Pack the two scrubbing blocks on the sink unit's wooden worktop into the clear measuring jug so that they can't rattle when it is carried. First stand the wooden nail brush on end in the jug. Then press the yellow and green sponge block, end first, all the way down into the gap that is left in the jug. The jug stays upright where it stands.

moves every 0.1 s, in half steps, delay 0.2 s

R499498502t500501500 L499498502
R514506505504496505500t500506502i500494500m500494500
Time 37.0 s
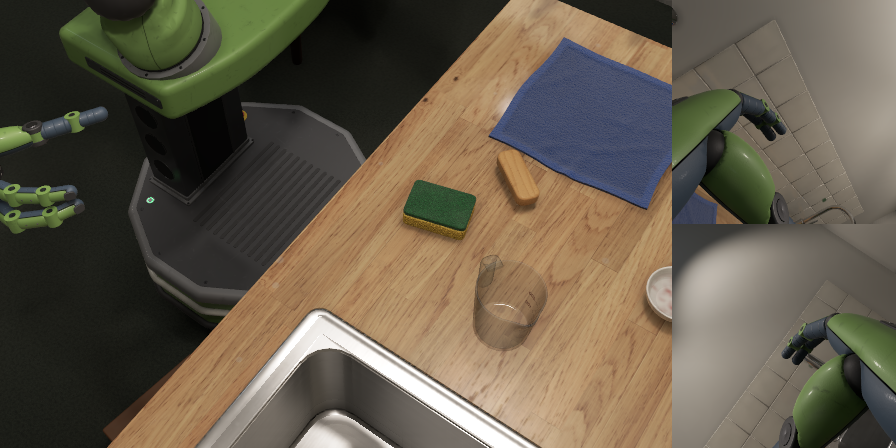C555 R430654379599488504501477403118t515472641i523610644m506610644e387605468 L596666508458489410409507542118t515527641i523390644m506390644e537616608

R536518511508490516500t500511502i500488500m500488500
R563536518515482528500t500511504i500488500m500488500
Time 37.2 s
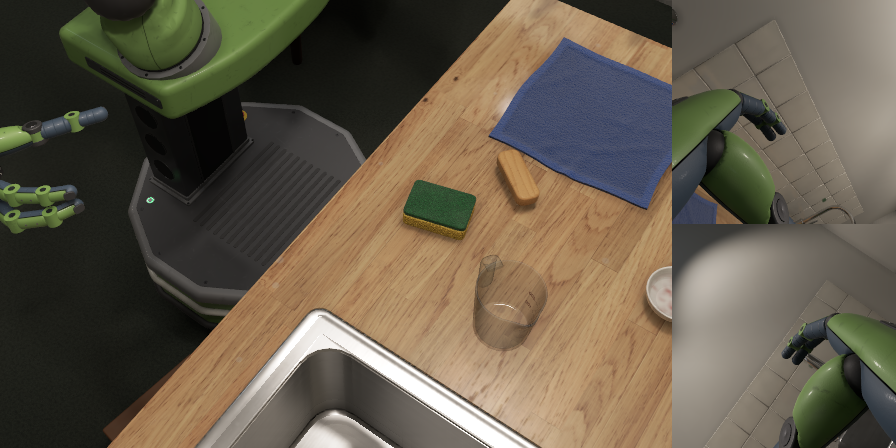C555 R430654379599488504501477403118t515473641i523610644m506610644e387605468 L596666508458489410409507542118t515527641i523390644m506390644e537616608

R585552526517476539500t500512501i500488500m500488500
R599568533517470549500t500509499i500488500m500488500
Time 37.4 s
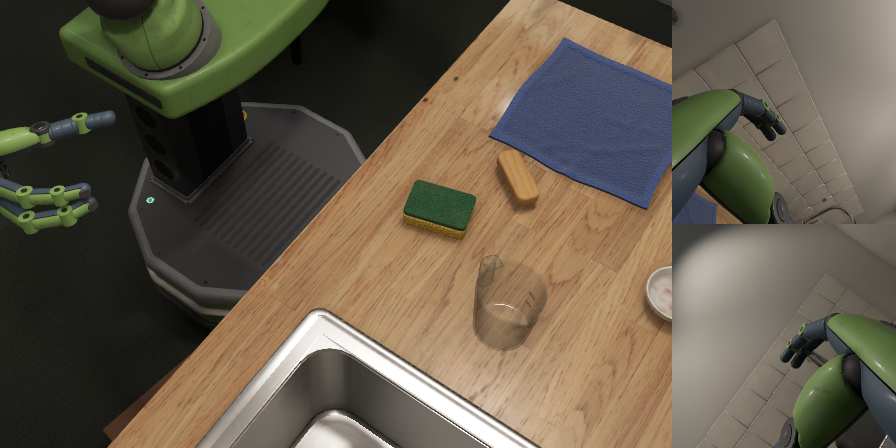C555 R433656379600493507505480402105t515481643i523601644m506601644e388605468 L596666508458489410409507542118t515527641i523390644m506390644e537616608

R610578541512466555500t500505498i500488500m500488500
R612584550509462560500t500505500i500488500m500488500
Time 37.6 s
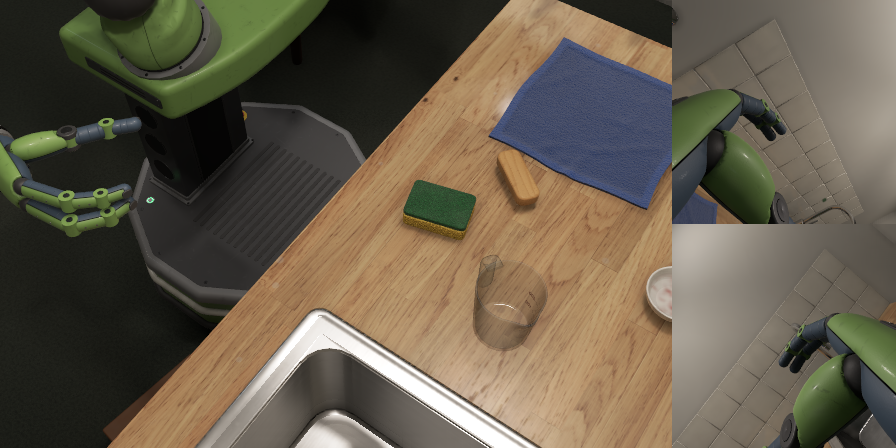C555 R440661382599503514514486402091t515488645i523594644m506594644e388604469 L596666508458489410409507542118t515527641i523390644m506390644e537616608

R610586556503458561500t500506501i500495500m500495500 L498498503
R602586560496456561500i500495500m500495500
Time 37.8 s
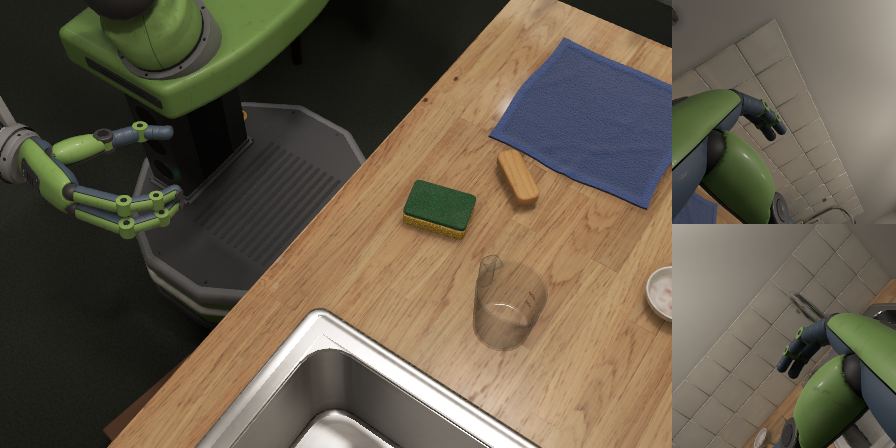C555 R447667385597514521522492403082t515491643i523587644m506588644e389604469 L596666508458489410409507542118t515527641i523390644m506390644e537616608

R596586561490456559500t500507499i500497500m500496500
R591582562481456558500
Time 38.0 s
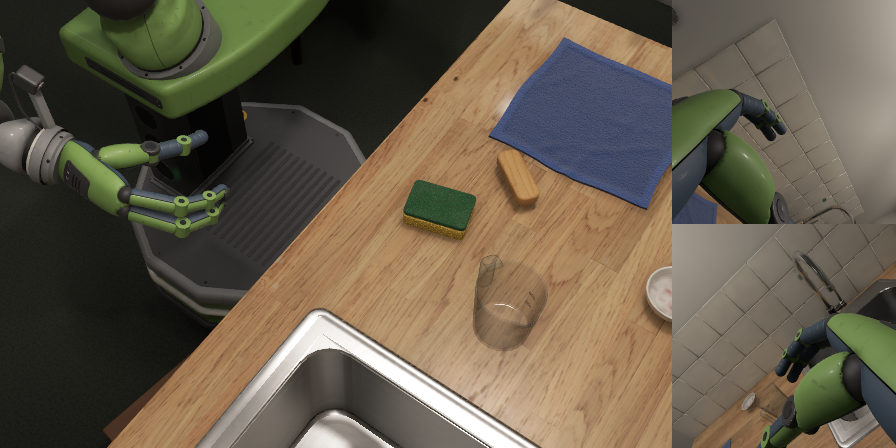C555 R458677391587533535538500407073t515493645i523582644m506582644e389604469 L596666508458489410409507542118t515527641i523390644m506390644e537616608

R586578561478454555500t500505501
R582574561473452552500t500505501
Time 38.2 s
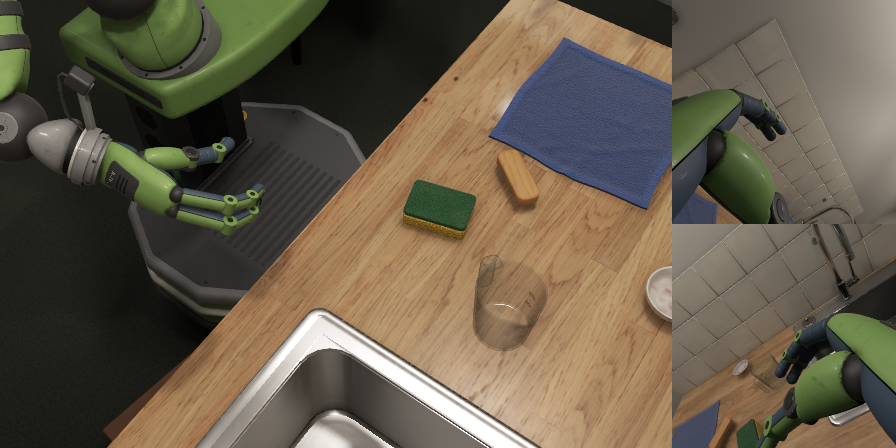C555 R465685396576548545549504413067t515497644i523579644m506579644e390604468 L596666508458489410409507542118t515527641i523390644m506390644e537616608

R579572558468452548500t500503501i500497500m500499500
R574568555463452545500t500509502i500493499m500497499
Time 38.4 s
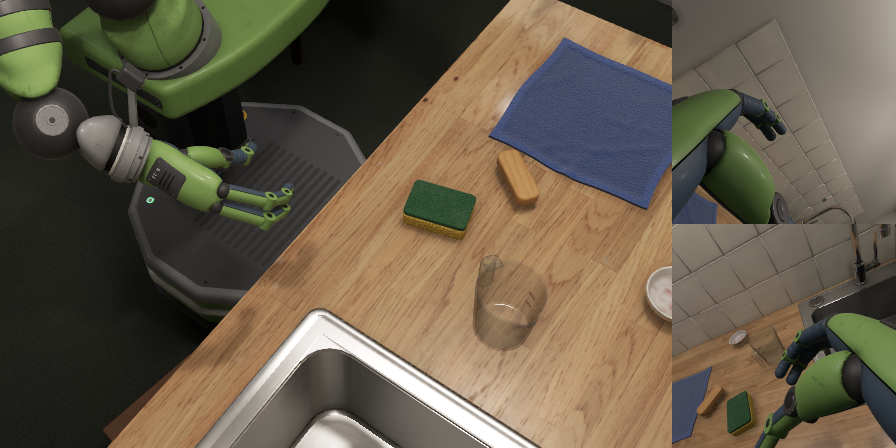C555 R472692402561562550559508420064t515500645i523579644m506578644e391605466 L596666508458489410409507542118t515527641i523390644m506390644e536616608

R573566552458452542500t500502500i500499500m500499500
R571560548456452538500t500499499i500503500m500501500
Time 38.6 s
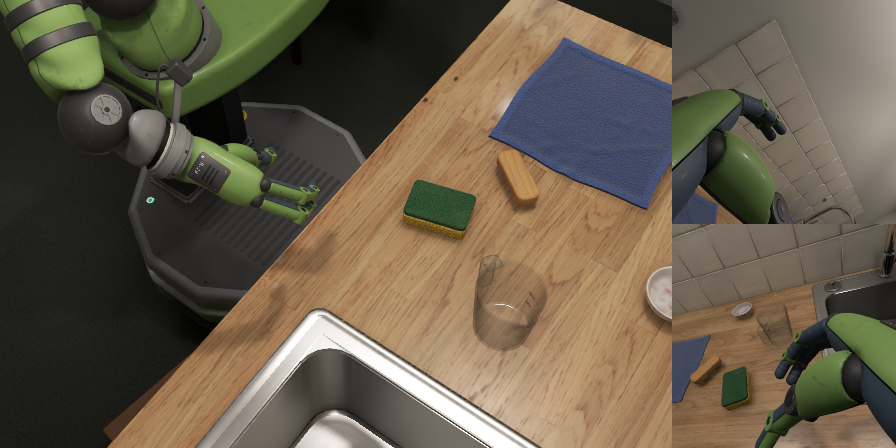C555 R478699406544573552568510428060t515502646i523577644m506578644e392606463 L596666508458489410409507542118t515527641i523390644m506390644e536616608

R569556544455452532500
R567552540454454526500
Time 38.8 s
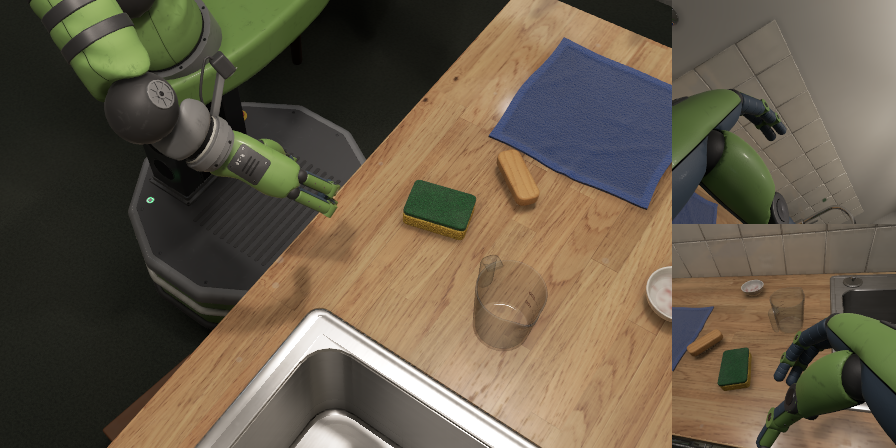C555 R483705410528583548577511437056t515505646i523575644m506577643e394606460 L596666508458489410409507542118t515527641i523390644m506390644e536616608

R564548538452456523500
R563542535451458517500
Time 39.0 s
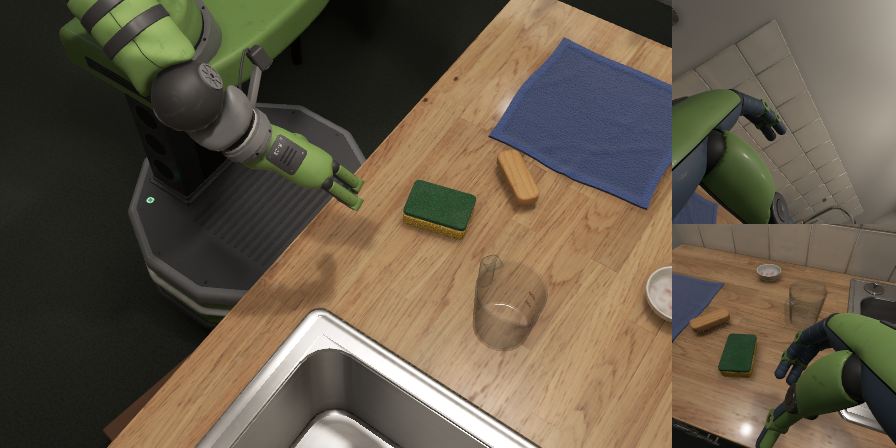C555 R488711413514591539584511446059t515504645i523578644m506578644e397607457 L596666508458489410409507542118t515527641i523390644m506390644e536616608

R563536532454460514500
R562532530456462510500
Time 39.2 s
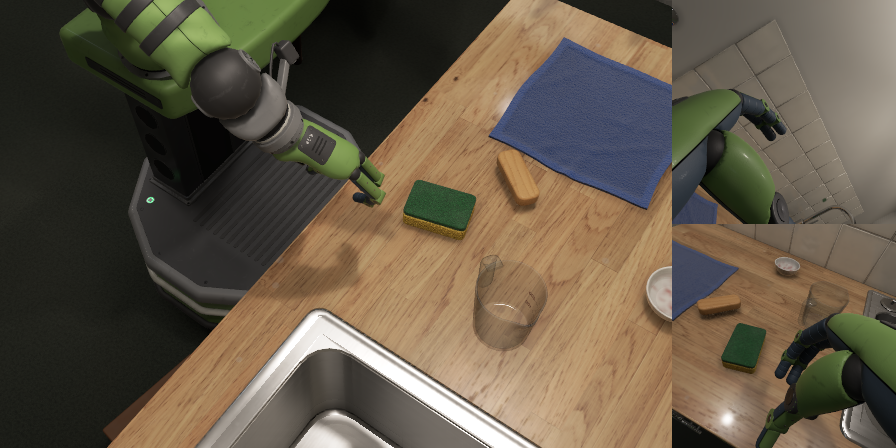C555 R493715415503596528589510456059t515504645i523578644m506578644e400608454 L596666508458489410409507542118t515527641i523390644m506390644e536616608

R559530527458464507500
R559526527458466504500
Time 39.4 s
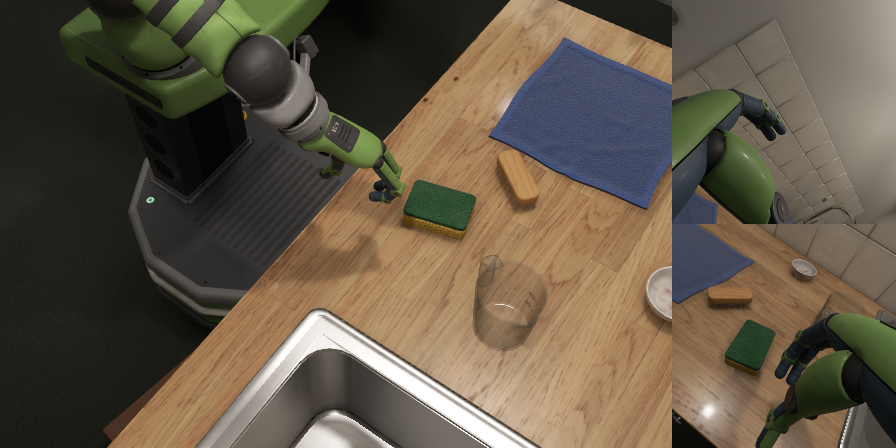C555 R498718417497599515593508465059t515504645i523578644m506578644e403609453 L596666509458489410409507542118t515527641i523390644m506390644e536616608

R558522526460466501500
R553518525464470499500e557496513
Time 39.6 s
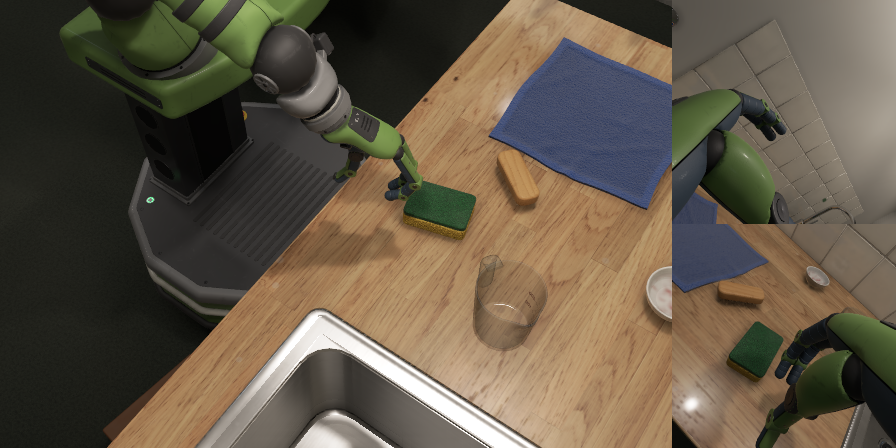C555 R503721419494600503596507474059t515504645i523578644m506578644e408609452 L596666508458489410409507542118t515527641i523390644m506390644e536616608

R542514520471476499500e549494517
R533510516477482498500 L497498500
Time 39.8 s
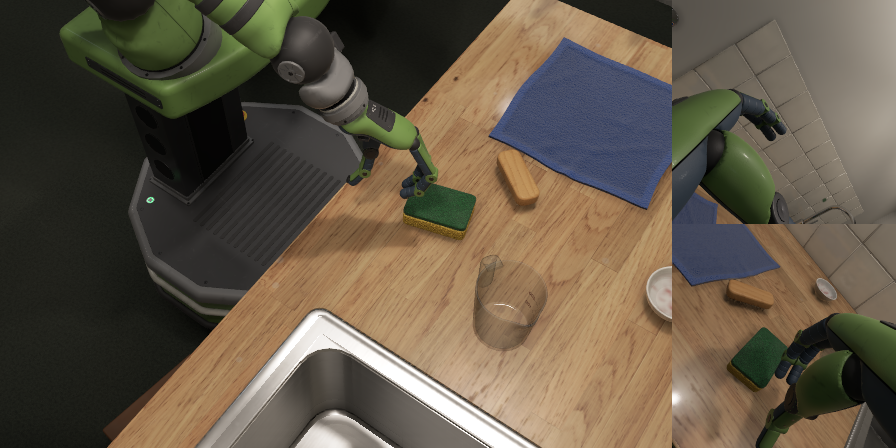C555 R508723420494599491598505483059t515504645i523578644m506578644e412609452 L596666509458489410409507542118t515527641i523390644m506390644e536616608

R528508512480486498500
R525506513482486497500
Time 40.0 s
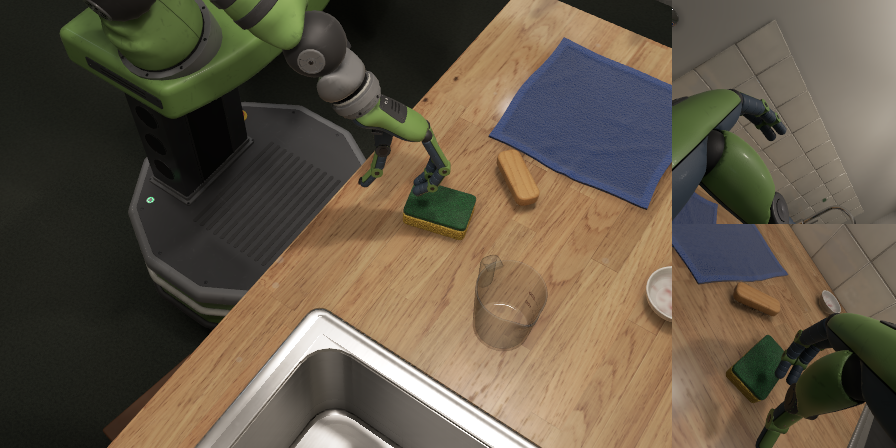C555 R511724421495598483599503489059t515504645i523578644m506578644e417609453 L596666509458489410409507542118t515527641i523390644m506390644e536616608

R522508513485488497500
R519504511488490496500
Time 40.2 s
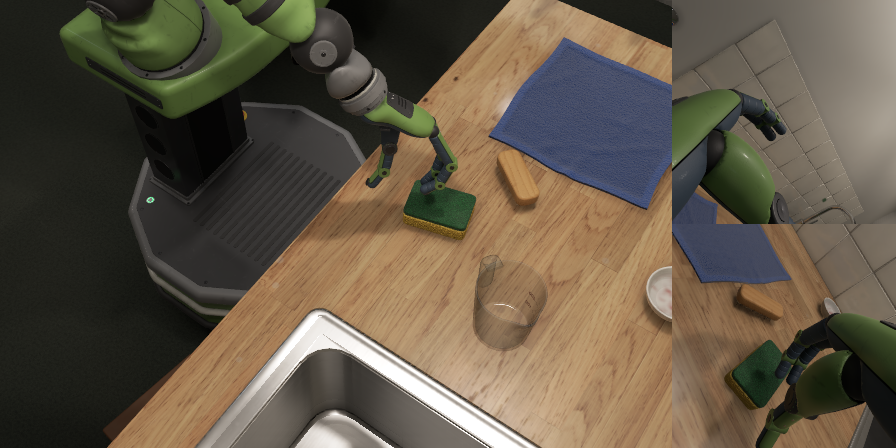C555 R514725422497597477600502493059t515504645i523578644m506578644e421608456 L596666508458489410409507542118t515527641i523390644m506390644e536616608

R517504510490492497500
R516502509490492497500
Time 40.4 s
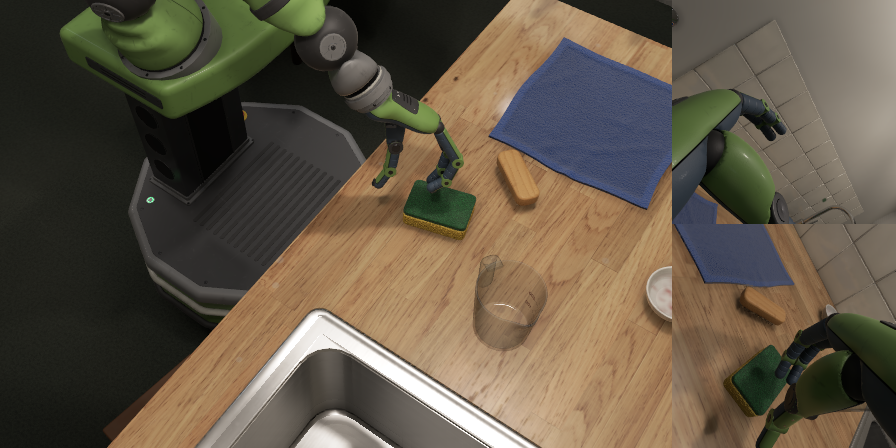C555 R516726423498596473600501496059t515504645i523578644m506578644e425607459 L596666509458489410409507542118t515527641i523390644m506390644e536616608

R514500508490492497500
R514500508488492496500
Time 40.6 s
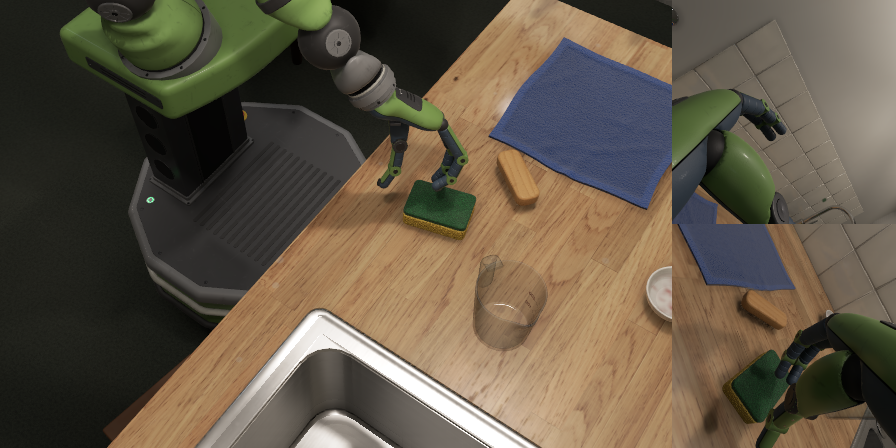C555 R518726424500596471600500499059t515504645i523578644m506578644e430605465 L596666509458489410409507542118t515527641i523390644m506390644e536616608

R514498508488492496500
R524504515483488496500
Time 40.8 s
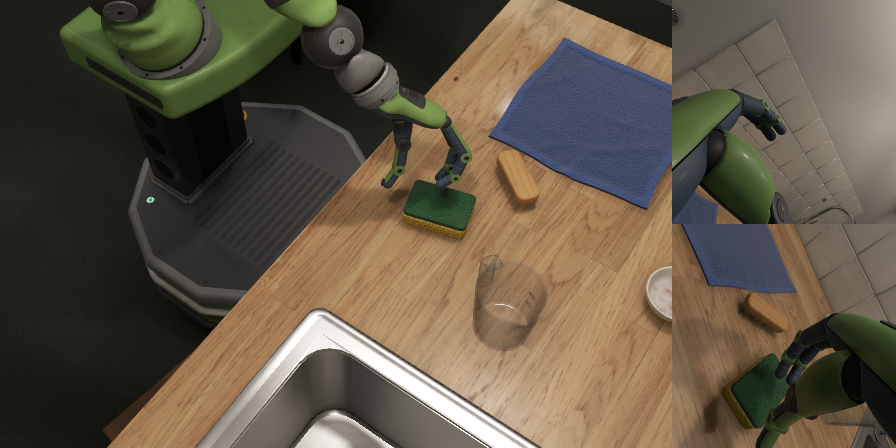C555 R519726424501595468600499501059t515504645i523578644m506578644e434605470 L596666509458488410409507542118t515527641i523390644m506390644e536616608

R541508522476480493500
R561510536465472487500
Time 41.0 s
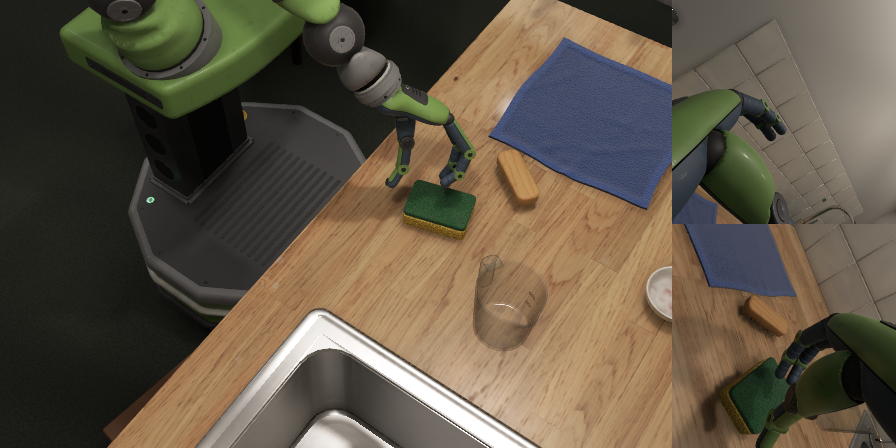C555 R521726425503593465600498504059t515504645i523578644m506578644e438604476 L596666509458488410409507542118t515527641i523390644m506390644e536616608

R578510546455466480500e641556671
R590508556450464474500e641580681
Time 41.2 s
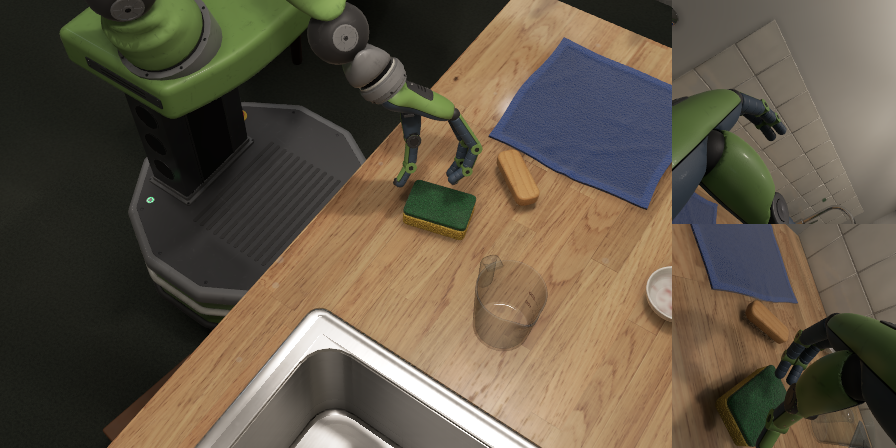C555 R524727426507591459600497509059t515504645i523578644m506578644e444605482 L596666508458489410409507542118t515527641i523390644m506390644e536616608

R596508565447460467500e633600675
R592506568448462466500
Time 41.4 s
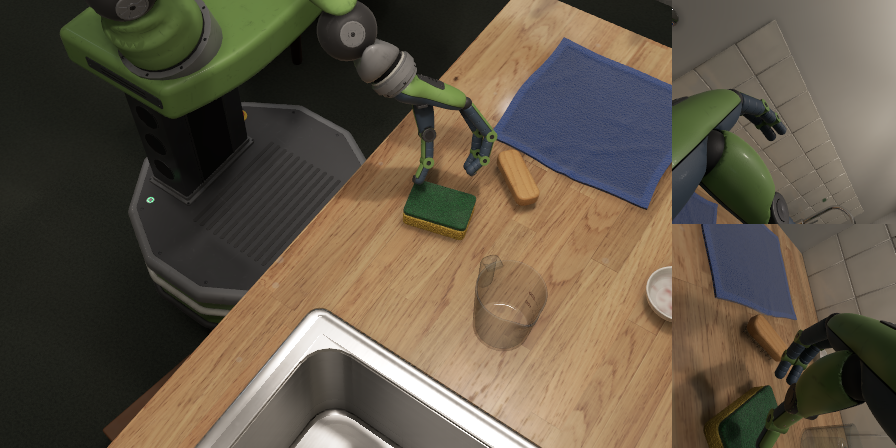C555 R532728430516585449598493520059t515504645i523578644m506578644e455608495 L596666509458489410409507542118t515527641i523390644m506390644e536616608

R580508567455466466500
R563508557465472470500
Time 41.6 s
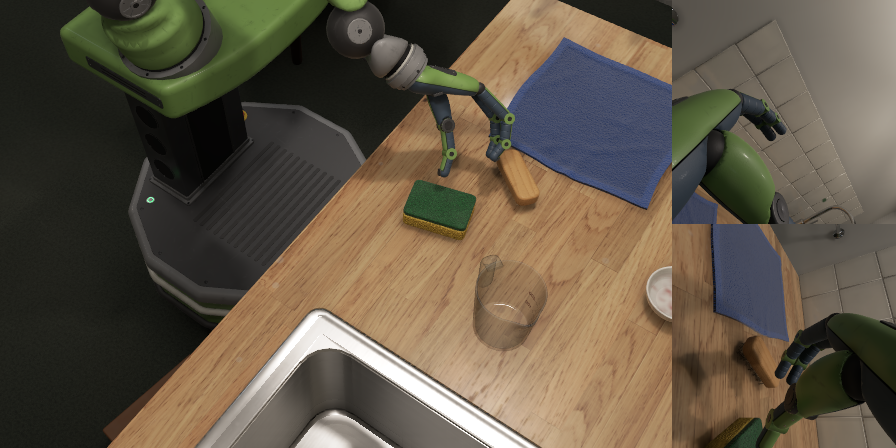C555 R541728435529574440594488532059t515504645i523578644m506578644e467616510 L596666509458488410409507542118t515527641i523390644m506390644e536616608

R546510545476478475500
R530506531484486484500
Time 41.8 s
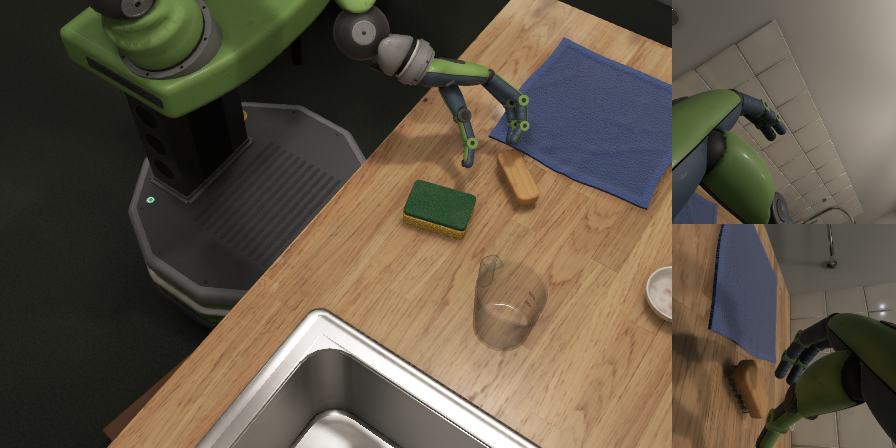C555 R548728440542563435589485542059t515504645i523578644m506578644e475624521 L596666509458488410409507542118t515527641i523390644m506390644e536616608

hold
hold
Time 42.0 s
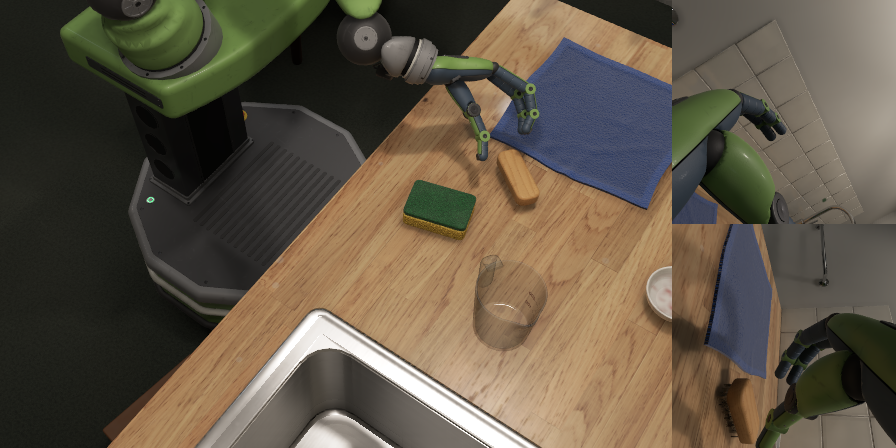C555 R553728443550555433585482549059t515504645i523578644m506578644e479631526 L596666509458488410409507542118t515527641i523390644m506390644e536616608

hold
hold
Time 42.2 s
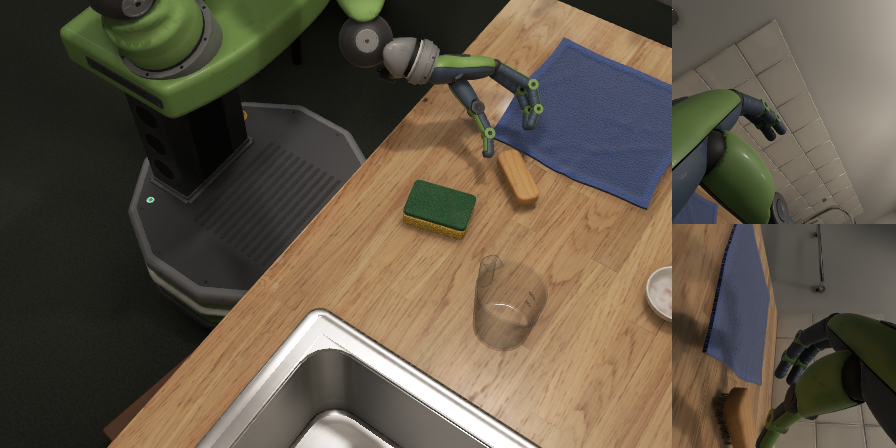C555 R554728445552553433584481551059t515504645i523578644m506578644e481633528 L596666509458488410409507542118t515527641i523390644m506390644e536616608

hold
hold
hold
R496498499
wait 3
R500520490501498498500
R500542483e540540484
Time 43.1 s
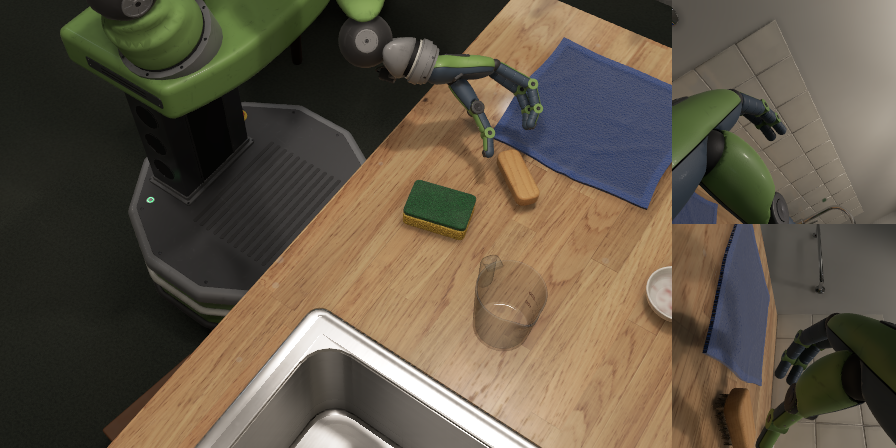C555 R554728445552553433584481551059t515504645i523578644m506578644e481633528 L596666509458488410409507542118t515527641i523390644m506390644e536616608

R502560480
R501560481
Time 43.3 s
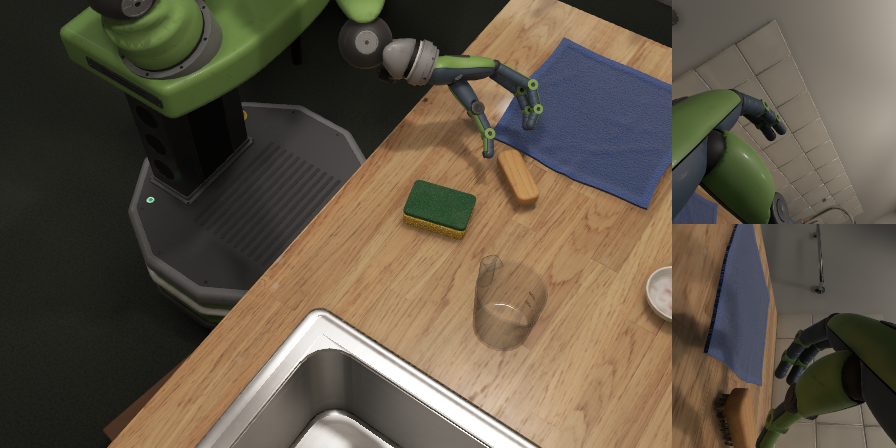C555 R554729444553553433584481551059t515504645i523578644m506578644e481633528 L596666509458488410409507542118t515527641i523390644m506390644e536616608

R501552488
R500540493
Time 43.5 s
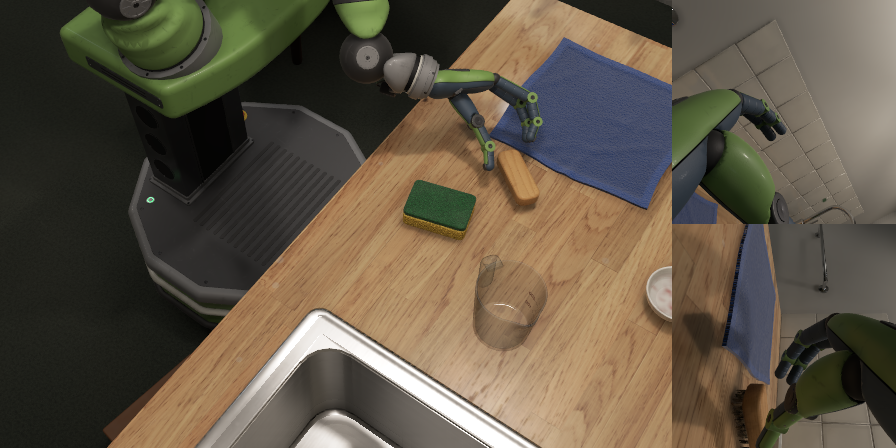C555 R555735443553553434583480551059t515504645i523578644m506578644e485638526 L596666509458489410409507542118t515527641i523390644m506390644e536616608

R501524496
hold
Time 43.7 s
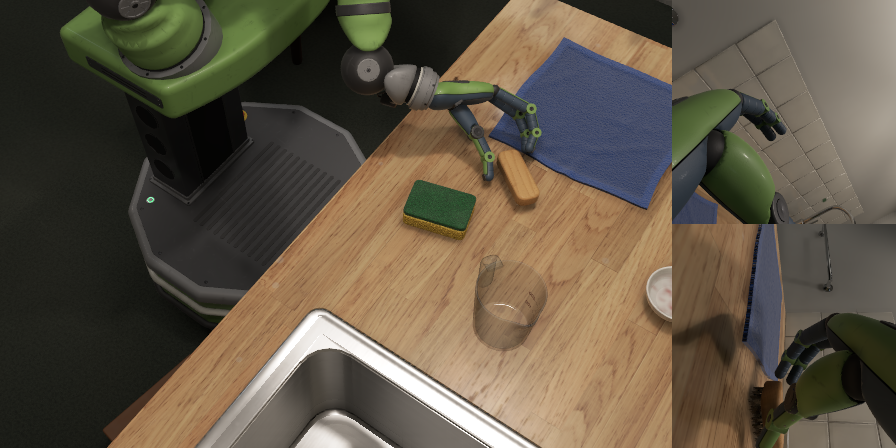C555 R555739441553553434584480551059t515504645i523578644m506578644e489642525 L596666509458488410409507542118t515527641i523390644m506390644e536616608

R497502498
hold
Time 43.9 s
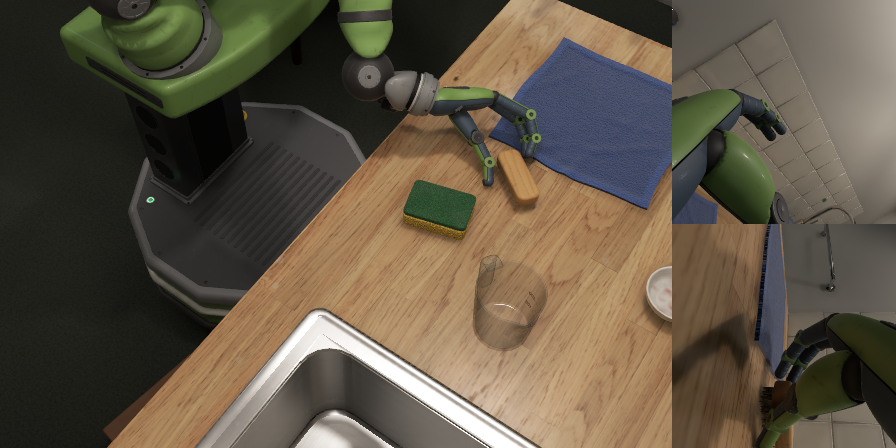C555 R555741441553553434583480552059t515504645i523578644m506578644e491644524 L596666509458488410409507542118t515527641i523390644m506390644e536616608

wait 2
Rt500503500i500497500m500497500
Rt500509501i500492500m500492500
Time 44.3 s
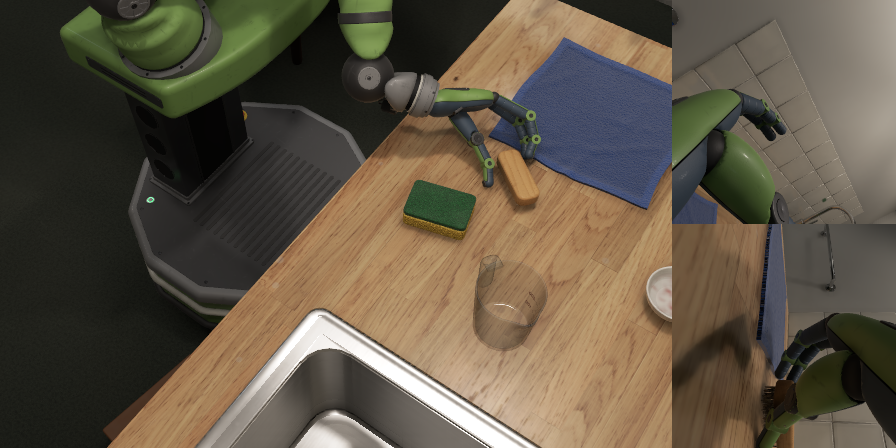C555 R555742441553553434583480552059t515504645i523578644m506578644e491644524 L596666509458488410409507542118t515527641i523390644m506390644e536616608

Rt500512501i500488500m500488500
Rt500512501i500488500m500488500
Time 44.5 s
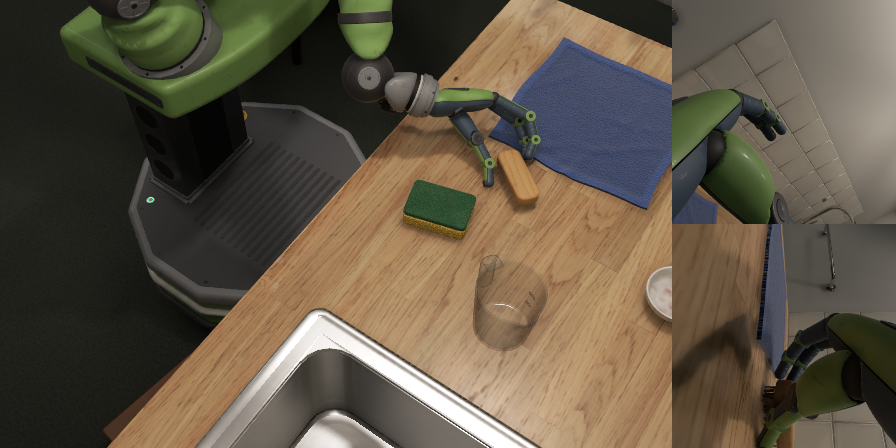C555 R555742441553553434583480552055t515506646i523577644m506576644e491644524 L596666509458488410409507542118t515527641i523390644m506390644e536616608

Rt499500500i500501500m500501500
Rt500504501i499500499m500500499
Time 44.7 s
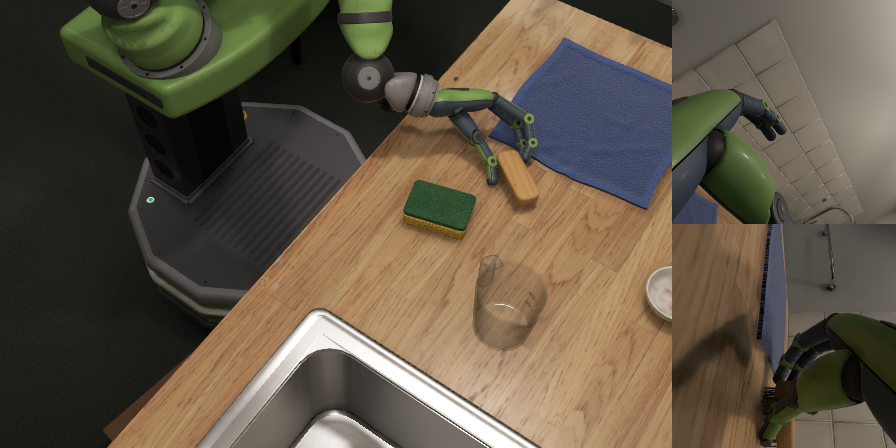C555 R555742441553553434583480552041t515513646i523568644m506569644e491644524 L596666509458488410409507542118t515527641i523390644m506390644e536616608

Rt500511501i499496497m500498497
Rt501516501i499491497m500495497
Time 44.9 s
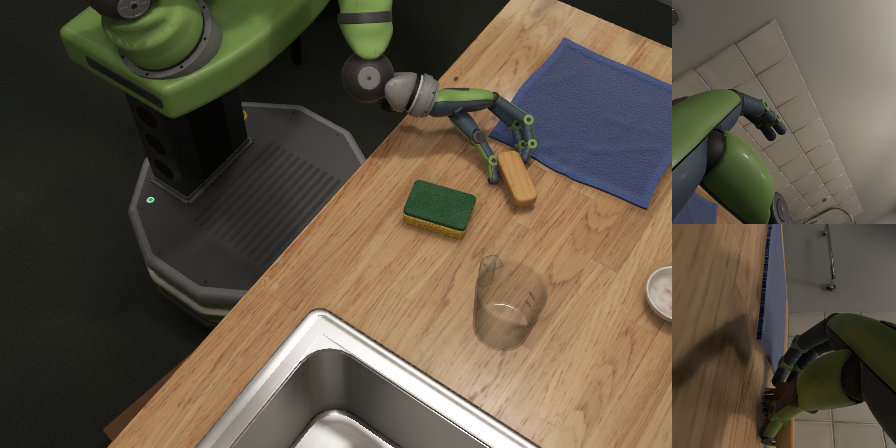C555 R555742441553553434583480552039t515514646i523567644m506569645e491644524 L596666509458488410409507542118t515527641i523390644m506390644e536616608

R497494498t500513501m500494498
R496472488510506497500t500514500i499490498m500491498
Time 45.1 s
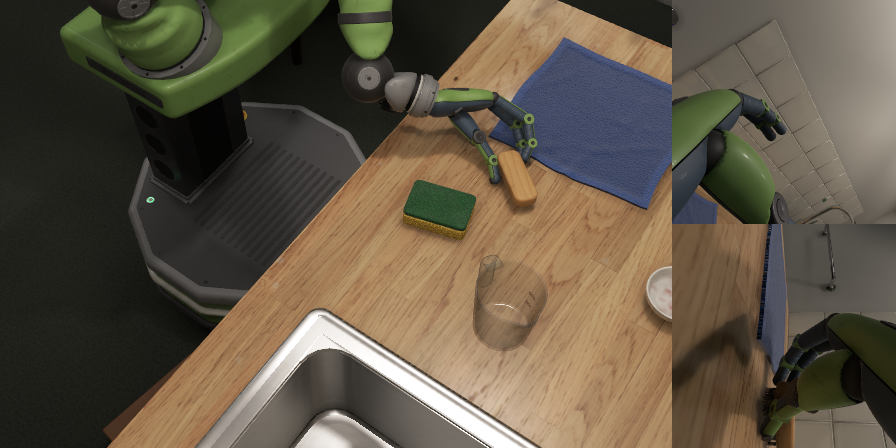C555 R555742441553553434583480552037t515517647i523568643m506570643e491644524 L596666509458488410409507542118t515527641i523390644m506390644e536616608

R495448472522512496500
R494426457535520495500t500512500e450414443
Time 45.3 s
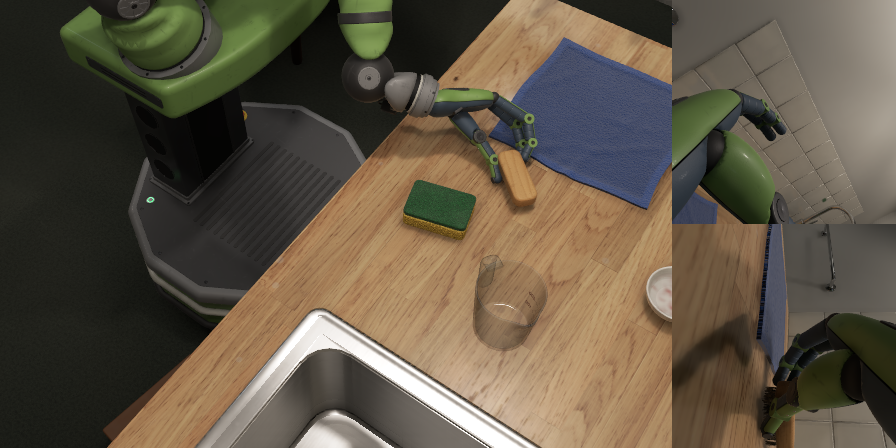C555 R555741441553553434583480552035t515519648i523568643m506570643e491644524 L596666509458488410409507542118t515527641i523390644m506390644e536616608

R493418444543524494500
R490412434552530493500
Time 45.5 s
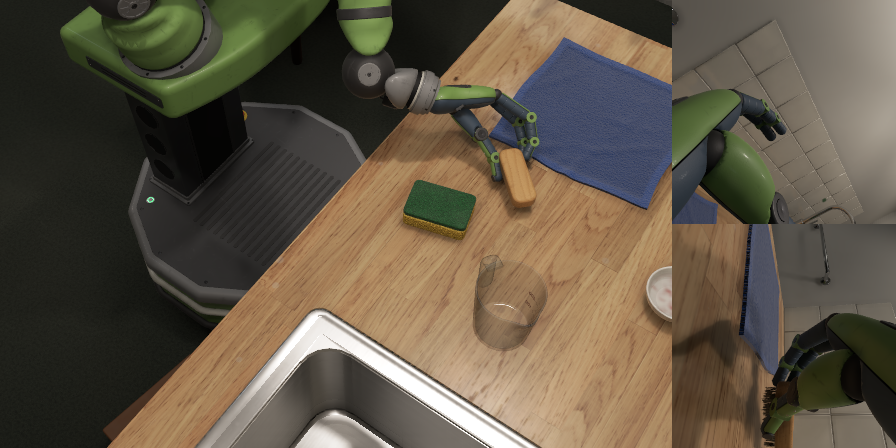C555 R555737439551556435585476547035t515518647i523567643m506569644e489641521 L596666509458488410409507542118t515527641i523390644m506390644e536616608

R490408424557536489500
R487410418561538487500
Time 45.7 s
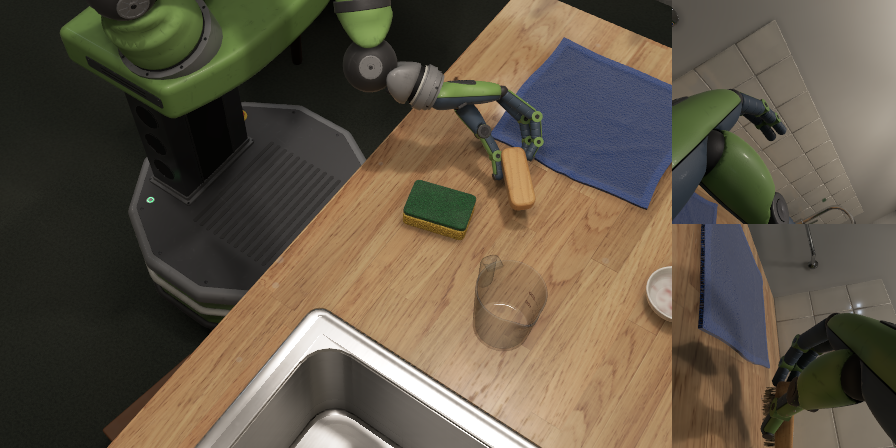C555 R555733436549562438587471540035t515518647i523567643m506569644e484633516 L596666509458488410409507542118t515527641i523390644m506390644e536616608

R487414415560540484500
R486420412560540484500e415442395
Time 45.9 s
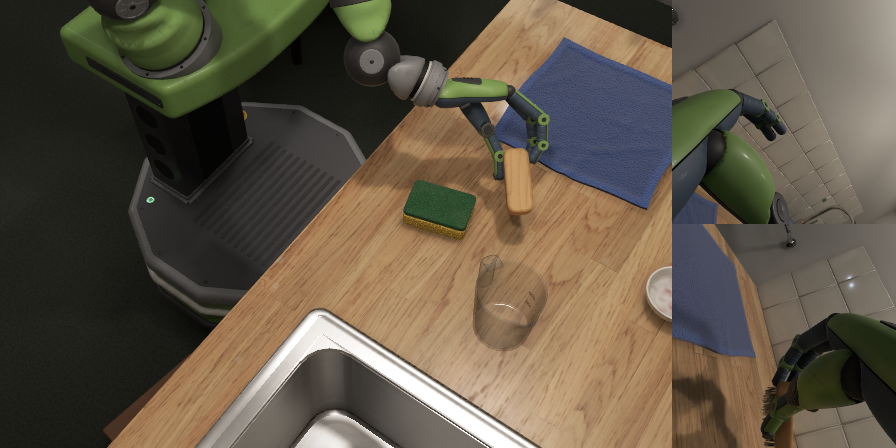C555 R554724429544572446590462522035t515519647i523567643m506569644e478624508 L596666509458488410409507542118t515527641i523390644m506390644e536616608

R486424412560540481500
R485430411558540480500
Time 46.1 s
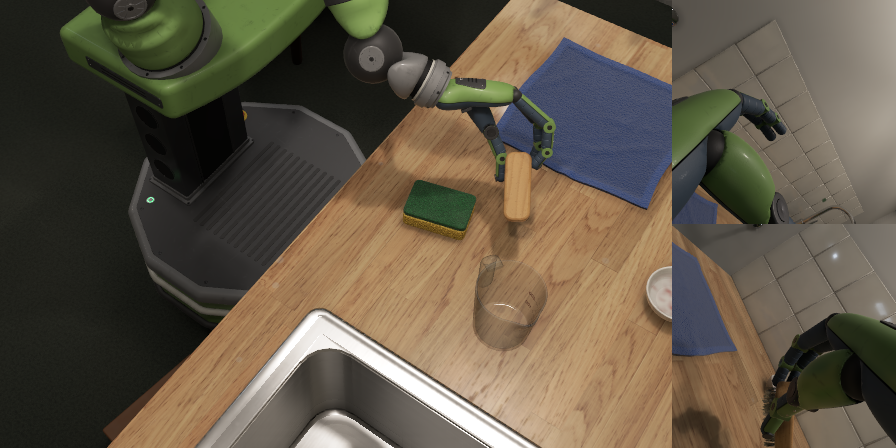C555 R553718422541579454590456505035t515519647i523567643m506569644e470617498 L596666509458488410409507542118t515527641i523390644m506390644e536616608

R483434410556540476500
R482440408555540475500
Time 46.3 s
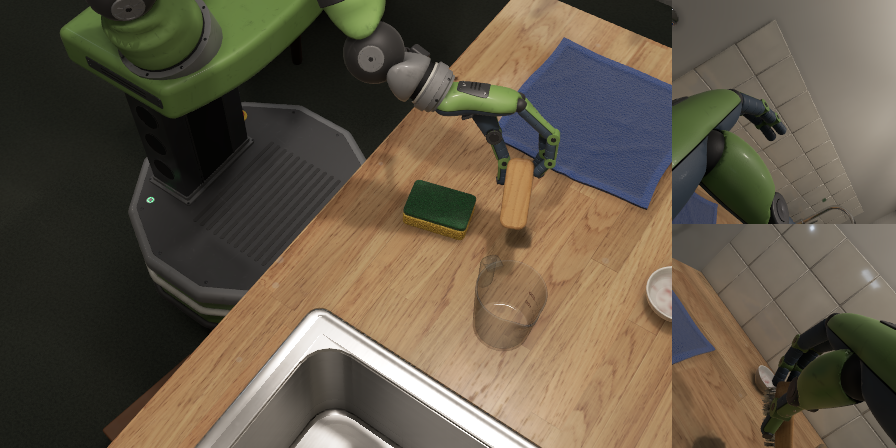C555 R552712415541584464587452487035t515519647i523567643m506569644e463613490 L596666509458488410409507542118t515527641i523390644m506390644e536616608

R482446408554540472500
R480452407554542472500
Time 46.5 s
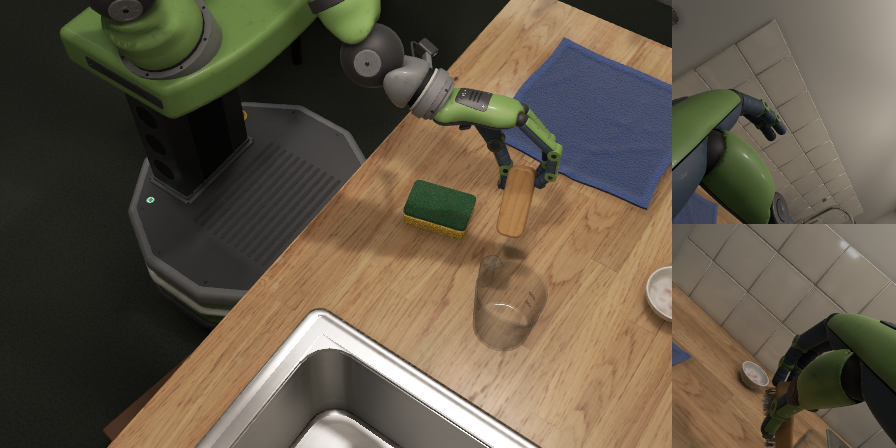C555 R551707408543586473581450469035t515519647i523567643m506569644e456610482 L596666509458489410409507542118t515527641i523390644m506390644e536616608

R480458407554542469500e463504432
R479464405552544468500e472510439
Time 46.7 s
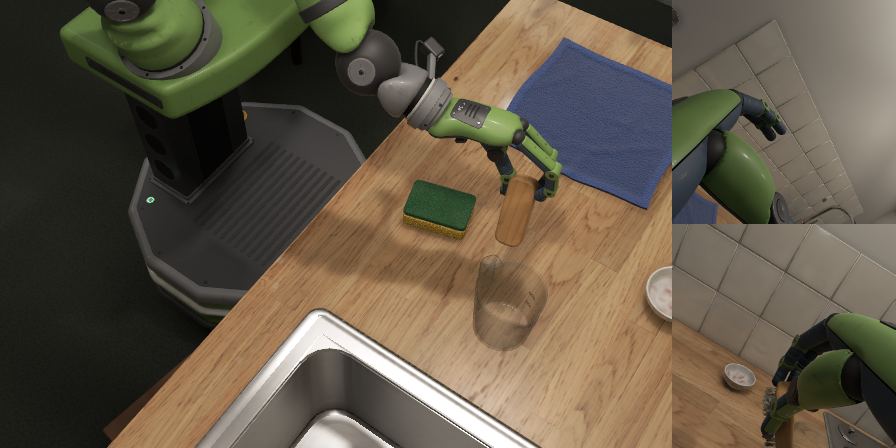C555 R550703401546587481573451452035t515519647i523567643m506569644e451609475 L596666509458489410409507542118t515527641i523390644m506390644e536616608

R478472406549544466500e482514446
R480484415543540467500e492518453
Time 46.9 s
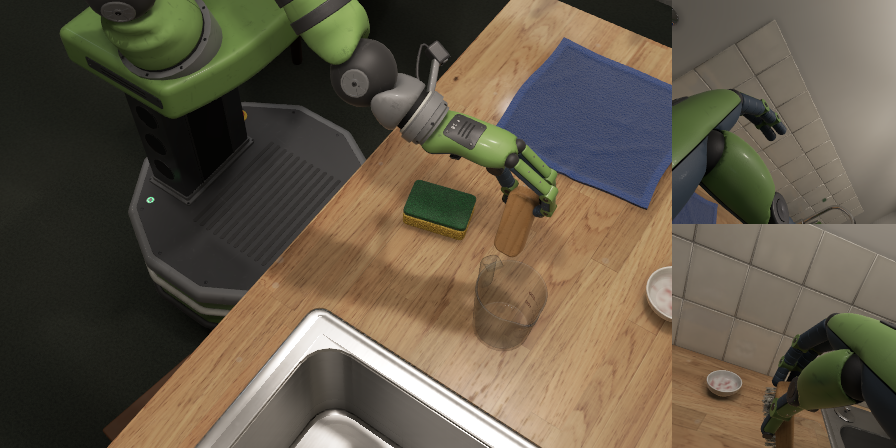C555 R548700394552585489562454436035t515519647i523567643m506569644e447610469 L596666509458489410409507542118t515527641i523390644m506390644e536616608

R483494427535534471500
R486504444526526477500
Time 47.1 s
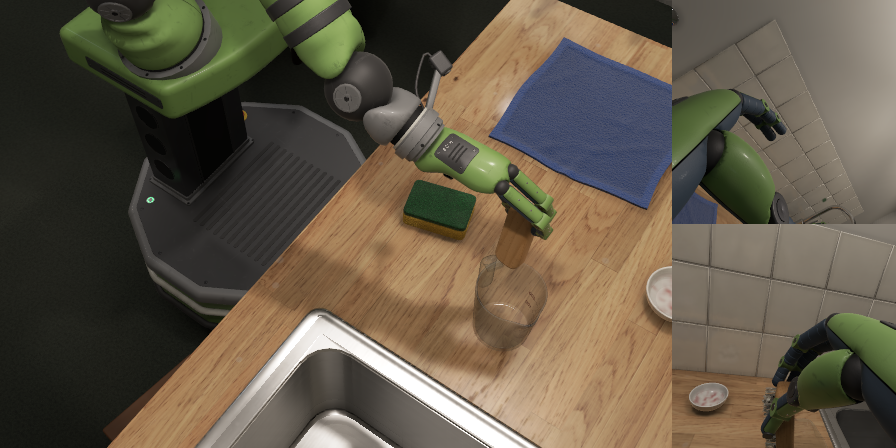C555 R547697386558581493549458423035t515519647i523567643m506569644e445610464 L596666509458489410409507542118t515527641i523390644m506390644e536616608

R490510459519520484500
hold
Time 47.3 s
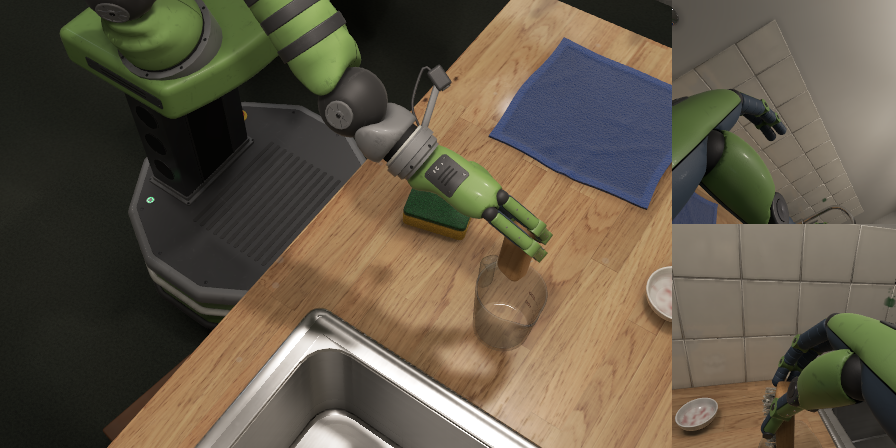C555 R546697380565576496538463415034t515519647i523567643m506569644e444612460 L596666508458489410409507542118t515527641i523390644m506390644e536616608

hold
R498500499501502498500
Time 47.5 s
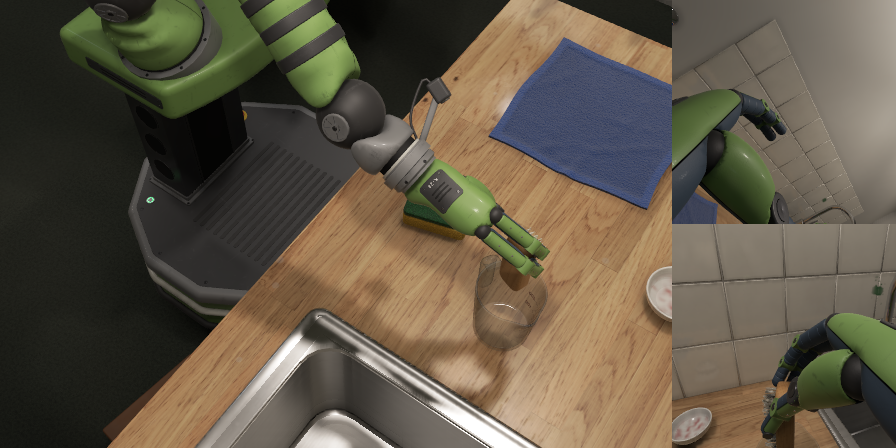C555 R546698377568574496531466411034t515519647i523567643m506569644e445613458 L596666508458489410409507542118t515527641i523390644m506390644e536616608

hold
hold
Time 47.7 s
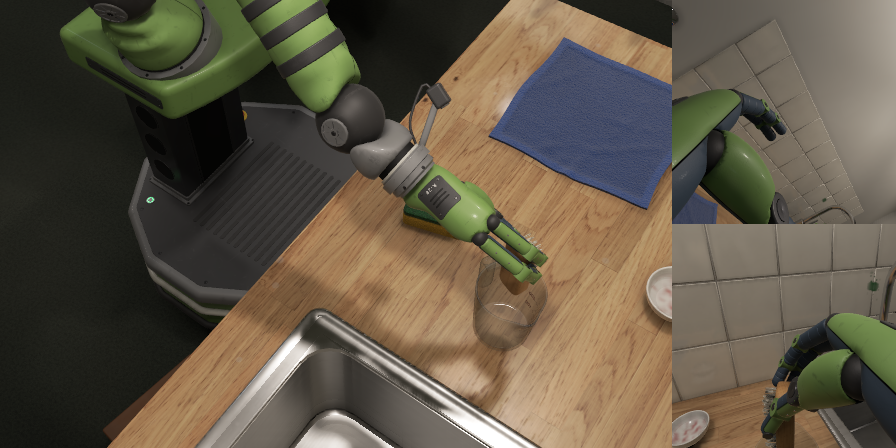C555 R546698376568573496530467410034t515519647i523567643m506569644e445614458 L596666508458489410409507542118t515527641i523390644m506390644e536616608

hold
R499524502498496499500t501509500i499494499m500495498
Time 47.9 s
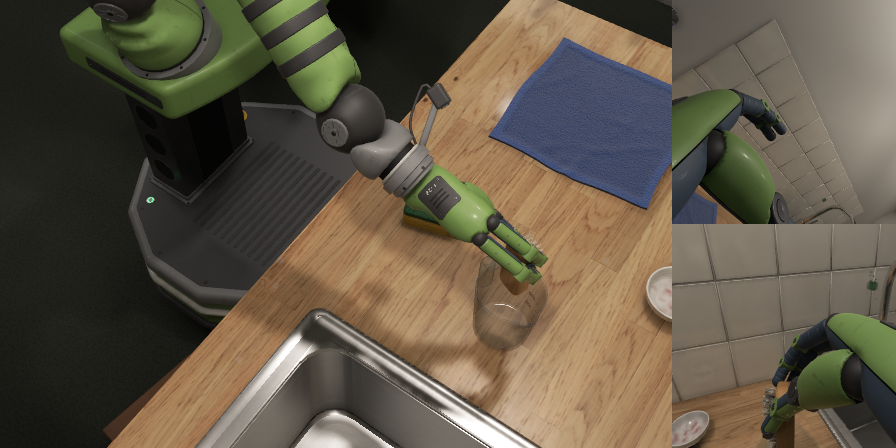C555 R546698376568573496529467410034t515519647i523567643m506569644e446614458 L596666509458489410409507542118t515527641i523390644m506390644e536616608

R500554503498494496500t501507500i499495499
R500580503498492496500t501505500i500496499m500496499
R500588503498494496500t500504500
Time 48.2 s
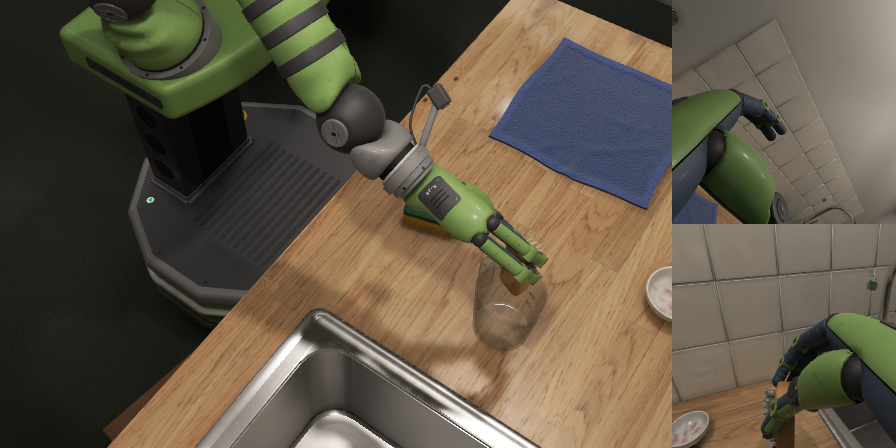C555 R546699376569573496530467410035t515518647i523567643m506569644e446614458 L596666509458489410409507542118t515527641i523390644m506390644e536616608

R500584503t500504500i500497499m500495498e552540478
R502580504t500503500e553540484
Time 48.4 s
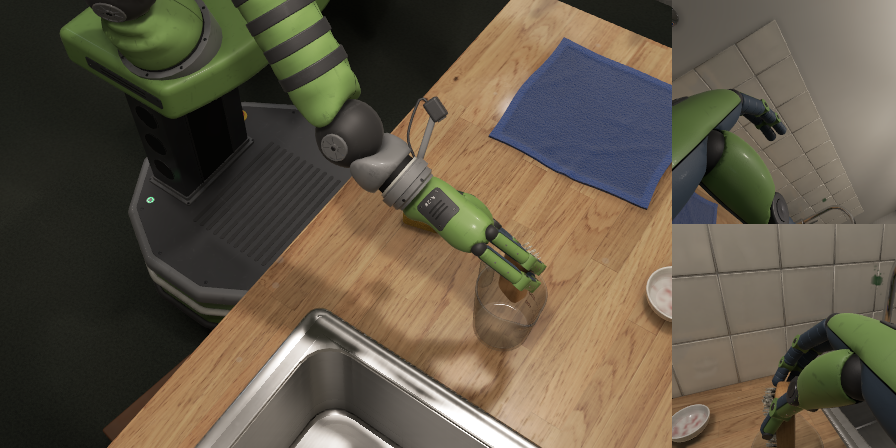C555 R546705376569572497531466411036t515517647i523567644m506569644e449616455 L596666509458489410409507542118t515527641i523390644m506390644e536616608

R500568503500498500500e546536486
R499554502i499498500m500496499
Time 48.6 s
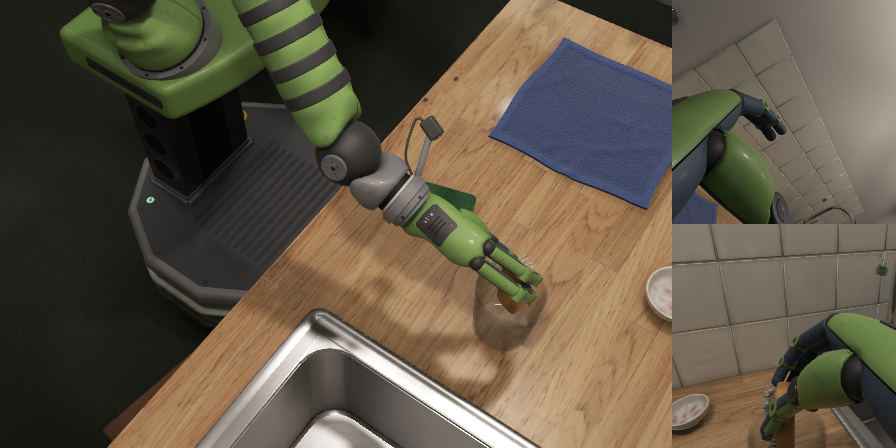C555 R546712377570571498532465412037t515517647i523567644m506569644e453620453 L596666508458489410409507542118t515527641i523390644m506390644e536616608

R497530500
R497514500
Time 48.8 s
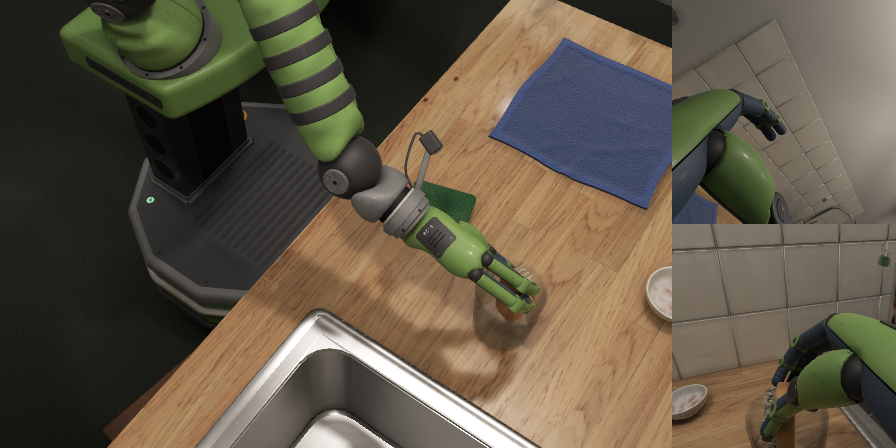C555 R547719377570571498533465412037t515516647i523567643m506569644e457623452 L596666508458489410409507542118t515527641i523390644m506390644e536616608

hold
hold
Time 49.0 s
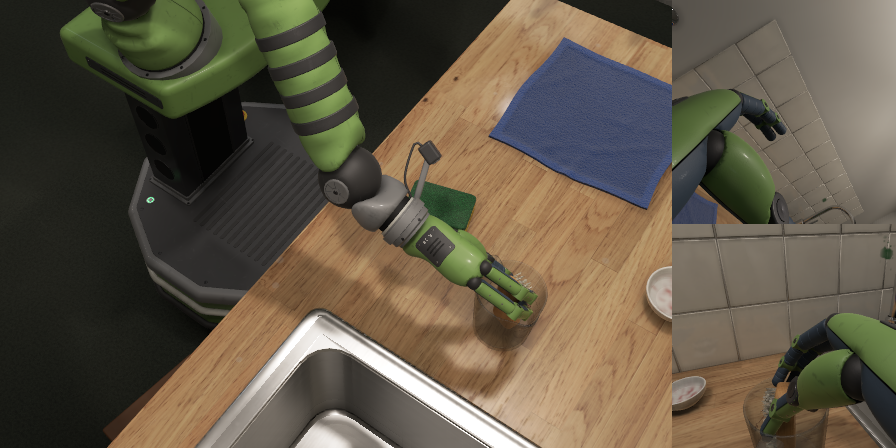C555 R547722377570572498533465412037t515516647i523567644m506569644e459625451 L596666508458489410409507542118t515527641i523390644m506390644e536616608

Rt500503501
hold
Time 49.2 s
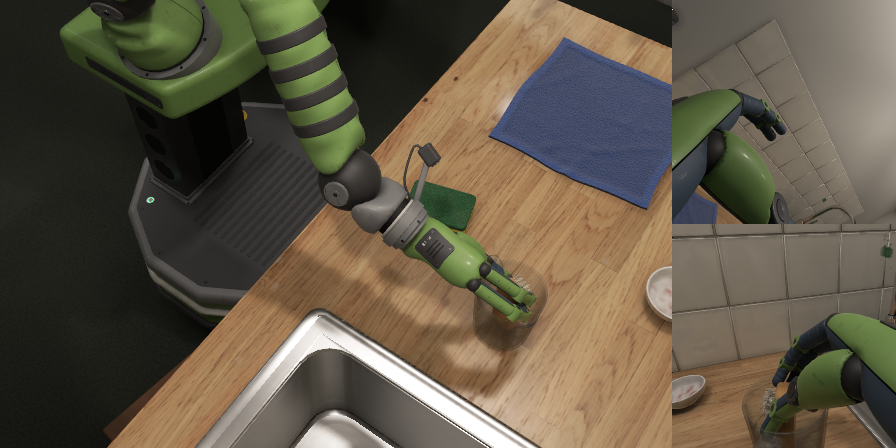C555 R547723377570571498533465412037t515516647i522567644m506569644e459625451 L596666509458489410409507542118t515527641i523390644m506390644e536616608

Rt500502500i500499499m500498499
Rt500500499i500501500m500501500
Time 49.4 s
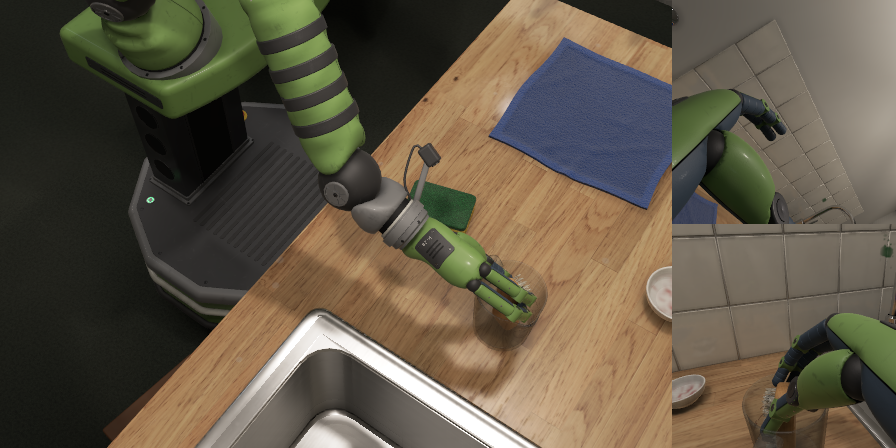C555 R547723377570572498533465412037t515516647i522567644m506569644e459625451 L596666509458489410409507542118t515527641i523390644m506390644e536616608

Rt500499499
Rt500499500i500502500m500502500
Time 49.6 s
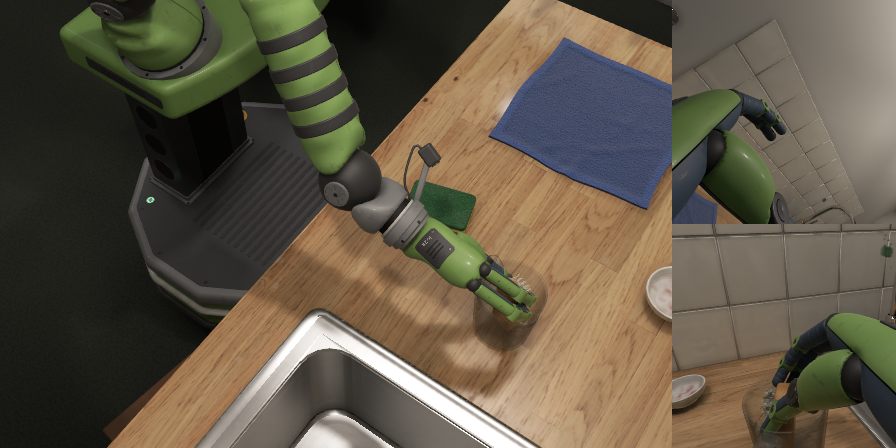C555 R547723377570572498533465412037t515515647i522567644m506569644e459625451 L596666509458489410409507542118t515527641i523390644m506390644e536616608

Rt500497500i500502500m500502500
Rm500501500
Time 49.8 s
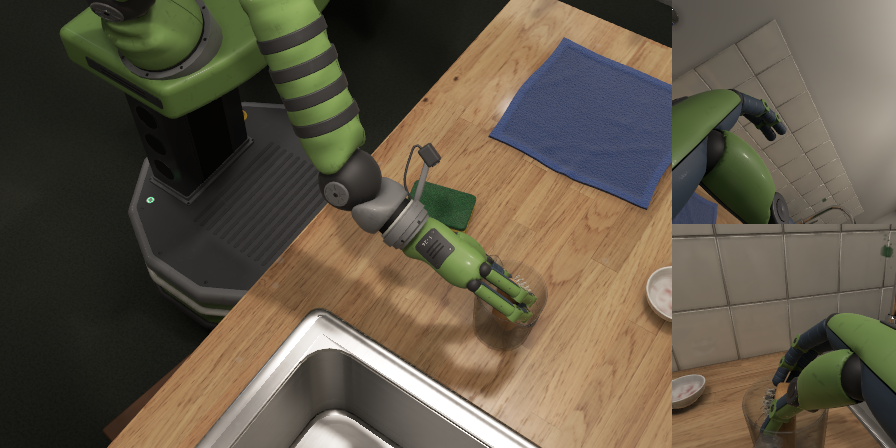C555 R547723377570572498533465412039t515515646i523568644m506570644e459625451 L596666509458489410409507542118t515527641i523390644m506390644e536616608

Rt500497500m500499500
hold
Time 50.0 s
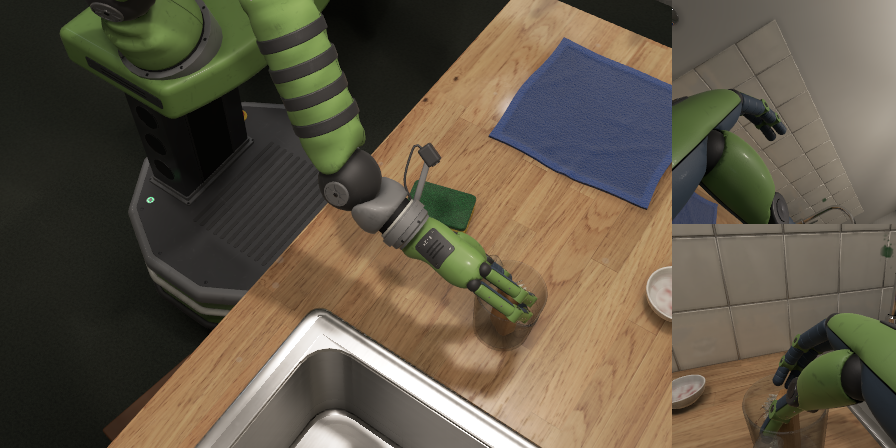C555 R547723377570572498533465412041t515514647i523569644m506571644e459625451 L596666509458489410409507542118t515527641i523390644m506390644e536616608

R499490502t500498500
R499474502t500498500
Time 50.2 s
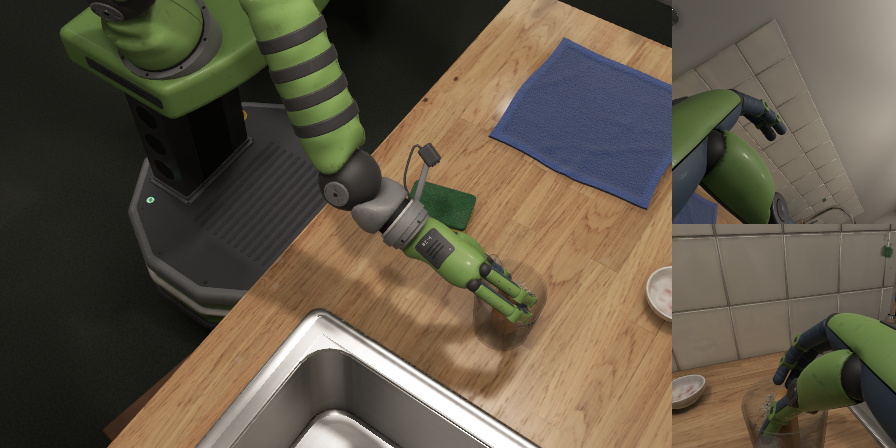C555 R547723377570572498533465412042t515513647i523570644m506571644e459625451 L596666508458489410409507542118t515527641i523390644m506390644e536616608

R497456500
R494438498t500499499
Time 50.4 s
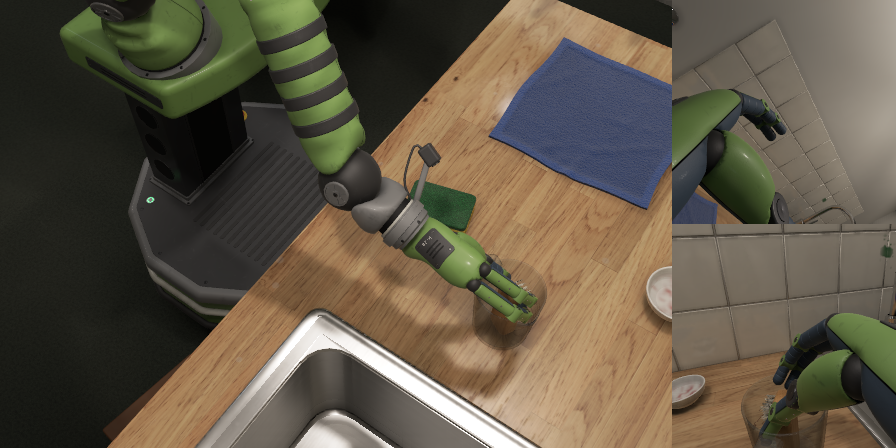C555 R547723377570572498533465412043t515512647i523570644m506570644e459625451 L596666508458489410409507542118t515527641i523390644m506390644e536616608

R491432496
R489432495t500501500
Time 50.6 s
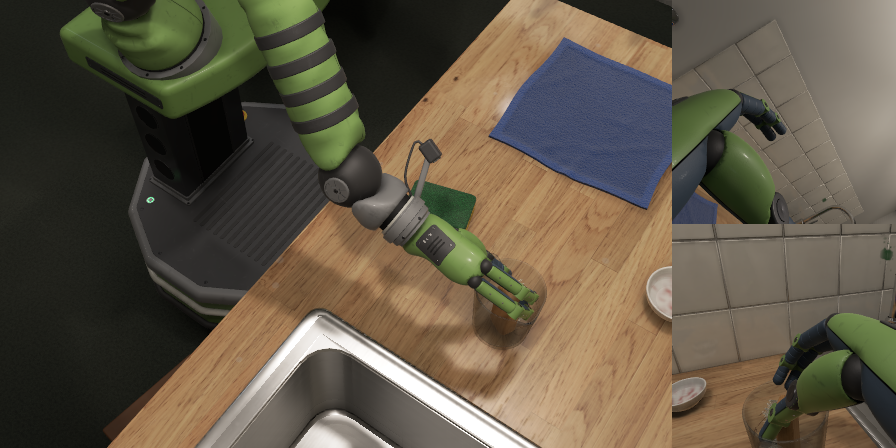C555 R547720377570572498533465412044t515511647i523570644m506570644e457623452 L596666508458489410409507542118t515527641i523390644m506390644e536616608

R489446495
R492466497
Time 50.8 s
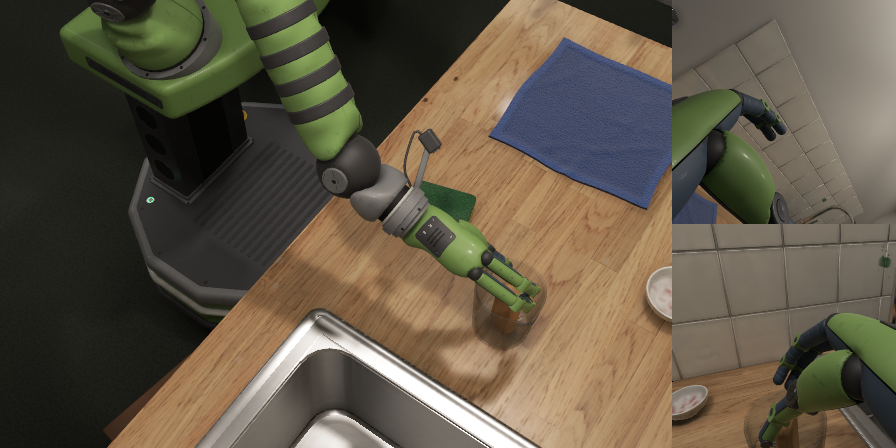C555 R546715377570572498533465412044t515512646i523570644m506570644e454621452 L596666509458489410409507542118t515527641i523390644m506390644e536616608

hold
hold
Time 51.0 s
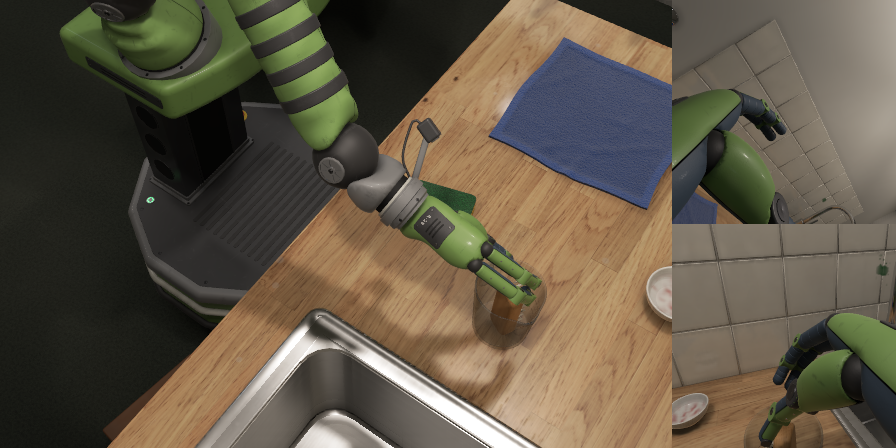C555 R546711376570572498533465412043t515512646i523570644m506570644e450618453 L596666509458489410409507542118t515527641i523390644m506390644e536616608

R497498500
hold
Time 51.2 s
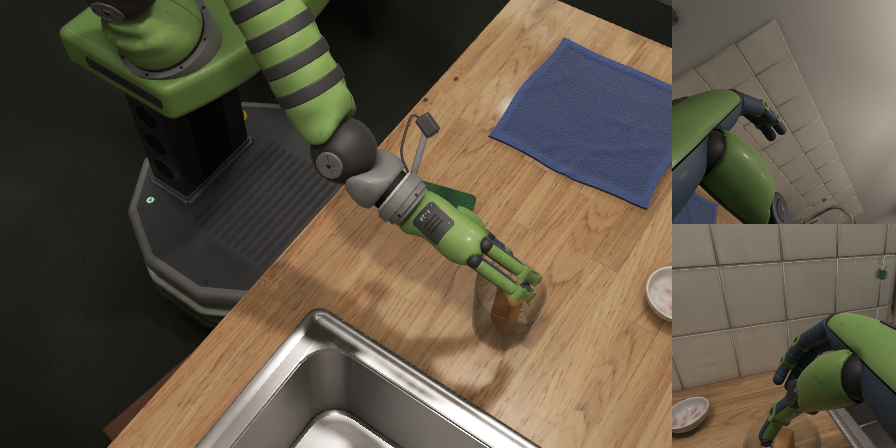C555 R545708376570572498533465412043t515512646i523570644m506570644e449618453 L596666509458489410409507542118t515527641i523390644m506390644e536616608

R496494502t500497500i501503500m500502500
R497476510502504511500t500491499i501509500m500508500
R499456522505506523500t500487498i500513500m500513500
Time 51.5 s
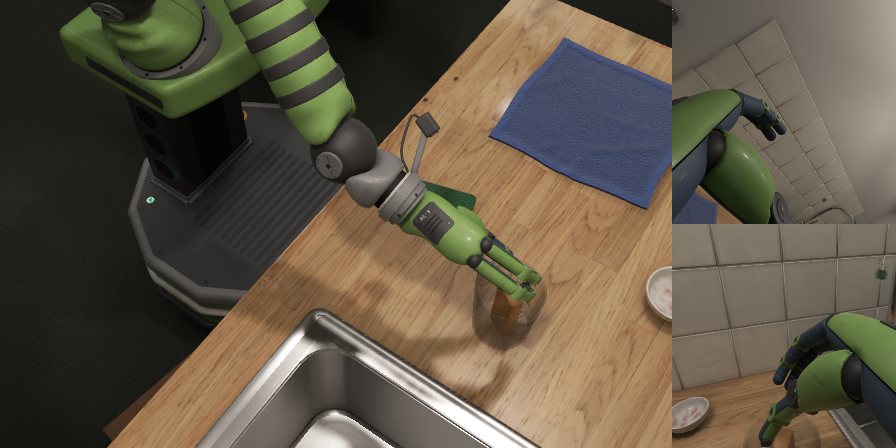C555 R545708376570572498533465412044t515512646i523570644m506570644e449618453 L596666508458489410409507542118t515527641i523390644m506390644e536616608

R501444533506510536500t500484497i500516500m500516500
R501448540508514545500t500484498i500516500m500516500
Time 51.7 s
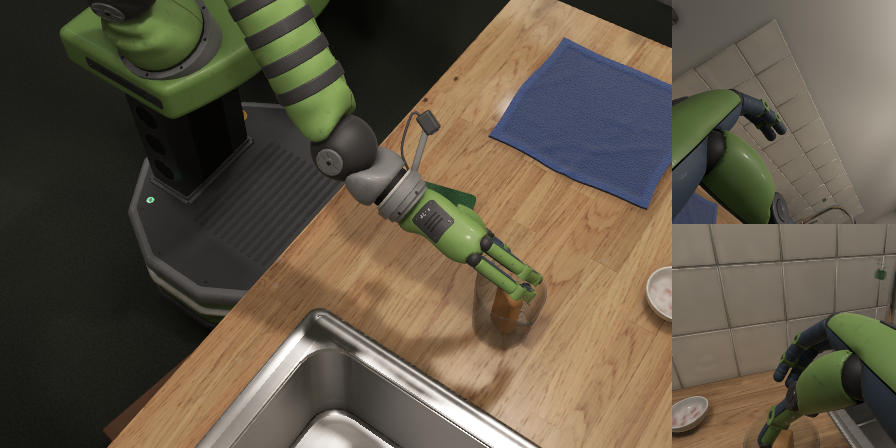C555 R545707376568573498533467412055t515506646i523576644m506576644e448617453 L596666508458489410409507542118t515527641i523390644m506390644e536616608

R502460543509516550500t500489498
R502468546509518553500t500494499
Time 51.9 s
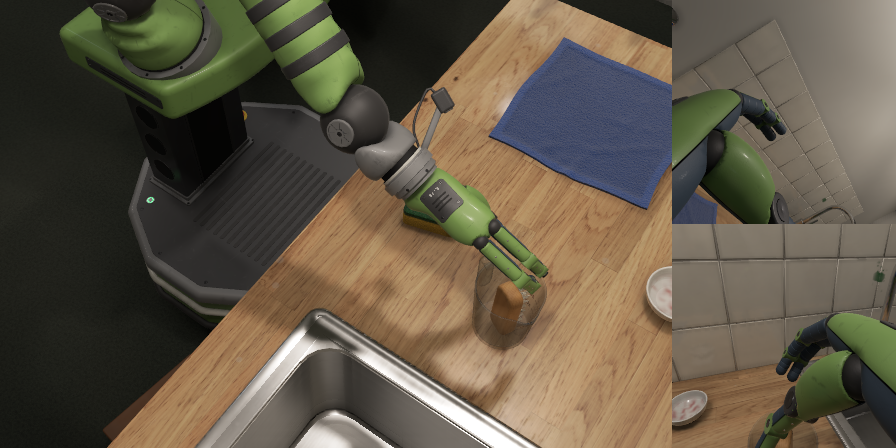C555 R545703378562578498534471411070t515499645i523584644m506584644e446614457 L596666508458489410409507542118t515527641i523390644m506390644e536616608

R502476546508520555500e542498559
R501482547507520556500
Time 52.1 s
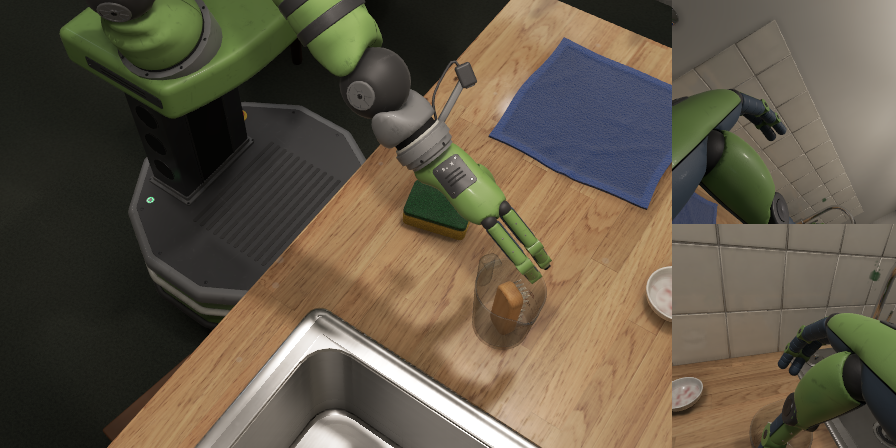C555 R544700382548588497533479408090t515489643i523594644m506594644e447612463 L596666509458488410409507542118t515527641i523390644m506390644e536616608

R501492550504522557500
R501500550504524557500
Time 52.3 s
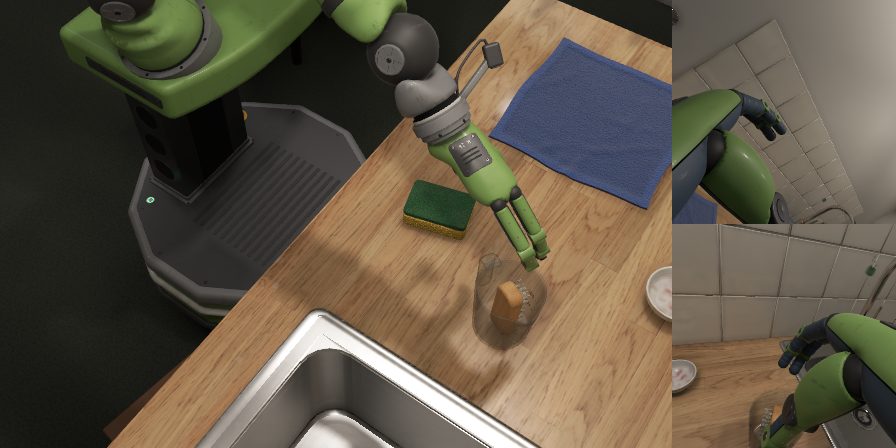C555 R544698386534594498531486406092t515488643i523594644m506594644e450611468 L596666509458488410409507542118t515527641i523390644m506390644e536616608

R503508554503526558500
R503516554503528561500
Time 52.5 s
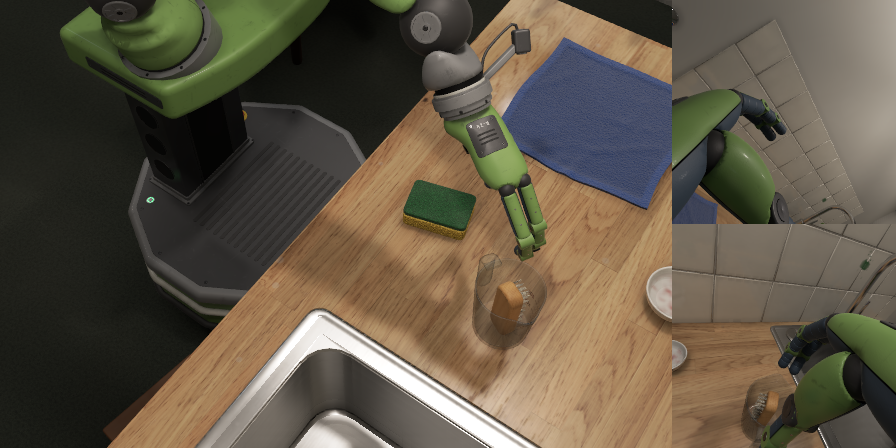C555 R543698390518598497527492404092t515487643i523594644m506594644e454612472 L596666508458489410409507542118t515527641i523390644m506390644e536616608

R501526557502530563500
R500536559502532563500
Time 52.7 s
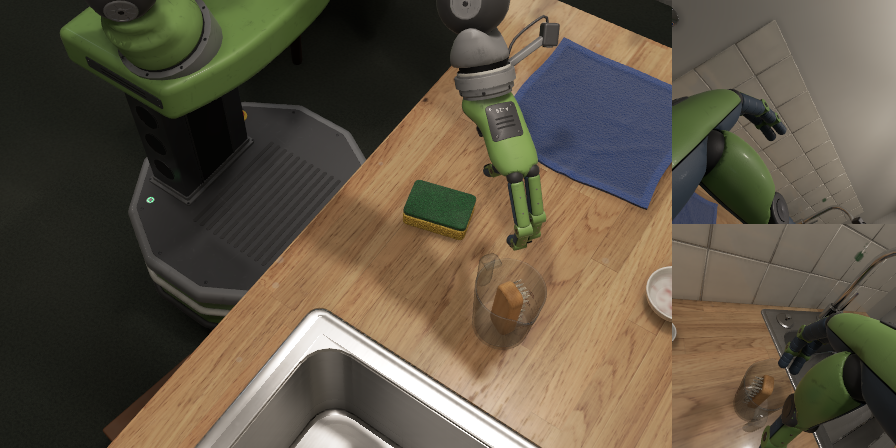C555 R543699394502600497520497402092t515487643i523594644m506594644e460614476 L596666509458488410409507542118t515527641i523390644m506390644e536616608

R499548560500534562500
R499558560498536562500
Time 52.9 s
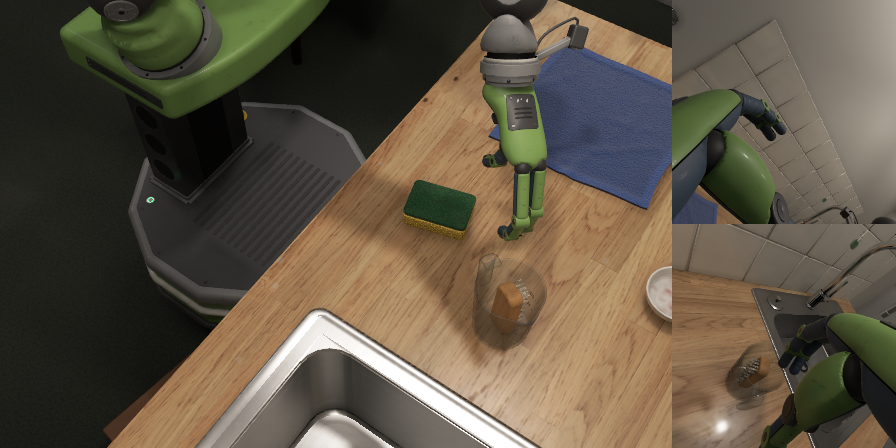C555 R542701399484599498512500401092t515487643i523594644m506594644e469619479 L596666509458489410409507542118t515527641i523390644m506390644e536616608

R500574562498538562500
R499586563496538561500
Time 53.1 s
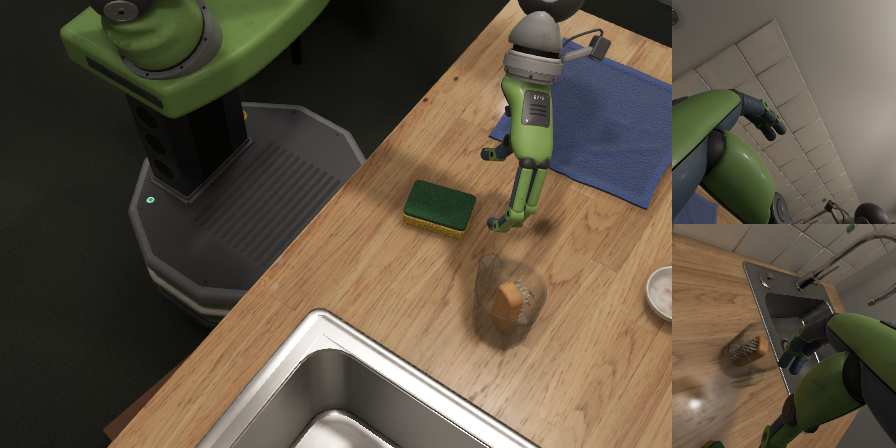C555 R542704404467594501502501400092t515487643i523594644m506594644e478626481 L596666509458488410409507542118t515527641i523390644m506390644e536616608

R497594557495536555500
R495594548494530547500
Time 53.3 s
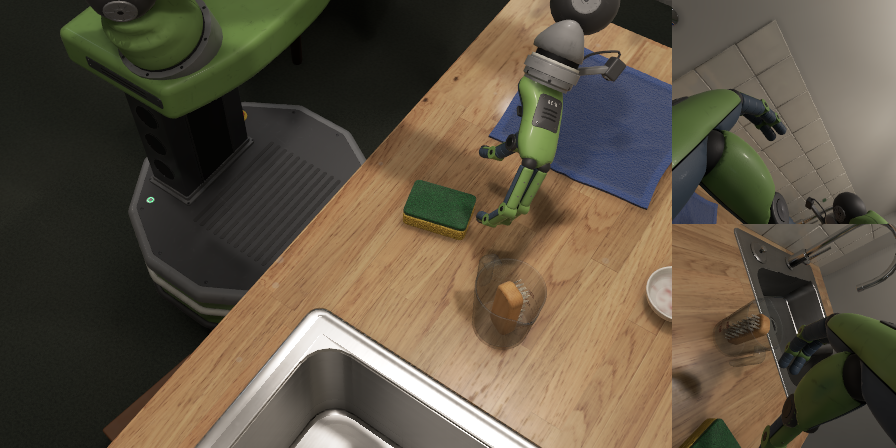C555 R541710409451587504491500400092t515487643i523594644m506594644e487636483 L596666509458488410409507542118t515527641i523390644m506390644e536616608

R495586535495524535500
R494572525497518525500
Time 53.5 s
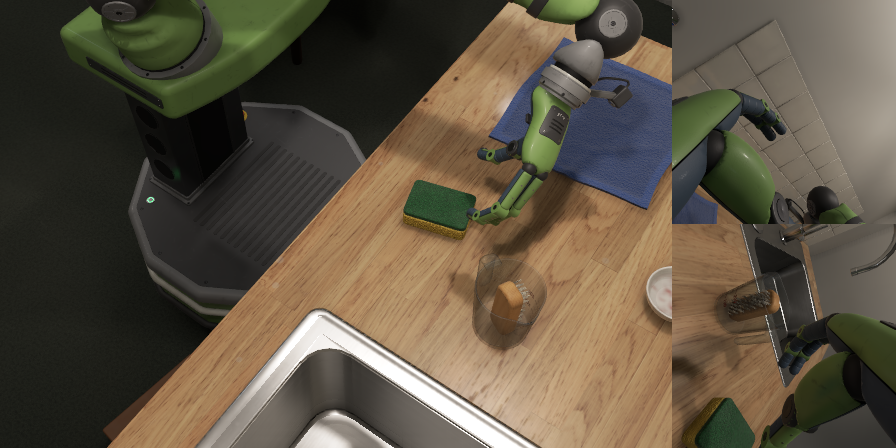C555 R541717414439579508481496402092t515487643i523594644m506594644e496649482 L596666509458488410409507542118t515527641i523390644m506390644e536616608

R494548515
R495524507500506507500
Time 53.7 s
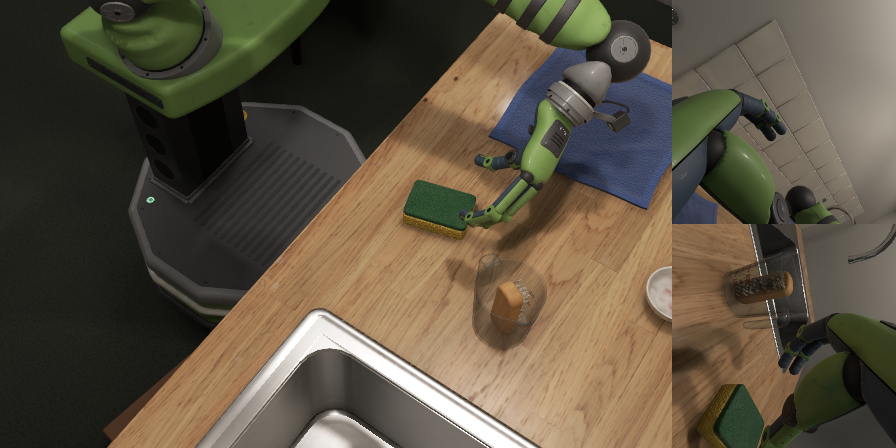C555 R540724417432572511475492403092t515487643i523594644m506594644e501660482 L596666509458488410409507542118t515527641i523390644m506390644e536616608

hold
hold
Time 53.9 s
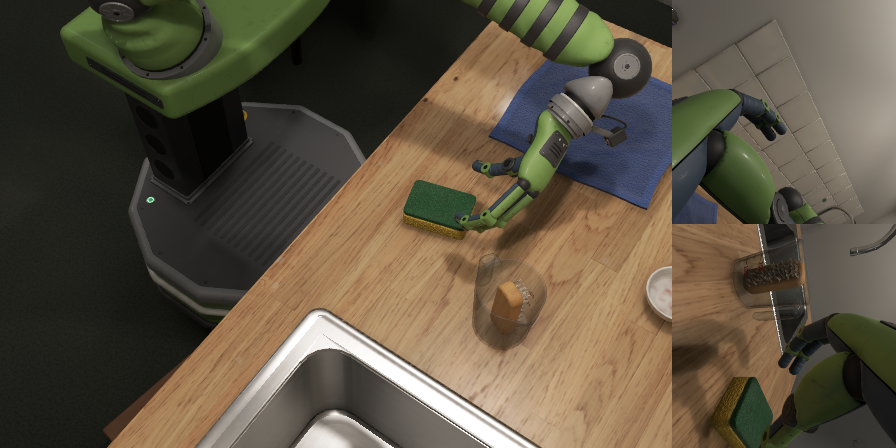C555 R540729419429569513472490404092t515487643i523594644m506594644e503667480 L596666509458489410409507542118t515527641i523390644m506390644e536616608

hold
hold
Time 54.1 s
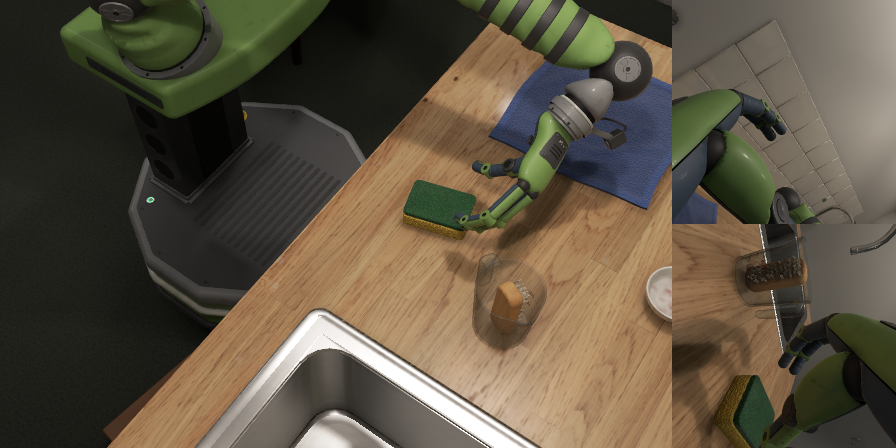C555 R540729419429569514472490405092t515487643i523594644m506594644e503669480 L596666509458488410409507542118t515527641i523390644m506390644e536616608

hold
R489520502
R480540503
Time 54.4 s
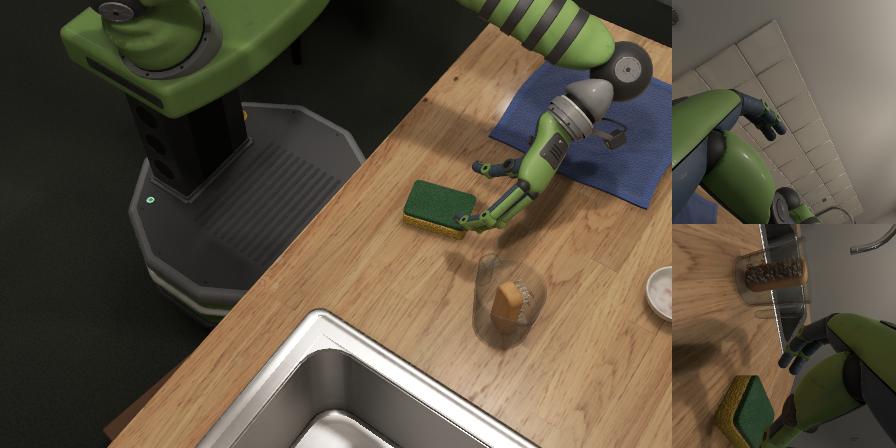C555 R540729419429569514472490405092t515487643i523594644m506594644e503669480 L596666509458488410409507542118t515527641i523390644m506390644e536616608

R477556505
R479556505501498498500
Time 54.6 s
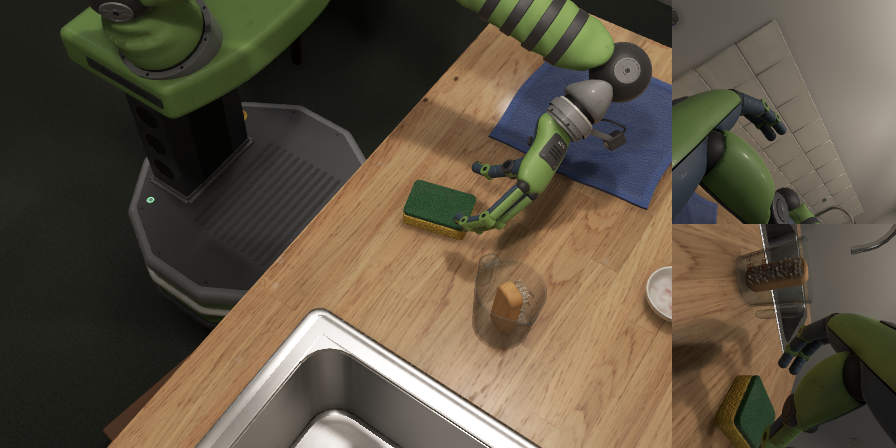C555 R539730419429569514472490405092t515487643i523594644m506594644e503669480 L596666509458488410409507542118t515527641i523390644m506390644e536616608

R485548504
R489538502
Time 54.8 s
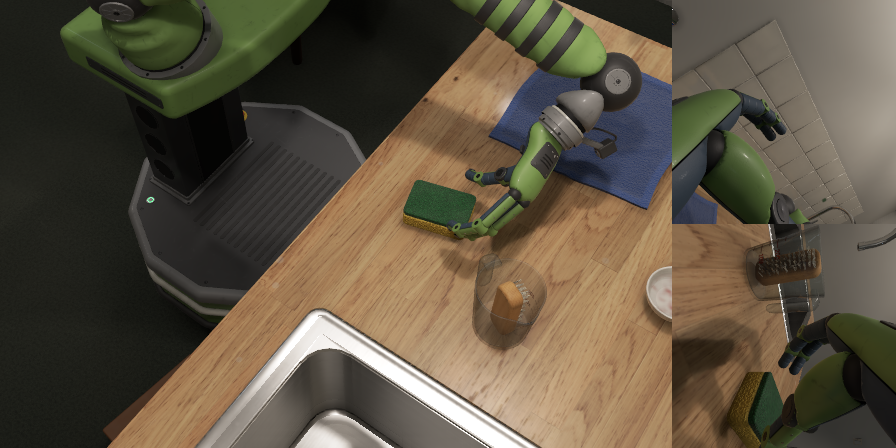C555 R537735419429569514472490405092t515487643i523594644m506594644e504669481 L596666509458488410409507542118t515527641i523390644m506390644e536616608

R494524501500500500500
hold
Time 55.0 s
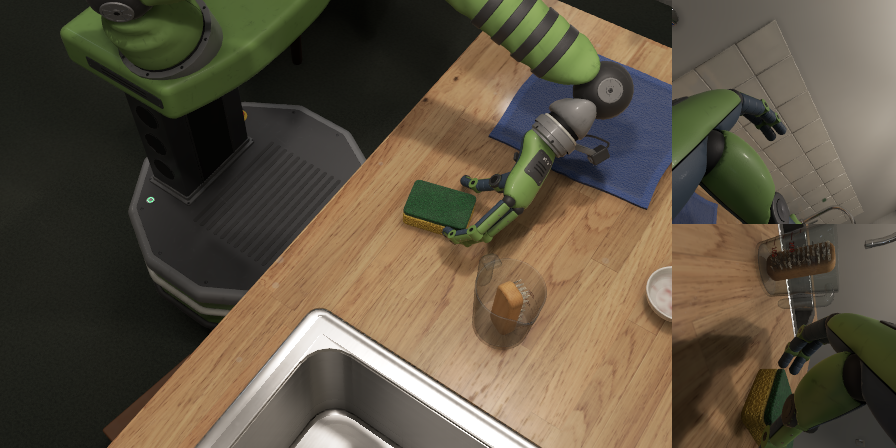C555 R536739420429569514473491404092t515487643i523594644m506594644e504669482 L596666509458488410409507542118t515527641i523390644m506390644e536616608

hold
hold
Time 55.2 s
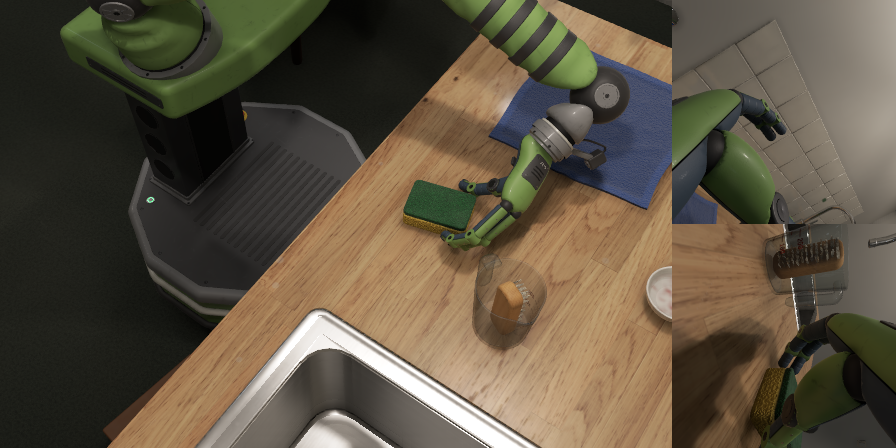C555 R536741420429569514473491404092t515487643i523594644m506594644e504669482 L596666509458488410409507542118t515527641i523390644m506390644e536616608

hold
Rt500505501i500495500m500494500
Rt500511502i500489500m500489500
Rt500511502i500488500m500488500
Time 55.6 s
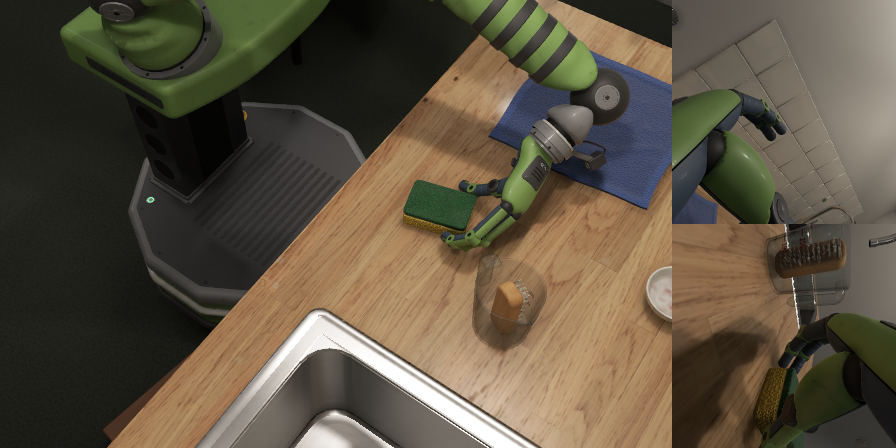C555 R536742420429569514472491404092t515487643i523594644m506594644e504670482 L596666509458488410409507542118t515527641i523390644m506390644e536616608

Rt500508501i500488500m500488499
Rt500510501i500488500m500487499
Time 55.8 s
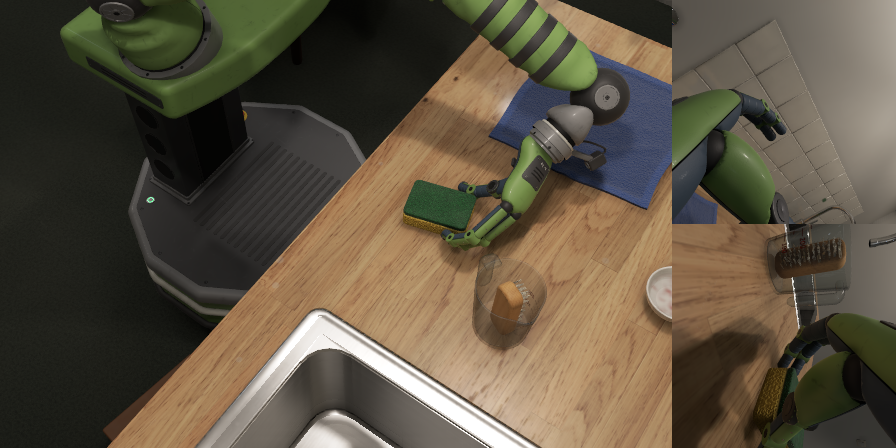C555 R536742420429569514473491404081t515492644i523589644m506588644e504670482 L596666509458488410409507542118t515527641i523390644m506390644e536616608

Rt500512502i500488500m500488500
Rt500503501i500494500m500495500
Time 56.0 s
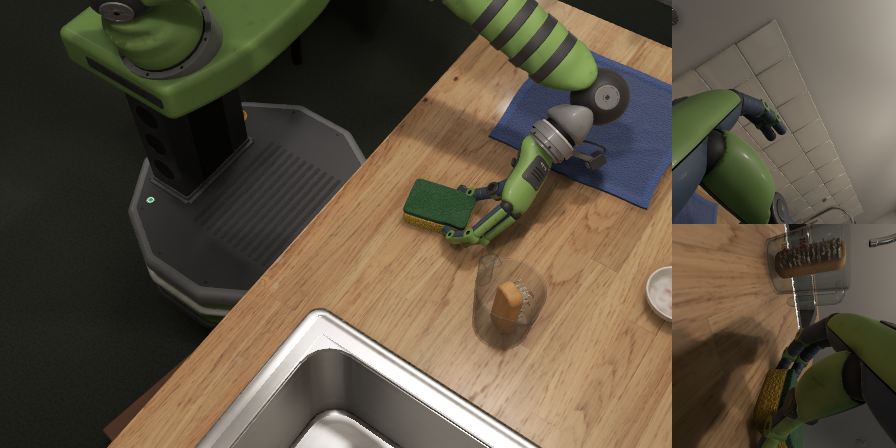C555 R536742420429569514473491404071t515497645i523584644m506583644e504670482 L596666509458488410409507542118t515527641i523390644m506390644e536616608

Rt500497499i500494499m500494499
Rt500509501i499493498m500496498
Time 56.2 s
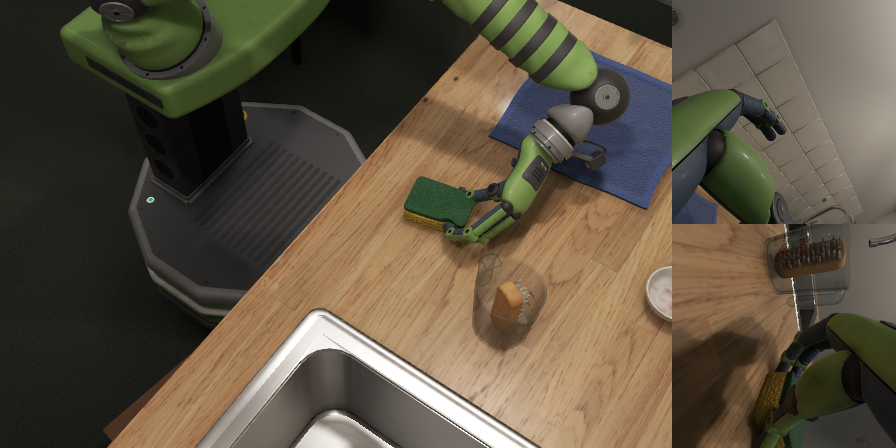C555 R536742420429569514473491404058t515503645i524576644m506575644e504670482 L596666509458488410409507542118t515527641i523390644m506390644e536616608

Rt501521503i498488497m500493498
Rt501528503i498485496m500492497
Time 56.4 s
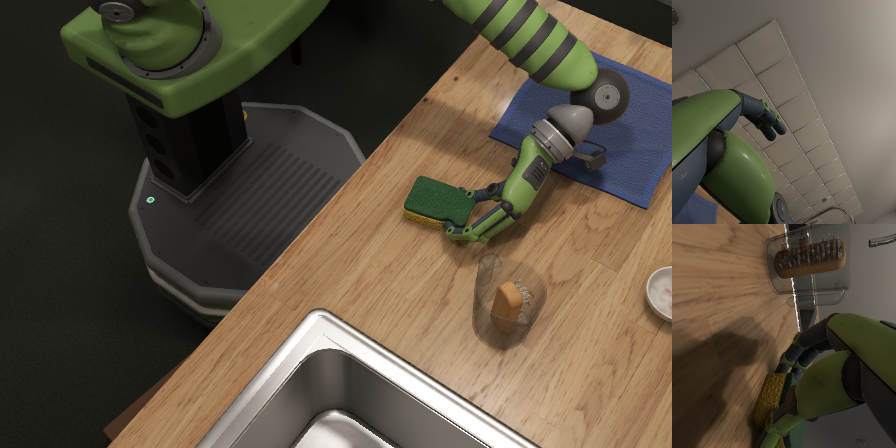C555 R536742420429569514473491404059t515500645i524574644m506574645e504670482 L596666509458488410409507542118t515527641i523390644m506390644e536616608

Rt501526502i499485496m500490497
R496480495500498497500t501522501i499486497m500490498
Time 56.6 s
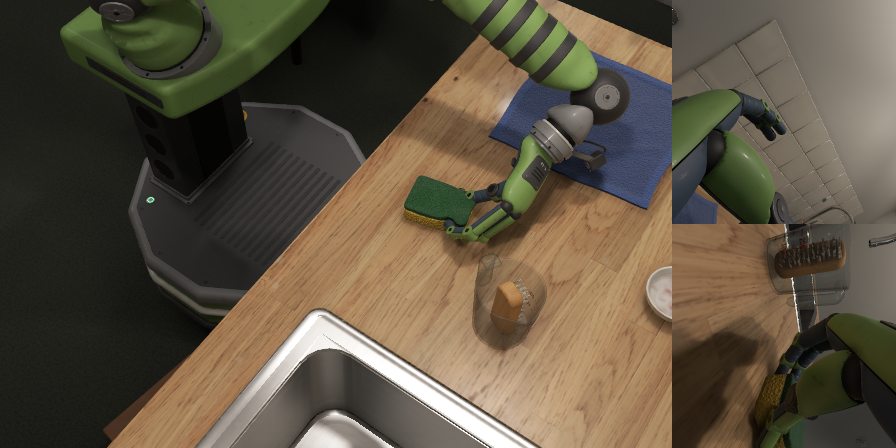C555 R536742420429569514473491404050t515506646i523571643m506572644e504670482 L596666509458488410409507542118t515527641i523390644m506390644e536616608

R498446489503496492500t501516500m500491498
R501404478506492485500t501509500i499492499m500493499
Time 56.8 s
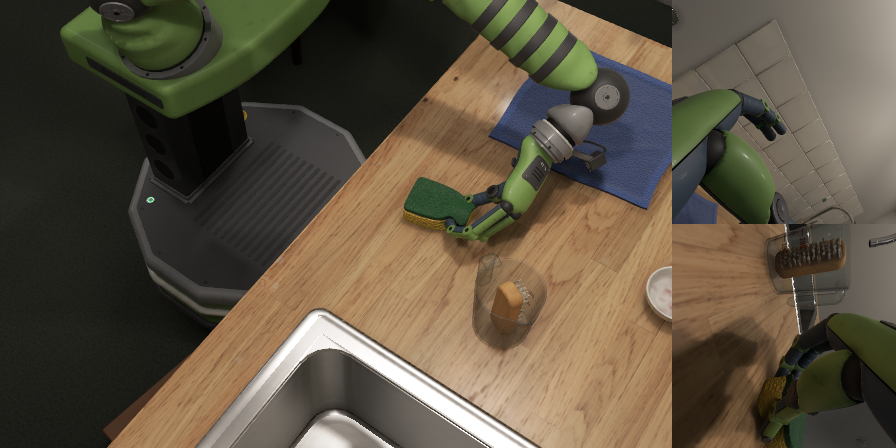C555 R536742420429569514473491404036t515517648i522565642m506569643e504670482 L596666509458488410409507542118t515527641i523390644m506390644e536616608

R501370467509486477500t500505499i500495499
R504352453509482470500t500503500i500496500m500495500
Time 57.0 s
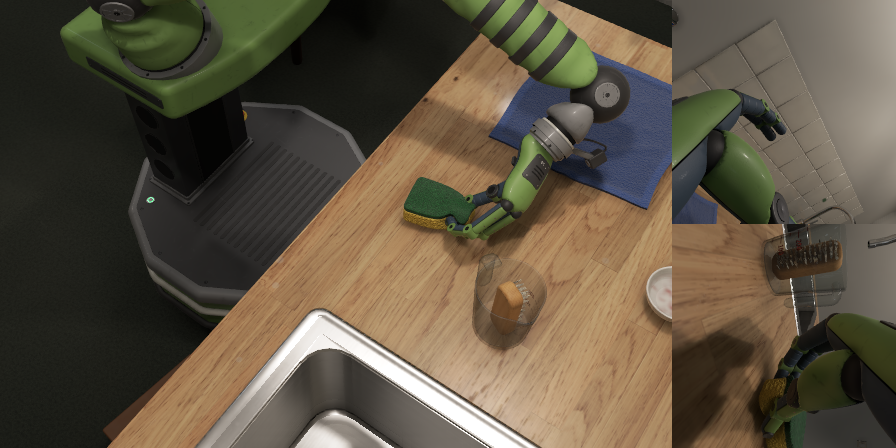C555 R536739419429570513473491404030t515520648i523563643m506567643e504668482 L596666509458488410409507542118t515527641i523390644m506390644e536616608

R505346445511476461500t501503500i500496499
R506348436511472454500t501503500i500496499
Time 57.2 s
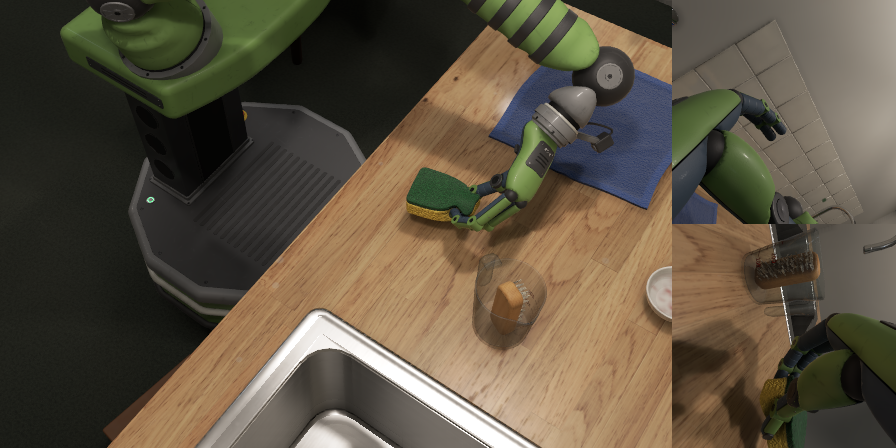C555 R537730417433573513476495403033t515517647i523564643m506566643e501660482 L596666509458488410409507542118t515527641i523390644m506390644e536616608

R506354429510468448500t501503500i500497499m500496499
R506366423508466444500t500503500
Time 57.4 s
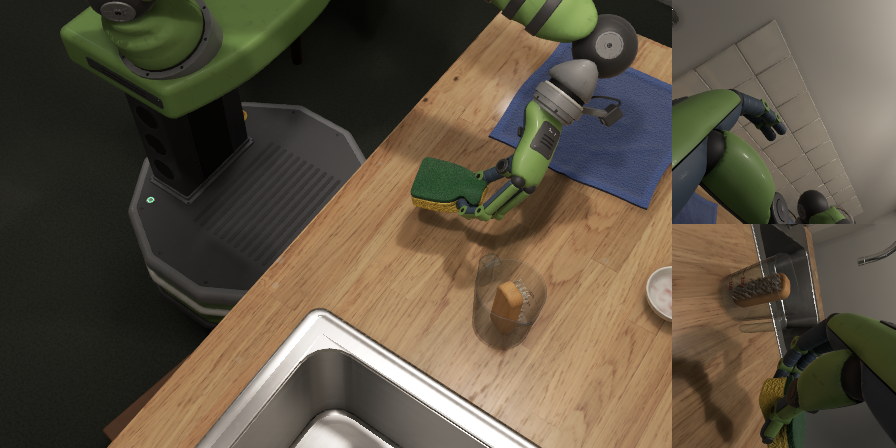C555 R538718413440579511481500402037t514514647i523565644m506566644e495650481 L596666509458488410409507542118t515527641i523390644m506390644e536616608

R506382419504464442500t500503500
R506406419501464440500t500503500i499497499
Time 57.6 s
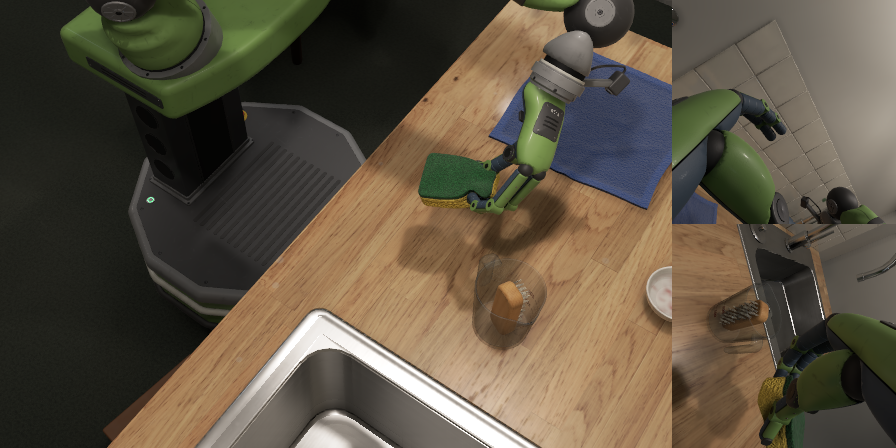C555 R539706407450586509490505401038t515513646i524565644m506566645e488639478 L596666509458488410409507542118t515527641i523390644m506390644e536616608

R506432419498464440500t500503500
R505460420496466440500
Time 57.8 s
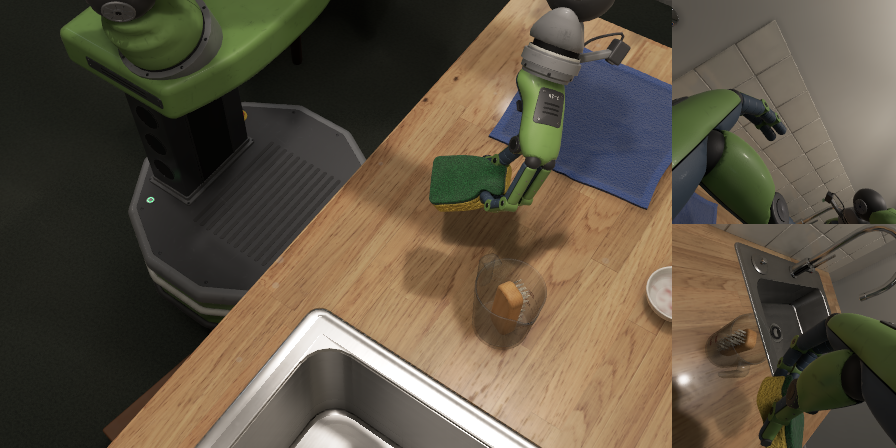C555 R541696400464593507502508400039t515512646i524566644m506567645e480630475 L596666509458488410409507542118t515527641i523390644m506390644e536616608

R506486423493468441500t500503500
R503510431490470444500m500497499
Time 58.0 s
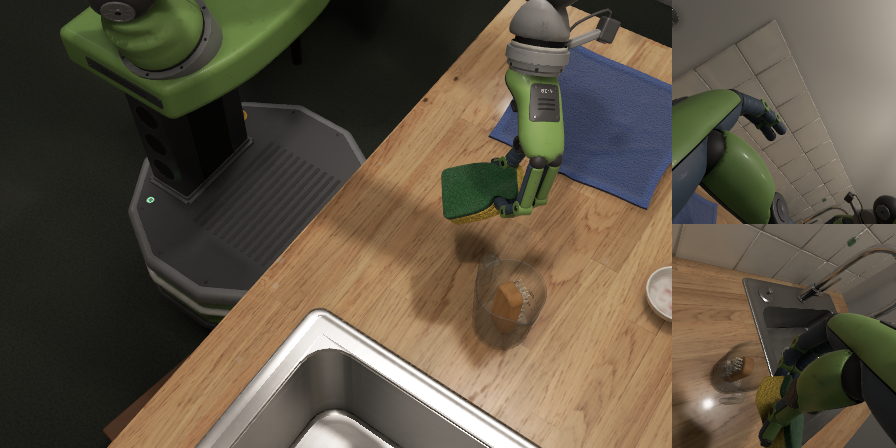C555 R543690393480598504513507401040t515512646i523567644m506567645e471623472 L596666509458488410409507542118t515527641i523390644m506390644e536616608

R501534440489474450500t500503500
R502550452490480459500
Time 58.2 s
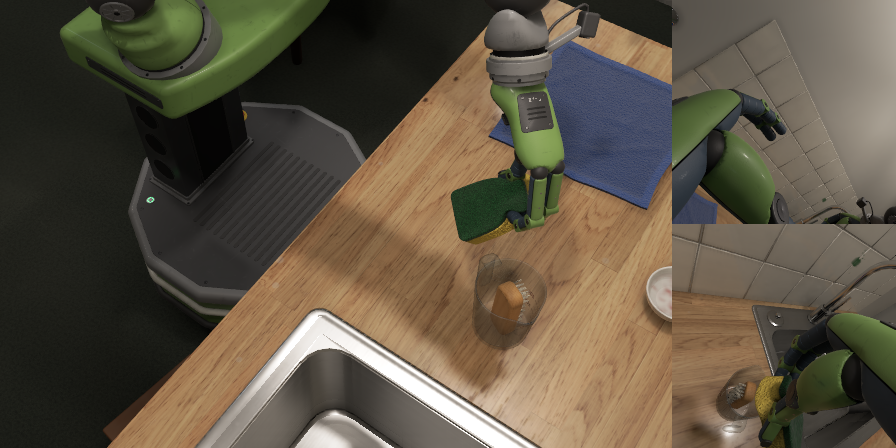C555 R544688387496600501523502403040t515511646i523567644m506567645e463618469 L596666509458488410409507542118t515527641i523390644m506390644e536616608

R501560464490486469500
R501552478495490479500
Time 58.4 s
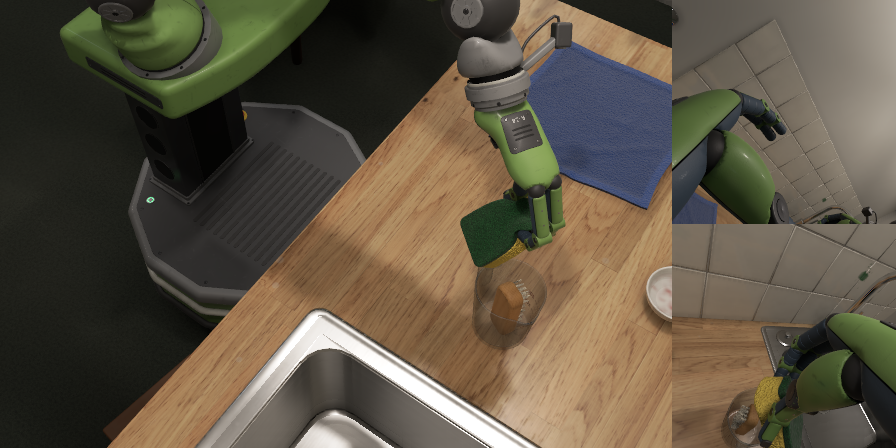C555 R545690381511599499531495405041t515511646i523567644m507567645e457616466 L596666509458489410409507542118t515527641i523390644m506390644e536616608

hold
R498514496498498496500
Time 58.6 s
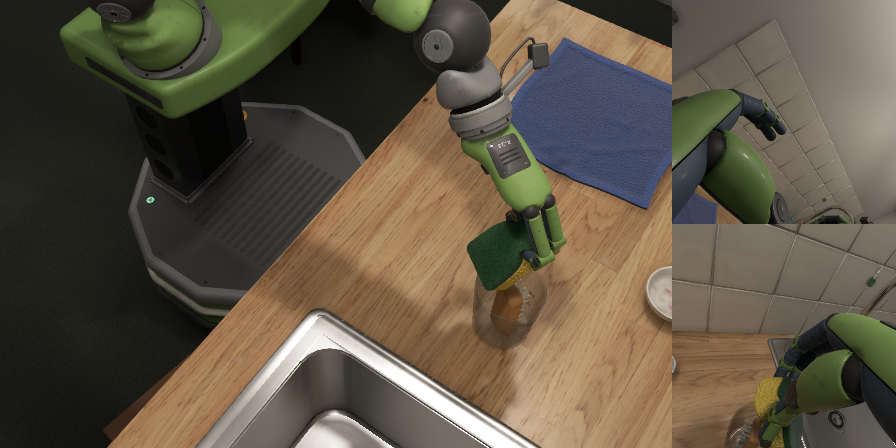C555 R546694377521598497535489407041t515511646i523567644m507567645e455616463 L596666509458489410409507542118t515527641i523390644m506390644e536616608

hold
R497500500
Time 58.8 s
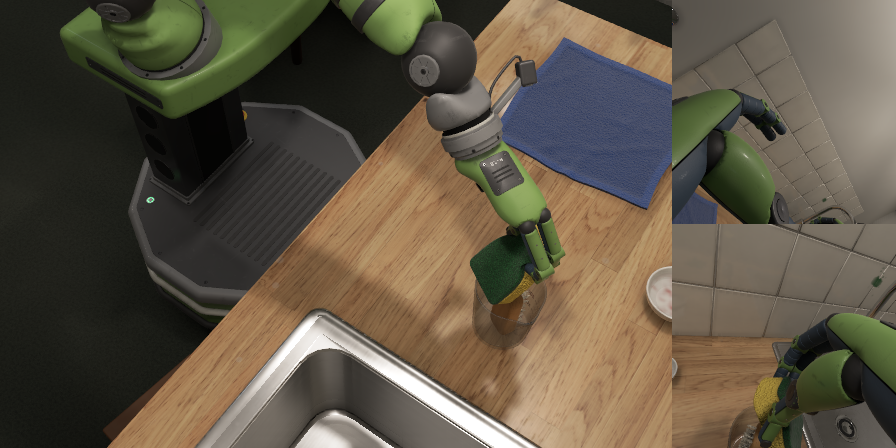C555 R547698376525597496536487408041t515511646i523567644m507567645e455616462 L596666508458489410409507542118t515527641i523390644m506390644e536616608

hold
hold
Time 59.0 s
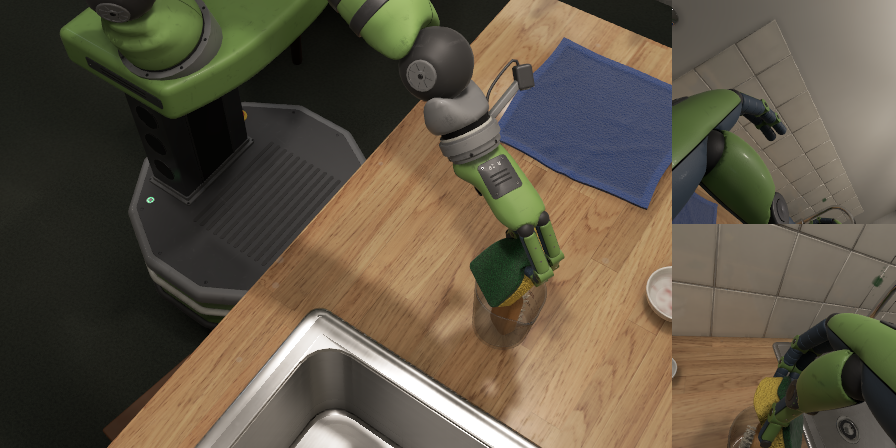C555 R547699376525597496536486408041t515511646i523567644m507567645e455616462 L596666508458489410409507542118t515527641i523390644m506390644e536616608

R494498501498498496500
R494498501493498493500
R492500501490496490500
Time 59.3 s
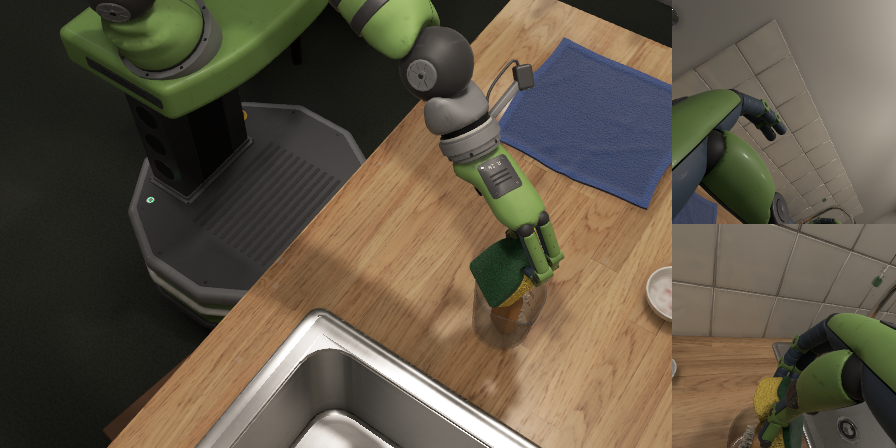C555 R547699376525597495536486408041t515511646i523567644m507567645e455616462 L596666509458489410409507542118t515527641i523390644m506390644e536616608

R492502504490496490500
R495508504493498493500
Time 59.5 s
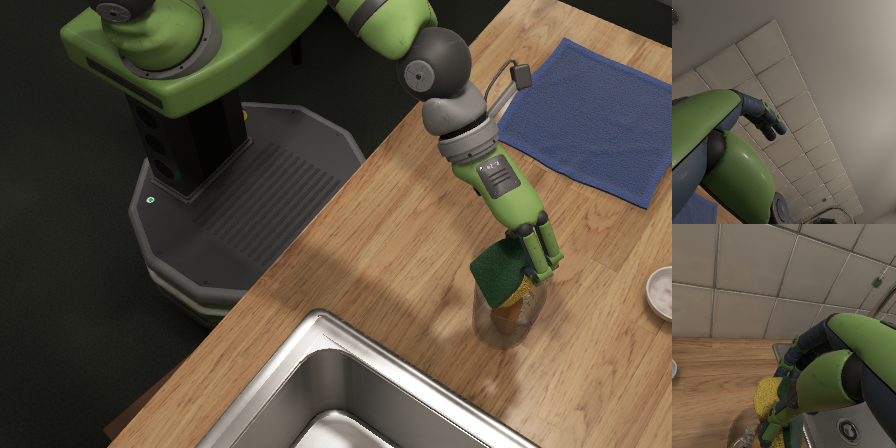C555 R547699376527596494537484408041t515511646i523567644m507567645e454616463 L596666508458489410409507542118t515527641i523390644m506390644e536616608

R496514502
R499520502
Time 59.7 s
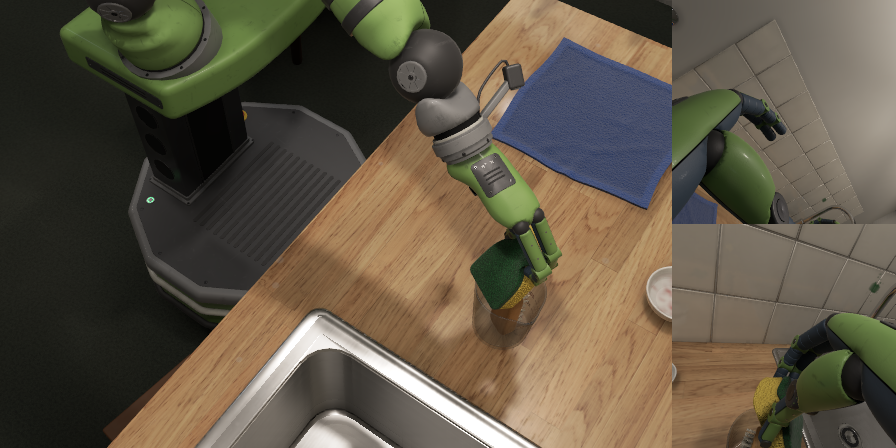C555 R546699376529595492537481409041t515511646i523567644m507567645e455615464 L596666509458489410409507542118t515527641i523390644m506390644e536616608

R499522502
R502516501502500494500
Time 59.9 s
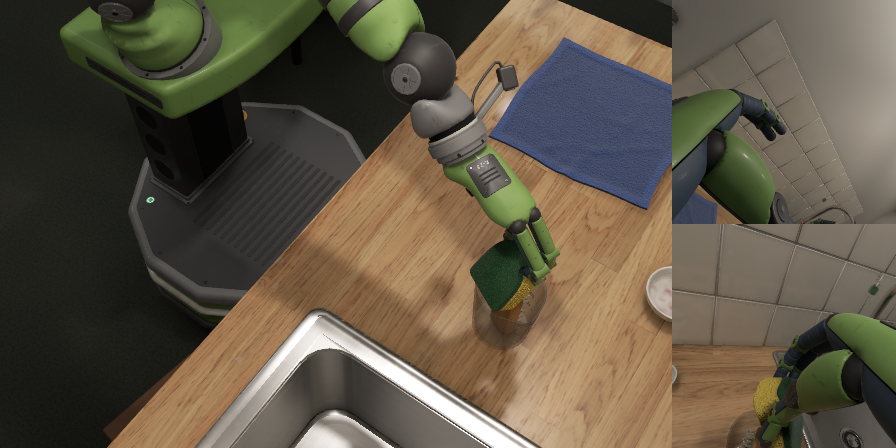C555 R546700376531595490537478410041t515511646i523567644m507567645e455615465 L596666509458489410409507542118t515527641i523390644m506390644e536616608

R502508501504500491500
R503504502505500486500
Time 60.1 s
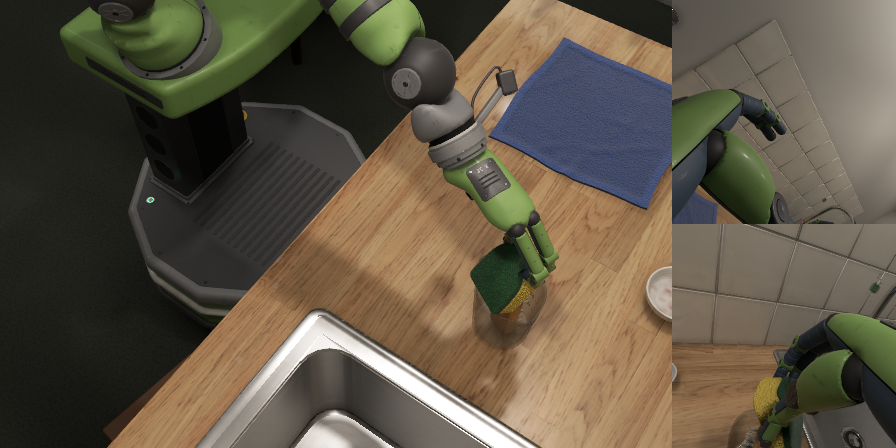C555 R547702376531594490537478410041t515511646i523567644m507567645e456615466 L596666509458489410409507542118t515527641i523390644m506390644e536616608

R505500503506500485500
R507502505507500483500
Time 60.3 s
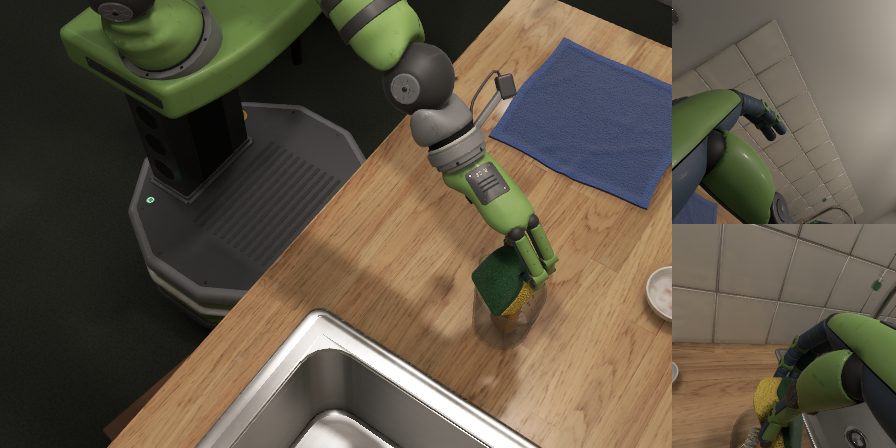C555 R547703376533594491537478410041t515511646i523567644m507567645e457616465 L596666509458489410409507542118t515527641i523390644m506390644e536616608

R505502503507500483500
R505504503507500483500
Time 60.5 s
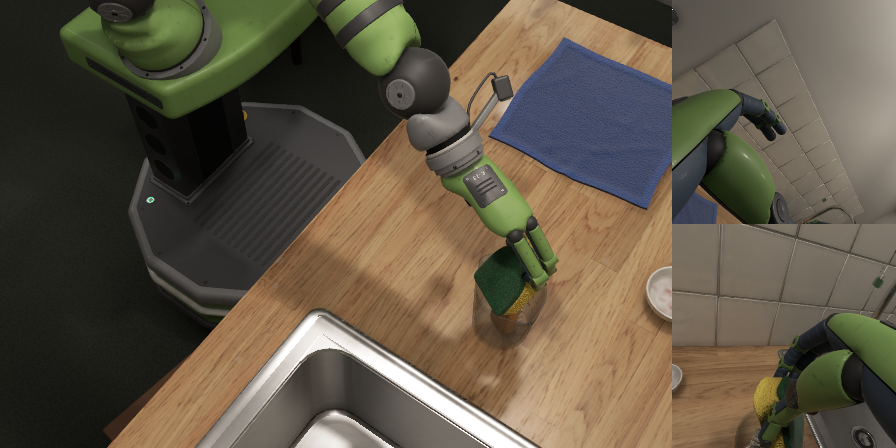C555 R548703377537593492536478409041t515511646i523567644m507567645e456616464 L596666509458489410409507542118t515527641i523390644m506390644e536616608

R502504504507500483500
R491506499511500478500
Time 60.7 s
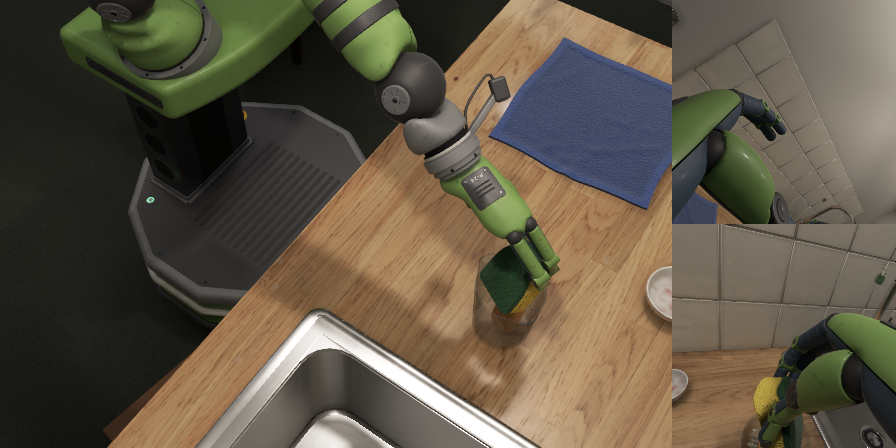C555 R549703377541591494535478409041t515511646i523567644m507567645e454616462 L596666509458489410409507542118t515527641i523390644m506390644e536616608

R476508493514500470500
R463510486515500464500
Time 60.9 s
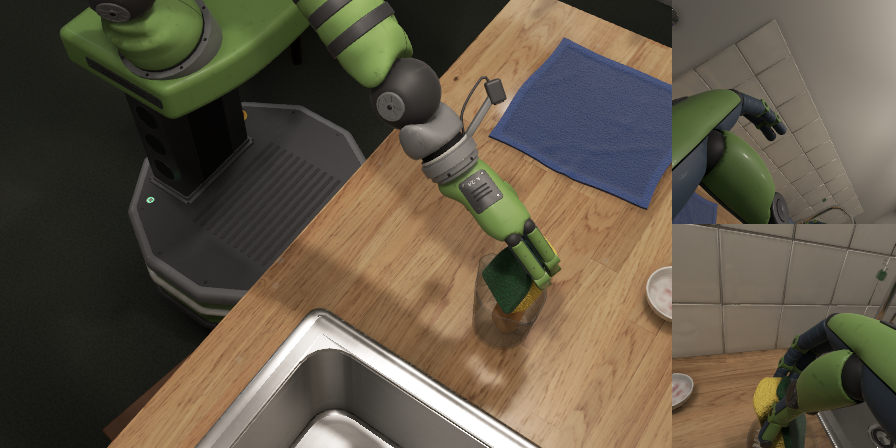C555 R549704377544589496534479408041t515511646i523567644m507567645e453616461 L596666509458489410409507542118t515527641i523390644m506390644e536616608

R460512484515500462500
R466518489513500468500
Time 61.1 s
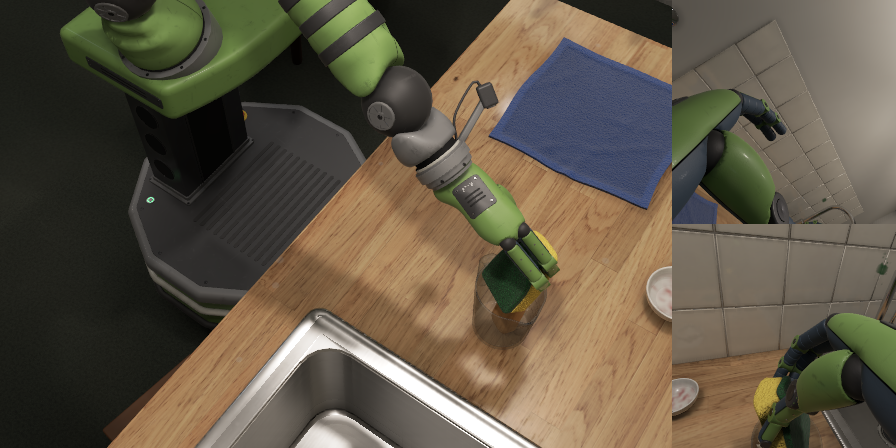C555 R549704377552586499532480408041t515511646i523567644m507567645e450616457 L596666509458488410409507542118t515527641i523390644m506390644e536616608

R474524492509500477500
R485522497
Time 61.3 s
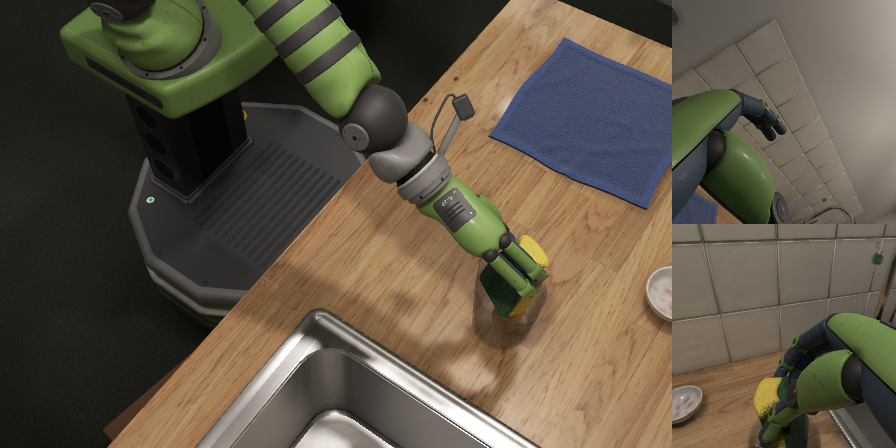C555 R546705376560580502530480407041t515511646i523567644m507567645e443616451 L596666508458489410409507542118t515527641i523390644m506390644e536616608

hold
hold
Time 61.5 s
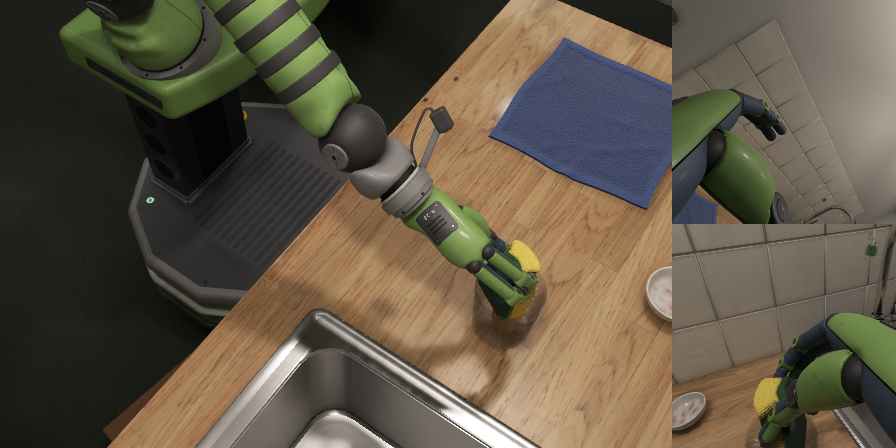C555 R544707375567574505528481406041t515511646i523567644m507567645e439617447 L596666508458489410409507542118t515527641i523390644m506390644e536616608

hold
R499498502
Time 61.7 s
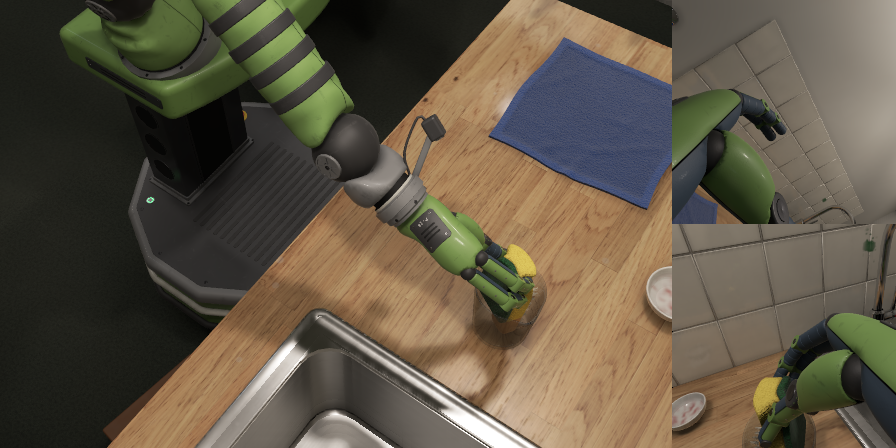C555 R543708375568573505528481406041t515511646i523567644m507567645e439618445 L596666508458489410409507542118t515527641i523390644m506390644e536616608

hold
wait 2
R499498502
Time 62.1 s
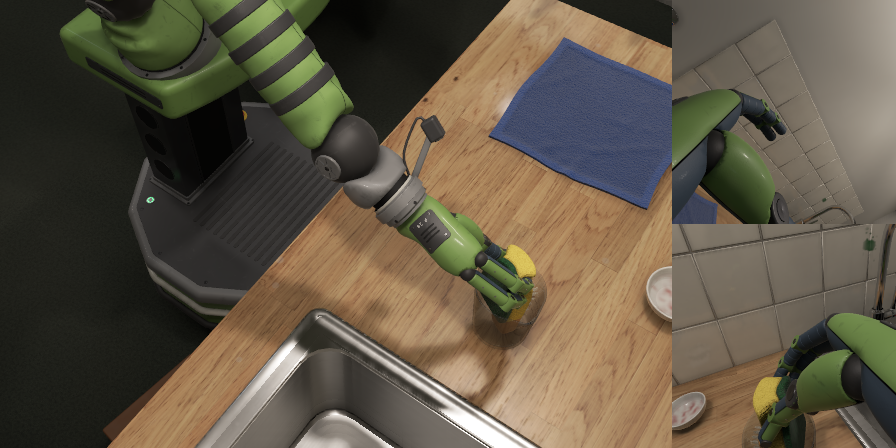C555 R544709375568573506528481406041t515511646i523567644m507567645e439618445 L596666508458489410409507542118t515527641i523390644m506390644e536616608

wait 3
R497508500
R497518500
R494528501
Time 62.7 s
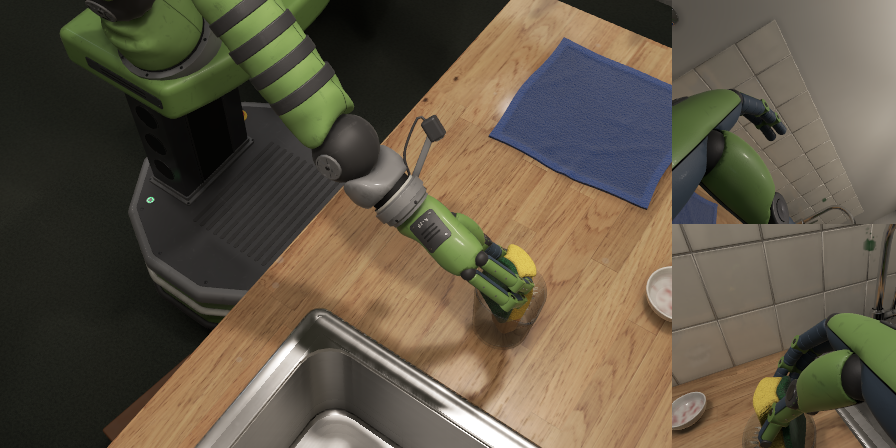C555 R544709375568573506528481406041t515511646i523567644m507567645e439618445 L596666508458489410409507542118t515527641i523390644m506390644e536616608

R494530501
R494530501
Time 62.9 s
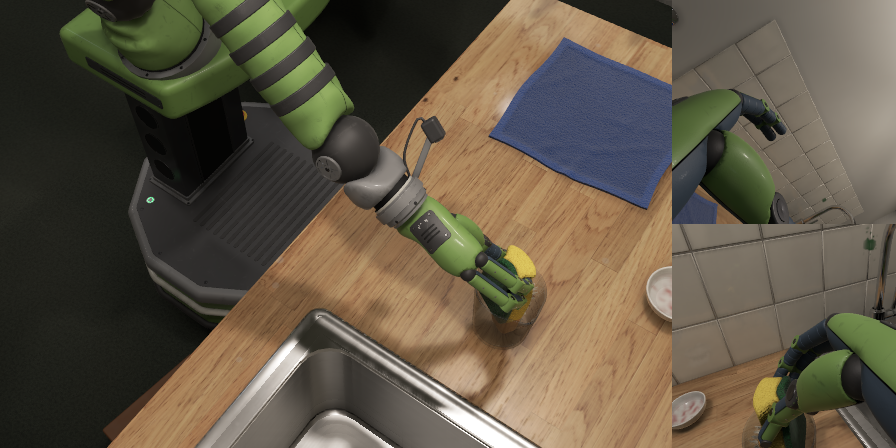C555 R544710375568573506528481406041t515511646i523567644m507567645e439619445 L596666509458489410409507542118t515527641i523390644m506390644e536616608

R496528499
R496520499
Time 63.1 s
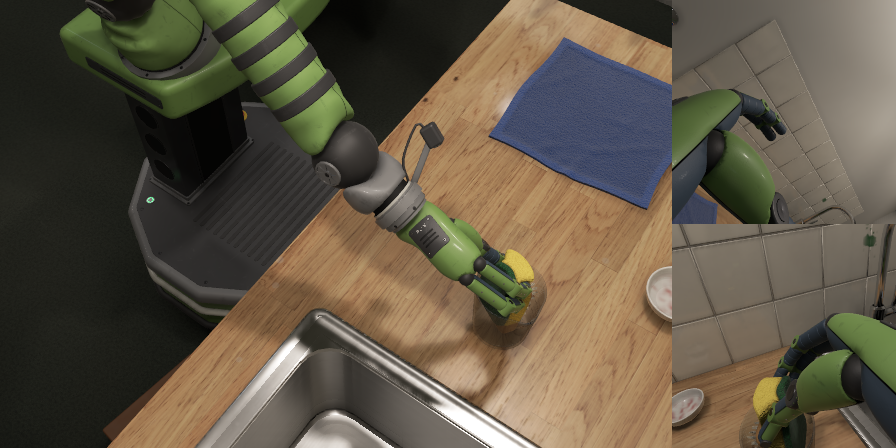C555 R543712375568573506528481406041t515511646i523567644m507567645e440619444 L596666508458489410409507542118t515527641i523390644m506390644e536616608

R496512499
Rt499503500
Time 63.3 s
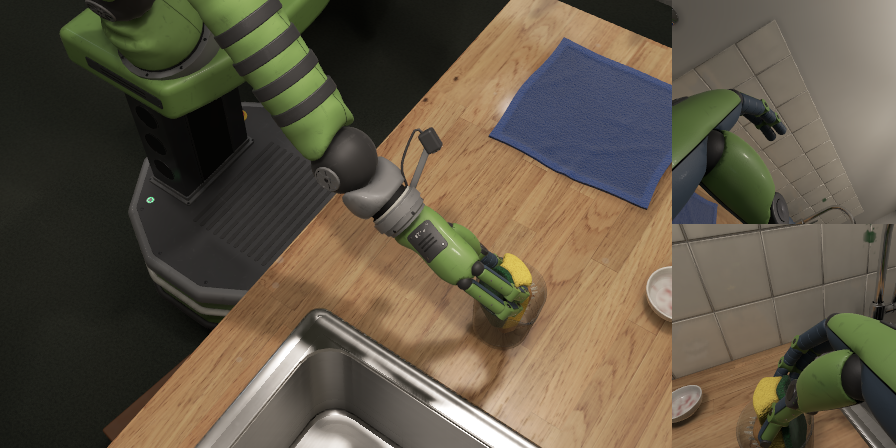C555 R543714375568573506528481406041t516511646i523567644m507567645e441620444 L596666508458489410409507542118t515527641i523390644m506390644e536616608

hold
hold
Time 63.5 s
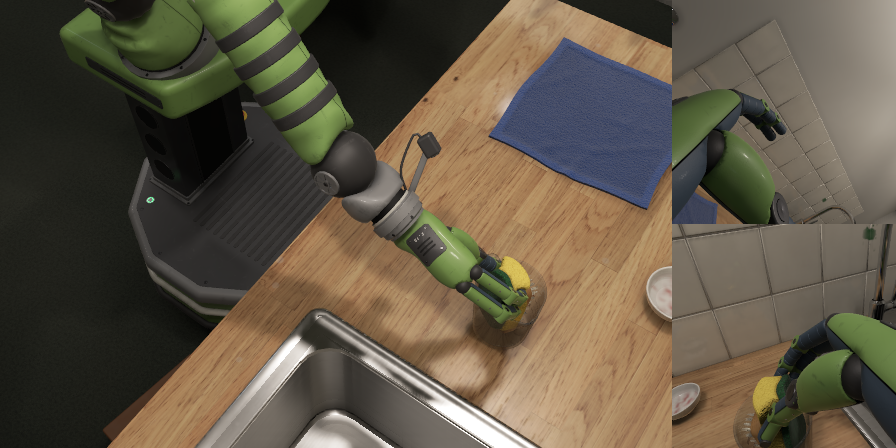C555 R543716375568573506528481406041t516511646i523567644m507567645e442621443 L596666508458489410409507542118t515527641i523390644m506390644e536616608

hold
hold
hold
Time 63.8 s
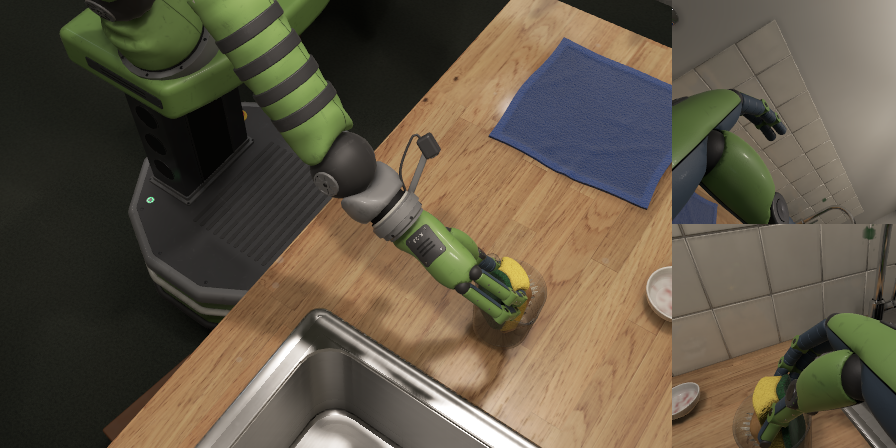C555 R543716375568573506528481406042t516510646i523567644m507567645e442621443 L596666508458489410409507542118t515527641i523390644m506390644e536616608

Rt499499502i500501500m500501500
Rt499487502i500514501m500514500
Rt500480499i500525500m499523500
Rt500482496i500524499m499520499
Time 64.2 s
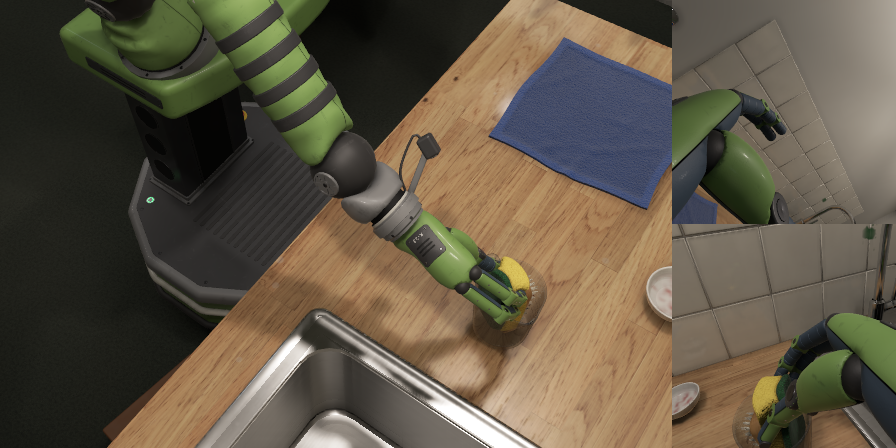C555 R543716375568573506528481406045t515508646i523568645m507568645e442621443 L596666508458489410409507542118t515527641i523390644m506390644e536616608

Rt499484494m500516498
Rt499493495
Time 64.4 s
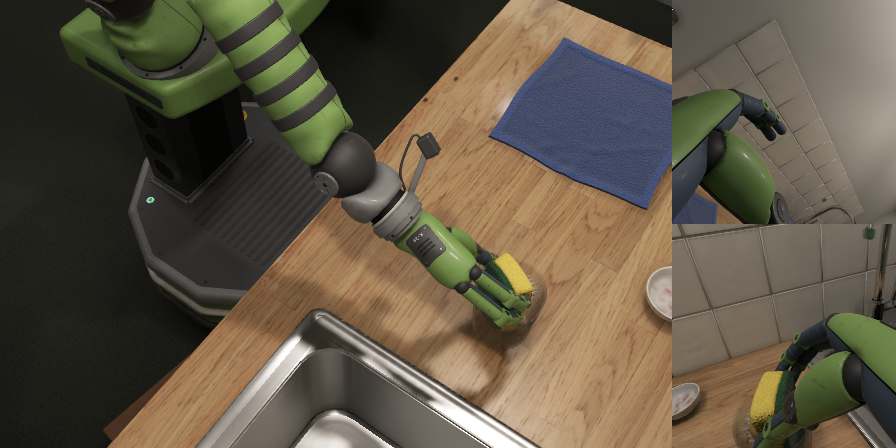C555 R543716375568573506528481406068t516499648i523582645m506581645e442621443 L596666509458489410409507542118t515527641i523390644m506390644e536616608

Rt500498498i500501499
Rt500502501m500501500
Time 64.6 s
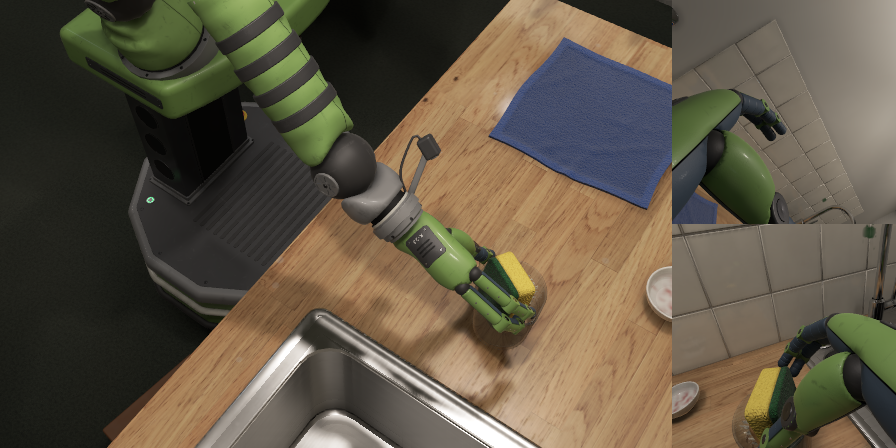C555 R543716375568573506528481406093t515487644i523596644m506593644e442621443 L596666508458489410409507542118t515527641i523390644m506390644e536616608

R499484502t500504502
R497464505t500499498
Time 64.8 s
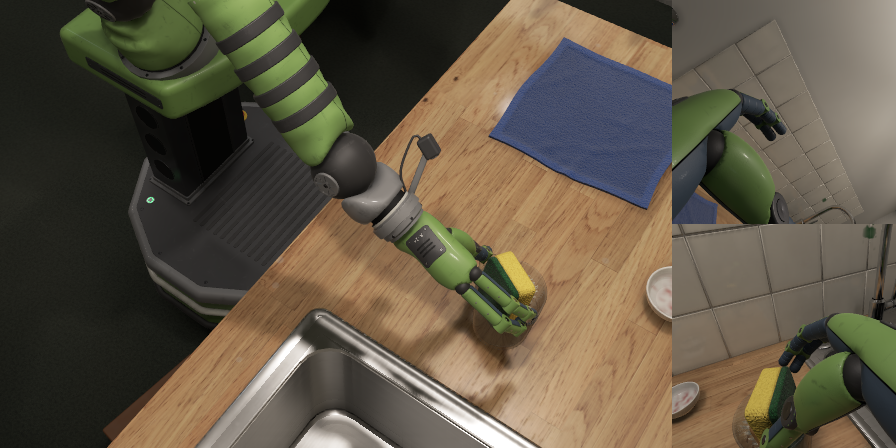C555 R543716375568573506528481406098t515484642i523597644m506597643e442621443 L596666508458489410409507542118t515527641i523390644m506390644e536616608

R497444505t500497497
R497436505t500498499
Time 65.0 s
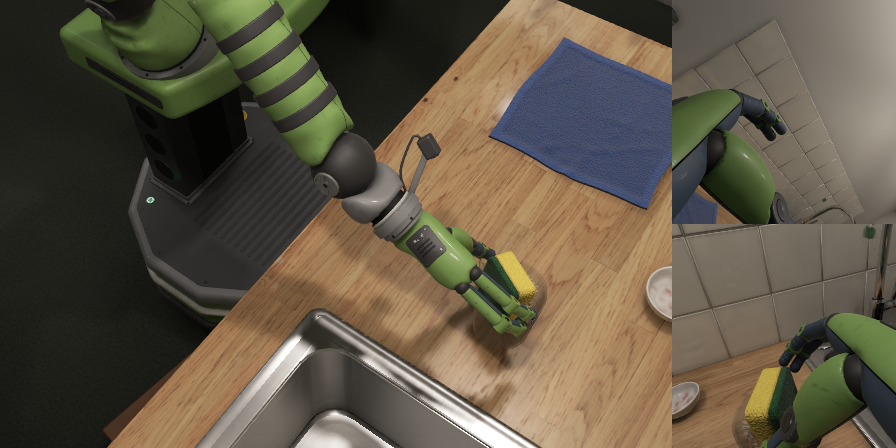C555 R543716375568573506528481406094t515488645i523597643m506597643e442621443 L596666508458489410409507542118t515527641i523390644m506390644e536616608

R498448503
R499468502
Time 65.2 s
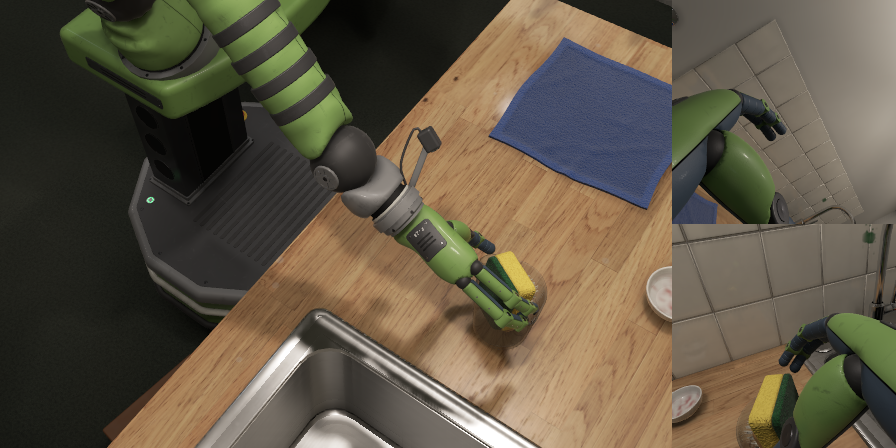C555 R543712375568573506528481406096t515486643i523597643m506597643e440619445 L596666508458489410409507542118t515527641i523390644m506390644e536616608

hold
hold
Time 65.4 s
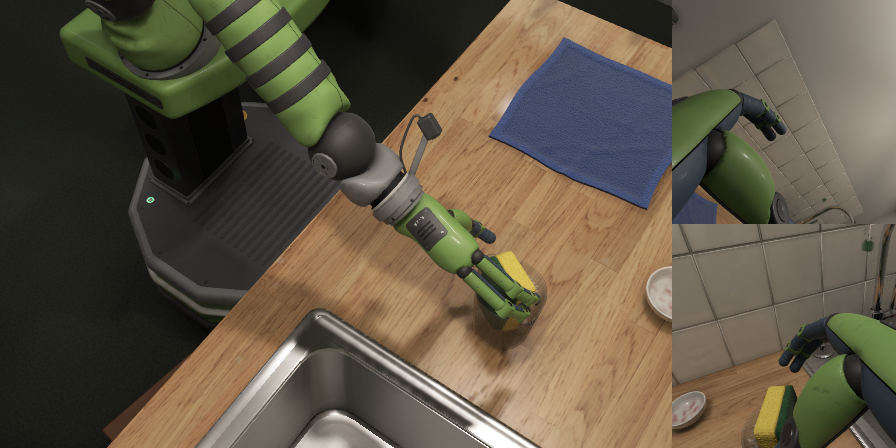C555 R543707375568573505528481406096t515485643i523597643m506597643e437617446 L596666509458489410409507542118t515527641i523390644m506390644e536616608

hold
R502496501496500512500t500500502i500495500m500496500
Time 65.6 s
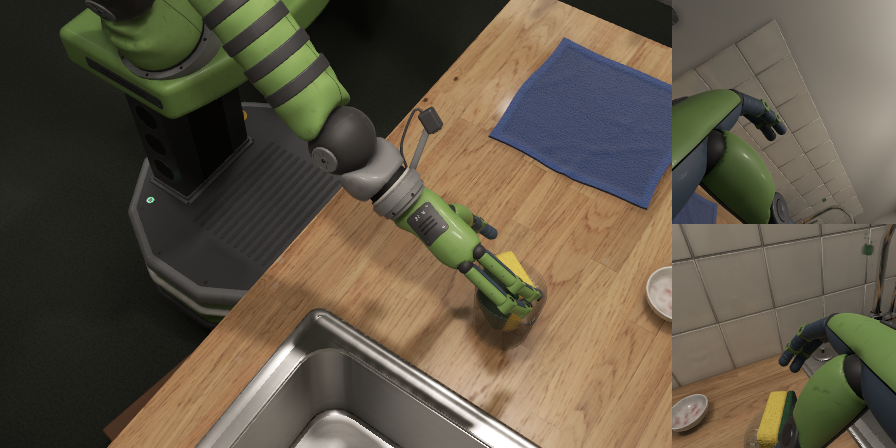C555 R543706375568573506528481406096t515486643i523597643m506597643e437617446 L596666508458489410409507542118t515527641i523390644m506390644e536616608

R503492502491500523500t500507501i500490500m500490500
R509490504487502535500t500512501i500487500m500488500
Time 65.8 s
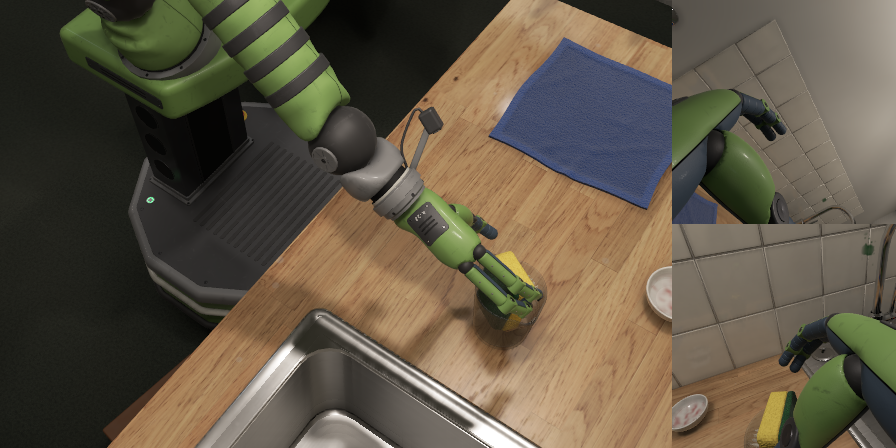C555 R543706375568573506528481406096t515486643i523596643m506597643e437617446 L596666508458489410409507542118t515527641i523390644m506390644e536616608

R509488504485502538500i500487500m500488500
R511488505484502540500i500488500m500488500
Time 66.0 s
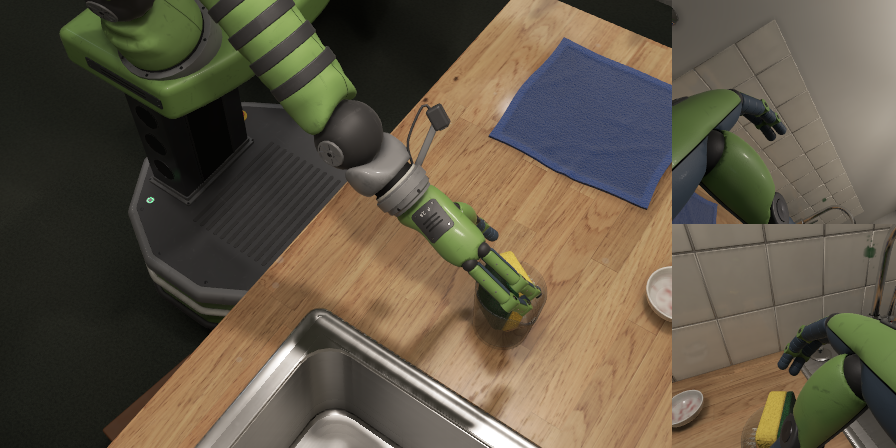C555 R543706375562578504530481406084t515490645i523589643m506590644e438616448 L596666508458489410409507542118t515527641i523390644m506390644e536616608

R509486504482502539500i500488500m500488500
R508490506485502538500t500505498i500488500m500488500
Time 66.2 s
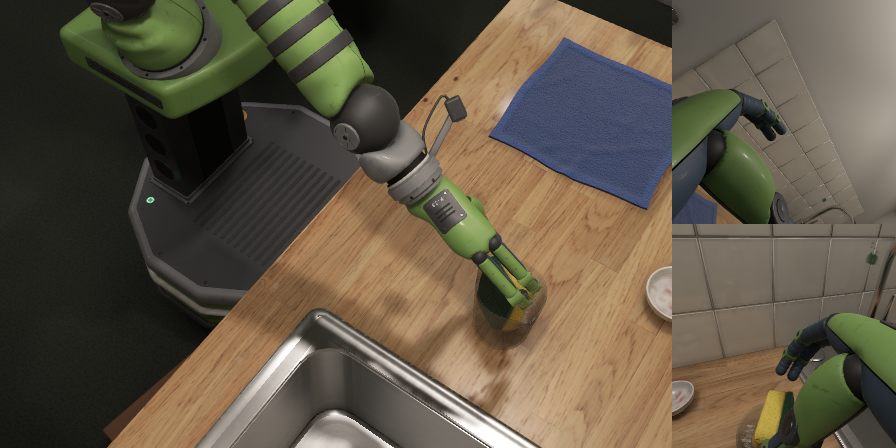C555 R543705375553585500531480407073t515493647i523581643m506582644e443615453 L596666508458489410409507542118t515527641i523390644m506390644e536616608

R509490504485502538500t500506500i500488500m500488500
R509490504485502538500t500510501i500489500m500488500
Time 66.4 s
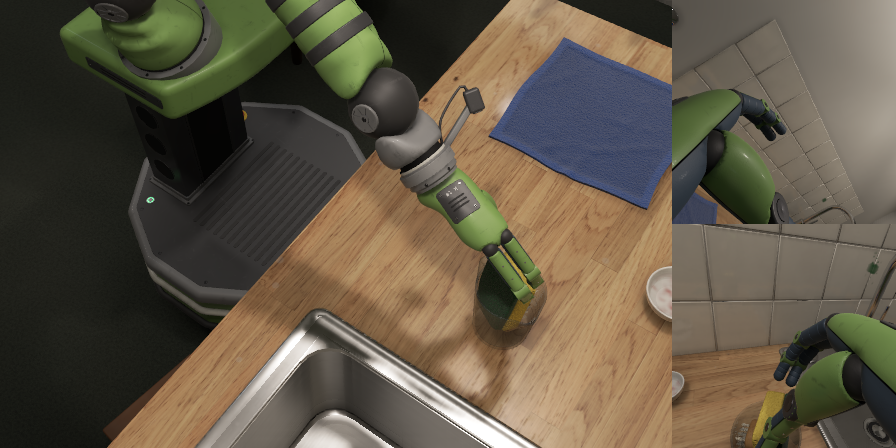C555 R544705375544590496533480408062t515497645i523573643m506574644e449615459 L596666508458489410409507542118t515527641i523390644m506390644e536616608

R509490504482502539500t500512501i500488500m500488500
R509492504482502539500t500512501i500495500m500495500
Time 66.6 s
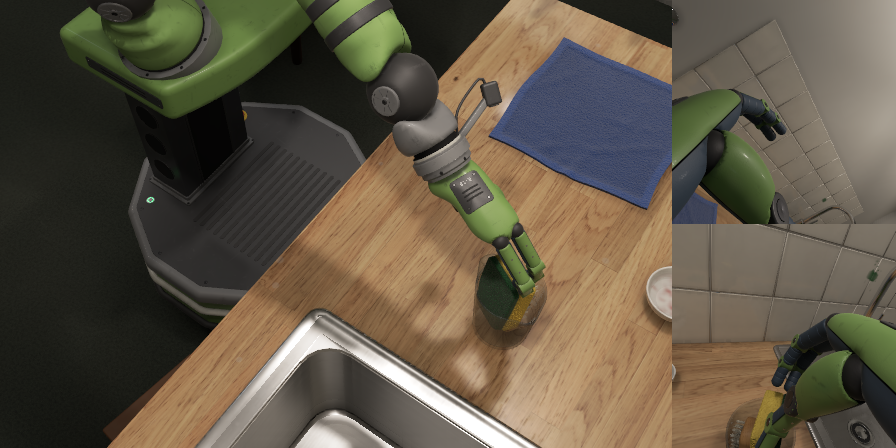C555 R544704376536593493534480408053t515500645i524567644m506568644e454615464 L596666509458488410409507542118t515527641i523390644m506390644e536616608

R508494503483502537500t500512501i500496500m500495500
R504510501489502526500t500512500
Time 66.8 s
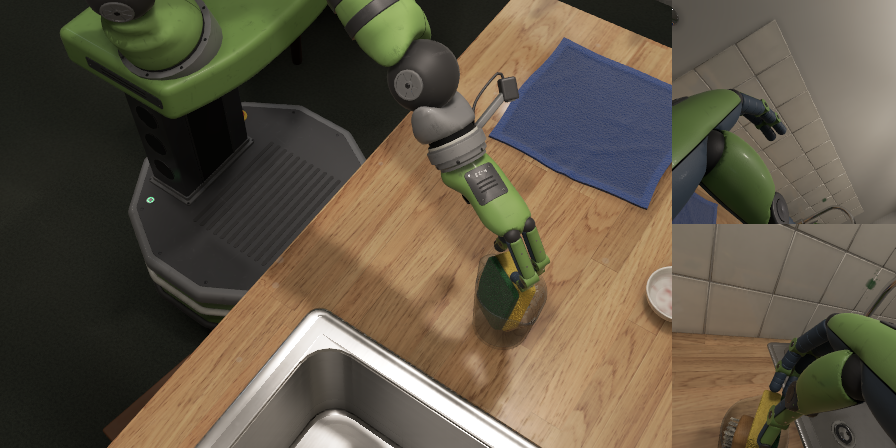C555 R544704376523596487537479409033t515510646i524558644m506559644e460616468 L596666509458489410409507542118t515527641i523390644m506390644e536616608

R498526499t500504500i499499500m500499500
R494540501t500505501i499495499m500497499
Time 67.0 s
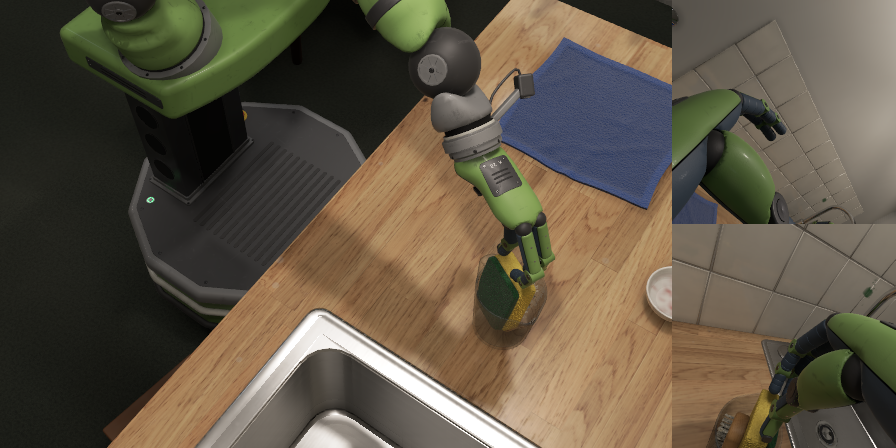C555 R545703376513598483538479410025t515517647i524557644m506557644e465618472 L596666509458488410409507542118t515527641i523390644m506390644e536616608

R493544500t499502500i500499500m500499500
R493546500t500504499
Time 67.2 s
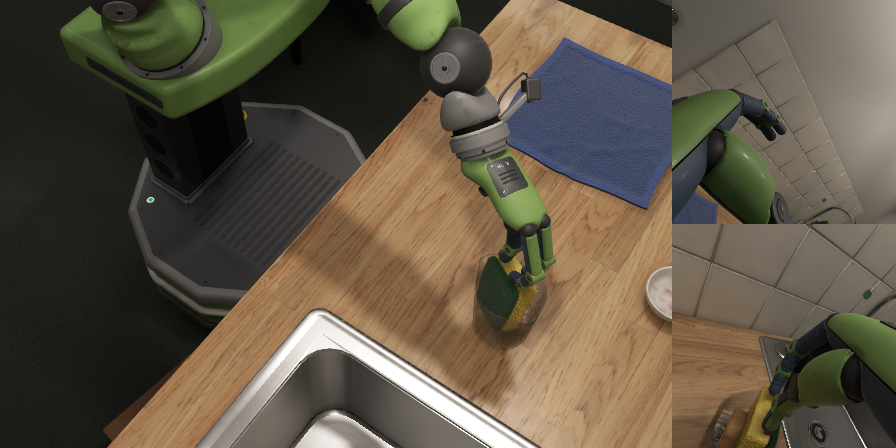C555 R545706375509598481539479410020t515521647i523556644m506556644e468620474 L596666509458488410409507542118t515527641i523390644m506390644e536616608

R494550498t500503499
R494550498t500503500i500498500m500499500
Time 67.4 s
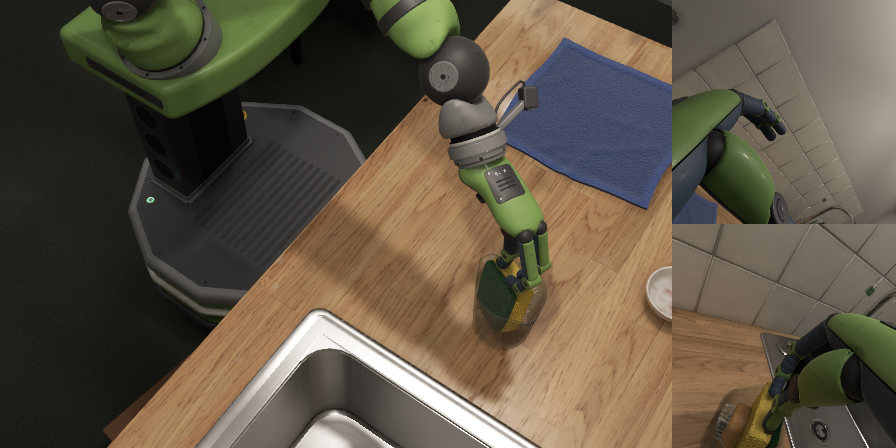C555 R544709376509598481539479410017t515523647i523554643m506555643e470621475 L596666509458489410409507542118t515527641i523390644m506390644e536616608

R493550500t500508500i499493498m500495499
R493552500t501512500i498490497m500494498
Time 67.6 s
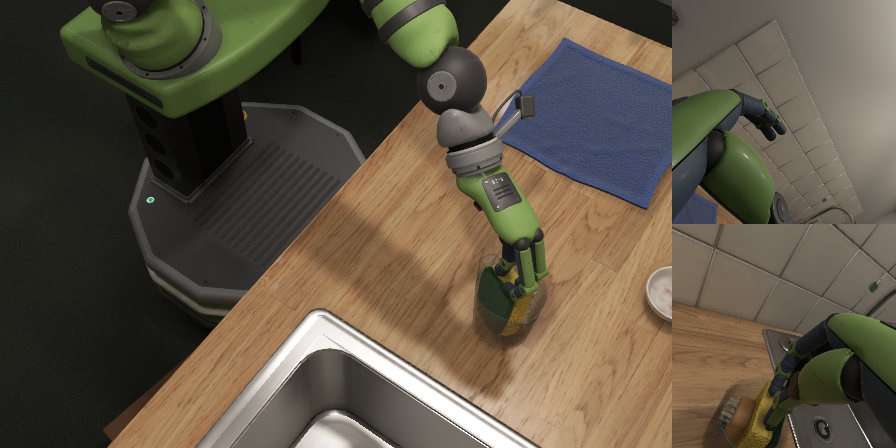C555 R544713375509598481539479410014t515526646i523555644m506555644e472623475 L596666509458488410409507542118t515527641i523390644m506390644e536616608

R493554503t501509500i499494498m500496499
R496554502t501505500i500497500m500497500
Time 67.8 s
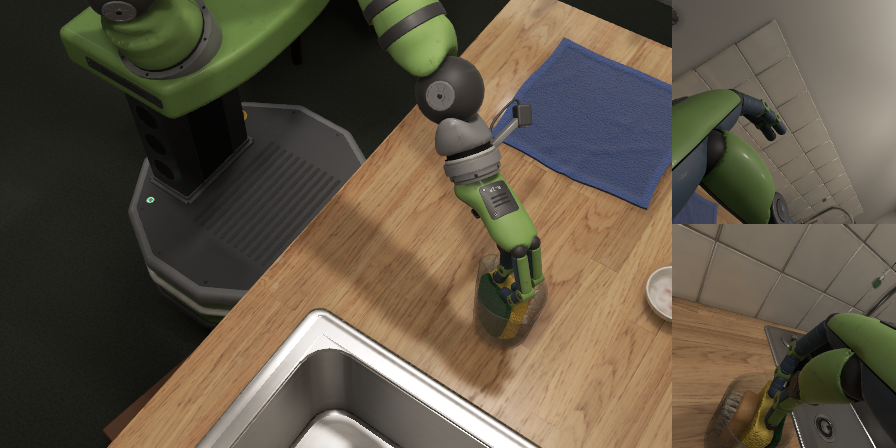C555 R544717375509598481539479410009t514528646i523550643m506552643e473624475 L596666509458488410409507542118t515527641i523390644m506390644e536616608

R495554504t500502500
R496552502t500501500i500500501
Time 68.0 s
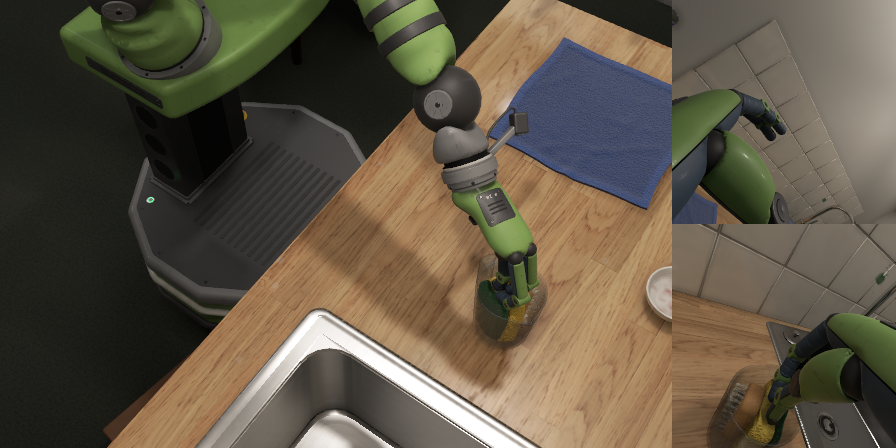C555 R543720376509598481539479410002t515531646i522547642m506550642e475626475 L596666509458488410409507542118t515527641i523390644m506390644e536616608

R495548504t501501500i500500501m500499501
R496536502t501500500
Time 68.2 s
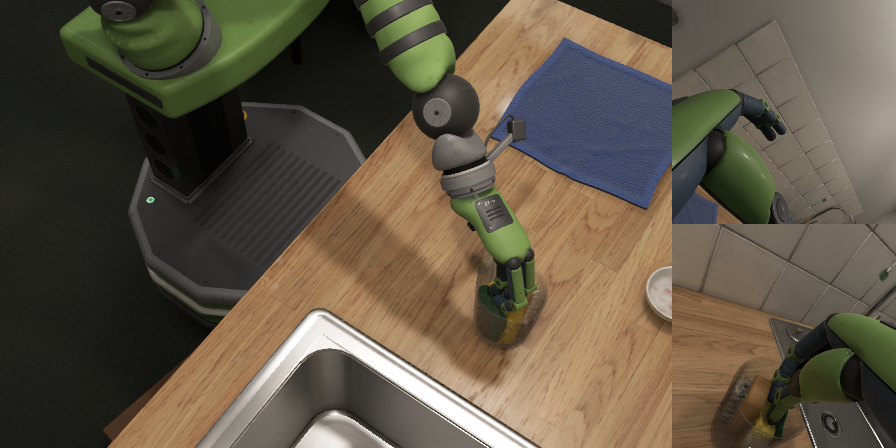C555 R543724376509598481539479410002t514531646i522547642m506549642e477627475 L596666509458488410409507542118t515527641i523390644m506390644e536616608

R496524502
R500504500
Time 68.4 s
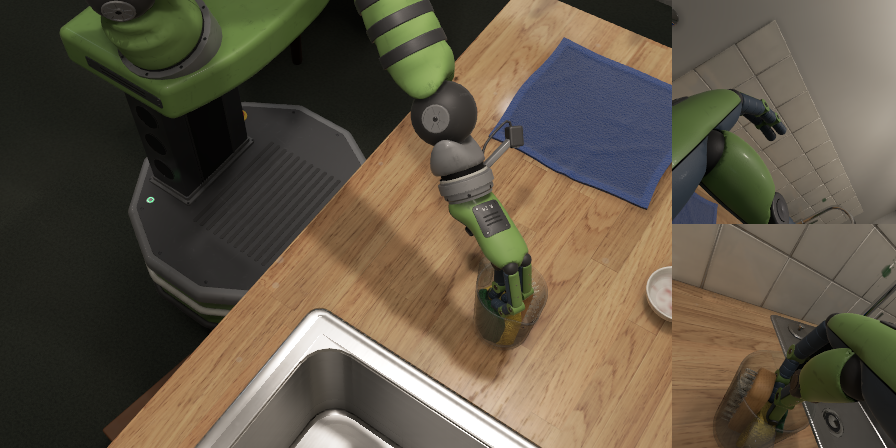C555 R543726376509598481539479410002t515531646i522547643m506548642e479629476 L596666509458488410409507542118t515527641i523390644m506390644e536616608

R500484497502500501500m500500501
R500460497
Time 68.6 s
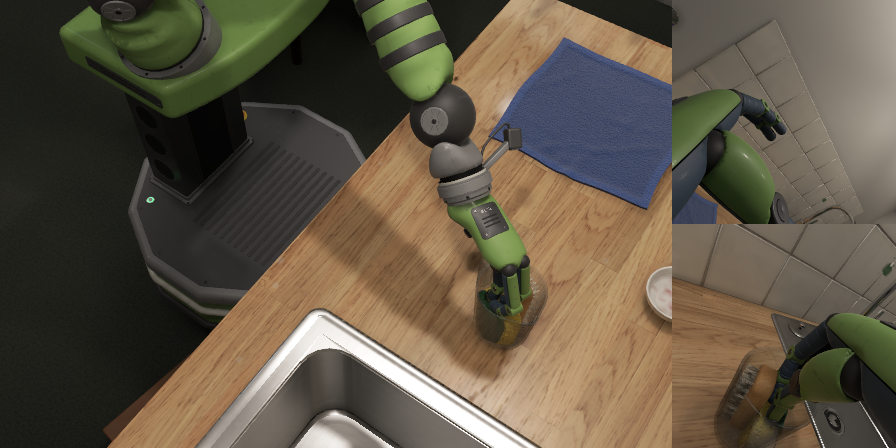C555 R543727376509598481539479410001t515531646i522546643m506547643e479629476 L596666509458488410409507542118t515527641i523390644m506390644e537616608

R498440496
R498426496
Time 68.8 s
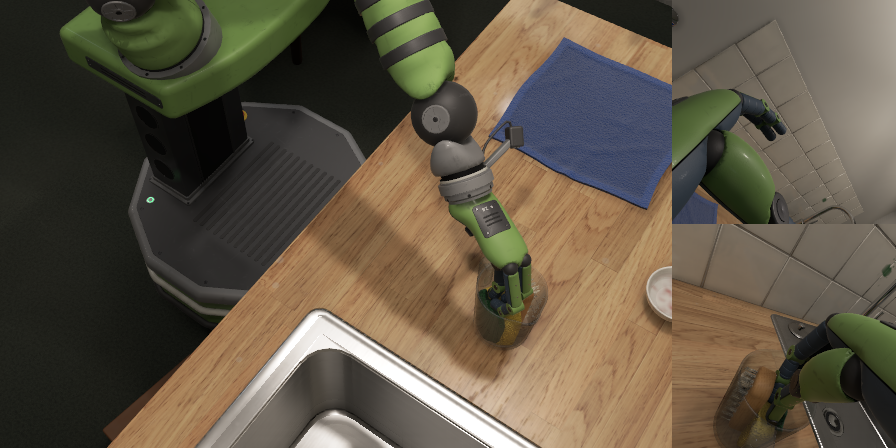C555 R543725376509598481539479410002t515530646i522546643m506548643e479629476 L596666509458488410409507542118t515527641i523390644m506390644e537616608

R498420496
R498416496t500499500i501506501m500505500
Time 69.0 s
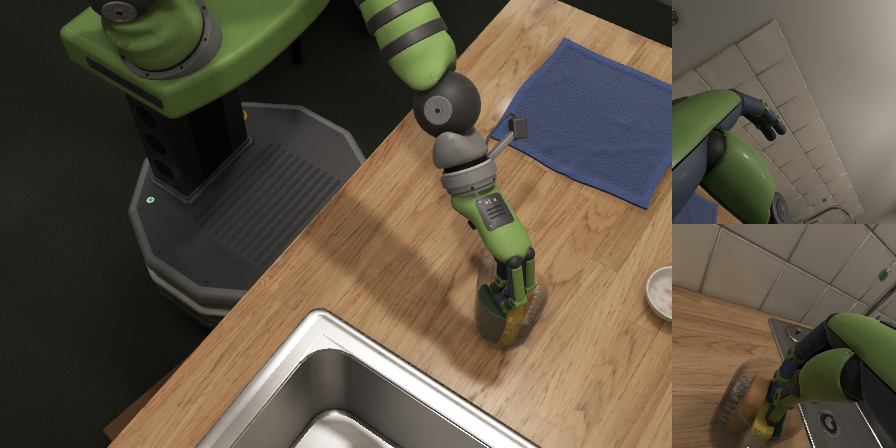C555 R543721376508598481539479410003t515530646i522547643m506548644e476627475 L596666509458489410409507542118t515527641i523390644m506390644e536616608

R498420499t500496500i501509500m500508500
R497444500i500507500
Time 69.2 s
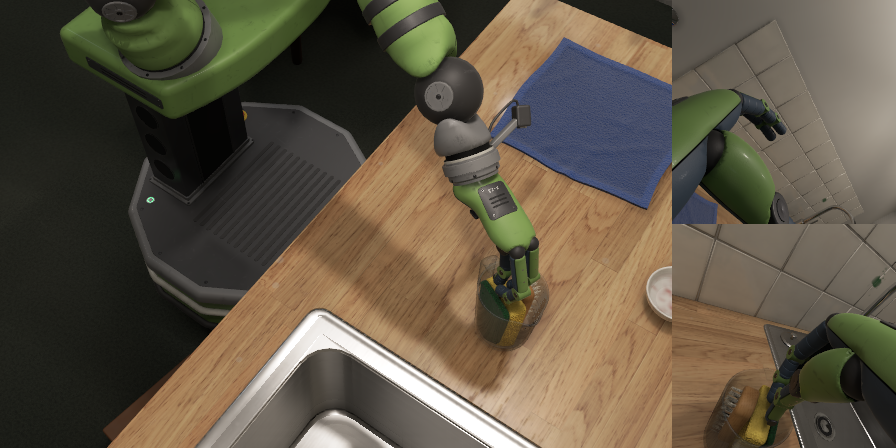C555 R543714375508598481539479410002t515530646i522547643m506548643e473624475 L596666509458489410409507542118t515527641i523390644m506390644e536616608

hold
hold
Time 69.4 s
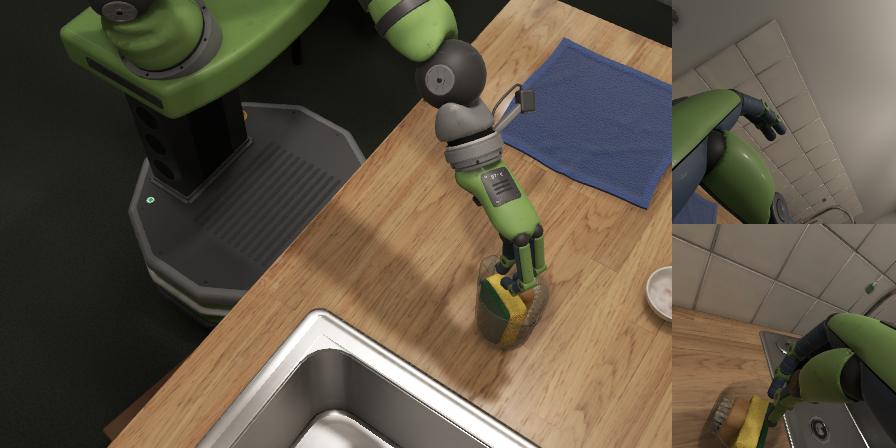C555 R543708375509598481539479410010t515528646i523554643m506554643e470621475 L596666509458488410409507542118t515527641i523390644m506390644e536616608

hold
R497498500
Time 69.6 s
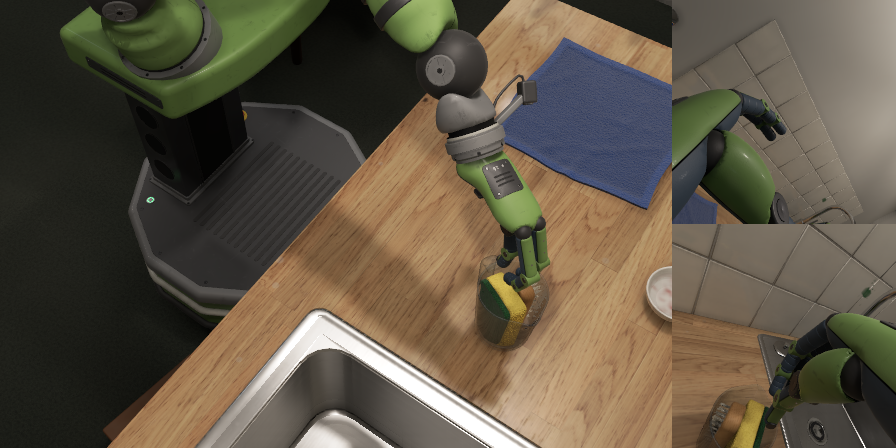C555 R543706375509598481539479410013t515527646i523555643m506555643e468620475 L596666509458488410409507542118t515527641i523390644m506390644e536616608

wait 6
R481476516496500495500t500495500i500504500m500504500
R462454532493500493500t500490500i500510500m500509500
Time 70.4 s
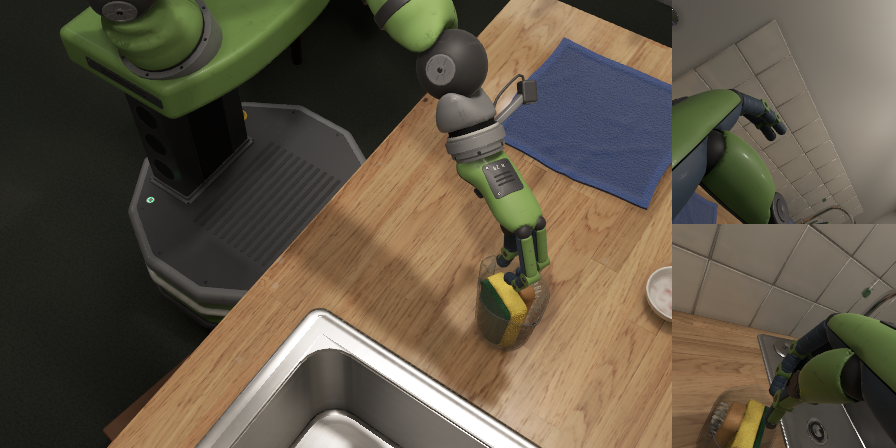C555 R543705375509598481539479410013t515527646i523555643m506556644e468620475 L596666509458489410409507542118t515527641i523390644m506390644e536616608

R440434553489500487500t500485500i500514500m500514500
R428430564486500485500t500482499i500516500m500516500
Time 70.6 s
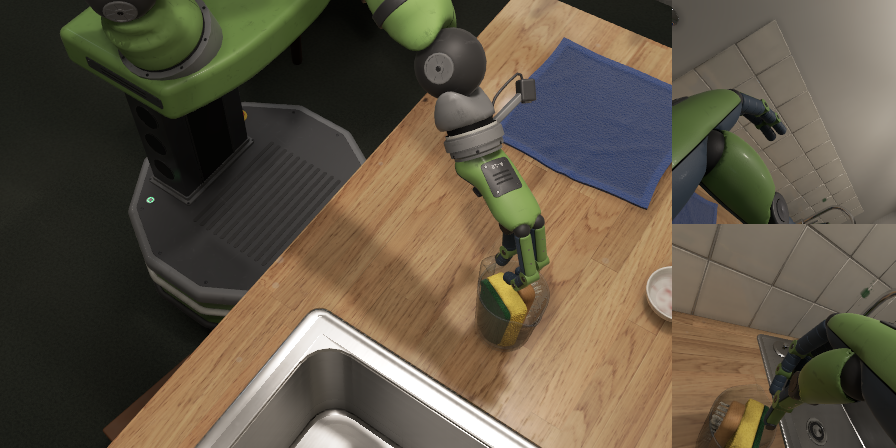C555 R542704376510598480538478410018t515525646i523558643m506558643e468620475 L596666508458489410409507542118t515527641i523390644m506390644e536616608

R419436573484500484500t500482498i500517500m500517500
R417444576484500484500t500482497i500517500m500517500
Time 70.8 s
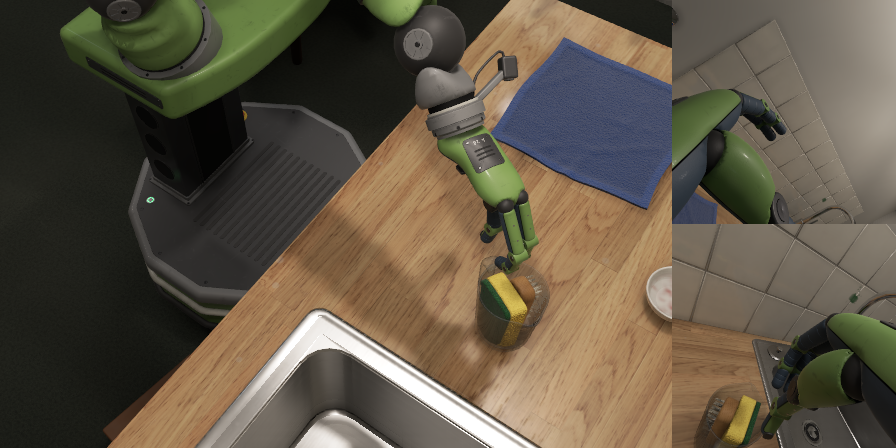C555 R538698380513596477538474411037t515515647i523567643m506567644e464615481 L596666509458488410409507542118t515527641i523390644m506390644e536616608

R418454574486500485500t500482497i500517500m500517500
R425462567488500486500t500484500i500517500m500517500
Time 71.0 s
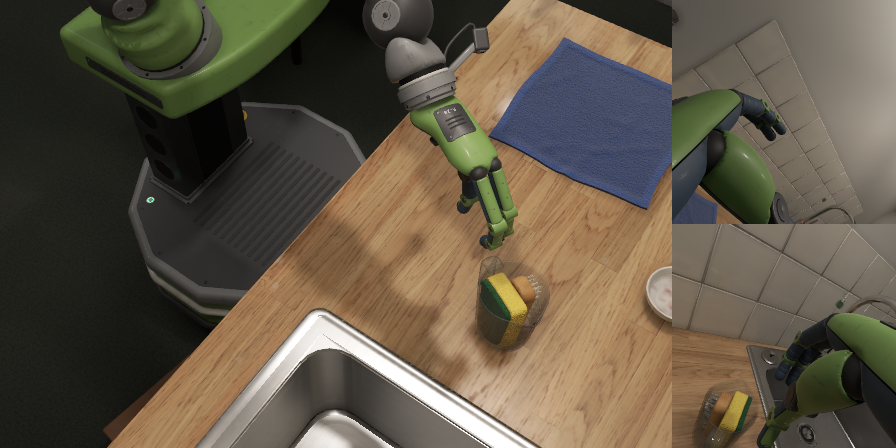C555 R532693386518595473536468413059t515504646i523579644m506579644e460611491 L596666509458488410409507542118t515527641i523390644m506390644e536616608

R436472555488502489500t500486500i500517500m500517500
R449478545491502491500t500485498i500517500m500517500
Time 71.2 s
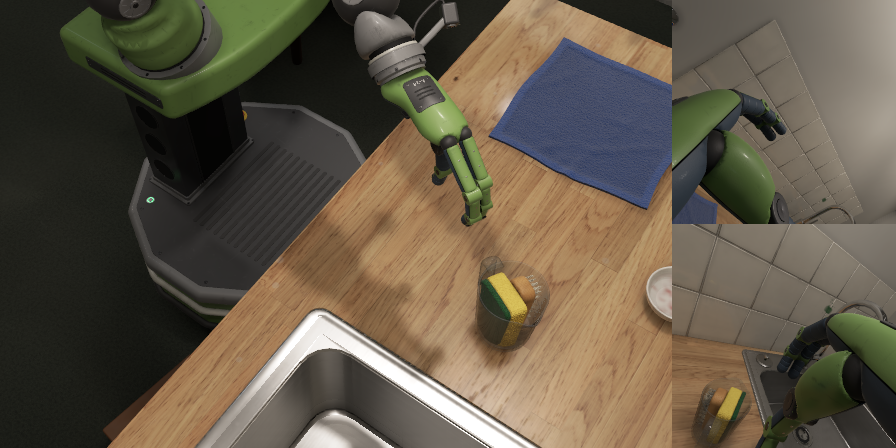C555 R525689392522592469535463414082t515493644i523590644m506590644e456609501 L596666509458488410409507542118t515527641i523390644m506390644e536616608

R466486527t500485496i500512500m500512500
hold
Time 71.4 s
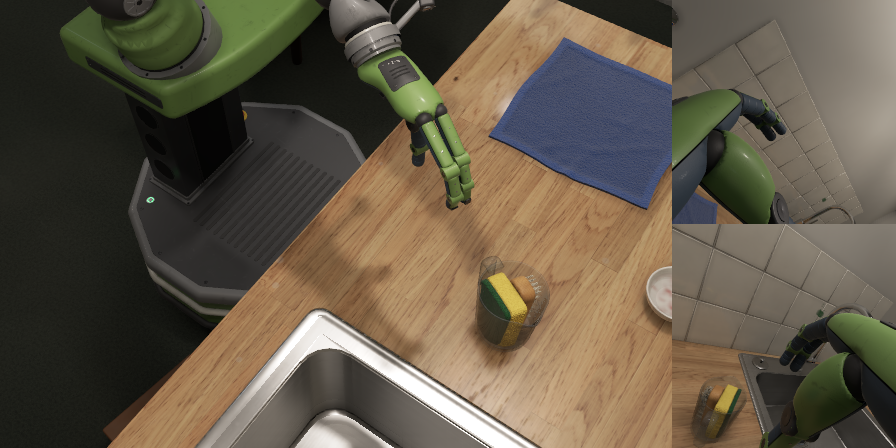C555 R520687397525591466533459415102t515485645i523602644m506601644e454608510 L596666509458488410409507542118t515527641i523390644m506390644e536616608

R492498504
R496498499500500500500
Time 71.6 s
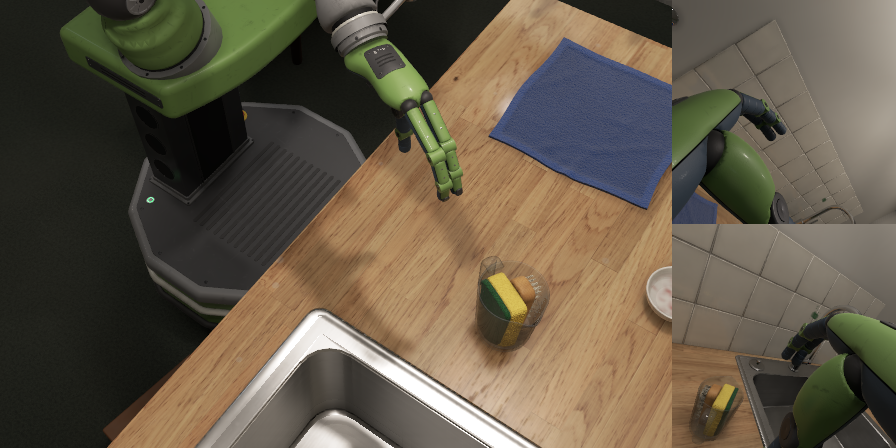C555 R518686399527590465532457416118t515475642i523610644m506609644e452608515 L596666509458488410409507542118t515527641i523390644m506390644e536616608

hold
hold
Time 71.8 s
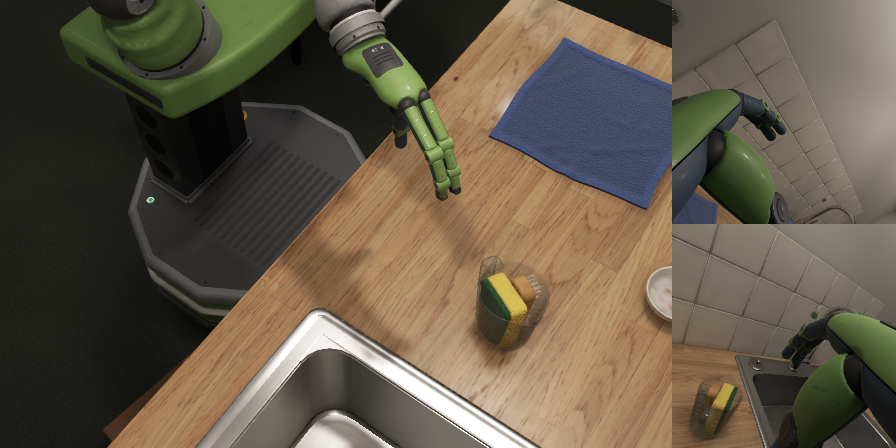C555 R518686399527590465532457416118t515472641i523610644m506610644e452608516 L596666509458488410409507542118t515527641i523390644m506390644e536616608

hold
R497500500
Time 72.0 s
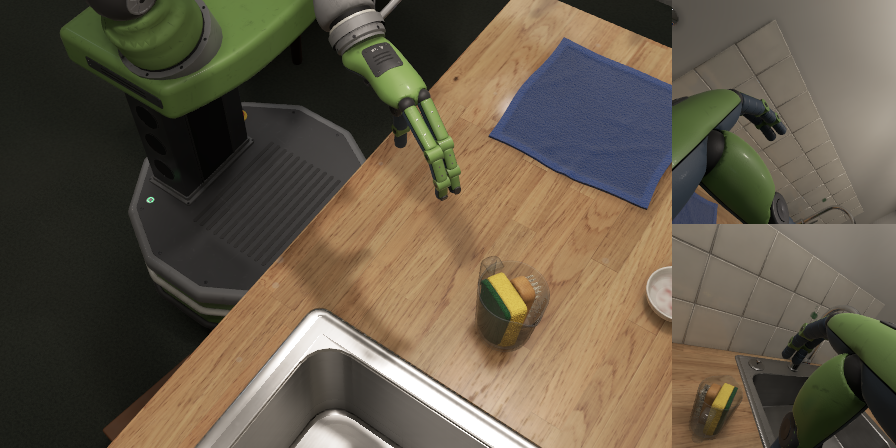C555 R518685399527590464532457416118t515472641i523610644m506610644e452608516 L596666509458488410409507542118t515527641i523390644m506390644e536616608

hold
hold
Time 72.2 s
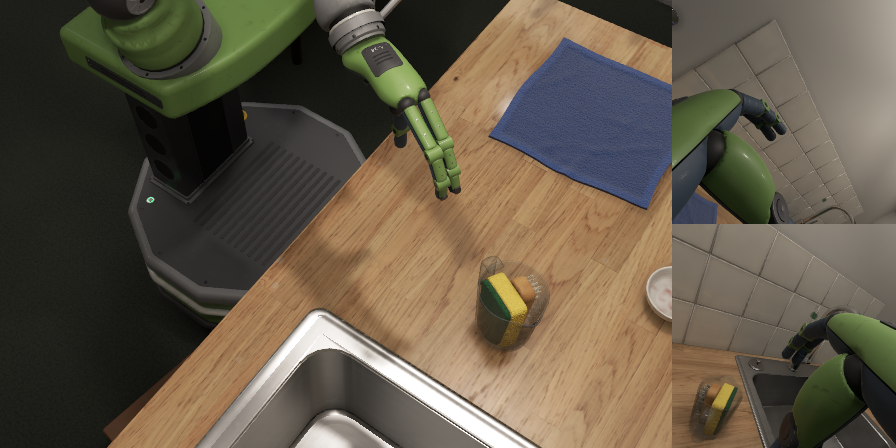C555 R518685399527590464532457416118t515472641i523610644m506610644e452608516 L596666509458488410409507542118t515527641i523390644m506390644e536616608

hold
hold
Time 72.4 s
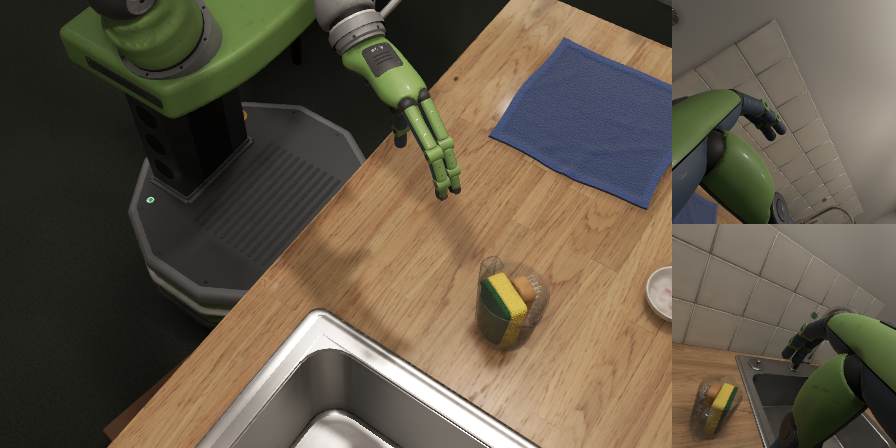C555 R518686399527590465532457416118t515472641i523610644m506610644e452608516 L596666509458488410409507542118t515527641i523390644m506390644e536616608

done
